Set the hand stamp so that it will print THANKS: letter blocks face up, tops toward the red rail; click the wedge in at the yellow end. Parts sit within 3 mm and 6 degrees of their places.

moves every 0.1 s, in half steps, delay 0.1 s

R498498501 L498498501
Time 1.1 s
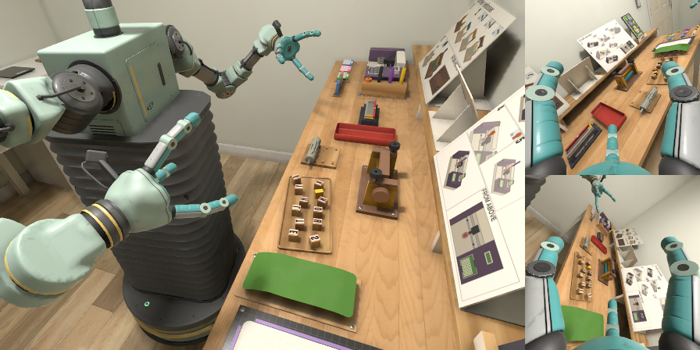C538 R469571347554507584578458453142t500418647i571541647m429541647e372541303 L528577500546507411412492454142t500582647i571459647m429459647e449618558

B504501498
B514502493
B529504485
B542505479
B551506475
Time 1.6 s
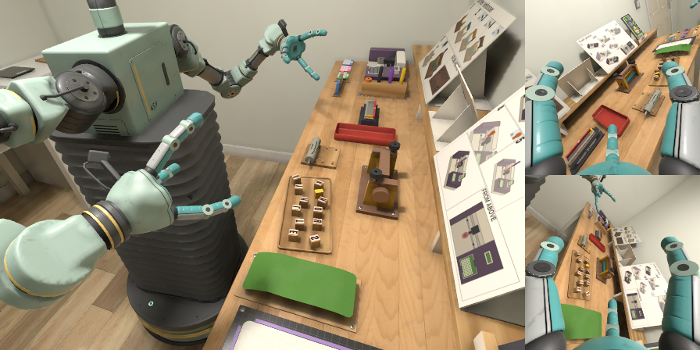C538 R474571345557507582576457450142t500418647i571541647m429541647e377541303 L539576495543507410410493457142t500582647i571459647m429459647e462618555

B554506473
B552506474
B544506478
B532504484
B517502491
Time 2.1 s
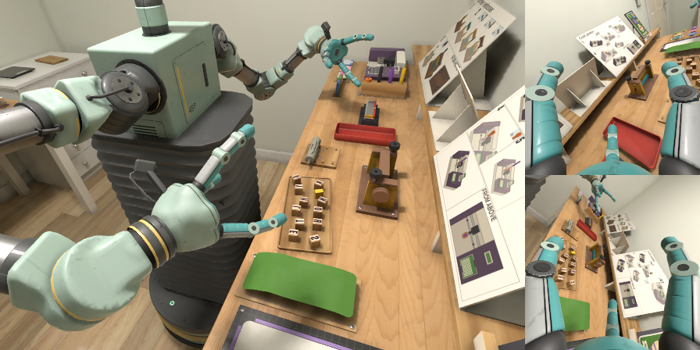C538 R492571336563507577572458445142t500418647i571541647m429541647e388541304 L568577481535507407407492464142t500582647i571459647m429459647e494618548

hold
hold
hold
hold
hold
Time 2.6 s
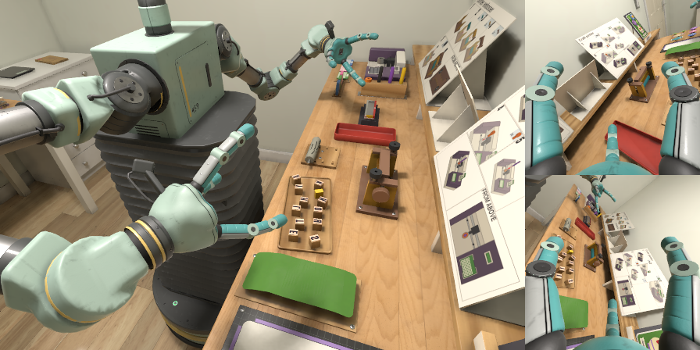C538 R490571336564507577571458444142t500418647i571541647m429541647e389541303 L567576480535507407407492465142t500582647i571459647m429459647e496618547

hold
hold
hold
hold
hold
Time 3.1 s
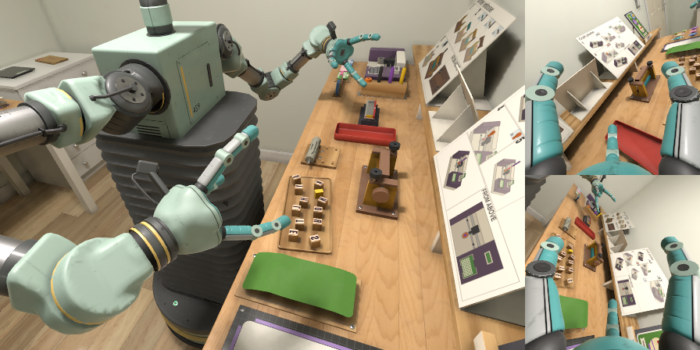C538 R491571336564507577572458444142t500418647i571541647m429541647e389541303 L568577480535507407407492465142t500582647i571459647m429459647e496618547

hold
hold
hold
R485502494496502505500 L489500483506502498500t500494500i495503500m505503500
R471506485493502511500 L481502462513504497500t500488500i489506500m511506500
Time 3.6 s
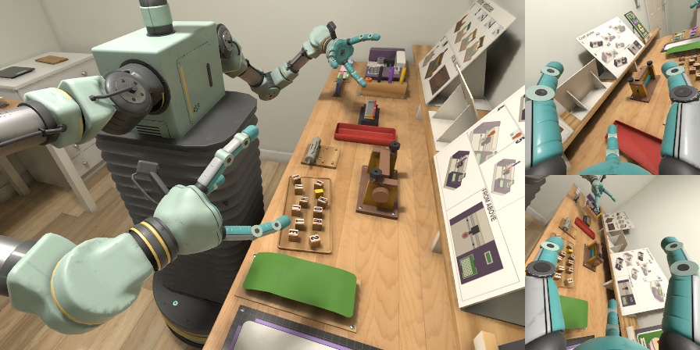C538 R491571336564507577572458444142t500418647i571541647m429541647e389541303 L568577480535507407407492465142t500580647i570460647m430460647e496618547

R459510476488504517500 L469504431522508496500t500489500i490506500m510506500
R454510473486506518500 L463506410528510496500t500491500i491505500m509505500
R451512472485506519500 L456510395530512497500t500494500i490506500m510506500e548470493
R451512472485506519500 L454514389530512499500t500495500i490506500m510506500e556470484
R449512471486506521500 L454516386528512501500t500495500i491505500m509506500e565472472
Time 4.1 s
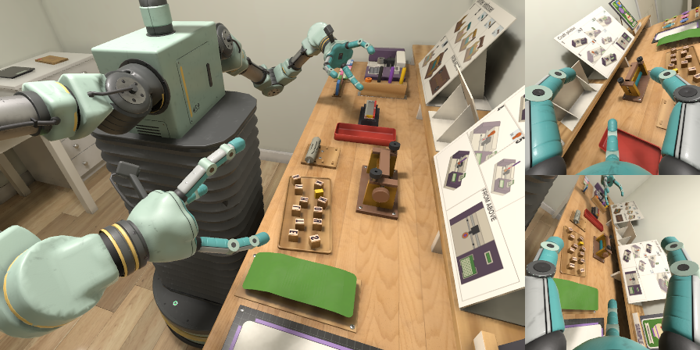C538 R483574331565521573574462445142t500418647i571541647m429541647e384531308 L561579463529523407405500470109t500565647i553469647m447469647e503614547

R452512471488506520500 L454516386526510505500t500493500i490506500m510506500e572472462
R451512472488508520500 L456518385525510506500t500492500i490506500m510506500e578476450
R451512472486508518500 L456518385524510504500t500492500i490506500m510505500e580478437
R451512472485508519500 L454520386524510502500t500492500i490506500m510506500e580478427
R451512472485508519500 L453522387526510498500t500491500i489506500m511506500e580476417
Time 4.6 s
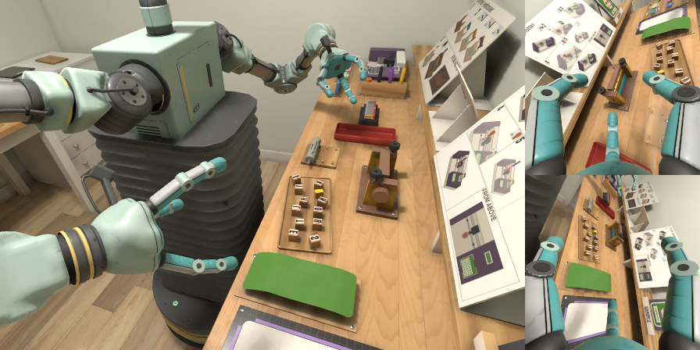C538 R474578324565536567576467444142t500418647i571541647m429541647e381522315 L553584440522540411403502477080t500554647i539478647m461478647e517609538

R451512472485508519500 L453524387529510495500t500491500i489506500m511506500e581472412
R451512472486508518500 L451526388529510492500t500489500i489506500m511506500e579466400
R451512472485508517500 L450528390531512488500t500488500i489506500m511506500e576462390
R452514474485510517500 L448530391535512486500t500488500i495503500m505503500
R452514474485510517500 L448534391535514483500t500487500i495503500m505503500
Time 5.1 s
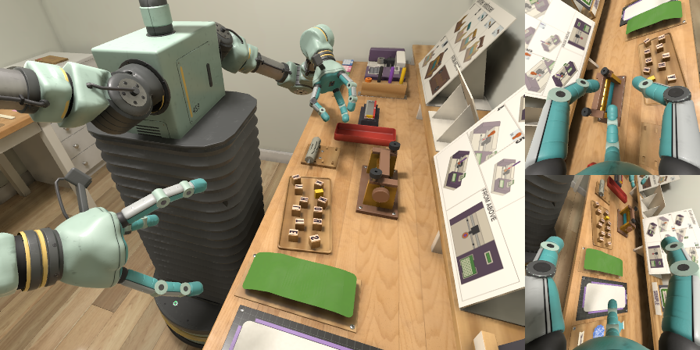C538 R464581318563550559577471443142t500418647i571541647m429541647e379514320 L544590418518556419402511486045t500537647i524486647m476486647e533603518

R452512474485510519500 L448536394536514482500t500490499i498501499m502501499
R452512474486510518500 L448540394538516481500t500492497i488507495m512507495
R452512474484512518500 L449540395538516481500t500496500i499501500m501501500
R452512474485512517500 L449544395536516482500t500494498i493504497m507504497e540418370
R451512472485512517500 L450546397533516484500t500486495i485509492m515509492e530414373
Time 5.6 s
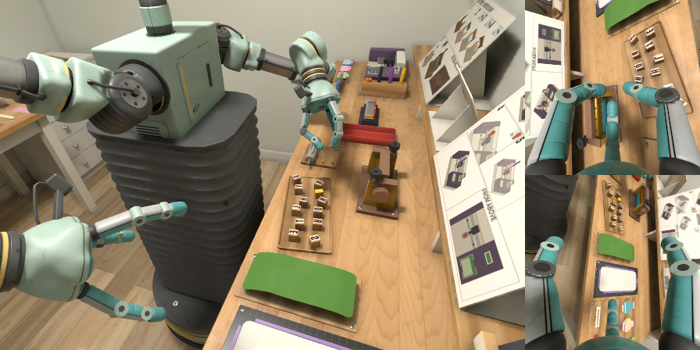C538 R455585312560563548575474440142t500418647i571541647m429541647e378508326 L534599396519573434403525500027t500525646i517490645m483490645e543590493

R452512474485512517500 L453552397530516489500t500499500i501500500m499500500e519414378
R452512474484512515500 L457556399528516494500t500504503i509495504m491495504e505436379
R452512474484512515500 L459560402525514496500e496452387
R452512474484512515500 L463562407522512498500e485476393
R452512474484512515500 L469560418517510502500e478492403
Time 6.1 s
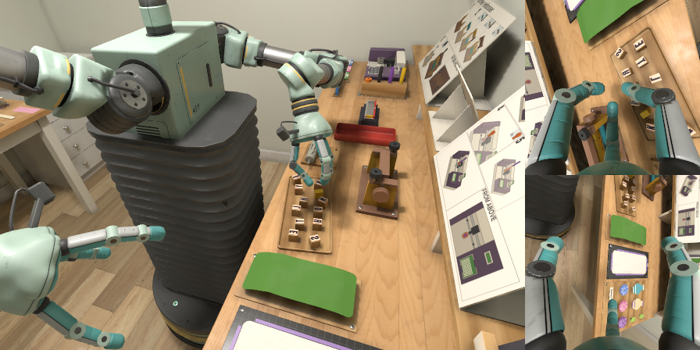C538 R446588306557574537573476436142t500418647i571541647m429541647e378503331 L526611377517583447405529515031t500524647i521488646m479488646e545577470

R453512476484512515500 L473556430512508503500e475514423
R458510479485512514500 L481546446508506504500e476520440
R464508483489510511500 L485536461505504504500
R473506488491508507500 L490522477502502503500
L494510489
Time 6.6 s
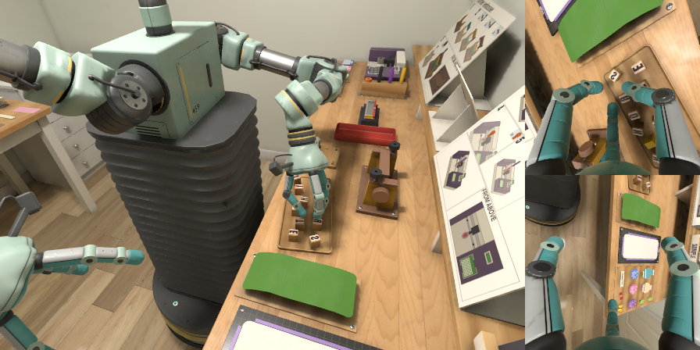C538 R438591301552581526570476433142t500418647i571541647m429541647e379499334 L522620365513587452406525521033t500524647i521488647m479488647e541580458

hold
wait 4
R498496504 L498496504
R498494504 L498494504
hold
hold
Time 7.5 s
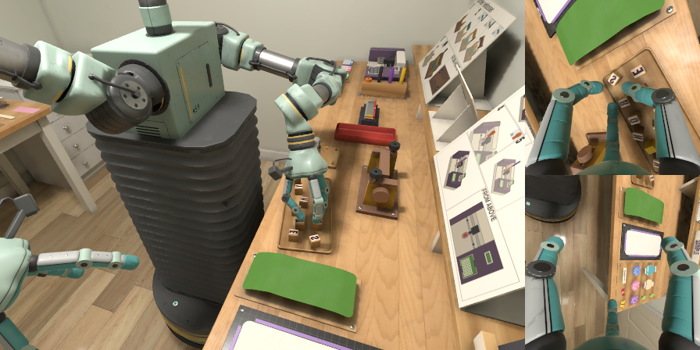C538 R437591301552582524570475433142t500418647i571541647m429541647e378499335 L521620365512587452405525521033t500524647i521488647m479488647e541580457

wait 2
L501504492500502500500
L504510482
L505518471500504500500
L507522464e488506474
L506528462e488500471
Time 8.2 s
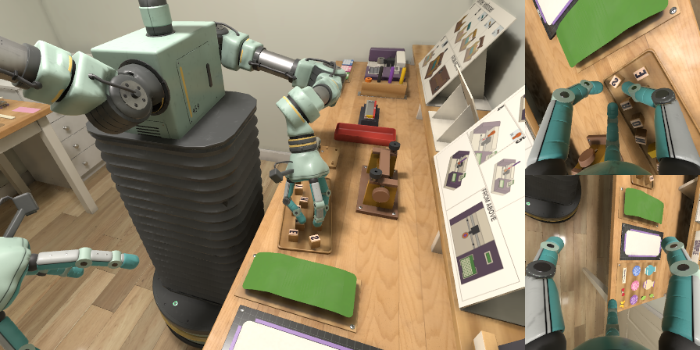C538 R437591301552582524570475433142t500418647i571541647m429541647e378499335 L522622362511587452406525522033t500524647i521488647m479488647e539581455

L505530468500502500500e489502476
L504532479e491510485
L501532492
L499528498
L498520501t500495500i496502500m504502500
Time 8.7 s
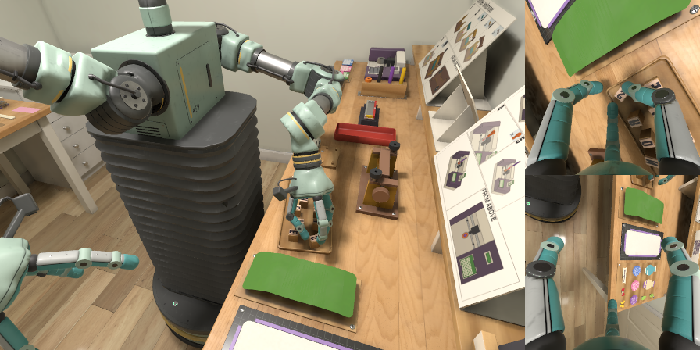C538 R437591301552582524570475433142t500418647i571541647m429541647e378499335 L523629356511587452406524523033t500524647i521488647m479488647e538583452

L500512503t500494500i495502500m505502500
L500508503t500494500i495503500m505503500
Lt500497500i495503500m502501500
Lt500497499i498501499m502502499
Lt500496498i497502498m505504497
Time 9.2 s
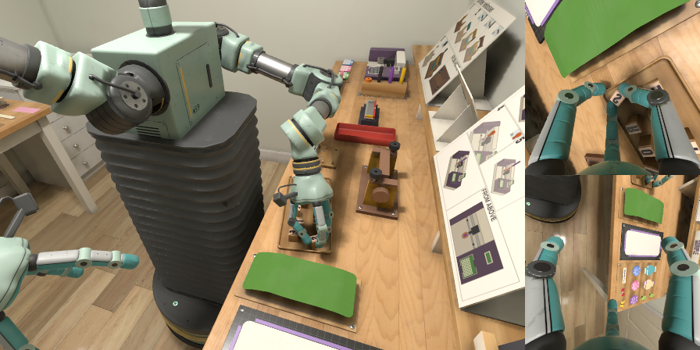C538 R437591301552582524570475433142t500418647i571541647m429541647e378499335 L523632356511587452406524523022t500519647i516491647m482489647e537584452

hold
Lm504504498
hold
L498484504
L499460506
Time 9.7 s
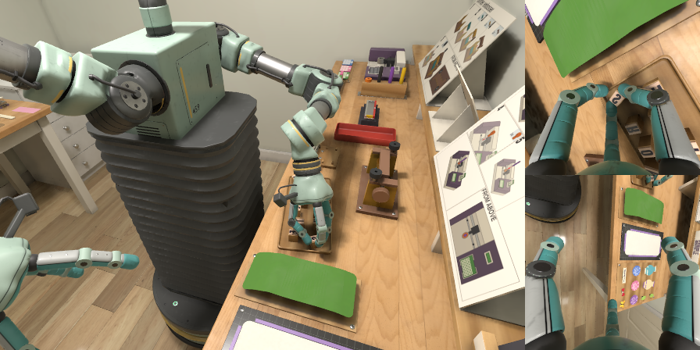C538 R437591301552582524570475433142t500418647i571541647m429541647e378499335 L523632357511587452406524523020t500518647i513492645m483488647e537584452

L503426513497496500500
L508392524497490500500
L518372546498478501500m503505498
L531368575497464502500e532414544
L545388607497450502500e535428571
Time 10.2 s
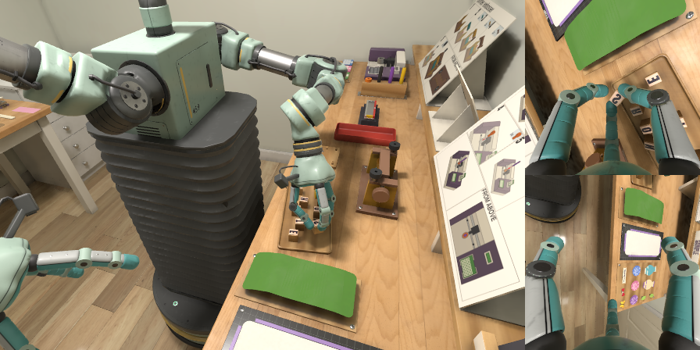C538 R437591301552582524570475433142t500418647i571541647m429541647e378499335 L525616360514587452405525517020t500518647i513492645m483489647e542571455

L556422631496438501500e537442596
L564454648496430501500e534444608
Re504500495 L569478657496424501500e527434613
L571492660497422500500e519440609
L571496660499420498500e512432607
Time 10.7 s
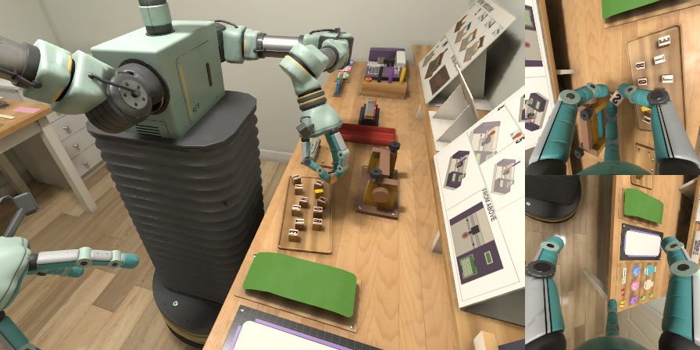C538 R437591301552582524570475433142t500418647i571541647m429541647e378498335 L537603387532586459406523474020t500518647i513492645m483489647e548559476

L571498660499420498500e505442605
L571498660500420497500e499436600
L571498660502420499500e494446596
L573498659503420498500e490452591
L573498659503420500500e485456588
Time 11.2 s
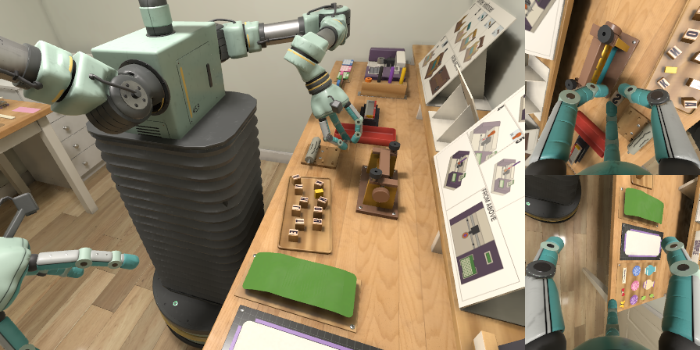C538 R437591301552582524570475433142t500418647i571541647m429541647e379499335 L552603418550585481433524430020t500518647i513492645m483489647e548548496

L574498657504420499500m502506499e484466586
L574498657503420500500e481476586
L574498657504420502500
L576500659504420502500
L576498659502420503500m504504498e473482576
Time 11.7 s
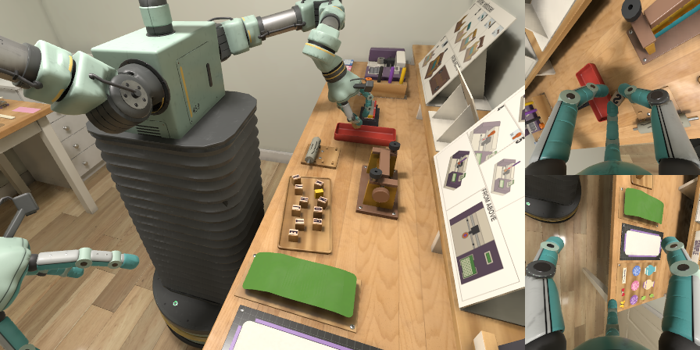C538 R437591301552582524570475433142t500418647i571541647m429541647e379499335 L567603450551585511479525406021t500518647i513492645m482490647e544543514

L574498660502420503500
L576498659500420503500
L576500659500422503500
L577504658498424501500
L571510650498428501500
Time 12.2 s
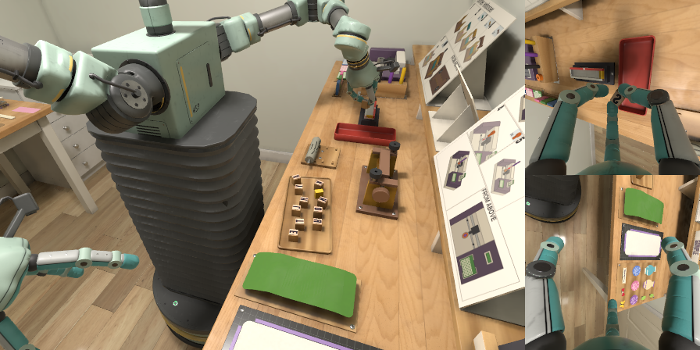C538 R437591301552582524570475433142t500418647i571541647m429541647e379499335 L582603481536586536530526408020t500518647i513492645m482489647e539542527

L564520638498434501500
L554530618497444500500
L544540595499454498500
L532540571499466498500
L521538550499476498500
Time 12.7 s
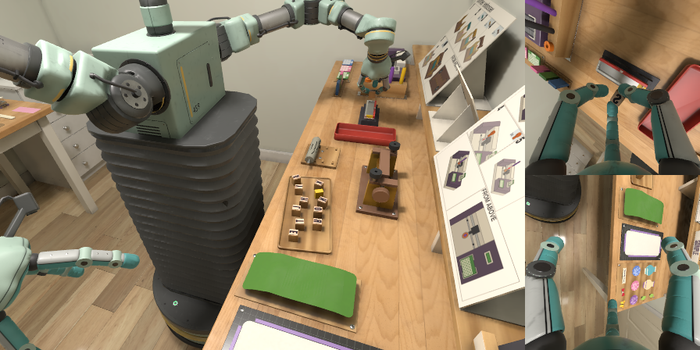C538 R437591301552582524570475433142t500418647i571541647m429541647e379499335 L593609506518587546564525427020t500518647i513492645m482489647e537547532

L513528530499486498500
L506516518
L502508509
Lt500497499m505504497
hold
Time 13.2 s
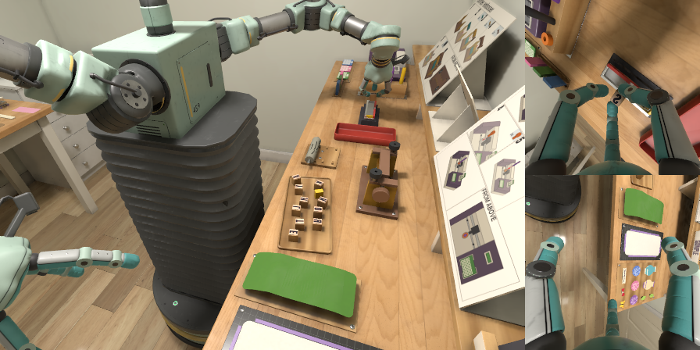C538 R437591301552582524570475433142t500418647i571541647m429541647e379499335 L596614511514587546570524433020t500518647i513492645m482489647e538550532

hold
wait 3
L497498500
hold
Lm502505499
hold
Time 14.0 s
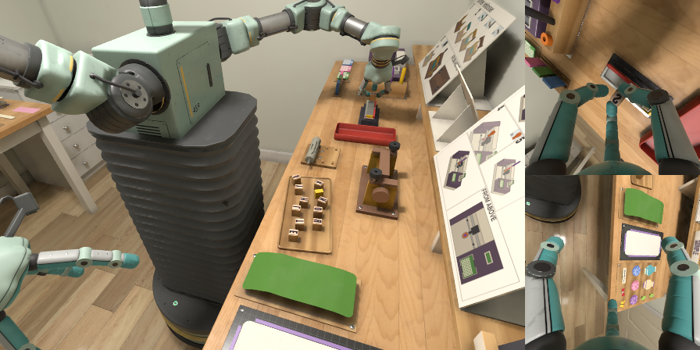C538 R437591301552582524570475433142t500418647i571541647m429541647e379499335 L596614511515587546570524433020t500519647i513492645m483489646e538550532

hold
L500500510
L504502522
L507506535
L510510543
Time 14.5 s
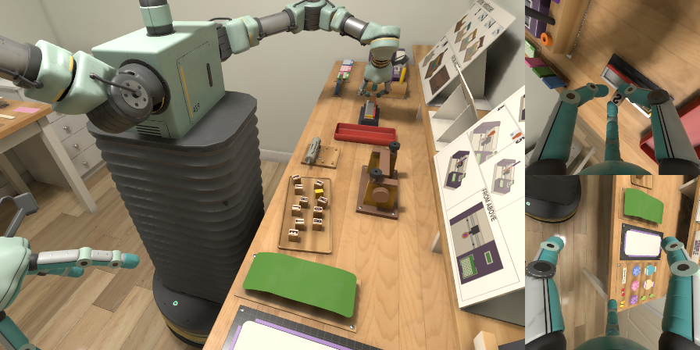C538 R437591301552582524570475433142t500418647i571541647m429541647e379499335 L596614512515587546570524433020t500519647i513492645m482489647e537550533

L510514545
L512516544
L508520537
L506524524
L501526514
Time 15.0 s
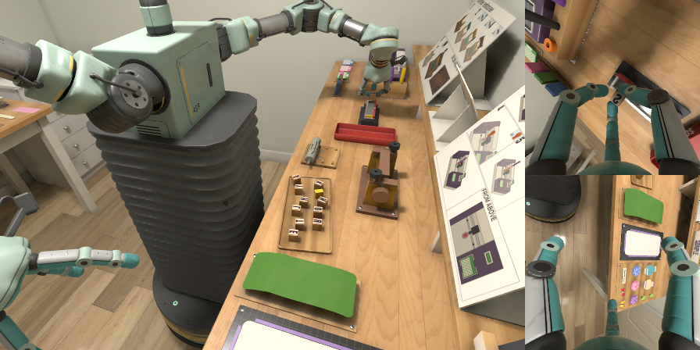C538 R437591301552582524570475433142t500418647i571541647m429541647e379499335 L598618520514587546570524433020t500519647i513492645m482489647e536553536

L501524507
L499522506
L501518507
L501512512
L503508513m504504498
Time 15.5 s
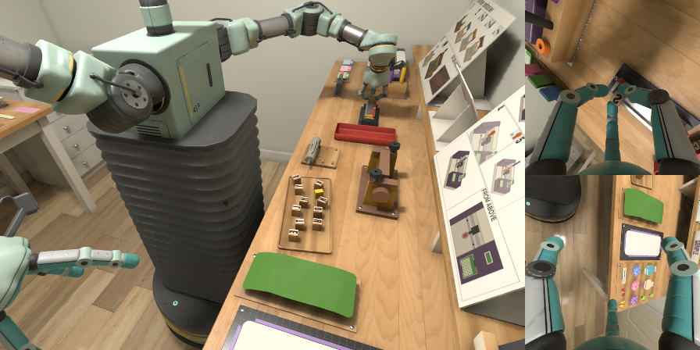C538 R437591301552582524570475433142t500418647i571541647m429541647e379499335 L599623522515587546570524433020t500519647i513492645m482490647e536555537

L501506512
hold
L498502504
hold
hold
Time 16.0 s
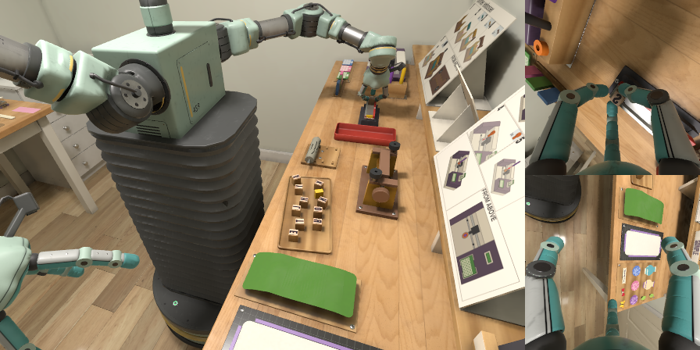C538 R437591301552582524570475433142t500418647i571541647m429541647e379499335 L599624523515587546570524433020t500519647i513492645m483489647e536556537

L497502502t500498499m502502499
Lt500499500m500500501
Lt500501500i501499500m498499500
L498496501t500503500i503498500m497499500
L498490501t500504500i504498500m496498499
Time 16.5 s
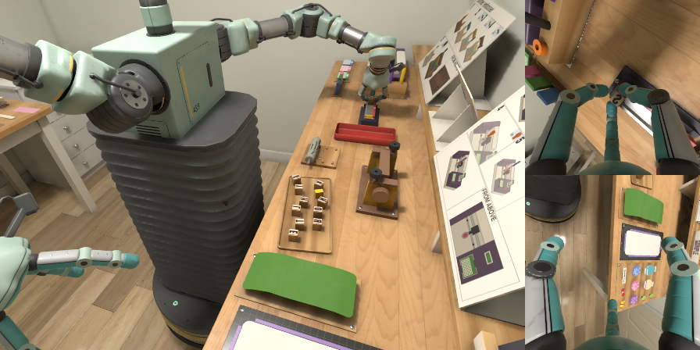C538 R437591301552582524570475433142t500418647i571541647m429541647e379499335 L599624523515587546570524433022t500520647i514492645m482488647e535556537

L498482501t500505500i504498500
L496466495499498496500m498499500
L493450485497492490500i503498501
L485438461491480472500i503498501m500501500
L476434437483466455500
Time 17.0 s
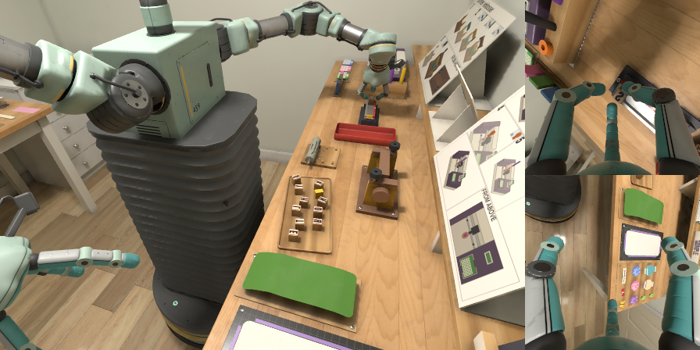C538 R437591301552582524570475433142t500418647i571541647m429541647e379499335 L599619522516587546572522434031t500525647i519489645m479487647e535553538

L465446413470454442500i502499501e484490522
L458462401460446435500e486504521
L453480394448442437500
L452492393438440440500
L452496396429440448500
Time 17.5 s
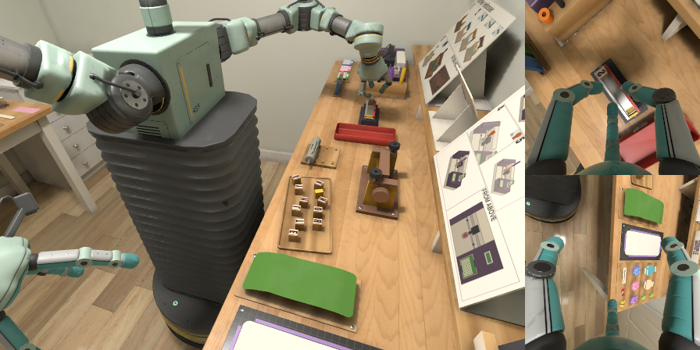C538 R437591301552582524570475433142t500418647i571541647m429541647e379499335 L593611504537586535589477460033t500525647i521488646m479488646e532554543

L450498397423442456500
L449498398419442467500
L447498399414442478500
L444498399411444490500
L443498400410444499500
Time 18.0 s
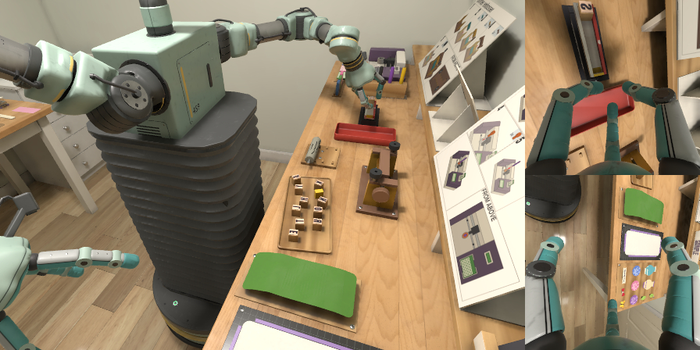C538 R437591301552582524570475433142t500418647i571541647m429541647e379499335 L584611483552585507584448517033t500525647i521488646m479488646e530564545

L443498400412444510500
L441498401413444522500
L441498401417446534500
L439498403420446544500
L437498402428446554500
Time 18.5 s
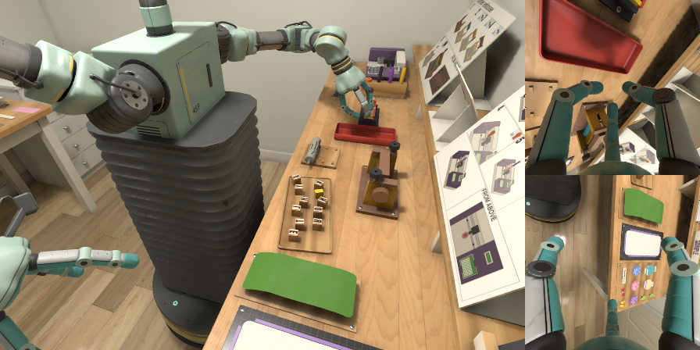C538 R437591301552582524570475433142t500418647i571541647m429541647e379499335 L572611462546585476570482569033t500525647i521488646m479488646e530576543

L437498402434446562500
L434498402444446569500e520556441
L432498403452446575500
L432498403464446581500
L429500403474446586500
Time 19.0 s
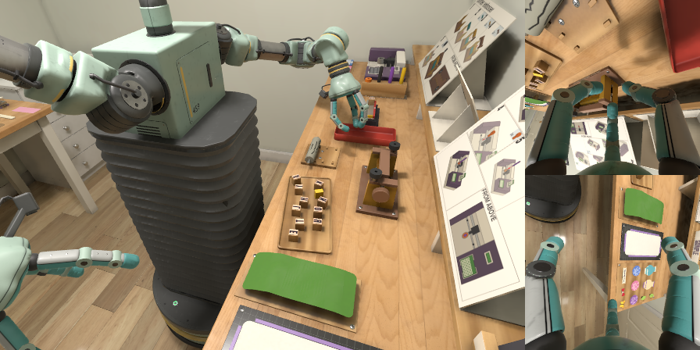C538 R437591301552582524570475433142t500418647i571541647m429541647e379499335 L559611442522585453535538586033t500525647i521488646m479488646e533588532

L429504406485448588500e525560392
L428510407495450588500
L432518413504454580500
L436526421512458574500
L446534433517464561500
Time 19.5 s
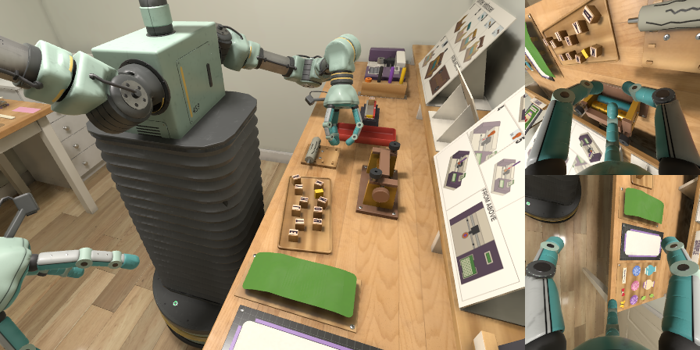C538 R437591301552582524570475433142t500418647i571541647m429541647e379499335 L545613423489585449477548585033t500525647i521488646m479488646e537598511

L453540446518470549500
L465540461515478536500
L475534474511486524500
L485524487505492514500
L491512495503496508500
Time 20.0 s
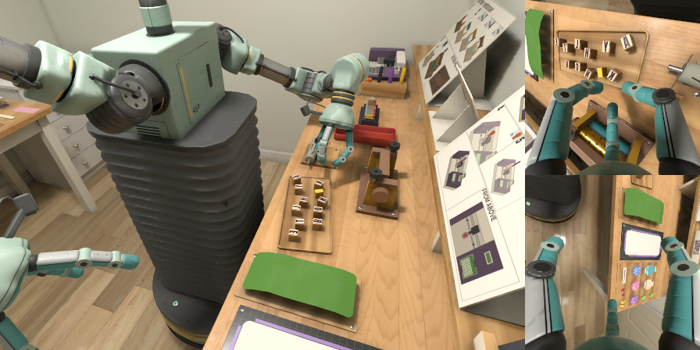C538 R437591301552582524570475433142t500418647i571541647m429541647e379499335 L537620414472584454451529582033t500525647i521488646m479488646e537604500

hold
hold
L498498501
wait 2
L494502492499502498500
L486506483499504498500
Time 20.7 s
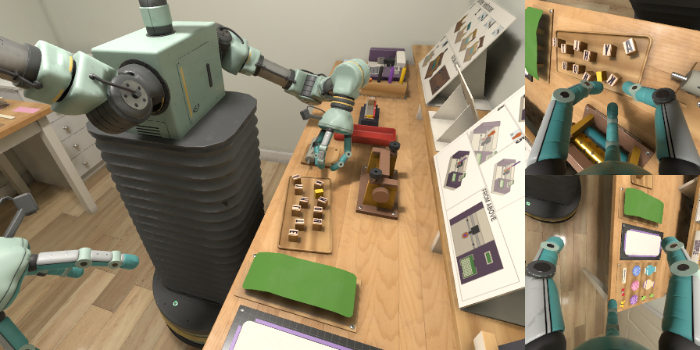C538 R437591301552582524570475433142t500418647i571541647m429541647e379499335 L536622413471584455449526582033t500525647i521488646m479488646e536604500

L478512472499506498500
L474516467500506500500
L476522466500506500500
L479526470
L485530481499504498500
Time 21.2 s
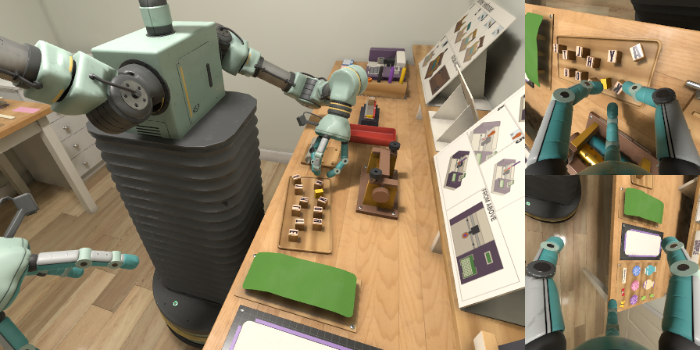C538 R437591301552582524570475433142t500418647i571541647m429541647e379499335 L532625407470584456452527584033t500525647i521488646m479488646e536607494

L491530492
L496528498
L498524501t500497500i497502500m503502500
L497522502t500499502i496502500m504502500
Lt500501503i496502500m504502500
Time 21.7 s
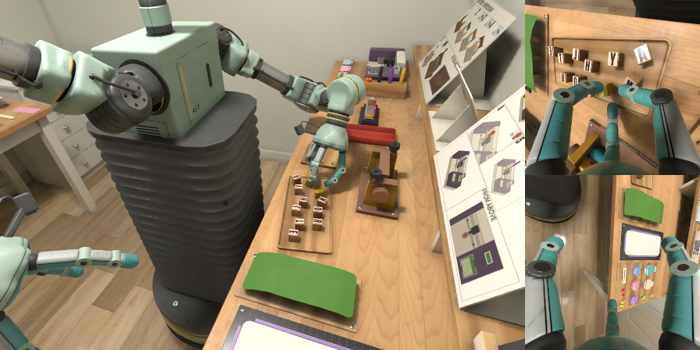C538 R437591301552582524570475433142t500418647i571541647m429541647e379499335 L531630405470584456454528584025t500516644i520489647m480489646e534609493

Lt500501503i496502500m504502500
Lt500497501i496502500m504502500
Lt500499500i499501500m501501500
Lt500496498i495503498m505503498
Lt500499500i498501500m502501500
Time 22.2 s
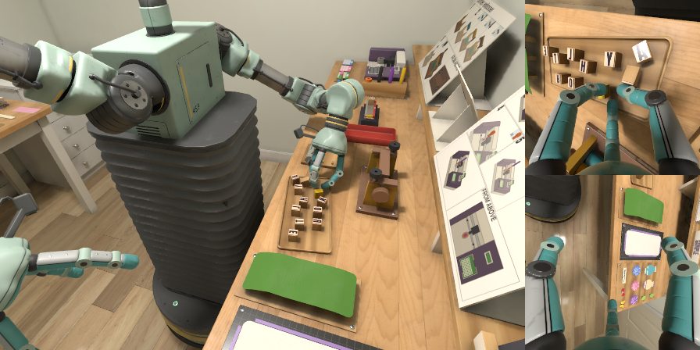C538 R437591301552582524570475433142t500418647i571541647m429541647e379499335 L531632405469584456454527584018t500516647i515491647m485491646e533610494

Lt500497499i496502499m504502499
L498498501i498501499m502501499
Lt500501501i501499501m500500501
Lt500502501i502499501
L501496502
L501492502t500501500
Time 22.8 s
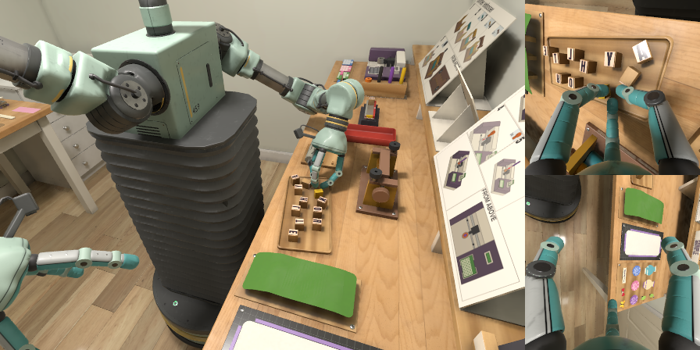C538 R437591301552582524570475433142t500418647i571541647m429541647e379499335 L531632405469584456454527584014t500515647i513492646m487492647e533610494

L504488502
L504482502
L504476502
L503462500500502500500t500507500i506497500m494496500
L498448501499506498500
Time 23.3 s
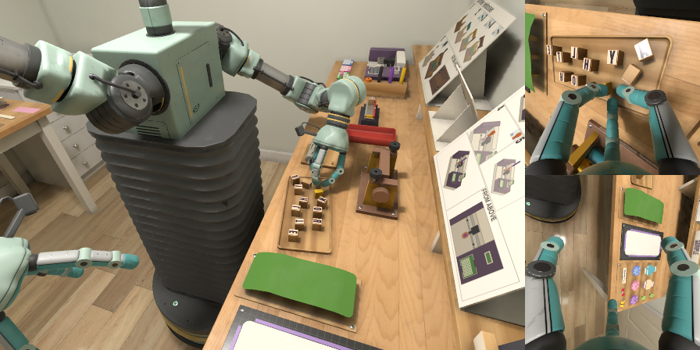C538 R437591301552582524570475433142t500418647i571541647m429541647e379499335 L532628405469584456454527584017t500517647i514492646m486492647e535608493

L497432502495522491500i505497500m495497500
L495420504491544482500
L496424505486568473500
L496438505483586468500
L496460505481594466500
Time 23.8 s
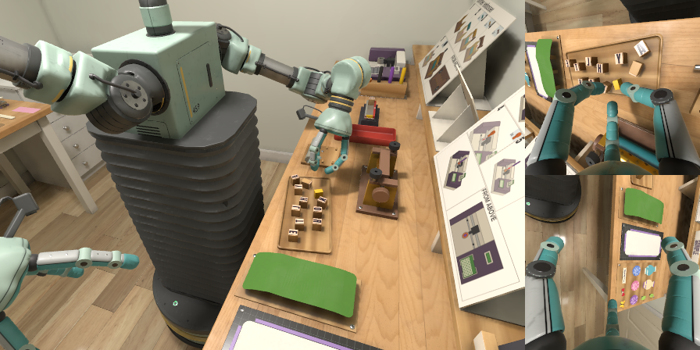C538 R437591301552582524570475433142t500418647i571541647m429541647e379499335 L531615405467586460485536592028t500522647i519489647m481489647e541596491

L498478504479598466500
L498488504477600467500
L498494504475600468500
L499496506475602471500e513456485
L499498506475602471500
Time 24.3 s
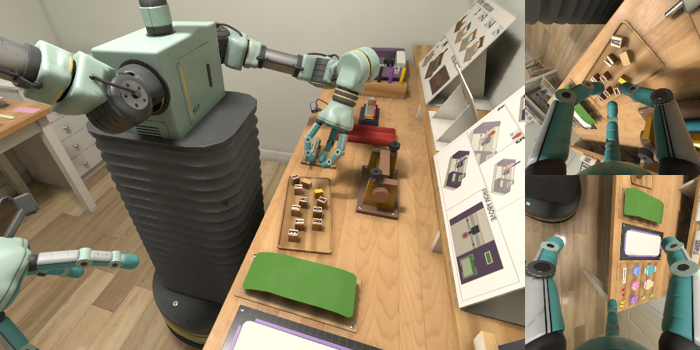C538 R437591301552582524570475433142t500418647i571541647m429541647e379499335 L531613406463588471552545573028t500522647i519489647m481489647e545584489

L499498506474602472500
L498496504472602474500
L498496504473602475500
L498498504473602478500
L498498504473602478500
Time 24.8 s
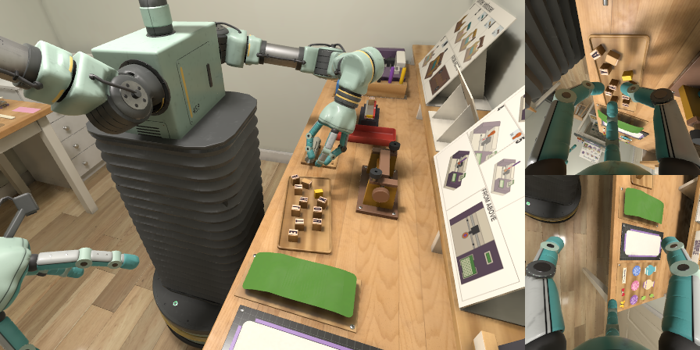C538 R437591301552582524570475433142t500418647i571541647m429541647e379499335 L531613407462591481591540513028t500522647i519489647m481489647e547576486

L498498504472604481500
L498496504472604481500
L501496504474604482500
L499496506474604482500
L499496506473604485500
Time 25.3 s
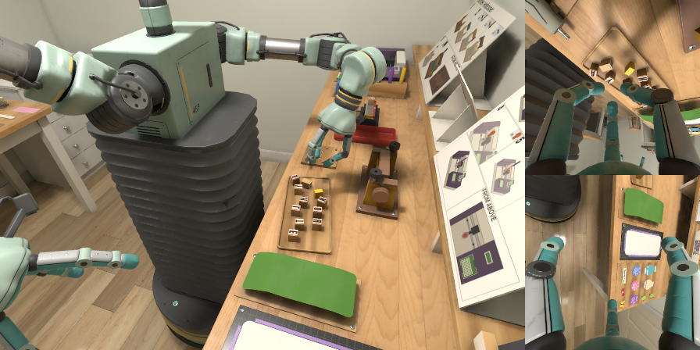C538 R437591301552582524570475433142t500418647i571541647m429541647e379499335 L531613407464593491579525444028t500522647i519489647m481489647e548567483

L498498504473604485500
L498498504475604487500e500470480
L498498504475604487500
L496500505476604488500
L499502506476604488500
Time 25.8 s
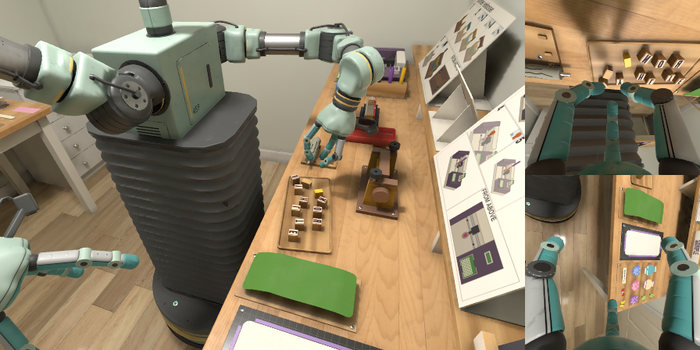C538 R437591301552582524570475433142t500418647i571541647m429541647e379499335 L531613408469595498525506403028t500522647i519489647m481489647e549561480

L496506505477604490500
L499510506478600492500
L496516505481594492500
L498522504484582492500
L498526504485570494500
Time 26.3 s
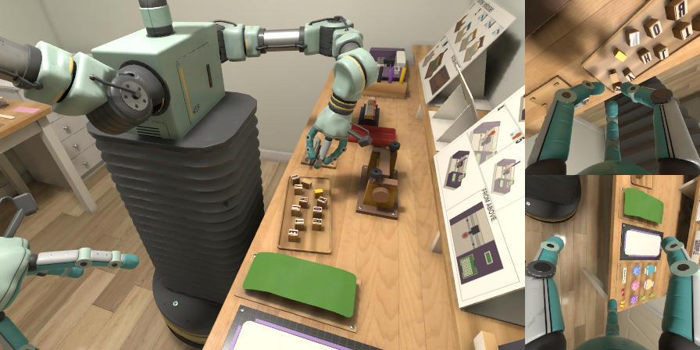C538 R437591301552582524570475433142t500418647i571541647m429541647e379499335 L531616409476597503460493409028t500522647i519489647m481489647e548556477

L498528504489556496500
L498528504492540496500
L498522504495528496500
L498514504
L498506501497508500500
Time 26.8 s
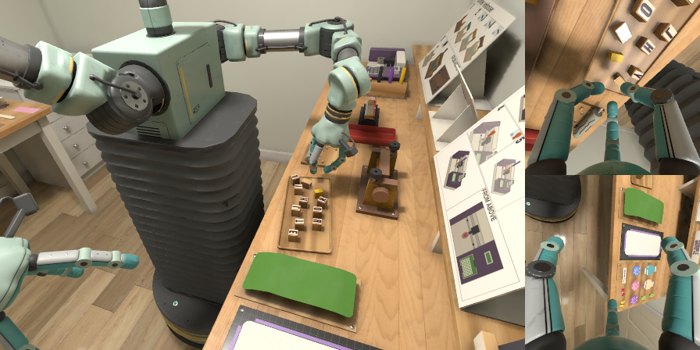C538 R437591301552582524570475433142t500418647i571541647m429541647e379499335 L531621409479598504435490424028t500522647i519489647m481489647e548557477

hold
hold
hold
L494508502500506500500t500501500m499500500
L490518500500512500500
L485530497502520499500
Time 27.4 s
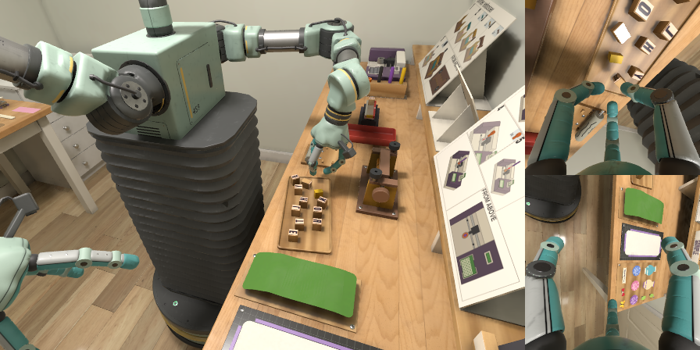C538 R437591301552582524570475433142t500418647i571541647m429541647e379499335 L531622409479598504434489426029t500523647i519489647m481489647e548558476

L484536495502522499500
L485538497499522498500
L488538497499516498500
L490536500
L494532502500506500500e497528490
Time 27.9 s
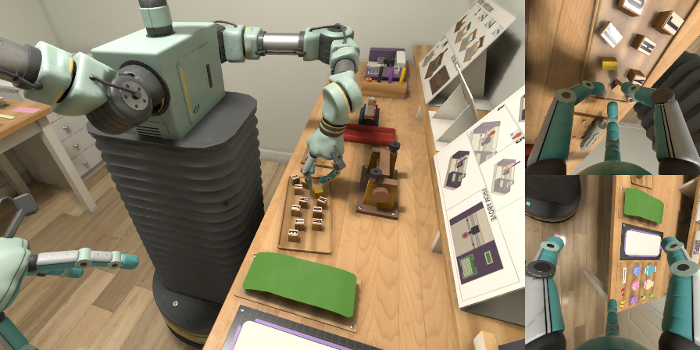C538 R437591301552582524570475433142t500418647i571541647m429541647e379499335 L528630408481598507424490436029t500523647i519489647m480489647e548562473

L497526502500502500500
L497520502t500496500i497502500m504502500
L498512501t500495500i496502500m505503500
L498506501t500495500i496502500m505503500
L500502503t500495500i496502500m505503499
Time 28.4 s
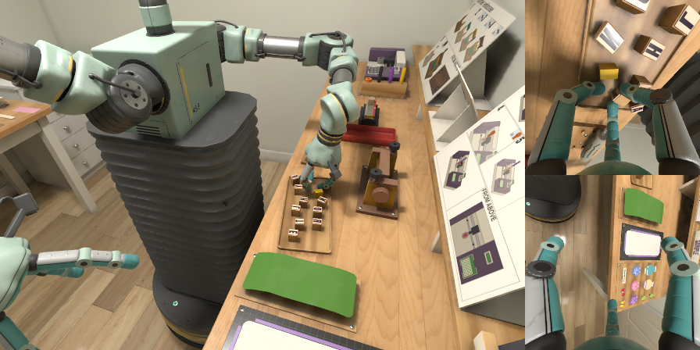C538 R437591301552582524570475433142t500418647i571541647m429541647e379498335 L528634408481598508423490437022t500519647i517490647m484491647e547565472

Lt500499500i499500500m502501499
Lt500497498i497502498m505503497
hold
Lt500495498i496502498m505504498
hold
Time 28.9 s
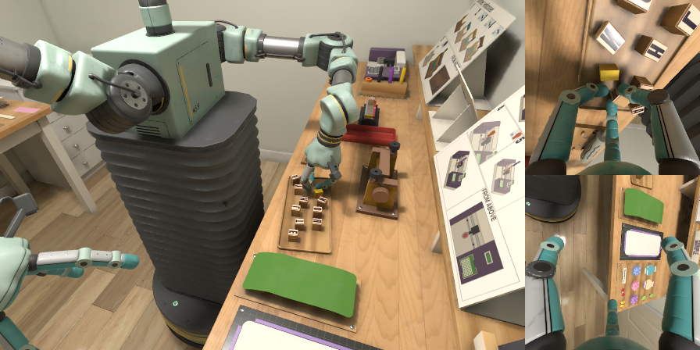C538 R437591301552582524570475433142t500418647i571541647m429541647e379498335 L528635408481598508423490437017t500518646i513493645m486491646e547565472

L498490501498496497500
L498476504494488489500
L499468506491478479500
L502468509491470469500m504506498
L503474510492462463500
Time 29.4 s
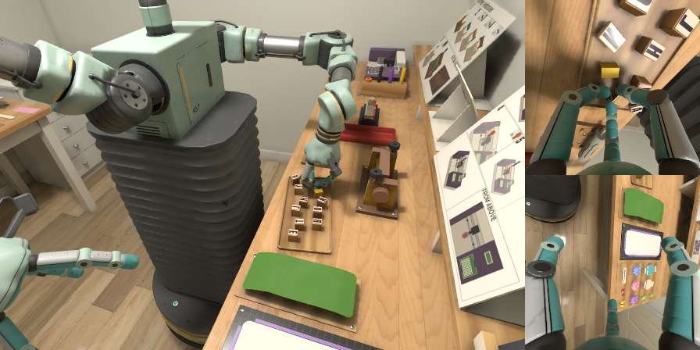C538 R437591301552582524570475433142t500418647i571541647m429541647e379498335 L528632408486599504427493432015t500517646i511494644m486490647e548563475

L503482510494460459500
L503488510495458458500
L503492508497458457500
L503492508498458456500
L503494508501458456500
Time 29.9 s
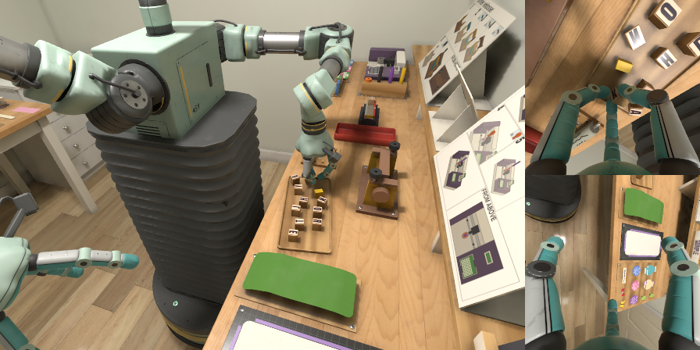C538 R437591301552582524570475433142t500418647i571541647m429541647e379498335 L530629409514599500448507415015t500517646i510494644m486491647e548559473

L503496508502458458500
L503498508505458458500
L503500508508458458500
L505500506511458459500
L505500506514458459500e461470404
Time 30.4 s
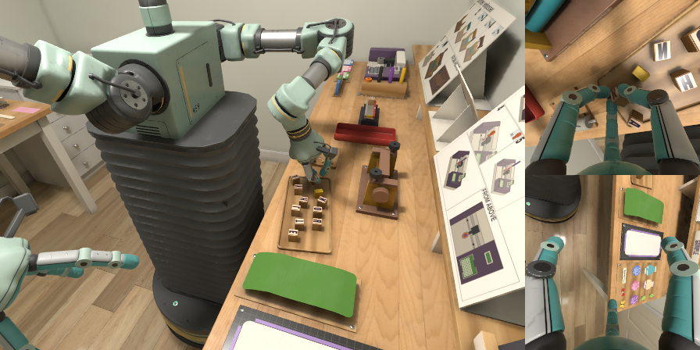C538 R437591301552582524570475433142t500418647i571541647m429541647e379498335 L532629411540591511479521405015t500517646i510494644m486491647e544554459

L505500506516458459500
L505502506519458460500
L505504506521458461500
L506506505520464467500
L504508505518470474500
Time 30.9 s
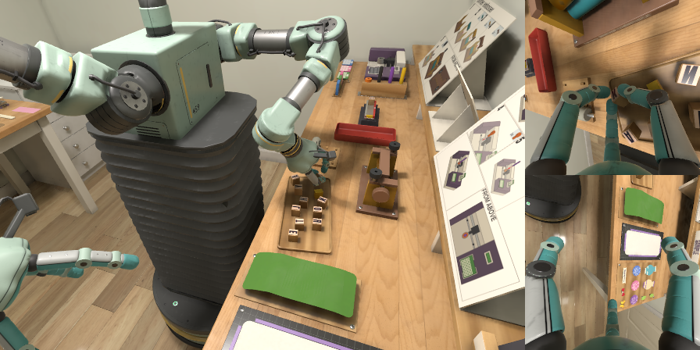C538 R437591301552582524570475433142t500418647i571541647m429541647e379499335 L534630412556575535514533407015t500517646i510494644m486491647e535551441

L504508505512480483500
L501506504507486489500
hold
hold
hold
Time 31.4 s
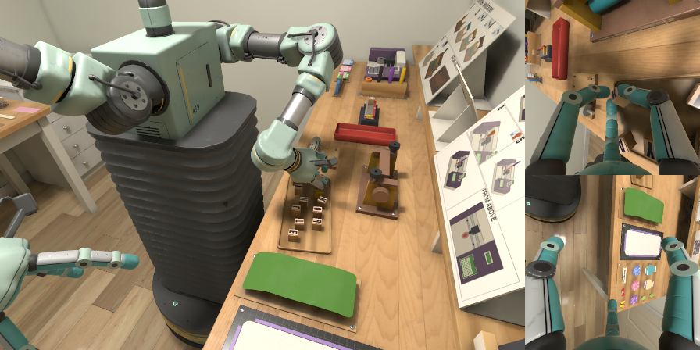C538 R437591301552582524570475433142t500418647i571541647m429541647e379498335 L534631413558566547529538412015t500517646i510494644m486491647e531552435

hold
Lt500498499m502503499
L498496501t500501500m500501500
Lt500502500i501499500m499499500
L500494503t500503500i503498500m497499500
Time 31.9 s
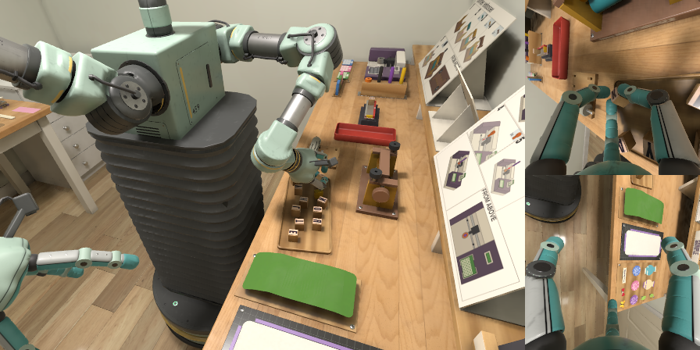C538 R437591301552582524570475433142t500418647i571541647m429541647e379499335 L534631413558566547529538412016t500519647i511493644m486490647e531552435

L500494503t500504500i504498500m496498500
L500492503i504498500m496498500
L498492501i504498501m496499499
L498488501t500502500i506497502m496499499
L498474504500504500500t500502500i506497502
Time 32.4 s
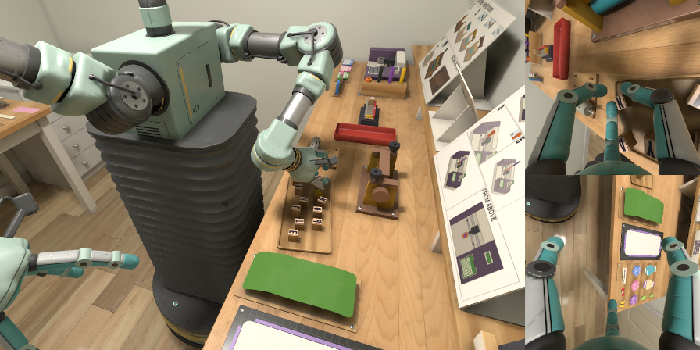C538 R437591301552582524570475433142t500418647i571541647m429541647e379499335 L534630413558566547529538412027t500523647i516490645m480488647e531551435

L496458505498512501500
L495446509496532505500
L491446512495554509500
L489458516494574512500e528448559
L486474518494588515500
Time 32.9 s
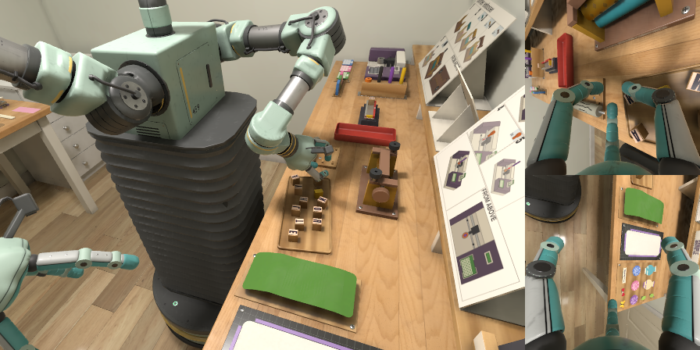C538 R437591301552582524570475433142t500418647i571541647m429541647e379498335 L534621414565570531506536407032t500524647i520488646m479487646e533542441

L486488518495594516500e537458580
Re498506494 L488494517498598520500e532452589
L486496518500598520500
L488496520503598520500
L488496520505596519500
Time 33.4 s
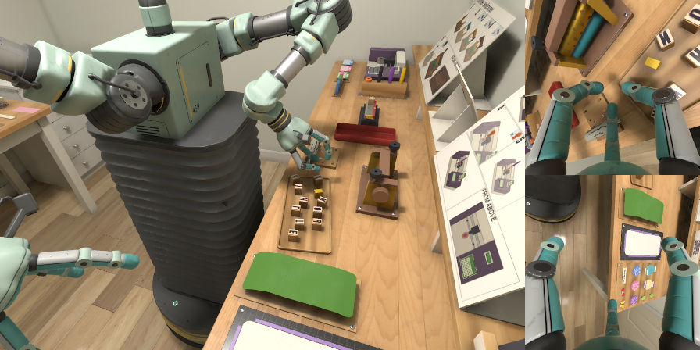C538 R437591301552582524570475433142t500418647i571541647m429541647e378499335 L531620415561578487444532424032t500524647i520488646m479487646e540534458

L489496519506594518500e535498650
L491498515509586515500e529502642
L493498513508578514500e516502625
L495498509509564511500e507496596
L496498508506554508500e500492571
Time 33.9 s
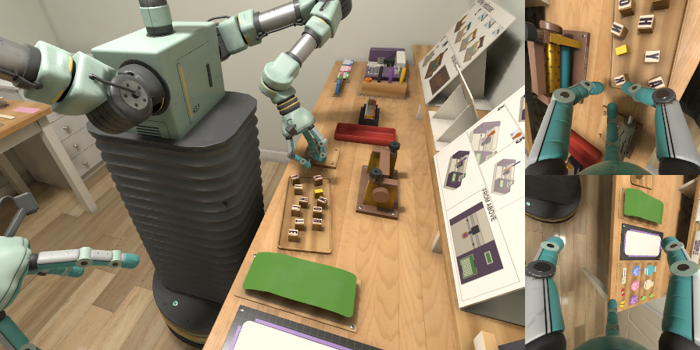C538 R437591301552582524570475433142t500418647i571541647m429541647e378499335 L529621417538585463409527469032t500524647i520488646m479487646e545532484

L496500505505540506500
L496500505504528505500
L498500504502516503500
L498500504501508502500
L498500504500504500500
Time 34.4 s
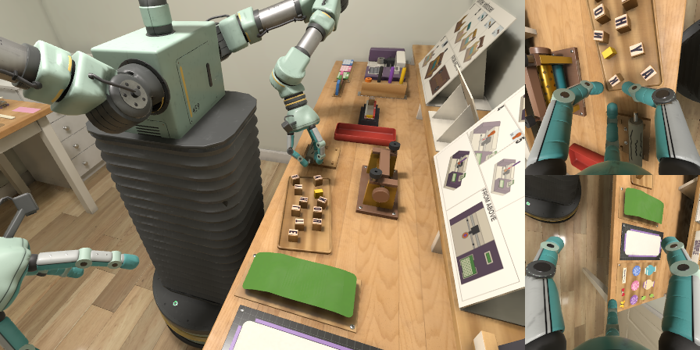C538 R437591301552582524570475433142t500418647i571541647m429541647e378499335 L529621418527587459404525488032t500524647i520488646m479487646e545531491

hold
hold
L498498501
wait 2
L505502494500512500500
L509508485497524500500e505520519
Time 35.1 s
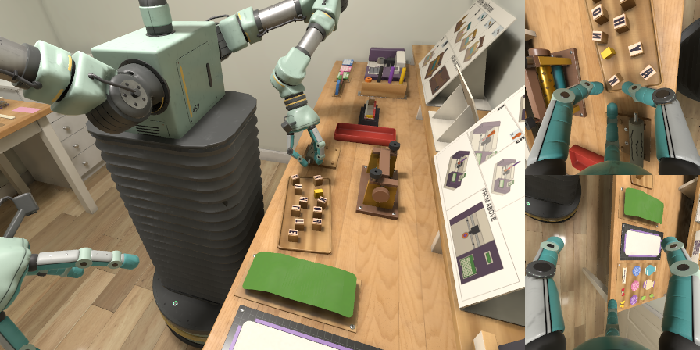C538 R437591301552582524570475433142t500418647i571541647m429541647e378499335 L529621417527587458404525490032t500524647i520488646m479487646e545531491

L516516475496538498500e509536528
L518522471493544498500e511552534
L519528472493542498500e513558533
L516530478493534498500e509552518
L509532485496522498500e509544508
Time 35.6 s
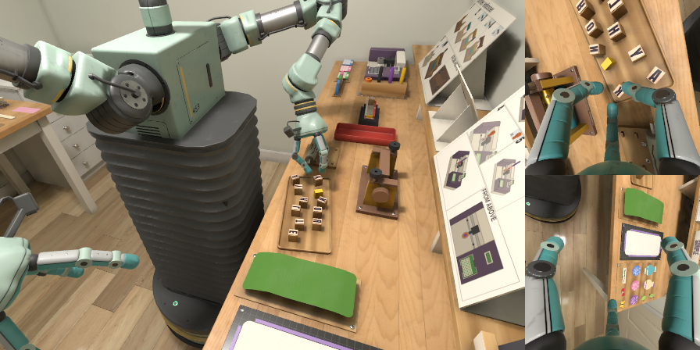C538 R437591301552582524570475433142t500418647i571541647m429541647e378499335 L532626412516585450404526514032t500524647i520488646m479487646e547540497

L502532493
L500526500
L498520501t500496500i497502500m503502500
L500512503t500495500i496502500m504503500
Lt500495500e501520502
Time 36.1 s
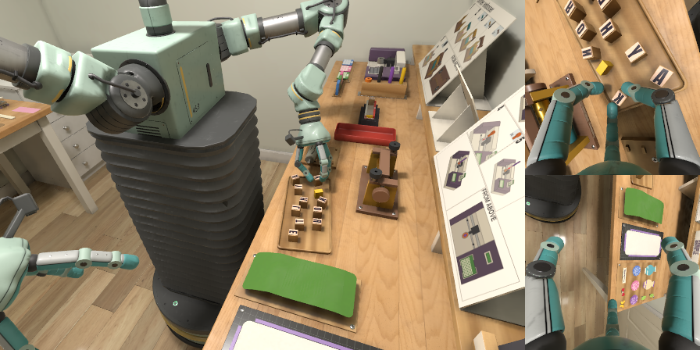C538 R437591301552582524570475433142t500418647i571541647m429541647e378499335 L532631411514585449405527519027t500521647i519489646m481489647e548545497

L500502503t500495500i496502500m504503500
Lt500500499i496502500m500501500
Lt500498499i499501499m503502499
Lt500497498i498501498m504504497
Lt500496499m505504498
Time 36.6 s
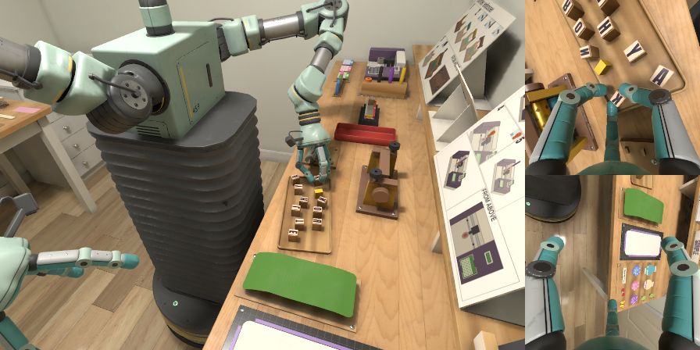C538 R437591301552582524570475433142t500418647i571541647m429541647e378499335 L532632411514585449405527519022t500519646i514492645m483489647e548547497

hold
L500484503m503503498
L502458503m503504498
L509422505500496500500
L521386511500490500500
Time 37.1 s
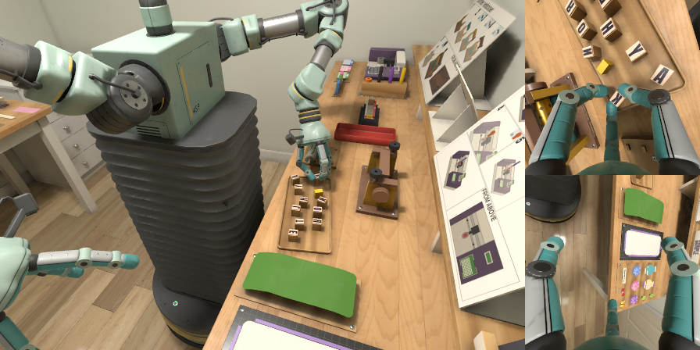C538 R437591301552582524570475433142t500418647i571541647m429541647e378499335 L533627411514585449405527518020t500519646i513492644m483489646e547543498

L540366519500480497500
L565358531502468496500e457384546
L593368544502456496500e454396551
L615388557502444496500e455418550
L632418569502434496500e466446547
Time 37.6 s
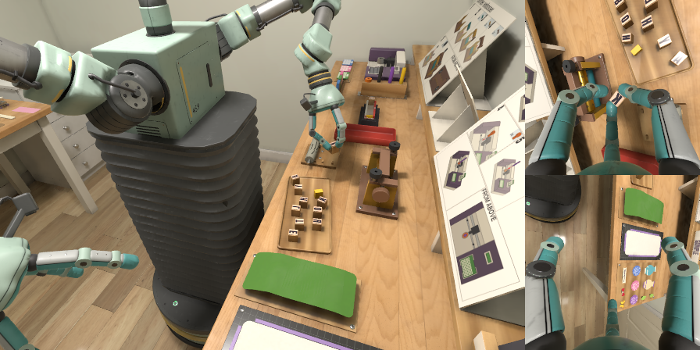C538 R437591301552582524570475433142t500418647i571541647m429541647e378499335 L547602417526585454404529498020t500519646i513492644m483489646e539523507

L643448579503424498500e477470533
L646470589503418498500e487486523
L646486599502412499500e494496515
L639494610502408499500
L632496618499402498500
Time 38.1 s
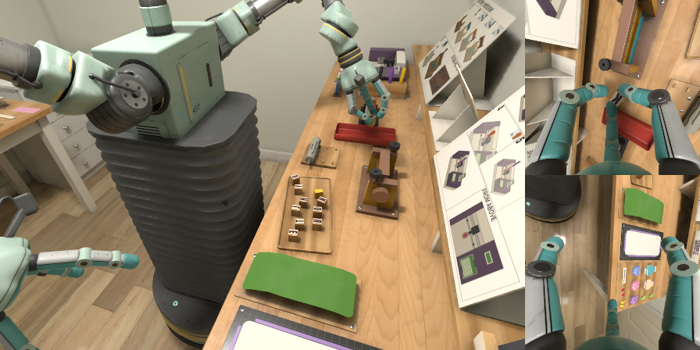C538 R437591301552582524570475433142t500418647i571541647m429541647e378499335 L575596435546585476419529449020t500519646i513492644m483489646e536519513

L621496626499398498500e508520507
L607498635499396498500m502505499e511526507
L592500644499394498500e510528510
L575500649499392498500e510530513
L556498654498392497500
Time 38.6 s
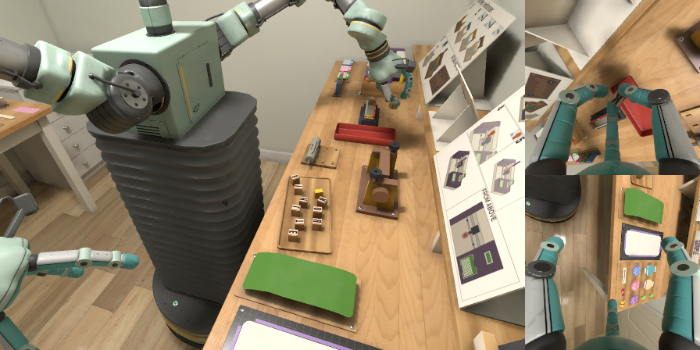C538 R437591301552582524570475433142t500418647i571541647m429541647e378499335 L597596461551585511472529408021t500519646i513492644m482489647e537523516

L537498659498392497500
L518506663498394497500e501526527
L501516667498396497500e500534536
L488536657500404497500e501544540
L477556640502416499500e503548536
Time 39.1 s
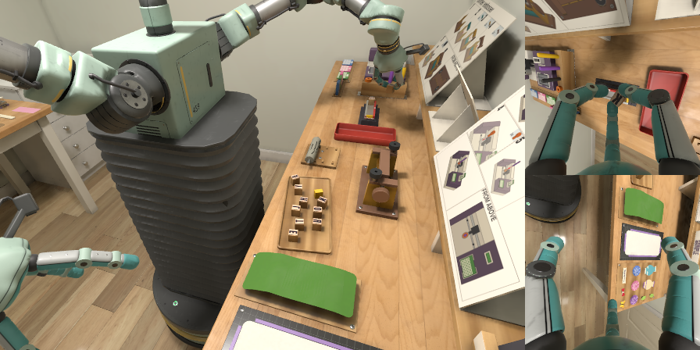C538 R437591301552582524570475433142t500418647i571541647m429541647e378499335 L601598493534585540539526412021t500519646i513492644m482490647e537528522

L476570612502434499500e505548529
L477576584502452499500
L481570558500468500500
L485560537500478500500
L492542522
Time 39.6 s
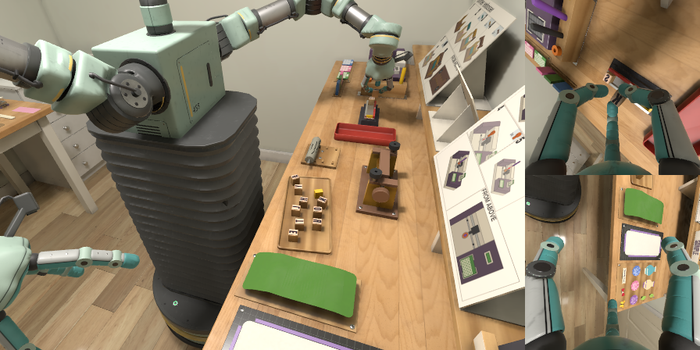C538 R437591301552582524570475433142t500418647i571541647m429541647e378499335 L596612511518585550567527430021t500519646i513492644m482490647e538537527

L496524511
L496512505
hold
hold
hold
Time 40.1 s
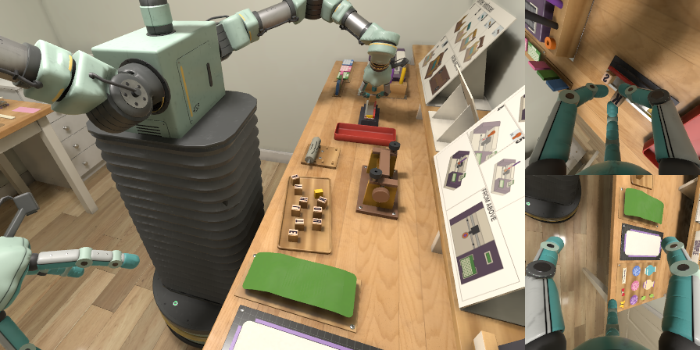C538 R437591301552582524570475433142t500418647i571541647m429541647e378499335 L596615512517585550568527432021t500519646i513492644m482490647e538539528

L500500510500498500500m504504498
L504502518500496500500
L506506528500494500500
L507510532
L506516528500496500500
L504522522
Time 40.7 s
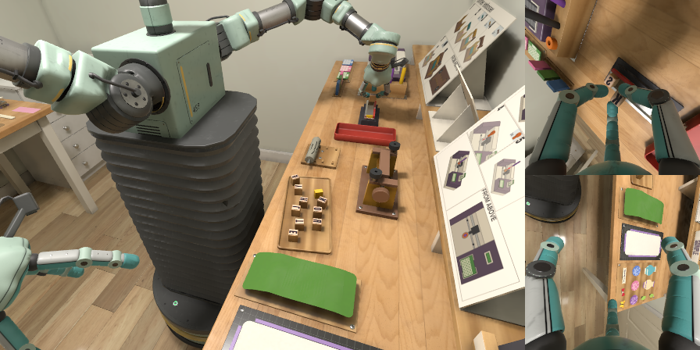C538 R437591301552582524570475433142t500418647i571541647m429541647e378499335 L597617516515585551570527434021t500519646i513492644m482489647e538541529

L503524513
L501524507
L498522504
L498518504
L501514507
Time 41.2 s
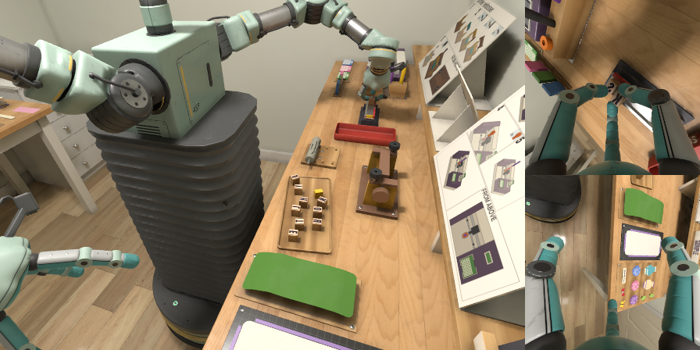C538 R437591301552582524570475433142t500418647i571541647m429541647e378499335 L597622518515585551571527434021t500519646i513492644m482489647e539544529

L500510510
L500508510
hold
L498502504
hold
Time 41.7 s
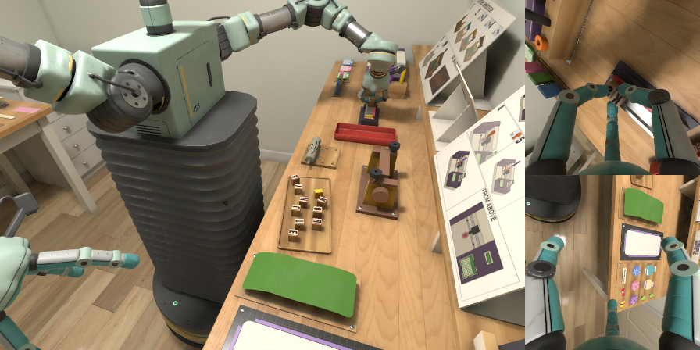C538 R437591301552582524570475433142t500418647i571541647m429541647e378499335 L598624519515585551570527434021t500519646i513492644m482490647e539545529

L498500501
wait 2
Lt500498499m503503498
Lt500499500m501501500
Lt500501500i501500500m499500500
Lt500502500i502499500m498499500
L498492501t500503500i504498500m497499500
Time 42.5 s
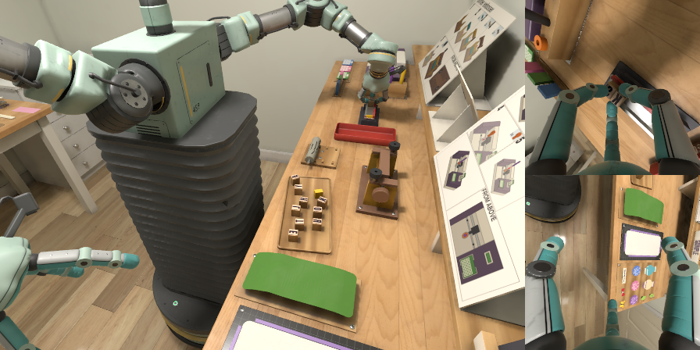C538 R437591301552582524570475433142t500418647i571541647m429541647e378499335 L598624519515585551571527434022t500520647i514492644m482489647e539545529

L498482501t500503500i503498500m497499500
L497462500500498497500t500503500
L495442494498496494500t500502500i503498501
L489418473492486481500i503498502
L483402449486478465500i503498502
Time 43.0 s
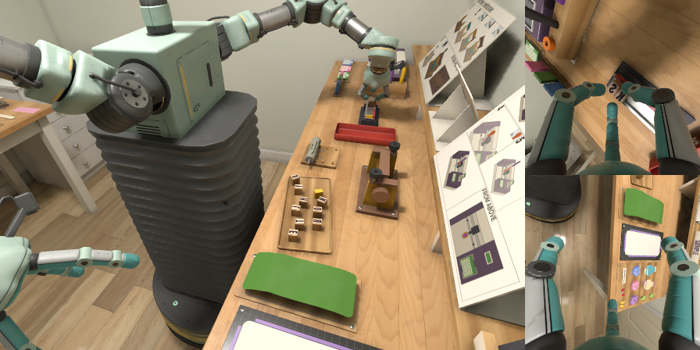C538 R437591301552582524570475433142t500418647i571541647m429541647e378499335 L598617518517585550573524436030t500524647i519489645m479488647e537541530

L474408421475466448500i502499501
L465426403465456439500
L460454390451450434500
L456474385442446436500i501500500
L454488386433446443500
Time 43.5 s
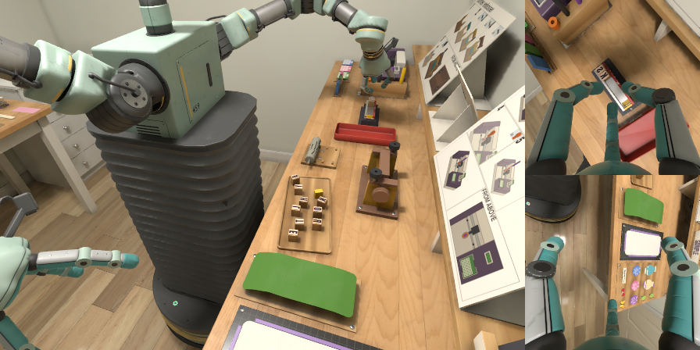C538 R437591301552582524570475433142t500418647i571541647m429541647e378499335 L592604499538585538588479458032t500524647i520488646m479488647e534537535

L453494384426446451500
L453496387421446460500
L451498388417448468500
L450498390414448481500
L448498391411448490500
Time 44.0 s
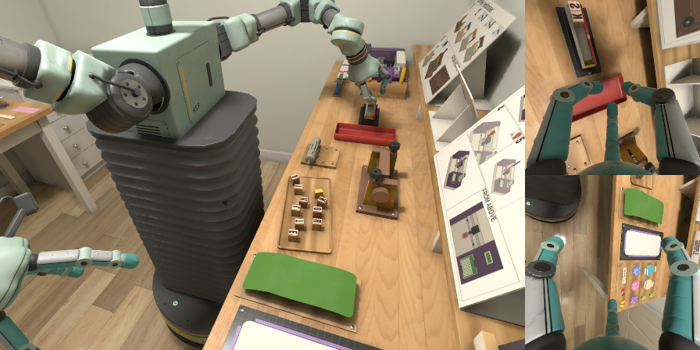C538 R437591301552582524570475433142t500418647i571541647m429541647e378499335 L584603476553584510584446511032t500524647i521488646m479488647e534547537

L446498392410448502500
L445498393410448512500e508560494
L445498393413450522500e510558490
L443498395416450532500
L443498395422450543500
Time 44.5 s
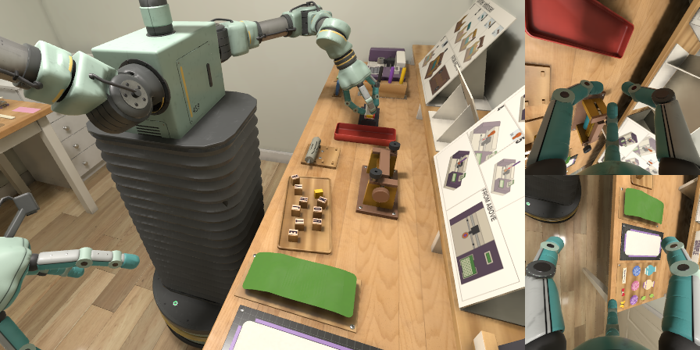C538 R437591301552582524570475433142t500418647i571541647m429541647e378499335 L573603453549584477572475564032t500524647i521488646m479488647e536558536

L442498396427450552500
L440498394434450562500
L439498395442450568500
L436498395451452576500
L435498396460452582500
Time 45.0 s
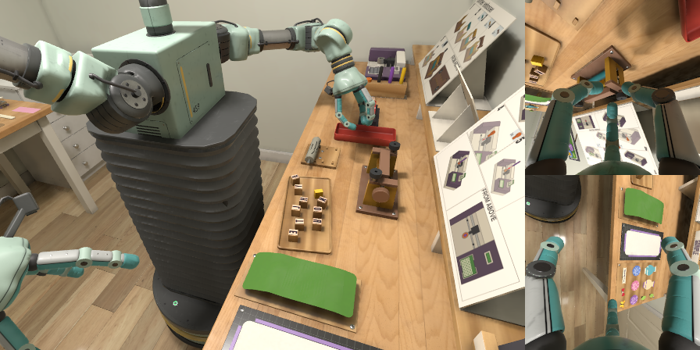C538 R437591301552582524570475433142t500418647i571541647m429541647e378499335 L561603431527584453543533584032t500524647i521488646m479488647e540571527

L435500396471452586500e524554410
L433502398482452588500e524548400
L433512398495452588500e521544390
L431524399504454586500e516546387
L435542406511458580500e507552388
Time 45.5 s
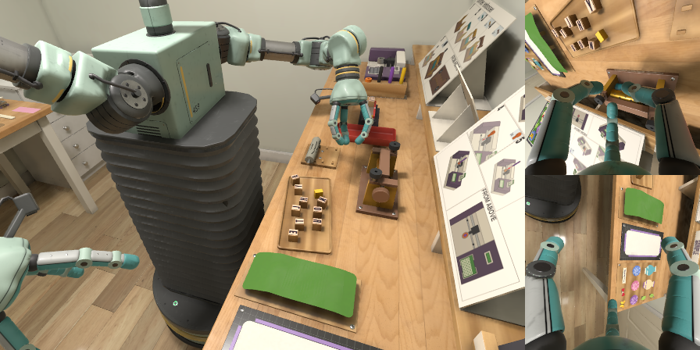C538 R437591301552582524570475433142t500418647i571541647m429541647e378499335 L548605410494584446488553584032t500524647i521488646m479488647e545580508

L439558418517462571500
L450568435519470556500e490562412
R498496504 L460570452518476542500e481570426
L473562468514484527500e477566444
L482548481509490515500e479554460
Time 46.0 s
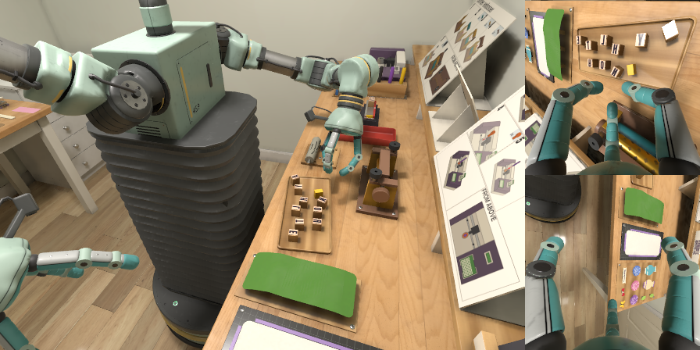C538 R437591301552582524570475433142t500418647i571541647m429541647e378499335 L537618397472583452453532583032t500524647i521488646m479488647e543593491

L490530490505494509500e487530477
L495516496e493516488
hold
L498500501
hold
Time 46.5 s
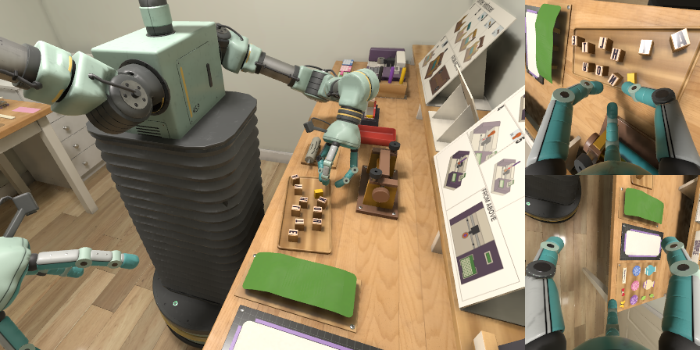C538 R437591301552582524570475433142t500418647i571541647m429541647e378499335 L536622396469583453450528582032t500524647i521488646m479488647e541597488

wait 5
L494502495
L486506485e493514478
L478512474502502499500e487522464
L473516468e484528457
L473522468
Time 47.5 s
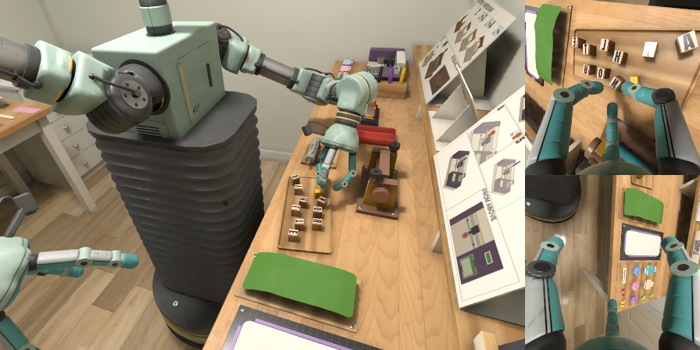C538 R437591301552582524570475433142t500418647i571541647m429541647e378499335 L534624392469583454451528582032t500524647i521488646m479488647e539600484

L476526473500502500500
L484530482
L491530492
L496526498
L498520501t500496500i497502500m504502500
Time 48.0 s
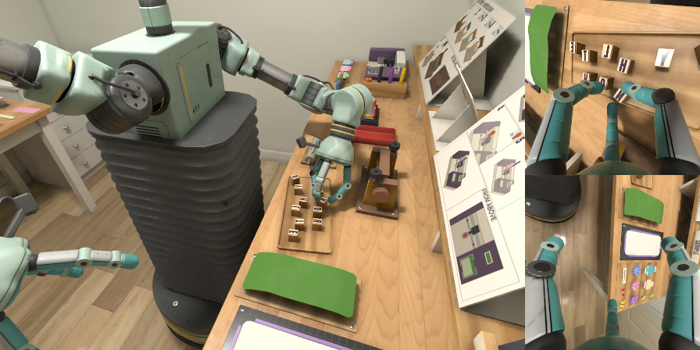C538 R437591301552582524570475433142t500418647i571541647m429541647e378499335 L531630388469583454451528583032t500524647i521488646m479488647e537604481

L498514501t500495500i496502500m504503500
Lt500495500i496502500m504503500
Lt500495500i496502500m505503500
Lt500500499i496502500m500501500
Lt500498499i498501499m503503498
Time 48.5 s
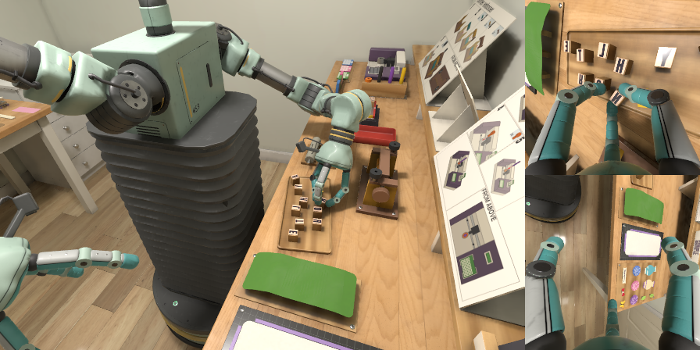C538 R437591301552582524570475433142t500418647i571541647m429541647e378499335 L531632388469583454451528583023t500519647i516491647m483489648e536605481

Lt500496498i497501498m505504497
hold
Li499501499m504504498
L500482503
L501456504499500498500m503505498
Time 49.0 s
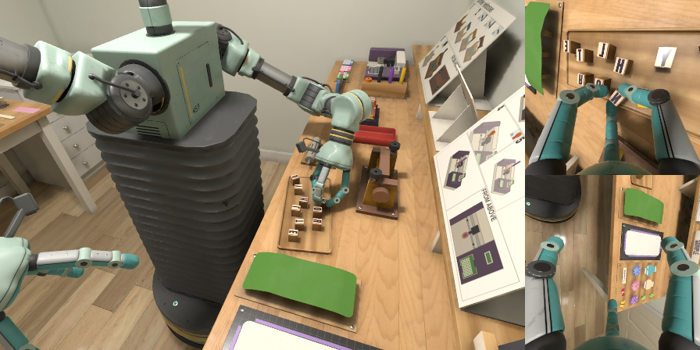C538 R437591301552582524570475433142t500418647i571541647m429541647e378499335 L531632388469583454451528583020t500519646i513492645m484489647e536605481

L505418509495502494500
L511382517493506488500
L520358532487514477500
L536348553481524459500
L551362575477534442500
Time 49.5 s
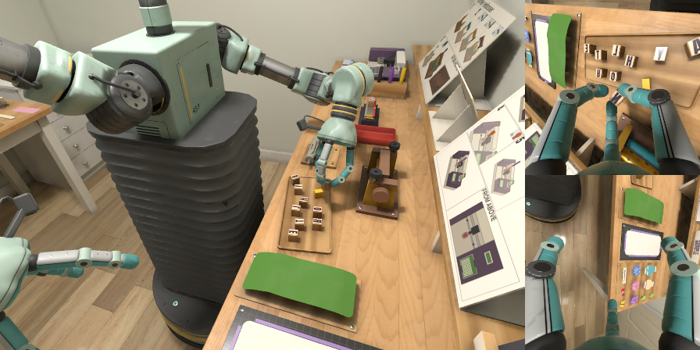C538 R437591301552582524570475433142t500418647i571541647m429541647e378499335 L534611392475583451459537583020t500519646i514492645m484489647e542593484

L561390595478542426500
L568424604482548415500
L570456610493552409500
L570480610504552408500
L569492611517552408500
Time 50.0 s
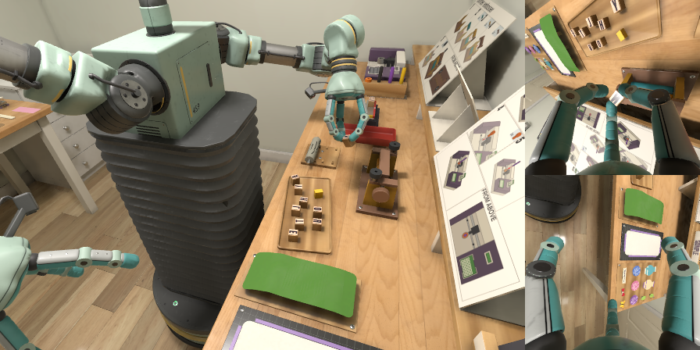C538 R437591301552582524570475433142t500418647i571541647m429541647e378499335 L548596411506584445513554583020t500519646i514492645m484489647e545578506

L566496611528552409500
L564496612539552414500
L563496610551552419500
L562496612560550428500m503506498
L562498612569550436500
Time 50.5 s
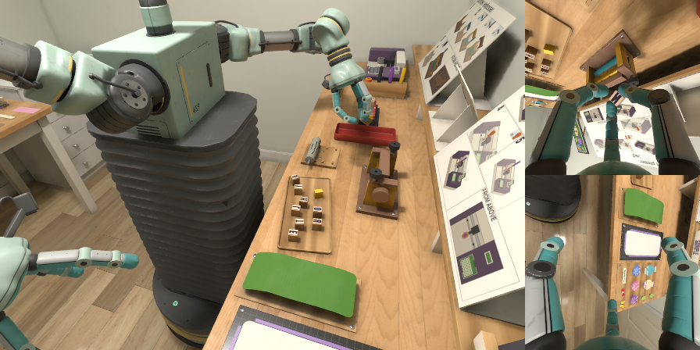C538 R437591301552582524570475433142t500418647i571541647m429541647e378499335 L562596433538583460563509577020t500519646i514493645m484489647e542565524

L560498613577550445500
L557498613584552455500
L556496614590552466500
L556496614592552479500
L554496615594552490500
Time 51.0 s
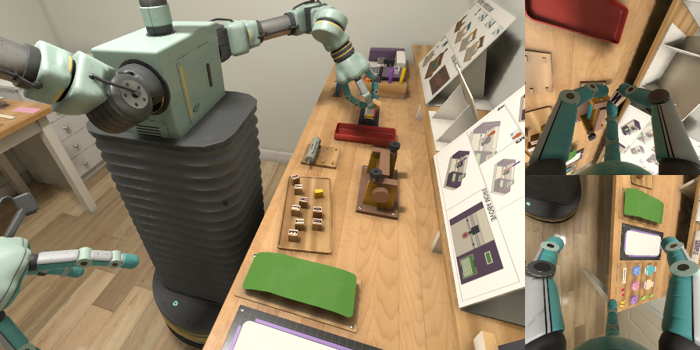C538 R437591301552582524570475433142t500418647i571541647m429541647e378499335 L574596455554583490579453540020t500519647i514493645m483490647e538550531

L552496616594552503500
L551498618595552515500
L549498619591552526500
L549498619588552535500
L548504620581552546500
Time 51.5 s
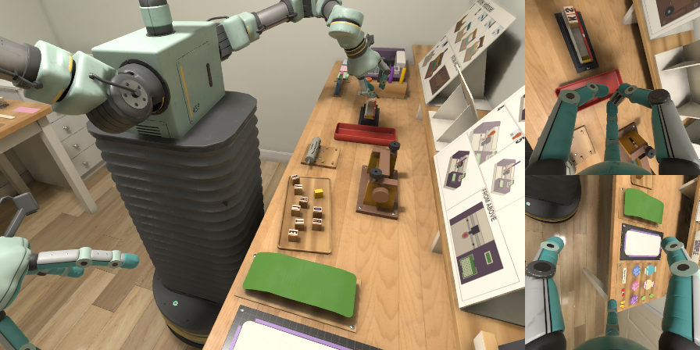C538 R437591301552582524570475433142t500418647i571541647m429541647e378499335 L584596479549584524587455478020t500519647i514493645m483490647e536537532

L546512621574552556500
L541530618565550564500
L538548610553548565500
L531566595541542559500
L523574576528534549500
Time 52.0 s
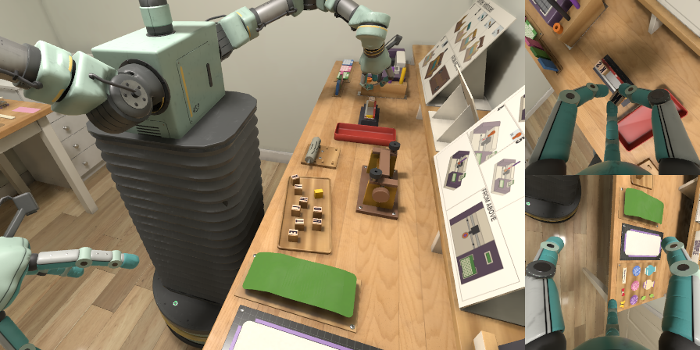C538 R437591301552582524570475433142t500418647i571541647m429541647e378499335 L592602502527583548580508441020t500519647i514493645m483490647e536533528

L516572556518524536500
L508562537511516524500
L504546522
L501526512503504508500
L499512506
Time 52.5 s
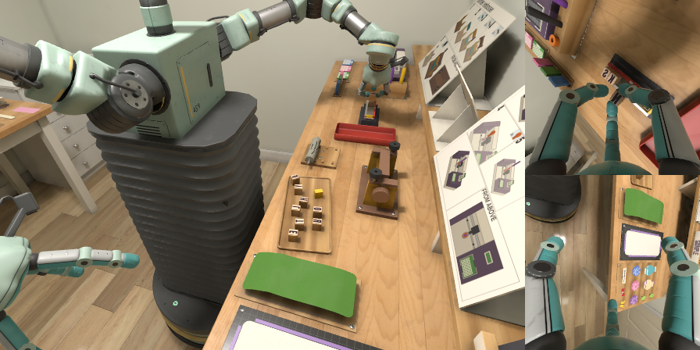C538 R437591301552582524570475433142t500418647i571541647m429541647e378499335 L594614509518583553570527434020t500519647i514493645m483490647e539539526

hold
hold
L498498501499500498500
hold
hold
L503502510
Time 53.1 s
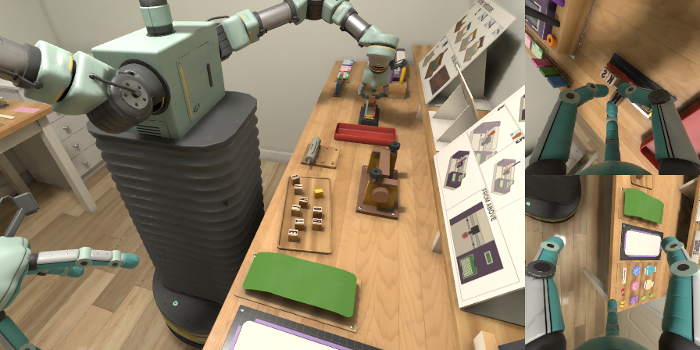C538 R437591301552582524570475433142t500418647i571541647m429541647e378499335 L594615510518583553569528433020t500519647i514493645m483490647e539540526

L505508519
L507516525
L507522522
L505526516
L502528509
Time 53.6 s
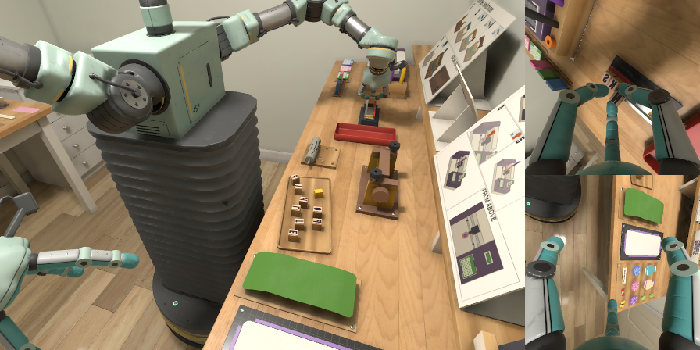C538 R437591301552582524570475433142t500418647i571541647m429541647e378499335 L596618513518583553569528434020t500519647i514493645m483490647e539542527

L499526506
L500524503
L501516507
L502512509
L502508509
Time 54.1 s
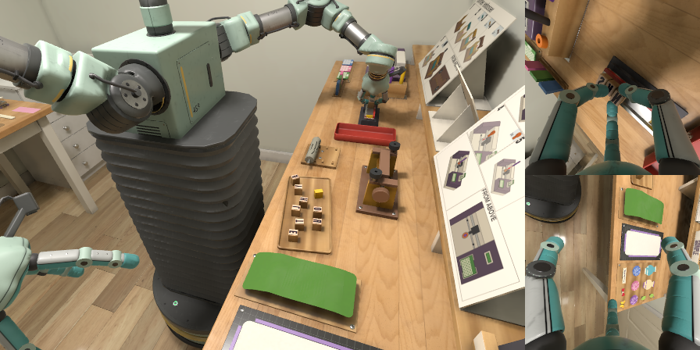C538 R437591301552582524570475433142t500418647i571541647m429541647e378499335 L596623514518583553569528434020t500519647i514493645m483490647e539545527

L501506507
hold
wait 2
Lt500498499m501503499
L500502503t500499500m501500500
L498500501t500502500i501499500m499499500
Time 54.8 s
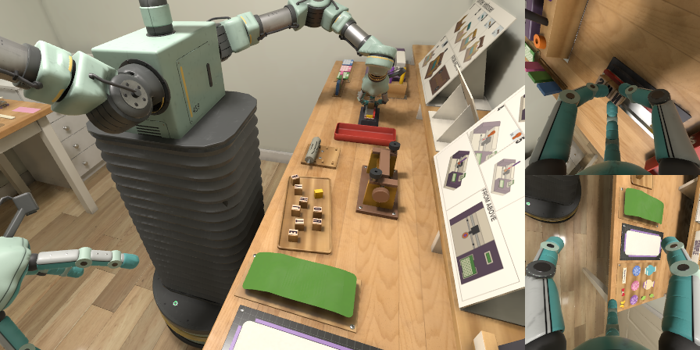C538 R437591301552582524570475433142t500418647i571541647m429541647e378499335 L597624515518583553569527433021t500519647i514493645m483489647e539545528

L498498501t500503500i503498500m497499500
L498490501t500505500i504498500m496499500
L498482501t500504500
L499466496500502500500t500503500
L501450484500510500500t500501500i503498501
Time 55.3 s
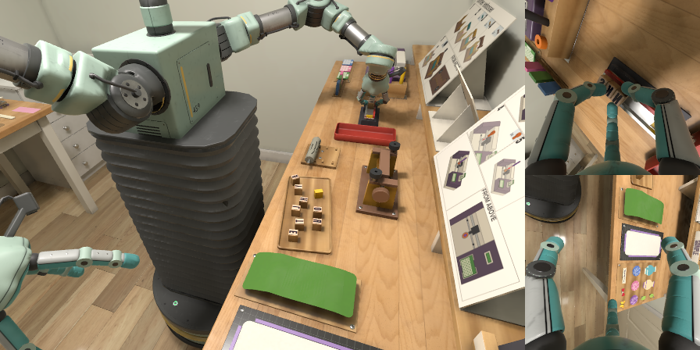C538 R437591301552582524570475433142t500418647i571541647m429541647e378499335 L597622514518583553569528433029t500524646i517491645m479488647e539544528

L502438453500528503500
L501432420496548505500i503498502
L495446382496572508500
L486462359498588507500
L472482347501598507500i501499500
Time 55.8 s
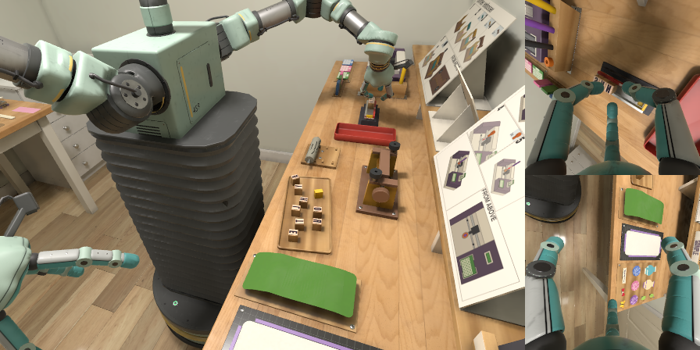C538 R437591301552582524570475433142t500418647i571541647m429541647e378499335 L597612498531585543543528414032t500525647i521488647m479487647e539537525

L456492346504602505500
L438496348504602505500
L423496352505604504500
L406498360504602502500
L394498367504600502500
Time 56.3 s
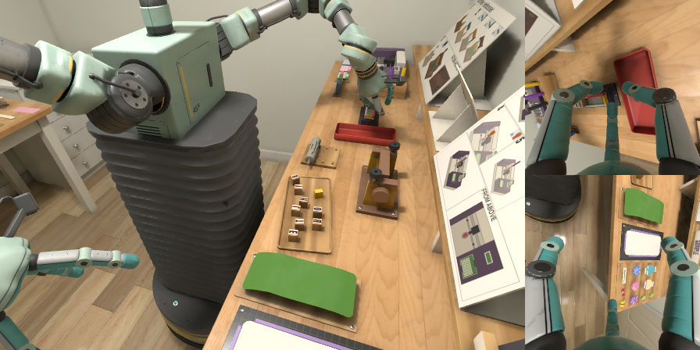C538 R437591301552582524570475433142t500418647i571541647m429541647e378499335 L586611468550585517477532408033t500525647i521488646m479487647e540533520

L381500377502596503500
L373498383501592504500
L366498394501588507500
L361498400501586507500e506486465
L356498407501582512500
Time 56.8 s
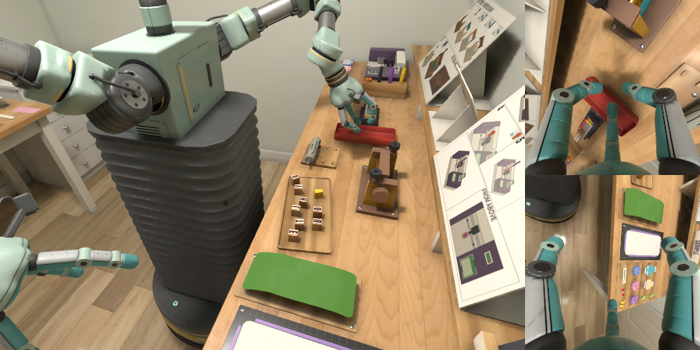C538 R437591301552582524570475433142t500418647i571541647m429541647e378499335 L562611443549586486427532440033t500525647i521488646m479487647e541531515

L354500413502580516500
L351504419506576521500
L353510425508572524500
L363518434509564521500
L376524445509556518500
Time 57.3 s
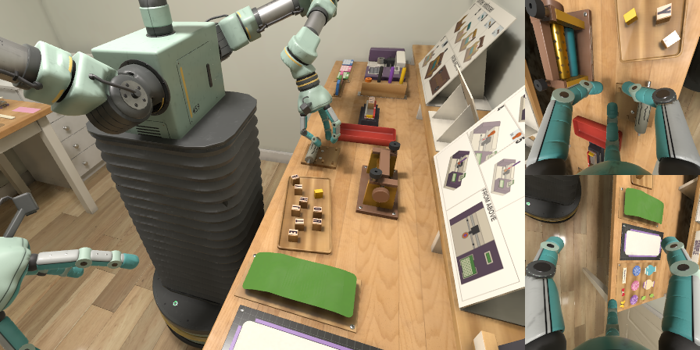C538 R437591301552582524570475433142t500418647i571541647m429541647e378499335 L533612426527592470404523485033t500525647i521488646m479487647e543529502

L394530455508544514500
L415534465507536509500
L436532476504526505500
L455528484502518503500
L474518492
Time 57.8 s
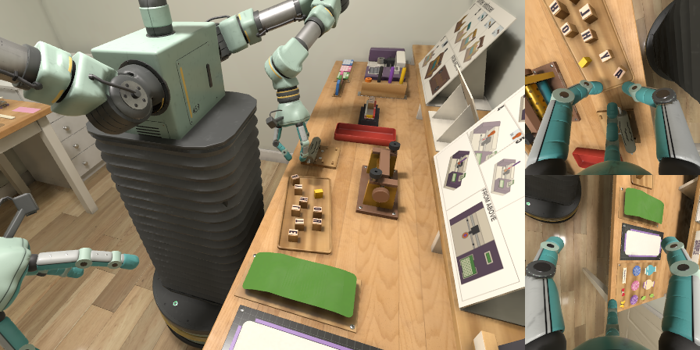C538 R437591301552582524570475433142t500418647i571541647m429541647e378499335 L516619419513594469402517510033t500525647i521488646m479487647e545532488

L486510498
L494504499498502501500
L497500502
hold
hold
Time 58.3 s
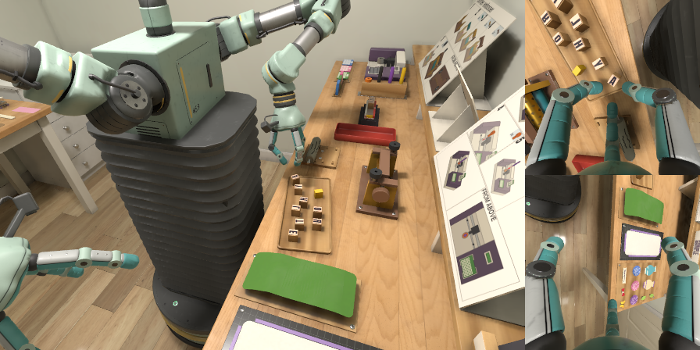C538 R437591301552582524570475433142t500418647i571541647m429541647e378499335 L514620418512594469402516512033t500525647i521488646m479487647e545534487

hold
L501506494495500496500
L505514486488502494500
L507524479480502490500
L507528477475502491500
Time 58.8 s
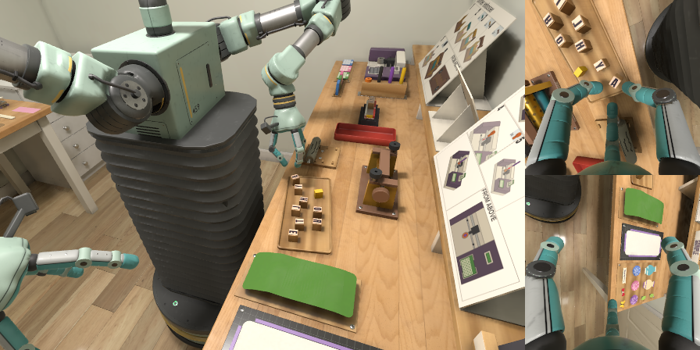C538 R437591301552582524570475433142t500418647i571541647m429541647e378499335 L515622416514593465403519512033t500525647i521488646m479487647e546537487

L507532479477502490500
L505534484482502494500e510552500
L503534490e508544497
L499530496493500498500e504534492
L498526501e502526493
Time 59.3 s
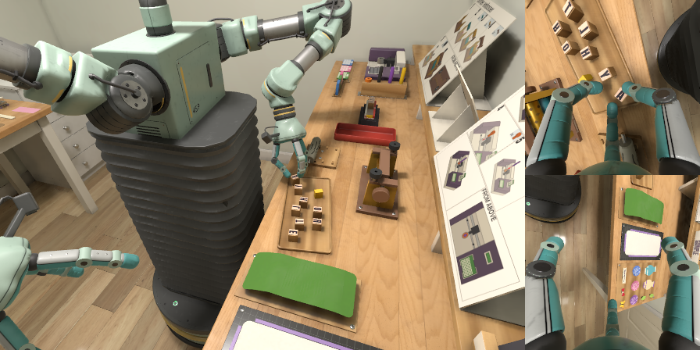C538 R437591301552582524570475433142t500418647i571541647m429541647e378499335 L516629413517587455404524511033t500525647i521488646m479487647e548547487

L498518501t500496500i497502500m504503500e502520496
L500512503t500495500i496502500m505503500
Lt500495500i496502500m505503500
Lt500495500i496502500m505503499
Lt500501500i496502500m500501499
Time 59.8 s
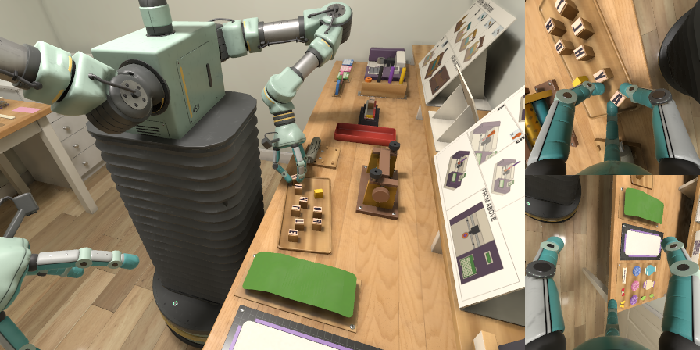C538 R437591301552582524570475433142t500418647i571541647m429541647e378499335 L516632413518587454404525510024t500520647i517490647m483489647e549550486

Lt500499500i500501500m502502499
Lt500496498i497502498m505504497
hold
Lt500495498m505504498
L500486503503500500500
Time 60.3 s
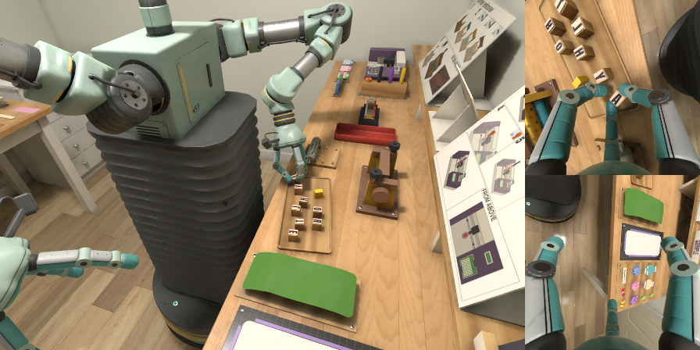C538 R437591301552582524570475433142t500418647i571541647m429541647e378499335 L517632413518587454404525510020t500520647i514492645m485489646e549550486

L504466505505498504500m503505499
L517436509508492507500
L539412518508482507500
L567402531507468502500
L597408546504452495500
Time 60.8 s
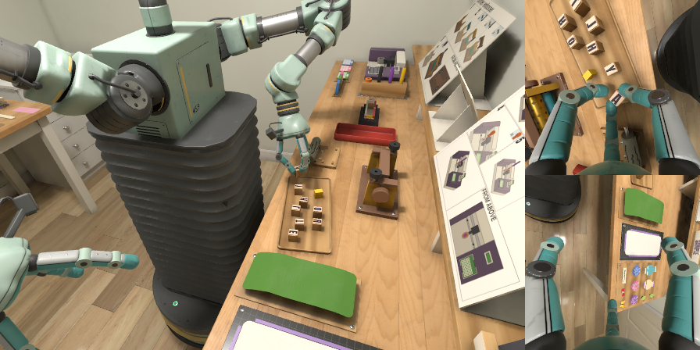C538 R437591301552582524570475433142t500418647i571541647m429541647e378499335 L522621415518589459402522504020t500519647i513492645m484489647e547538491

L621426561500438490500
L635450572495428484500
L641470580495422484500e485482562
L642484587496418485500
L639492594500414490500
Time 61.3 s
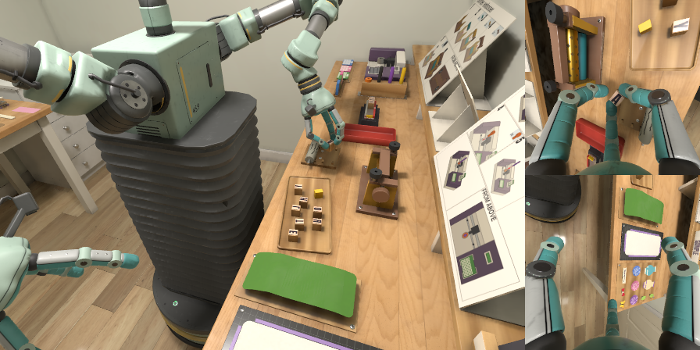C538 R437591301552582524570475433142t500418647i571541647m429541647e378499335 L548611428542586472413529460020t500519647i513492645m484489647e543530505

L636494600499410493500
L629496607501408494500m503506498
L624498614500406497500
L616498623499404498500
L606498630499400498500
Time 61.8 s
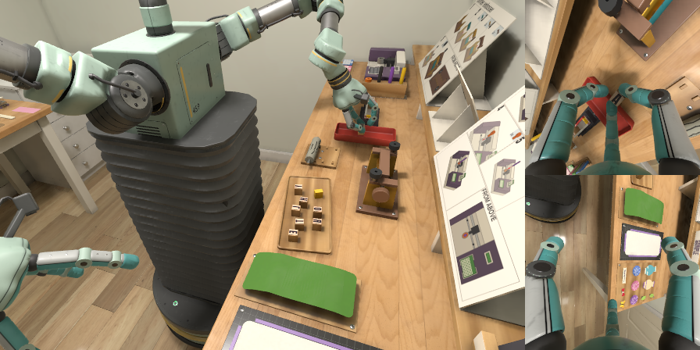C538 R437591301552582524570475433142t500418647i571541647m429541647e378499335 L574610450553585502454531417020t500519647i513492645m484489647e542532513

L594498637496398498500
L582496641496398498500
L569496644496400498500
L556498647496402498500
L541500643494406499500
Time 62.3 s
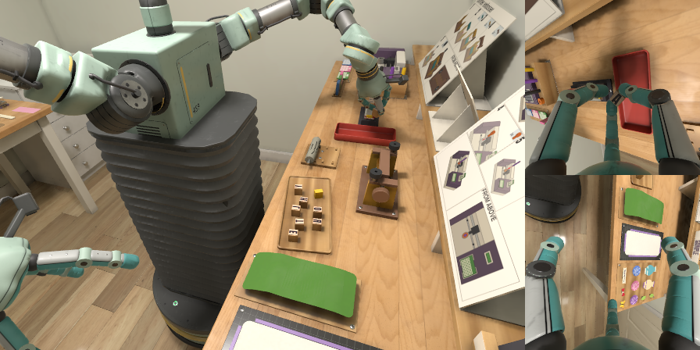C538 R437591301552582524570475433142t500418647i571541647m429541647e378499335 L590610478540585533517528406020t500519647i513492645m484489647e541534519

L528504633494414499500
L515508617494426499500
L507514601496438498500
L501518580499452498500
L500518558499466498500
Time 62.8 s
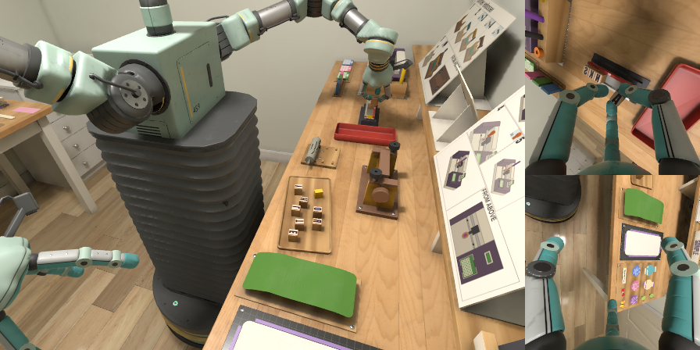C538 R437591301552582524570475433142t500418647i571541647m429541647e378499335 L593613501520587545561525425020t500519647i513492645m484489647e539538525

L499514538500478500500
L499508521
L499502511500494500500
hold
hold
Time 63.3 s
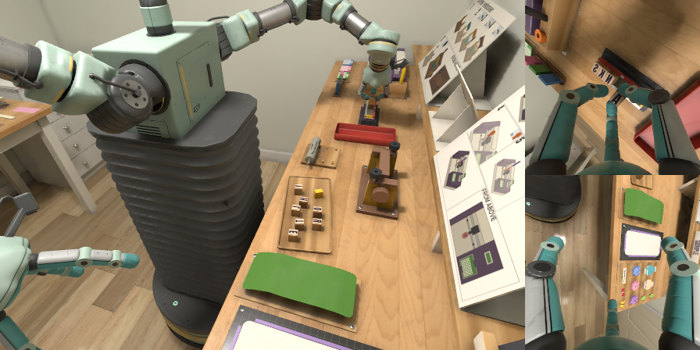C538 R437591301552582524570475433142t500418647i571541647m429541647e378499335 L593615506515587547568525431020t500519647i513492645m484489647e539540527

hold
L500502510500498500500
L502508519
L504516525500496500500
L505522526499494498500
L503526520
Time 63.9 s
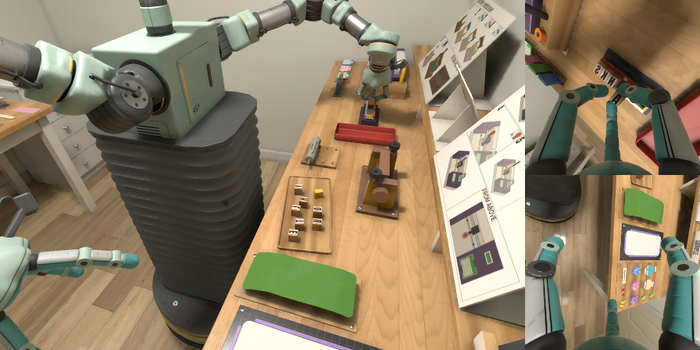C538 R437591301552582524570475433142t500418647i571541647m429541647e378499335 L594617508515587547570525433020t500519647i513492645m484489647e539541528

L501528512
L499528506
L500526503
L499520506
L500514510
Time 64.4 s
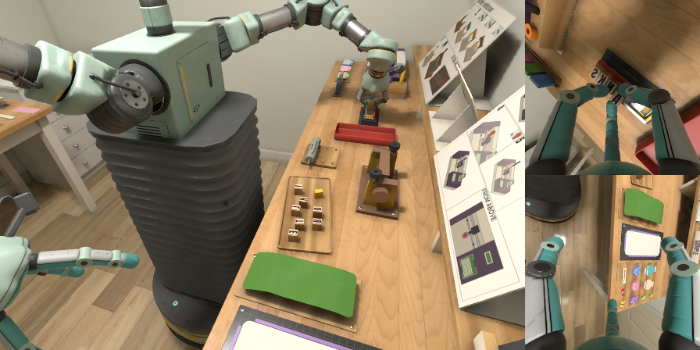C538 R437591301552582524570475433142t500418647i571541647m429541647e378499335 L595622510515587547571524434020t500519647i513492645m484490647e539545528

L500510510
L499506508
hold
hold
hold
L497502502t500498499m502503499
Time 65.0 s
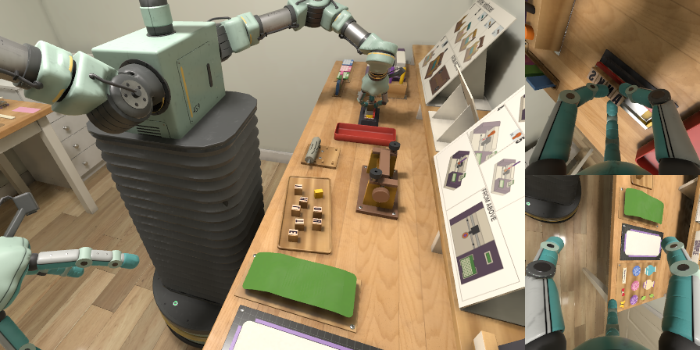C538 R437591301552582524570475433142t500418647i571541647m429541647e378499335 L595624511515587547571524434020t500520647i513492645m484490647e539546528

Lt500499500m500500501
Lt500501500i501499500m499499500
L498498501t500503500i503498500m497498500
L498492501t500504500i504498500m496498499
L498484501t500504500
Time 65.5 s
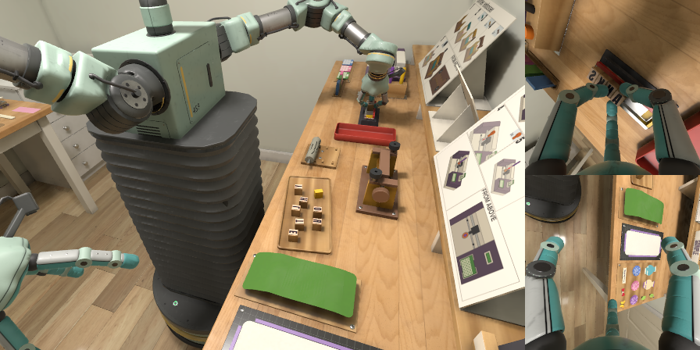C538 R437591301552582524570475433142t500418647i571541647m429541647e378499335 L595624511514587547571524434024t500521646i515491645m482489647e539546528

L498466497500502500500t500504500
L493450485500506497500t500501500i502498501m498499500
L486436455498514491500i503498501m499500500
L474434421496524482500t500499500i503498502
L459446385492534476500i503499501
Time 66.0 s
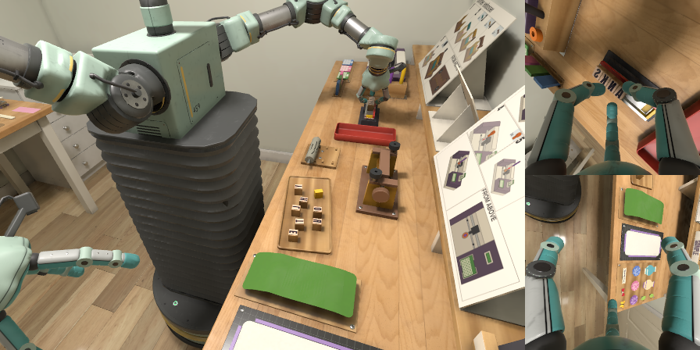C538 R437591301552582524570475433142t500418647i571541647m429541647e378499335 L594617507518587546569523431031t500525647i519489645m479487647e538540529

L448462361485542471500i502499501
L436480350478546472500
L431492346470548475500
L425498348467548480500
L419500350463550485500
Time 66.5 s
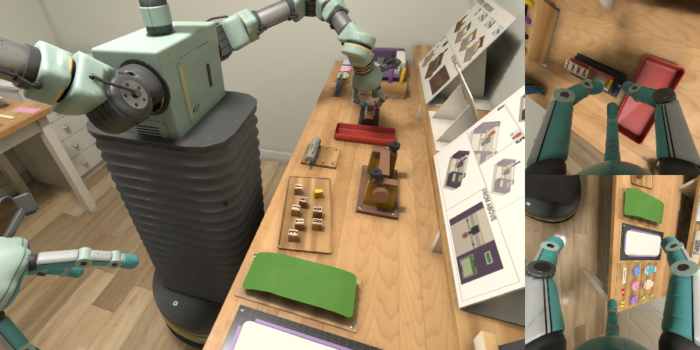C538 R437591301552582524570475433142t500418647i571541647m429541647e378499335 L584611479545585527548502413033t500525647i521488647m479487647e538538527

L416498353460550491500
L410498355458550498500
L406498360458550505500
L403498363459550512500e514532479
L398498366461550518500e516536475
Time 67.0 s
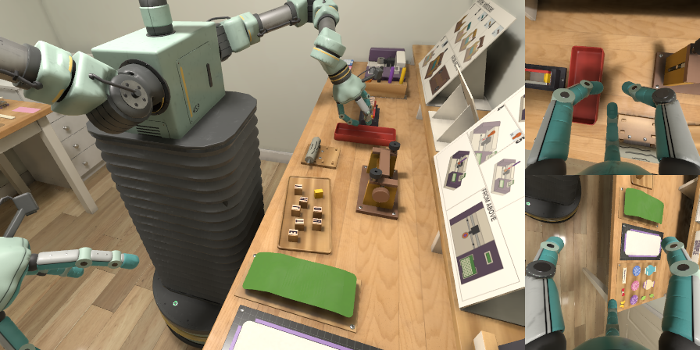C538 R437591301552582524570475433142t500418647i571541647m429541647e378499335 L568611449551585488517476404033t500525647i521488647m479487647e541544524

L397498367463550524500
L391498370467550529500
L389498374470548533500
L387502378477548536500
L389508384481546538500
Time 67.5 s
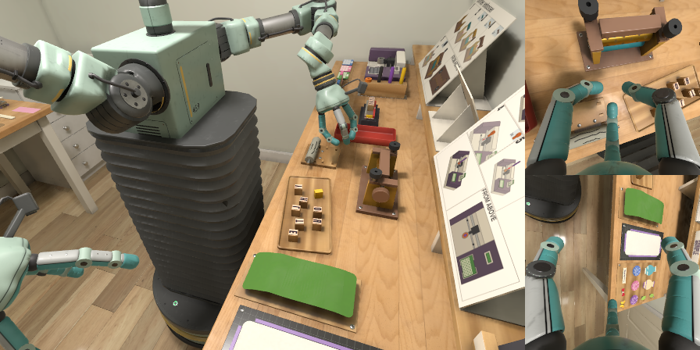C538 R437591301552582524570475433142t500418647i571541647m429541647e378499335 L546611422527585455492456411033t500525647i521488647m479487647e545552515

L395518394488542537500e522540417
L406528408491536535500
L421536427497530528500
L436542444497524522500
L455540462499516516500
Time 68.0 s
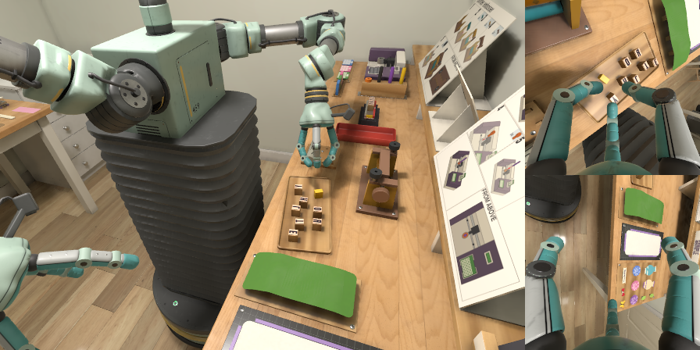C538 R437591301552582524570475433142t500418647i571541647m429541647e378499335 L527616402494585447481447417033t500525647i521488647m479487647e548560500

L469536476500510510500
L483524488499506506500
L489512496
L494504499
hold
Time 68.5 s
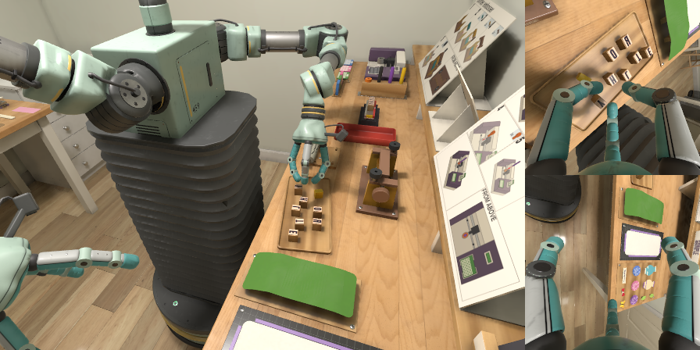C538 R437591301552582524570475433142t500418647i571541647m429541647e378499335 L521622398486584447479445419033t500525647i521488647m479487647e549565496

hold
hold
L497502492
L494506479
L491512466
L492516461
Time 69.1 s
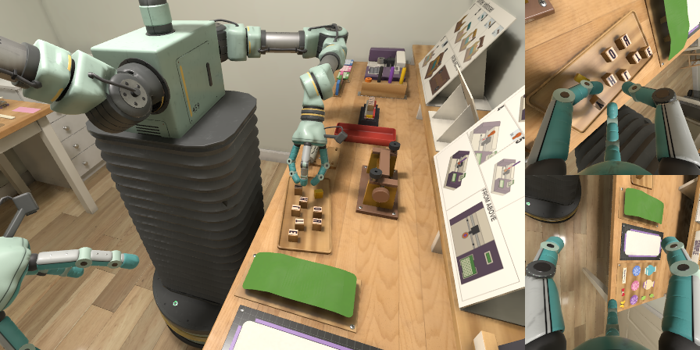C538 R437591301552582524570475433142t500418647i571541647m429541647e378499335 L521623396486584447479445419033t500525647i521488647m479487647e549566493

L491522462
L493526468499498498500
L494530479
L495530491
L497526500
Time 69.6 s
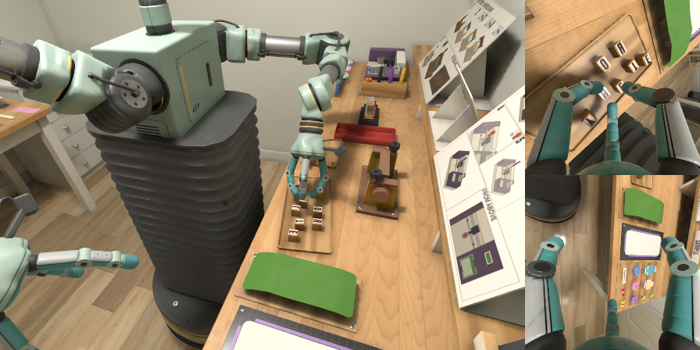C538 R437591301552582524570475433142t500418647i571541647m429541647e378499335 L519628389486584447479445419033t500525647i521488647m479487647e548570487

L498520501t500496500i496502500m504503500
L498514501t500495500m505503500
Lt500495500i495503500m505503500
Lt500495500i495503500m505503500
Lt500499500i498501499m503501499
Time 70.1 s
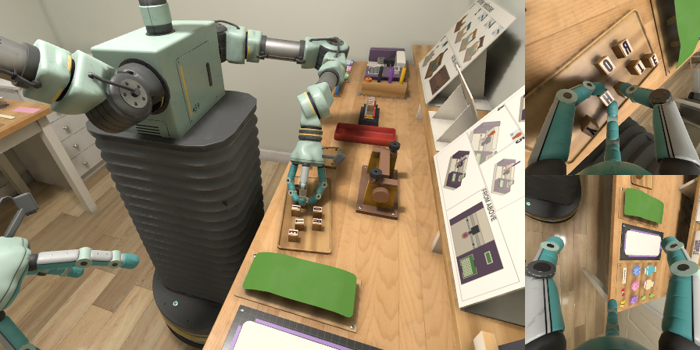C538 R437591301552582524570475433142t500418647i571541647m429541647e378499335 L519632389487584447479445419024t500519647i518490647m482490647e548572487

Lt500498498i495502497m505502497
hold
Lt500499499
hold
hold
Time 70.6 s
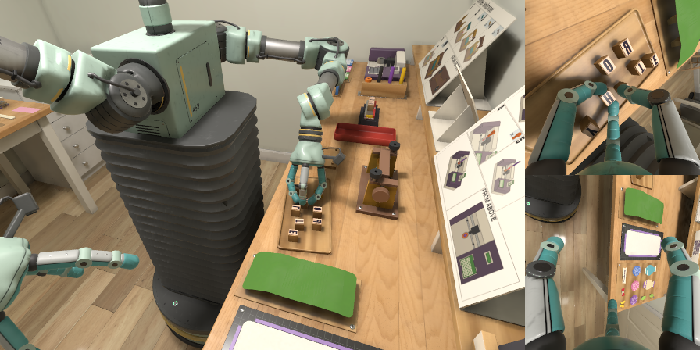C538 R437591301552582524570475433142t500418647i571541647m429541647e378499335 L519632389487584447479445419020t500517645i517492646m483492646e548572487

Li496500499
hold
L500492503
L501470504
L503438508500496500500
L509400511500492500500
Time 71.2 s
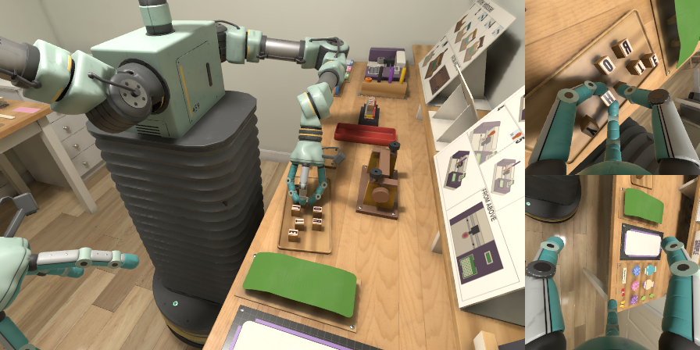C538 R437591301552582524570475433142t500418647i571541647m429541647e378499335 L519630389487584447479445419020t500517645i517492646m483492646e548570487

L518372519500484500500e508408519
L534354534500470500500
L552354553502454499500
L573374575500434497500
L591402594500418497500
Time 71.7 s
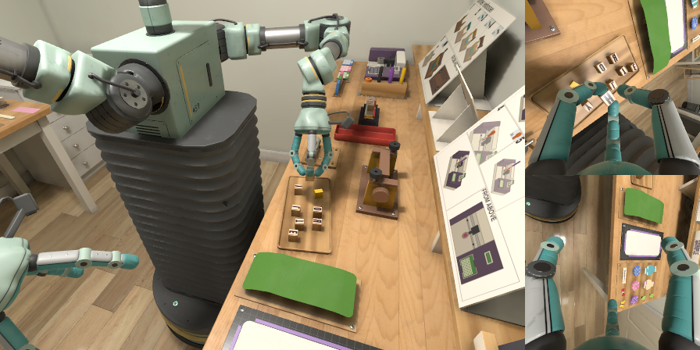C538 R437591301552582524570475433142t500418647i571541647m429541647e378499335 L526605394496584446494446416020t500517645i518492646m483492646e549552495

L604440607500404497500
L607466615500398497500
L605486619502396499500
L602494621502394499500
L599498623502394499500
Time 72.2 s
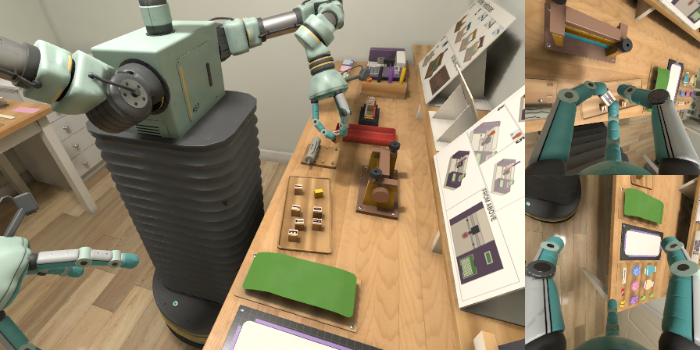C538 R437591301552582524570475433142t500418647i571541647m429541647e378499335 L547595415530584455545446429020t500517645i517492646m483492646e545544511

L595498626500394497500
L592498628500394497500e485476532
L588498629502394499500e485474527
L585498632502394499500
L580498633502394499500
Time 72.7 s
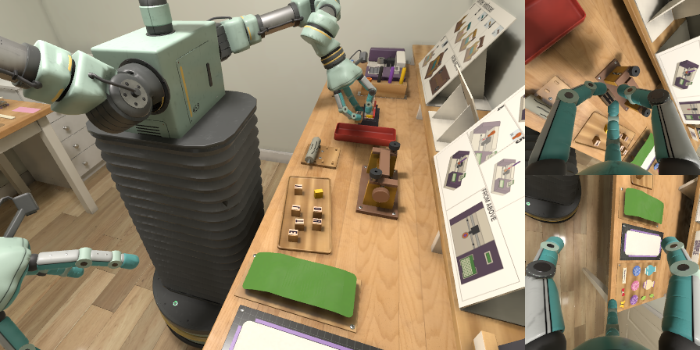C538 R437591301552582524570475433142t500418647i571541647m429541647e378499335 L566595440553584486580445476020t500517645i517491646m483492646e542540519

L577498635502394499500
L574500637500394500500
L568500640500394500500
L565502642500394500500
L559512644500394497500e493490511
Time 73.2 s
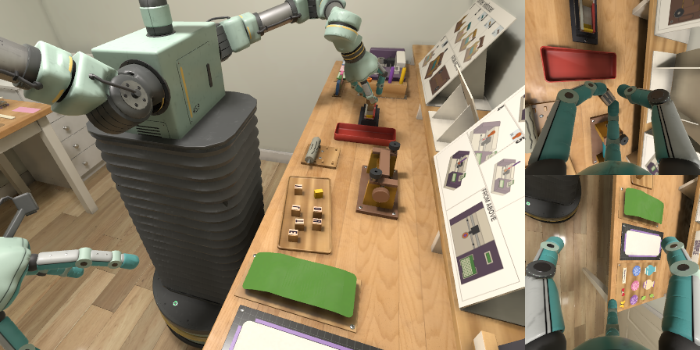C538 R437591301552582524570475433142t500418647i571541647m429541647e378499335 L581595468549584524577446535020t500517645i517491646m484492646e540539523

L555526642500398497500e496500511
L546546631500408497500
L537562613500422497500
L526574589500440497500
L518576565502456499500e509542498
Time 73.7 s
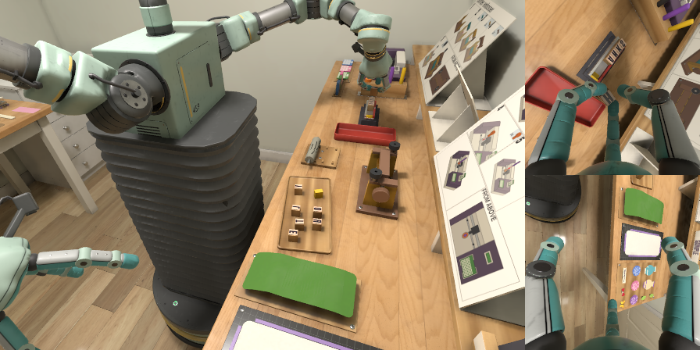C538 R437591301552582524570475433142t500418647i571541647m429541647e378499335 L590603494526584548540446574019t500517645i517491646m484492646e540542526

L510566543500472500500e506532498
L505550526500484500500
L501532514499492498500
hold
hold
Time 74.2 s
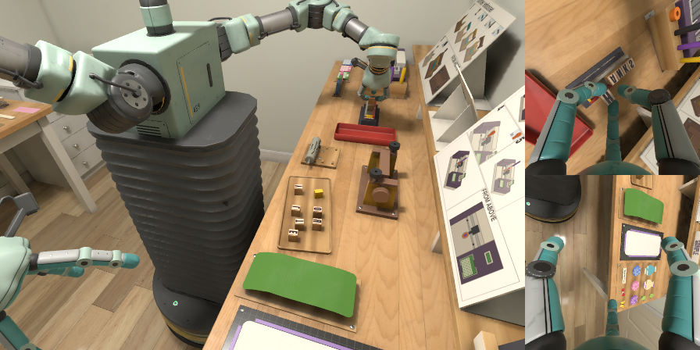C538 R437591301552582524570475433142t500418647i571541647m429541647e378499335 L592614501517584552527445579019t500517645i516491646m484492645e541547526

L498500501500500500500
hold
hold
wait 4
L502502509
L505508516500502500500
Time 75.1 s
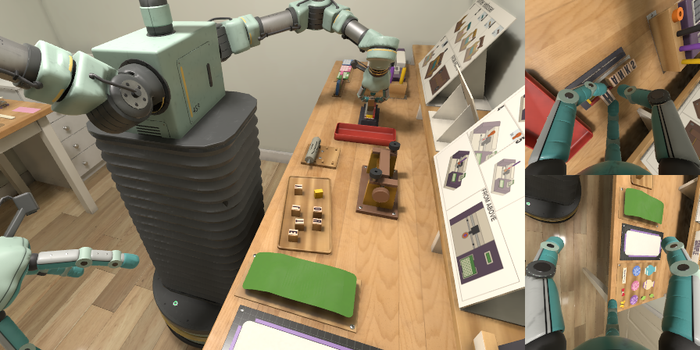C538 R437591301552582524570475433142t500418647i571541647m429541647e378499335 L592615501517584552527445579019t500517645i517491646m484492645e541548525

L507516522
L507524522500504500500
L505528516
L502530509
L499526506
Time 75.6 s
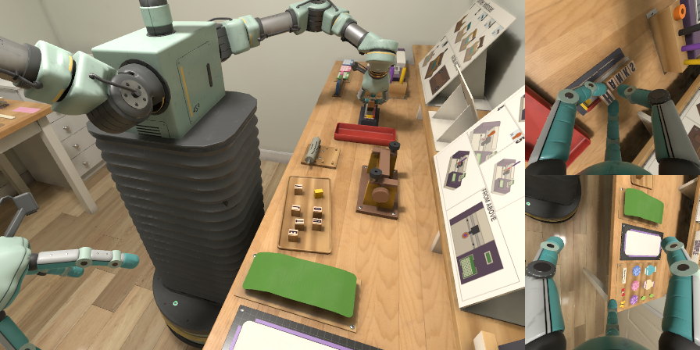C538 R437591301552582524570475433142t500418647i571541647m429541647e378499335 L593619505518584552528445579019t500517645i517491646m484492645e540551527

L498522504
L501516507
L503512510
L500508510
L499506508
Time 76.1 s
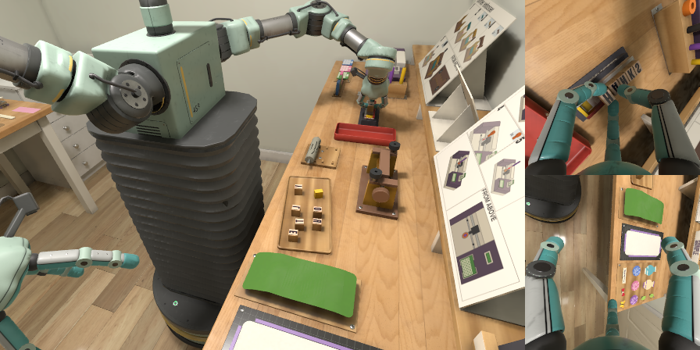C538 R437591301552582524570475433142t500418647i571541647m429541647e378499335 L594623506518584552528445579019t500517645i517491646m484492645e540553527

L498504504
hold
hold
hold
hold
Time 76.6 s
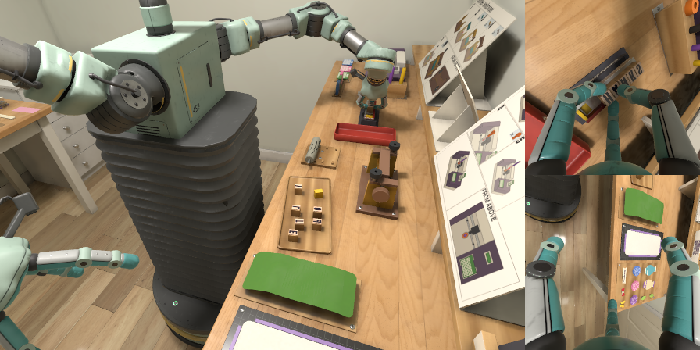C538 R437591301552582524570475433142t500418647i571541647m429541647e378499335 L594624506518584552528445579020t500517645i518491646m484492646e540554528

hold
hold
hold
hold
Lm504501499
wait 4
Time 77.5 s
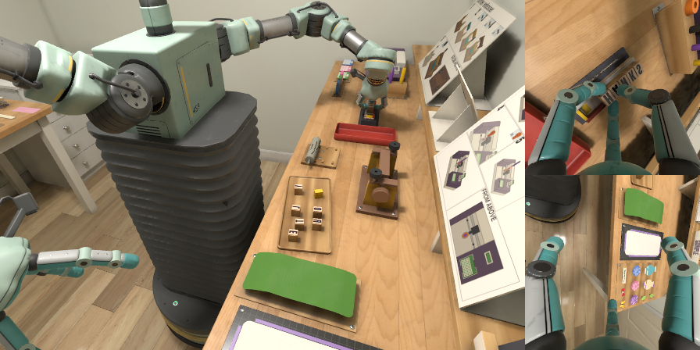C538 R437591301552582524570475433142t500418647i571541647m429541647e378499335 L594624506518584552528445579021t500517645i518491646m483492646e540554528

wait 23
Lt500501501i497501499m503500499
Lt500504501i500499500m500498500
Lt500506501i503497500m497497500
L500496503t500506501i503497500m496496500
L498490501i503497500m496496500
L498482501t500503500m497498500
L496462498
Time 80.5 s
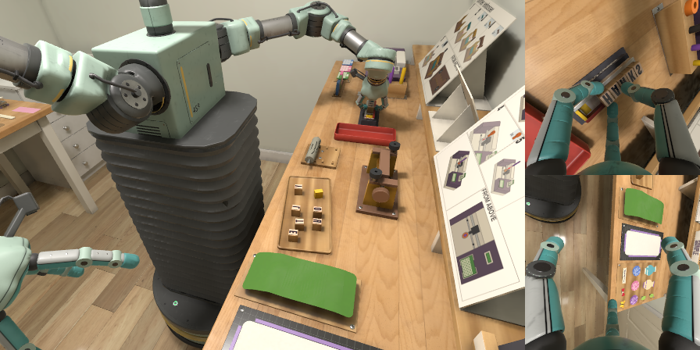C538 R437591301552582524570475433142t500418647i571541647m429541647e378499335 L594624506518584552528445579032t500524647i521488647m479488646e540553528

L494442492500504500500t500501500
L487414467500518500500
L478398439500534500500
L464404399501554502500
L451426368501570502500
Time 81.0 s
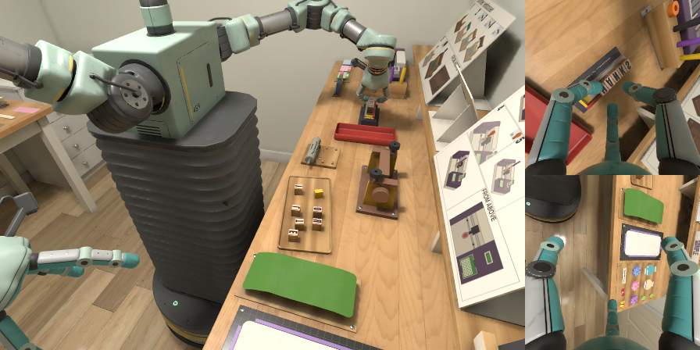C538 R437591301552582524570475433142t500418647i571541647m429541647e378499335 L592610501523584550536445575034t500525647i522487647m478487646e539543527

L439456347503582500500
L433478339503590500500
L426492337503592500500
L422496338501594502500
L417498341500594500500
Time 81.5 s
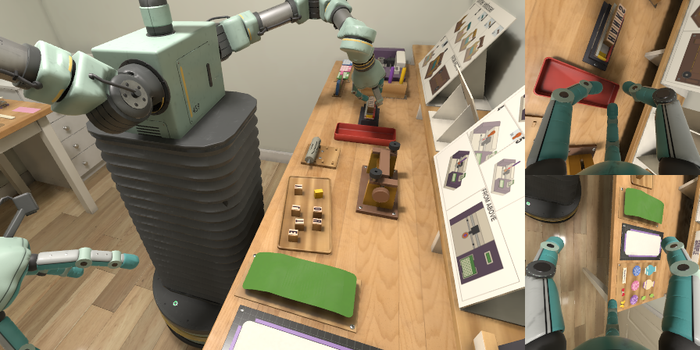C538 R437591301552582524570475433142t500418647i571541647m429541647e378499335 L581603470547583531571444543034t500525647i522487647m478487646e542538518

L414498344500594500500
L409498348500594500500
L405498348498594501500e515500435
L400498352498594501500e514502433
L397498355497594500500e513506432
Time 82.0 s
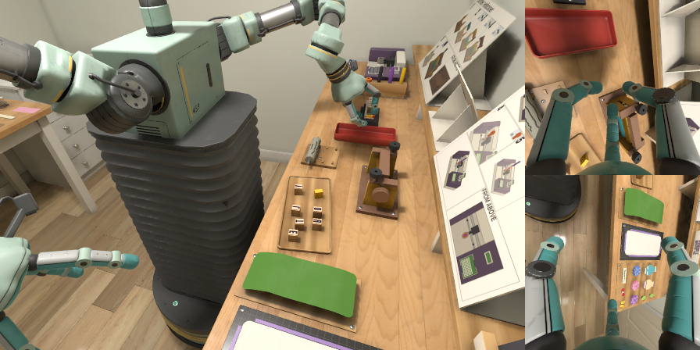C538 R437591301552582524570475433142t500418647i571541647m429541647e378499335 L565603438556583498582444492034t500525647i522487647m478487646e545537505

L392498358497594500500e512512430
L391498360497594500500e510516429
L387498365497594502500e506518427
L384500367497592502500
L382508371497590502500
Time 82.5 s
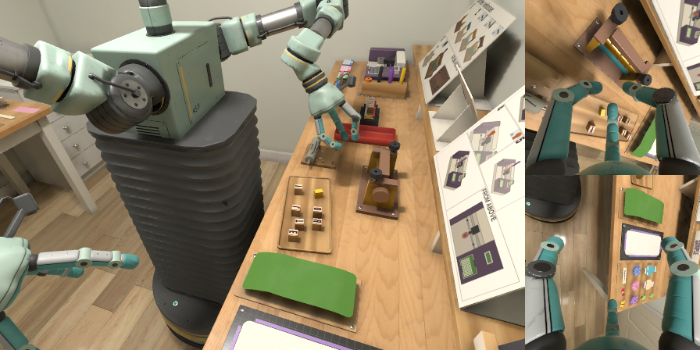C538 R437591301552582524570475433142t500418647i571541647m429541647e378499335 L543603409544583464562444445034t500525647i522487647m478487646e547540490

L383520376497588502500
L391540390497578502500
L406558406498568501500
L428570430498552501500e498564436
L445574449497538500500e499562453
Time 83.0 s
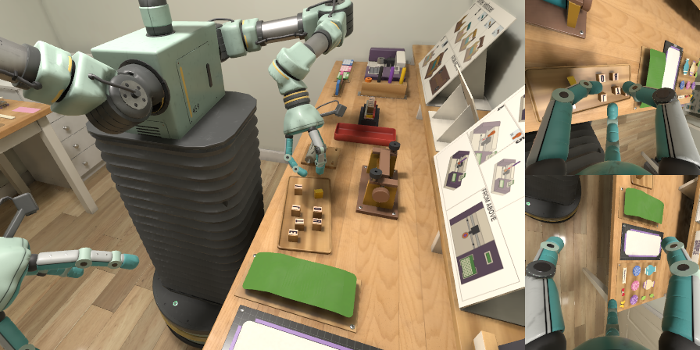C538 R437591301552582524570475433142t500418647i571541647m429541647e378499335 L521610385518583447525444421034t500525647i522487647m478487646e547549474

L463566468497526500500
L475552481497516500500
L485532491
L493518498500504500500
hold
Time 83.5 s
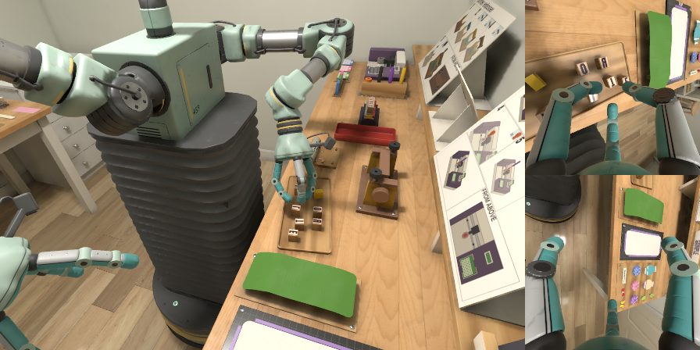C538 R437591301552582524570475433142t500418647i571541647m429541647e378499336 L515621379509582444512443419034t500525647i522487647m478487646e547557469

hold
hold
hold
L498502491
L500506480498500501500
L500512467
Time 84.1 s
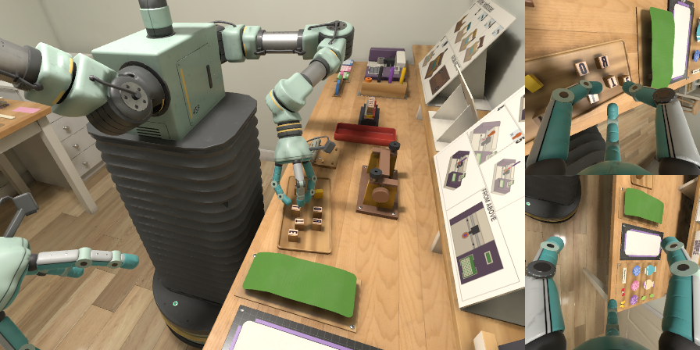C538 R437591301552582524570475433142t500418647i571541647m429541647e378499336 L515622378509582444512443419034t500525647i522487647m478487646e547558468

L499516460
L501522462
L500526467500500500500
L500530480
L500530490
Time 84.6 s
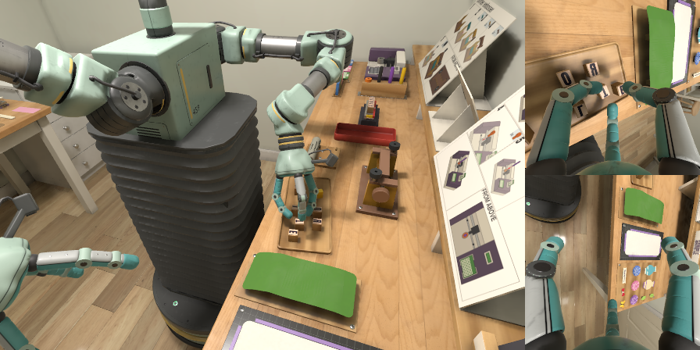C538 R437591301552582524570475433142t500418647i571541647m429541647e378499336 L515627370508582444512443419034t500525647i522487647m478487646e545562463

L499526498
L500520503t500496500i496502500m503502500
L500512503t500495500i496503500m508505500
L500506503t500495500i496503500m505503501
Lt500495500i496503500m504502500
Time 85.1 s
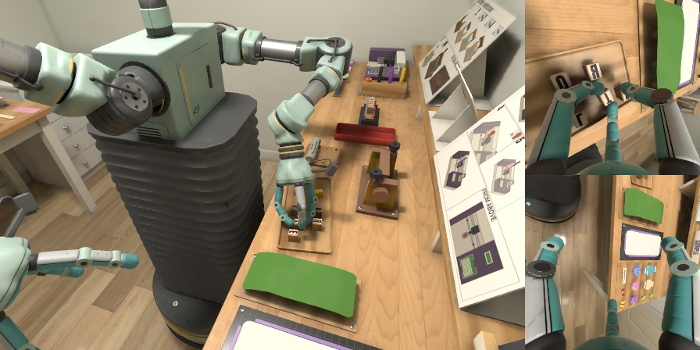C538 R437591301552582524570475433142t500418647i571541647m429541647e378499336 L515631370508582444512443419025t500521647i519489647m482491647e545566462

Lt500499499i498501499m501500499
Lt500498499i495502498m505502498
Lt500499499
hold
hold
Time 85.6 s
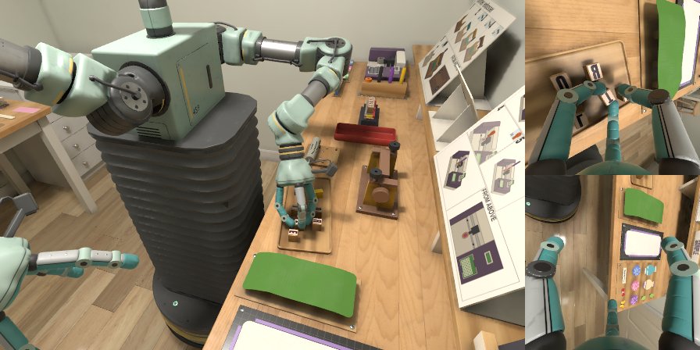C538 R437591301552582524570475433142t500418647i571541647m429541647e378499336 L515632370508582444512443419022t500518646i518491647m483492646e545566462

hold
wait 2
L501476504500498500500
L505450509500496500500e502458503
L516416523500484500500e506434518
L527396545498472501500e510418535
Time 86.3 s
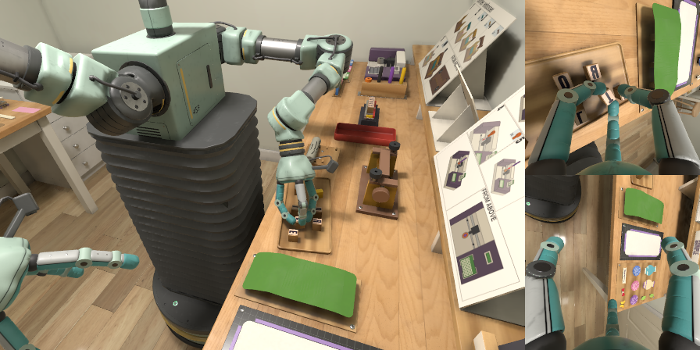C538 R437591301552582524570475433142t500418647i571541647m429541647e378499335 L516626371510582444514443419021t500518646i518491647m483492646e545561463

L549400576498450501500e511418553
L567416602500432503500
L581444624501416502500
L590466635501406502500
L592486641500402500500
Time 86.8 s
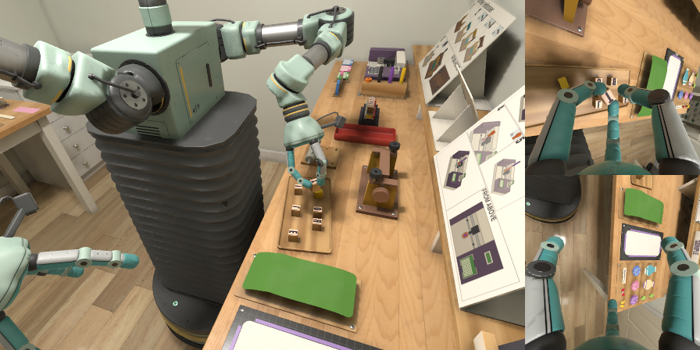C538 R437591301552582524570475433142t500418647i571541647m429541647e378499335 L529611390531582453548443433021t500518646i518491647m483492646e547548476

L595494644502400499500
L593498646502400499500
L591498647502400499500e497476555
L591500647503400498500
L590498648504400499500
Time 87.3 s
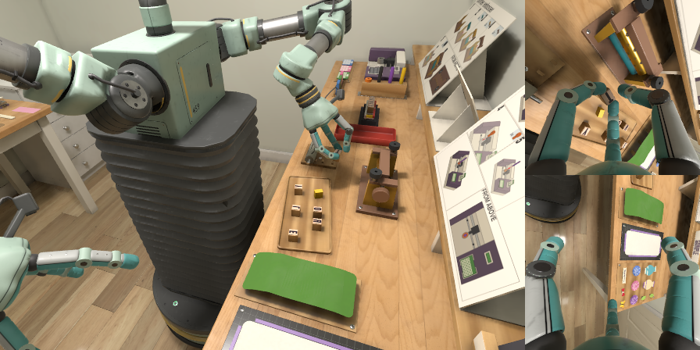C538 R437591301552582524570475433142t500418647i571541647m429541647e378499335 L548611418554582483579443477021t500518646i518491647m483492646e548544489

L590500648504400499500e493474556
L588498649503398500500e491476557
L588498649503398500500e490480556
L587498650503400500500
L587498650503400500500
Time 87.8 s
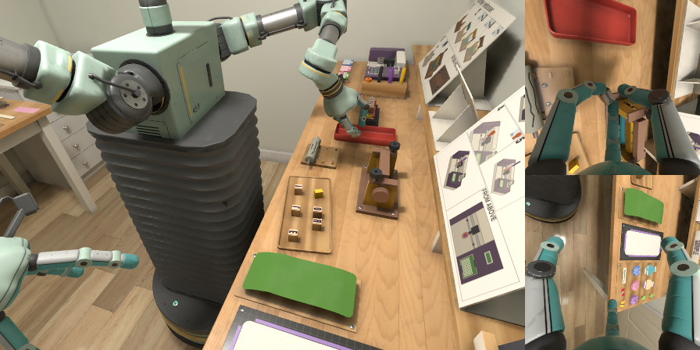C538 R437591301552582524570475433142t500418647i571541647m429541647e378499335 L566611448552583522577444531021t500518646i518491647m483492646e546540501

L586498653503402500500
L584498653502402499500
L580500651502406499500
L571504640502412499500
L564508625500422497500
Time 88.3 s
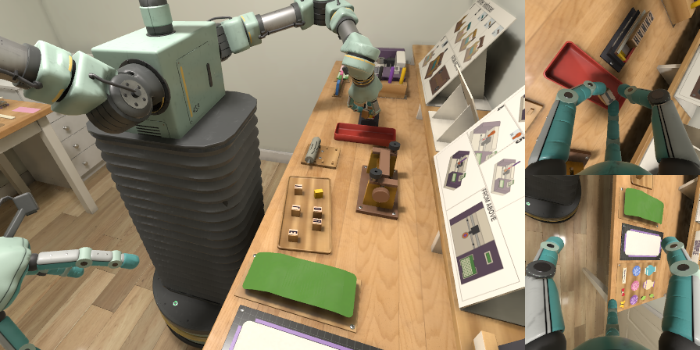C538 R437591301552582524570475433142t500418647i571541647m429541647e378499335 L582611478527583550542444571021t500518646i518491647m483492646e544542513

L552512606500434497500
L543516588500446497500
L532516567499460498500
L521514547499472498500
L512510529
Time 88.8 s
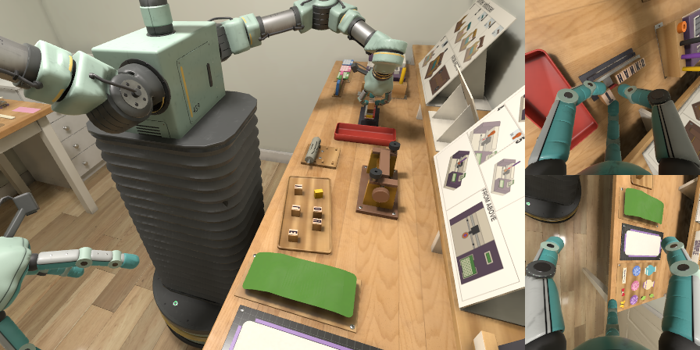C538 R437591301552582524570475433142t500418647i571541647m429541647e378499335 L590614495508583556513444582021t500518646i518491647m483492646e544546516

L505504516502492499500
hold
hold
hold
hold
hold
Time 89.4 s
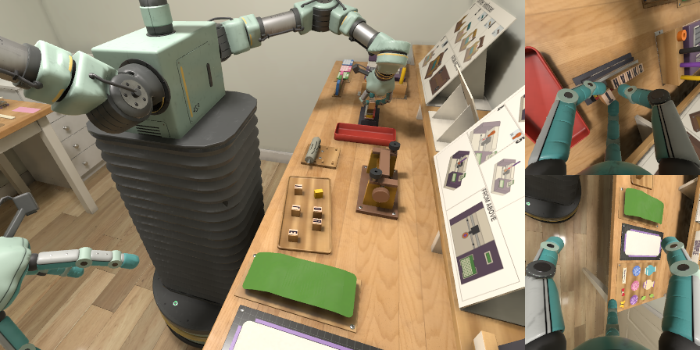C538 R437591301552582524570475433142t500418647i571541647m429541647e378499335 L591615497506582557510443582021t500518646i518491647m483492646e544547516

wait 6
L500502510500506500500
L502506516500512500500
L504512525500516500500
L502516526498518501500
L503522520499514498500
L501528514
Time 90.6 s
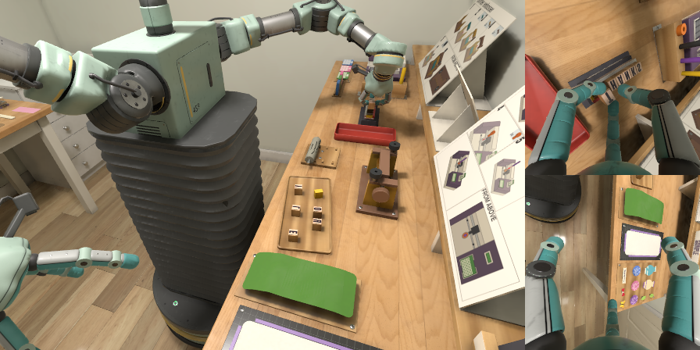C538 R437591301552582524570475433142t500418647i571541647m429541647e378499335 L591617500511582556517443581021t500518646i518491647m483492646e543548520

L501530507499504498500
L501526504
L501520507
L500514510
L500510510500500500500
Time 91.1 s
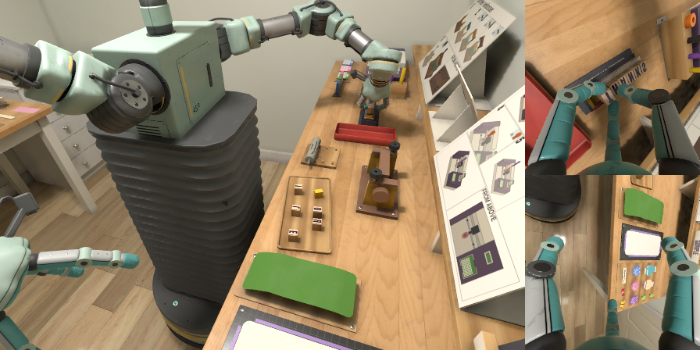C538 R437591301552582524570475433142t500418647i571541647m429541647e378499335 L592623501513582555519443580021t500518646i518491647m483492646e543552521

L501506507
L499504506
hold
hold
hold
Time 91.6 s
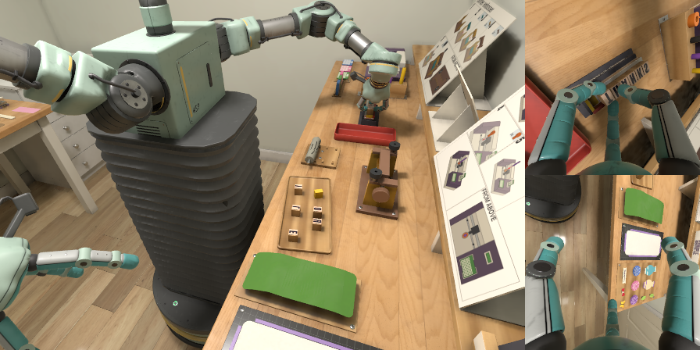C538 R437591301552582524570475433142t500418647i571541647m429541647e378499335 L592624502513582555519443580021t500518646i518491647m484492646e543552521

hold
hold
hold
L500500503
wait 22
L498500504t500501500i497500499m502500499
Lt500504501i500498500m499498500
L498498504t500507501i503497500m496496500
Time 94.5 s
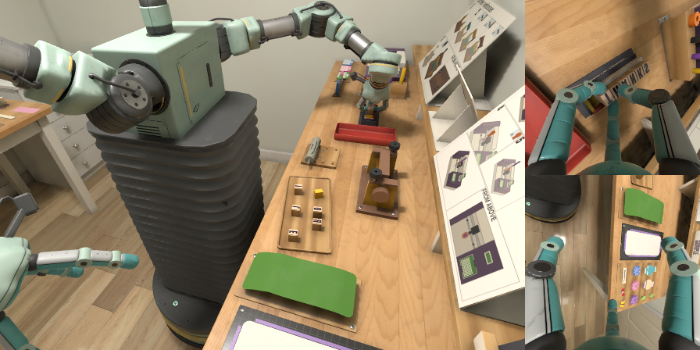C538 R437591301552582524570475433142t500418647i571541647m429541647e378499335 L592624502513582555519443580023t500519646i518491646m483491646e543553522

L500492503t500506501i503496500m495496500
L498482501500502500500i503497500
L498466494501508502500
L495450486501518504500m499500500
L491440469503538510500i500501500m501500500
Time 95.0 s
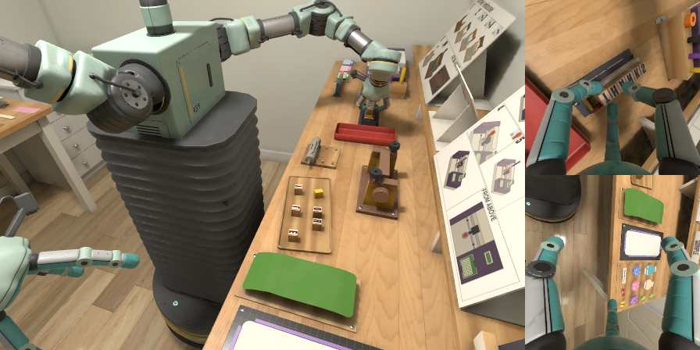C538 R437591301552582524570475433142t500418647i571541647m429541647e378499335 L592620501514582555522443579034t500525647i522487647m478487646e543550522

L485442451504558518500i499501500m501500500
L480452435507578522500
L477464424508592524500
L474476421511598524500
L471484421514600525500
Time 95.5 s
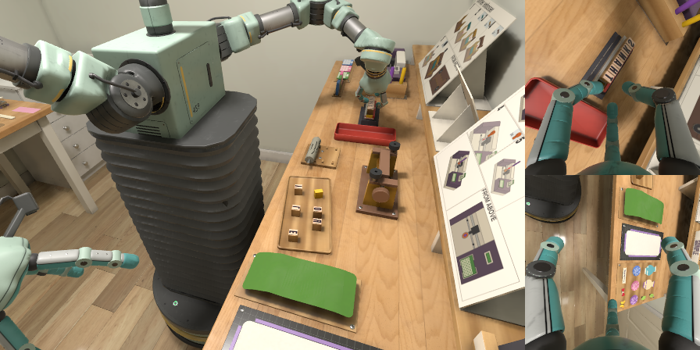C538 R437591301552582524570475433142t500418647i571541647m429541647e378499335 L589612489529583548564446555033t500525647i521488647m479487646e542542521

L470492422516600523500
L467496422517600522500
L465498423519602521500
L464498424519602518500
L462496425521602517500
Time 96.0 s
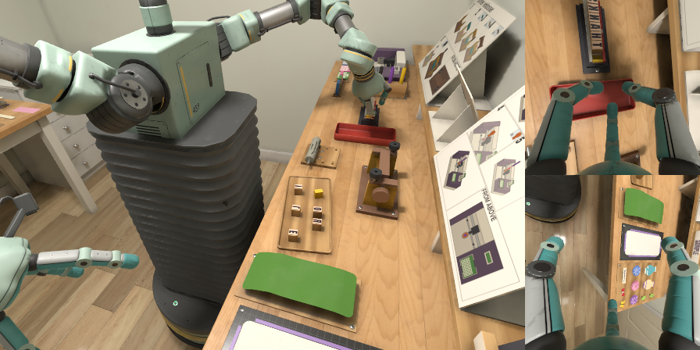C538 R437591301552582524570475433142t500418647i571541647m429541647e378499335 L584611473545583533589455494033t500525647i521488647m479488646e542537518

L461498427521600514500
L458498429523600513500
L458498429523600510500
L455498429525602509500
L453498430523602507500
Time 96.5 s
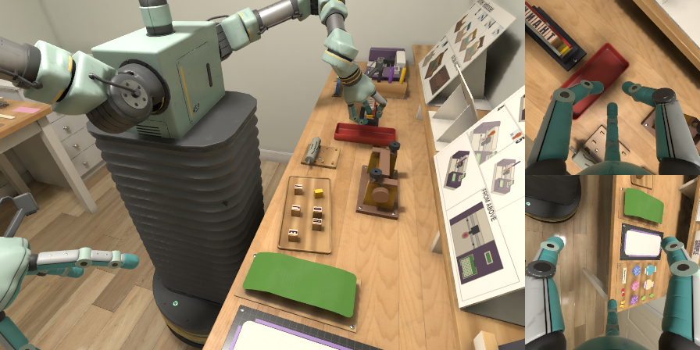C538 R437591301552582524570475433142t500418647i571541647m429541647e378499335 L576611458553584512566468432033t500525647i521488647m479488646e541534516

L452498431524602504500e496476482
L450498432524602502500e496476482
L449498431524602499500
L447498432523602497500
L446498433524600494500
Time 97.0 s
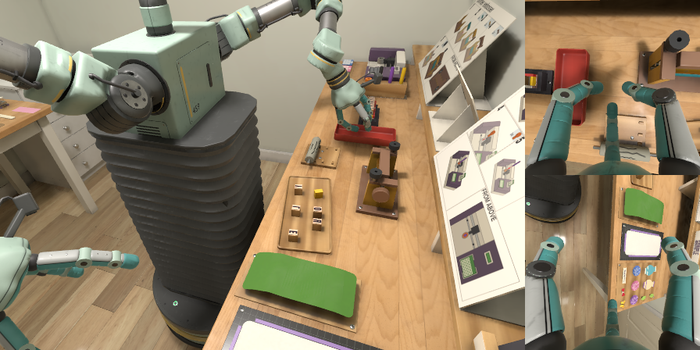C538 R437591301552582524570475433142t500418647i571541647m429541647e378499335 L567611443552585489506484401033t500525647i521488647m479488646e541529512

L444498435522602493500
L441498434521602491500
L440498435520602490500e498476474
L438496437519602488500
L435498436517602486500
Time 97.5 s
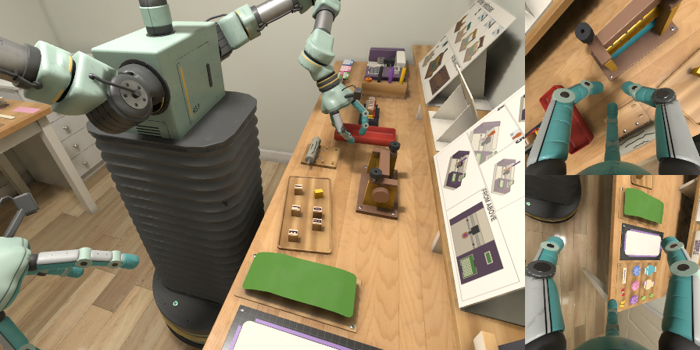C538 R437591301552582524570475433142t500418647i571541647m429541647e378499335 L555611429542585469440500420033t500525647i521488647m479488646e541525507

L435500436517602486500e501490469
L434504438516602485500e504496466
L434510438515602483500
L433514440512600483500e507500454
L434520445511594484500e509508450
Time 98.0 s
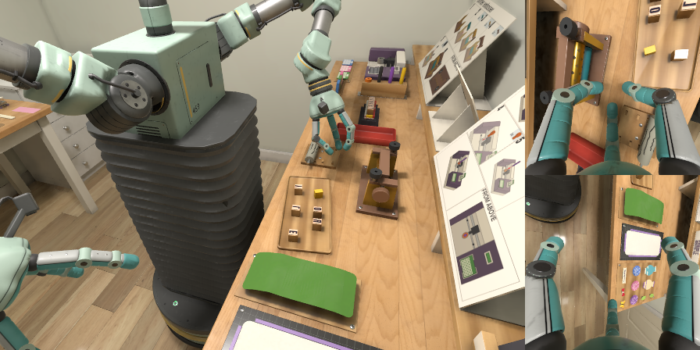C538 R437591301552582524570475433142t500418647i571541647m429541647e378499335 L542612416524586455404515477033t500525647i521488647m479488646e541523500

L439526451509584485500
L447532458506572488500
L456536466504560489500
L465536474504546492500
L474530482502534493500
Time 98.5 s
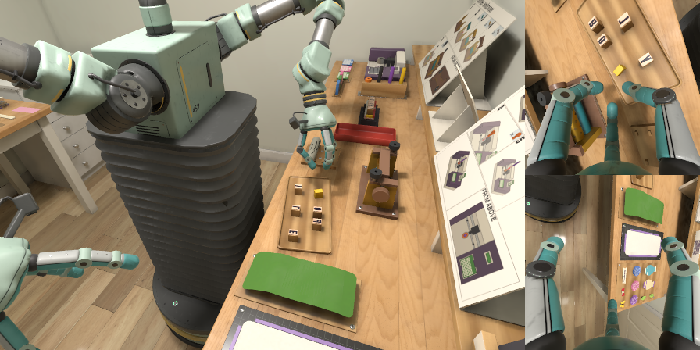C538 R437591301552582524570475433142t500418647i571541647m429541647e378499335 L532619407508587451406523525033t500525647i521488647m479488646e543525490

L483522491500520497500
L490512497
L496504501500504500500
hold
hold
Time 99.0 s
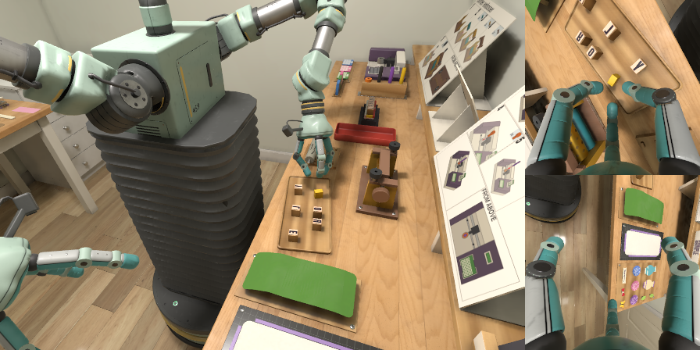C538 R437591301552582524570475433142t500418647i571541647m429541647e378499335 L530622405505587451409524534033t500525647i521488647m479488646e543527487

hold
L500502490500502500500
L501508479499504498500
L503514468499506498500
L503518462499506498500
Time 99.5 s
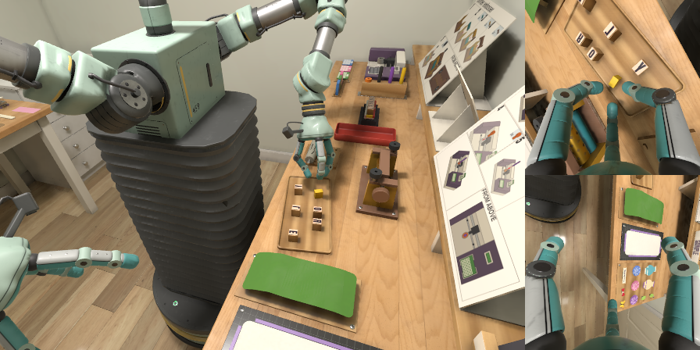C538 R437591301552582524570475433142t500418647i571541647m429541647e378499335 L530623403505587451410525535033t500525647i521488647m479488646e543528484

L503524465500506500500
L501528469498506501500
L501532482
L498530491
L499526498
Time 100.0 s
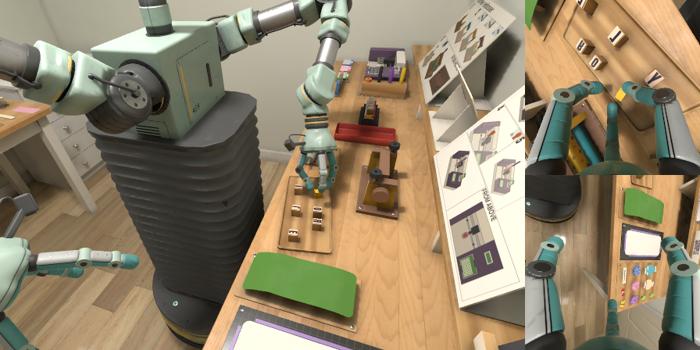C538 R437591301552582524570475433142t500418647i571541647m429541647e378499335 L531629397503587451411525539033t500525647i521488647m479488646e545533478

L498520501t500495500i496502500m503502500
Lm504502500
L500506503t500495500i496502500m504502500
Lt500495500i496502500m504503500
Lt500499500i499501500m501501500
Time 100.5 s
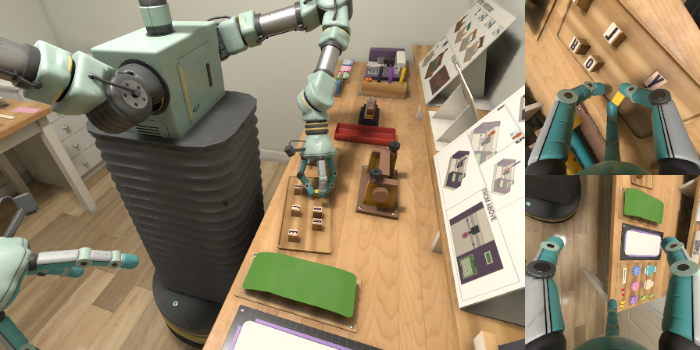C538 R437591301552582524570475433142t500418647i571541647m429541647e378499335 L531632397503587450411525538023t500519647i517490647m483489647e546536478

Lt500497498i497502498m503503498
hold
Lt500495498i496502498m504504498
hold
L500486503
L499464506500498500500e489462499
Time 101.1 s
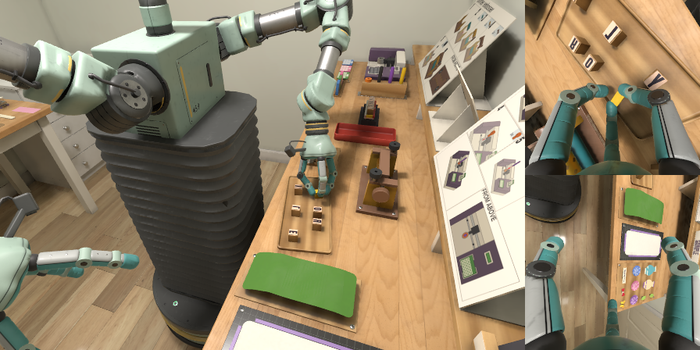C538 R437591301552582524570475433142t500418647i571541647m429541647e378499335 L531632397503587450411525538019t500518646i512493644m483489646e546536478

L508434514499488498500e483438514
L519406531499474498500
L536396556499454498500
L554404582497432500500
L570428603496414498500
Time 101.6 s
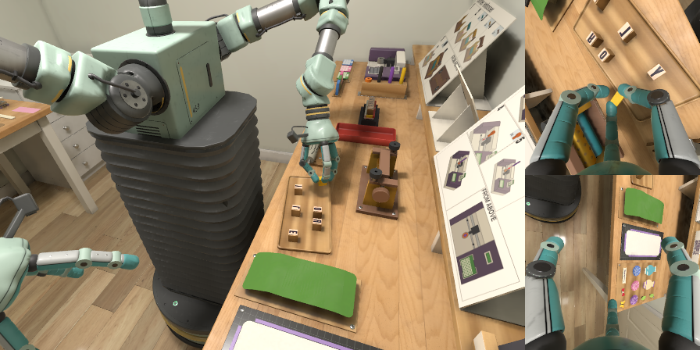C538 R437591301552582524570475433142t500418647i571541647m429541647e378499335 L535618402511587451406525525018t500518646i512493644m483489646e542523487

L577454612496402498500
L581474617498398497500e492494567
L578486617499396496500e493496546
L578492617499396496500e493494533
L575496619499396496500e494498525
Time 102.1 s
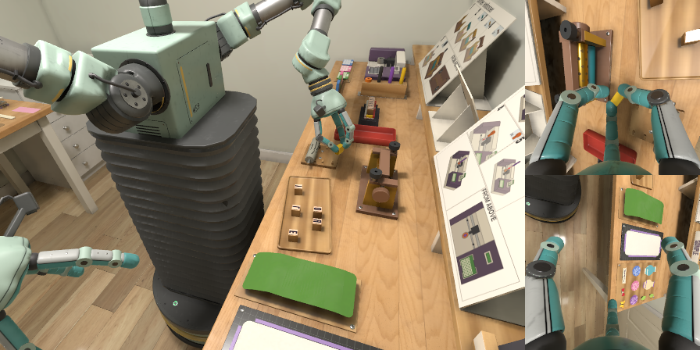C538 R437591301552582524570475433142t500418647i571541647m429541647e378499335 L551611424540585466411526462018t500518646i512493644m483489646e540522502

L576498621500396497500
L575498622502396499500
L575498622502398499500
L572498622502398499500
L572498622502398499500t500497499m504506498
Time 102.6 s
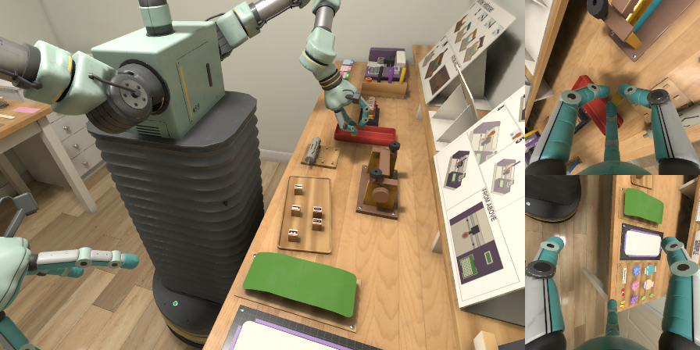C538 R437591301552582524570475433142t500418647i571541647m429541647e378499335 L566610448553585500457527414018t500518646i512493644m483489646e539522507

L570498623500396500500e504524528
L569498624500398503500e504530535
L567500625497398502500e506536534
L561502620497404502500e506540534
L555506609497412500500e507546532
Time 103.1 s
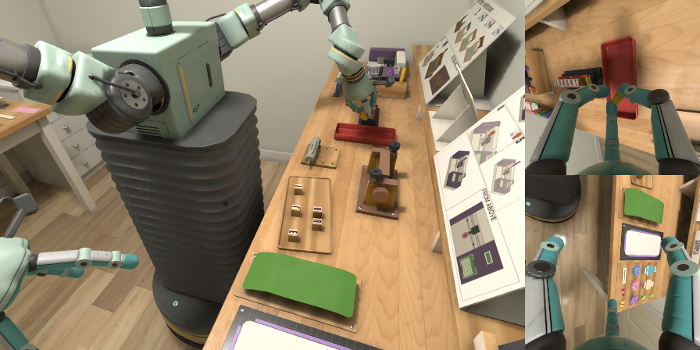C538 R437591301552582524570475433142t500418647i571541647m429541647e378499335 L580611472539586533522526406018t500518647i512493644m484489646e540527514

L545510597497424500500
L538514582497438500500
L529516566497450500500
L522516548497464500500
L513514533500476500500
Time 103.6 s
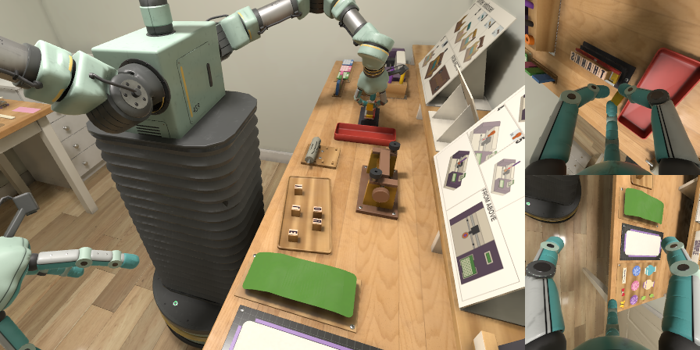C538 R437591301552582524570475433142t500418647i571541647m429541647e378499335 L588613490520587546562525426018t500519647i512493644m484489646e541535518

L508508519
L503504510502494499500
hold
hold
hold
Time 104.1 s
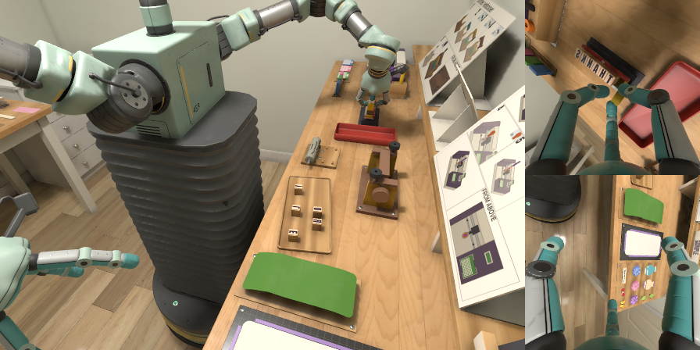C538 R437591301552582524570475433142t500418647i571541647m429541647e378499335 L589615493516587547568525431018t500519647i512493644m484489646e541536518

L499498506498500497500
L502498509497498492500
L505500516495498486500
L509504521492496481500
L508508524491496479500
L508512524491496479500
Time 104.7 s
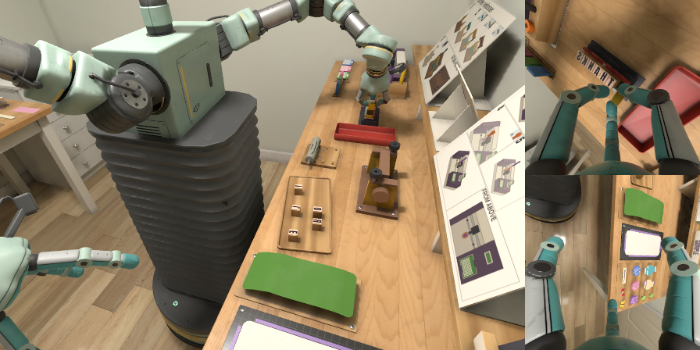C538 R437591301552582524570475433142t500418647i571541647m429541647e378499335 L590615495522587545571518432018t500519647i512493644m484489646e540537523

L504516518492498481500
L497522512494500482500
L495522509
L492522509
L492518509
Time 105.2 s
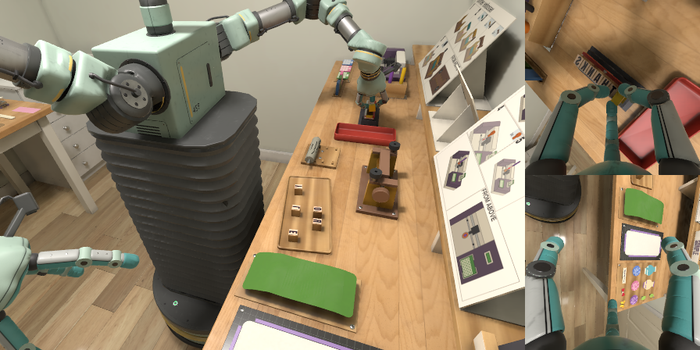C538 R437591301552582524570475433142t500418647i571541647m429541647e378499335 L591619498531585542573506432018t500519647i512493644m484489646e538540528

L489514509
L491510507501500502500
L492508503503500508500
L498508501505500516500
L504508499507500522500
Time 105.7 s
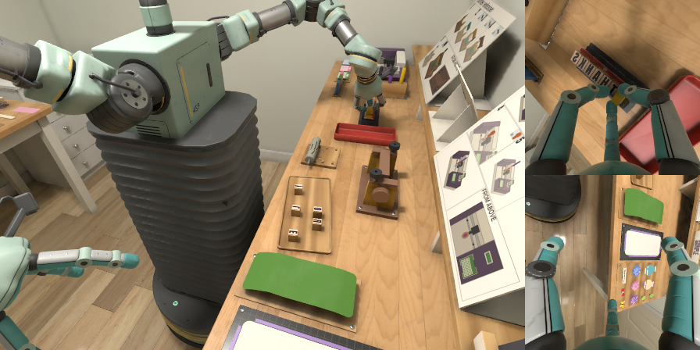C538 R437591301552582524570475433142t500418647i571541647m429541647e378499335 L590622499530585542573508432018t500519647i512493644m483489646e539541528

L509508498509500528500
L509508498509500528500
L506506498506500521500
hold
L498500501501500504500
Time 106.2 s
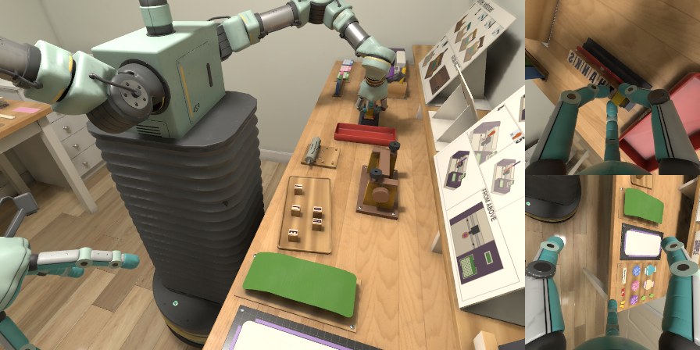C538 R437591301552582524570475433142t500418647i571541647m429541647e378499335 L591624498516587547570523433018t500519647i512493644m484490646e542542520

hold
hold
L500500503
hold
L500502503t500498499m501503499
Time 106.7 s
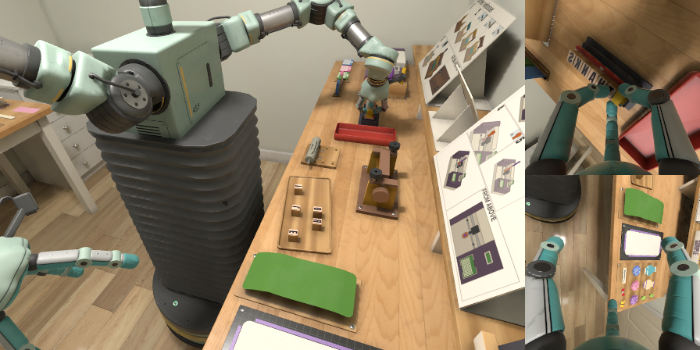C538 R437591301552582524570475433142t500418647i571541647m429541647e378499335 L591624498515587547570525433018t500519647i512493644m484489646e542542520

Lt500501500m500501500
Lt500502500i502499500m499499500
L498500504t500503500i503498500m497499500
L498496504t500503500i504498500m497498500
L498488504
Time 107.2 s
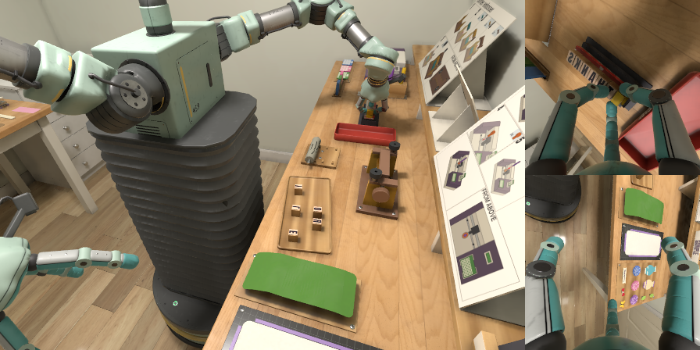C538 R437591301552582524570475433142t500418647i571541647m429541647e378499335 L591624498515587547570525433022t500521646i513492644m482488646e542542520

L500480503t500503500m499500500
L498472501i502499501
L498472501t500495500i500500502m504504500
L497474500t500495500m504503500
L498482497t500495500m504503500
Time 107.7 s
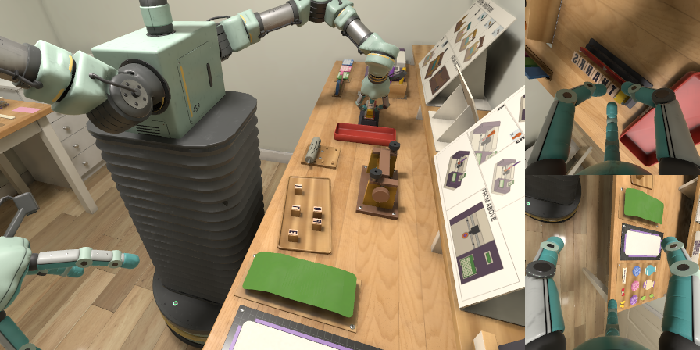C538 R437591301552582524570475433142t500418647i571541647m429541647e378499335 L591620498515587547570524433025t500521647i516491646m482489647e541539520

L496490495t500495500i497502501m504503500
Lt500495500m504503500
L499502498t500495500i496502500m504503500
Lt500495500i495503500m505503500
L498504501t500496500i495503500m504502500
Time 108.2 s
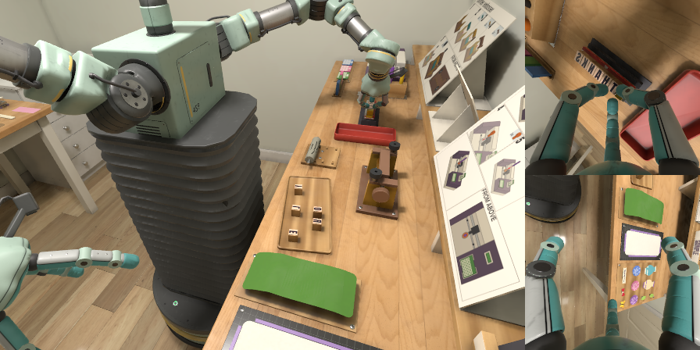C538 R437591301552582524570475433142t500418647i571541647m429541647e378499335 L591619498515587547570524433012t500513647i513493647m488493647e541539520

L498504501t500497499i495503498m505503498
L498506501t500489494i486508491m514508491
L498508501t500497498i495503497m505503497
L498508501t500493497i491505495m509505495
L498508501t500499500i498501500m502501500
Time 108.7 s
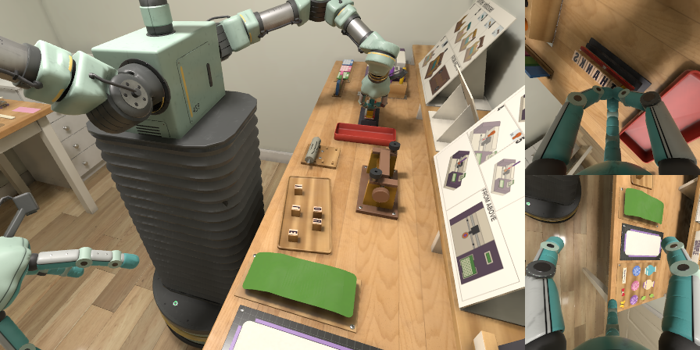C538 R437591301552582524570475433142t500418647i571541647m429541647e378499335 L591621497515587547570524433000t500508645i507497645m494497645e542540520

L498510501t500499500i499500500
L498512501
L497516502t500502502i502499501m498499501
L497520502t500503502
L495524504
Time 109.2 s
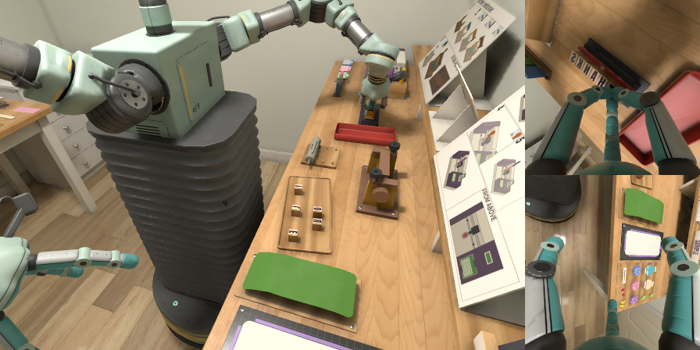C538 R437591301552582524570475433142t500418647i571541647m429541647e378499335 L591622497516587547570524433000t500507645i508495646m494495645e542541519

L494526505t500505503m497500502
Lm496501502
Lt500508504
L495524506m495502502
Lt500510505m494502503
hold
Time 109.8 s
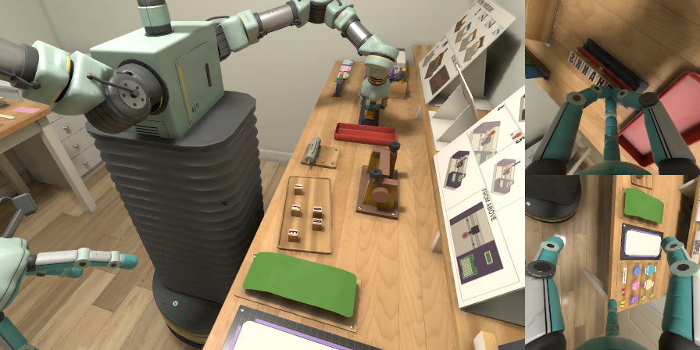C538 R437591301552582524570475433142t500418647i571541647m429541647e378499335 L591622497516587547570523433000t500505644i509494647m494494645e542541519

L495522506t500512506m493503503
L495512506
L495498506t500518506i503498500m488501503
L492482506t500529505i511494500m479496503
L491462505498504501500t500539503i517491500m469489502
L484440502496510498500t500538500m470487500
L476416501494516492500t500505498i509495500m481490499
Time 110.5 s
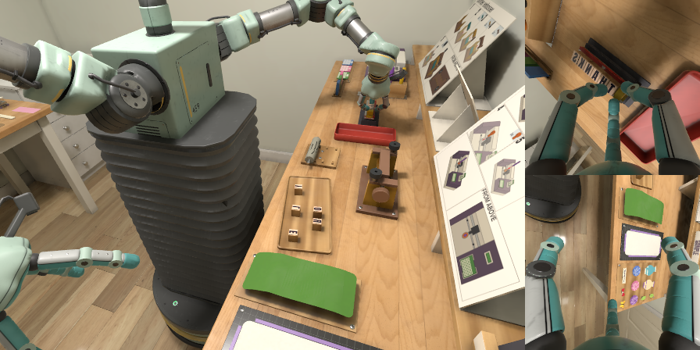C538 R438591301552582524570475433142t500418647i571541647m429541647e378499335 L591619497515587547569524432044t500537649i520488646m473489648e541538521

L466402501490524487500t500490498m502497499
L458400502491530485500t500486499m510500500
L454402503489534483500m510502500
L451406502491536482500t500497500
L451414502490536480500m503501500
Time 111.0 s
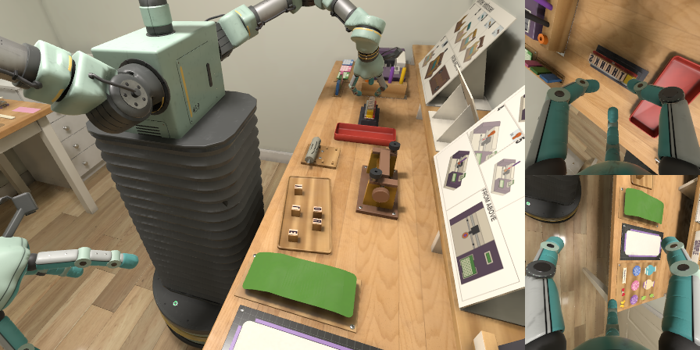C538 R437591301552582524570475433142t500418647i571541647m429541647e378499335 L584601497531587537558514420047t500532646i526485646m472484647e531527534

L453424501492532481500t500499500
L462440499495528484500
L470456501497520487500
L481472502
L490484503499506496500
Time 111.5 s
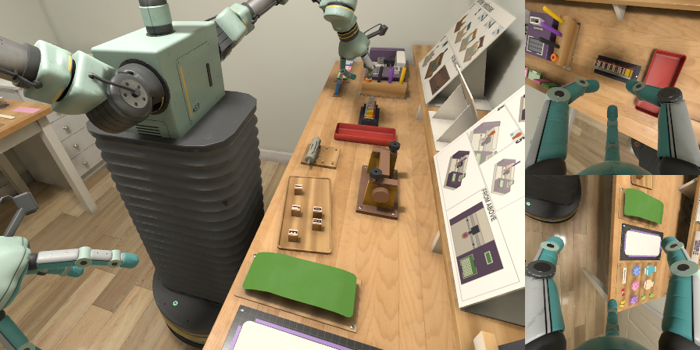C538 R437591301552582524570475433142t500418647i571541647m429541647e378499335 L577588496547584526542504409045t500531646i526485646m474485647e521524545

L496492501
hold
hold
hold
hold
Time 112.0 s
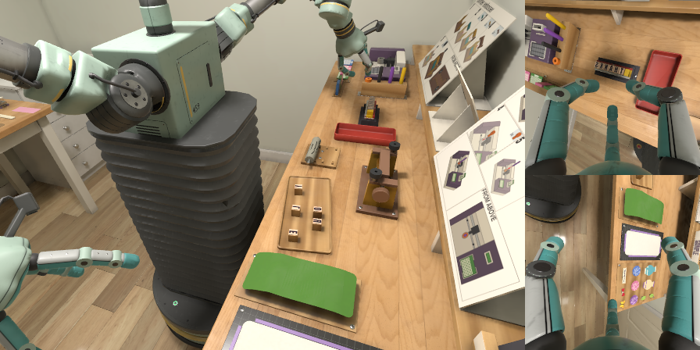C538 R437591301552582524570475433142t500418647i571541647m429541647e378499335 L576587496549584525540504409045t500531646i526485646m474485647e521524545

hold
hold
hold
hold
hold
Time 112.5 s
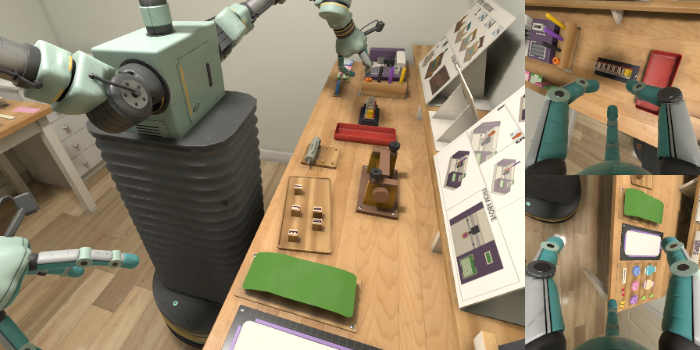C538 R437591301552582524570475433142t500418647i571541647m429541647e378499335 L576587496549584525540504409045t500531646i526485646m474485647e521524545

done
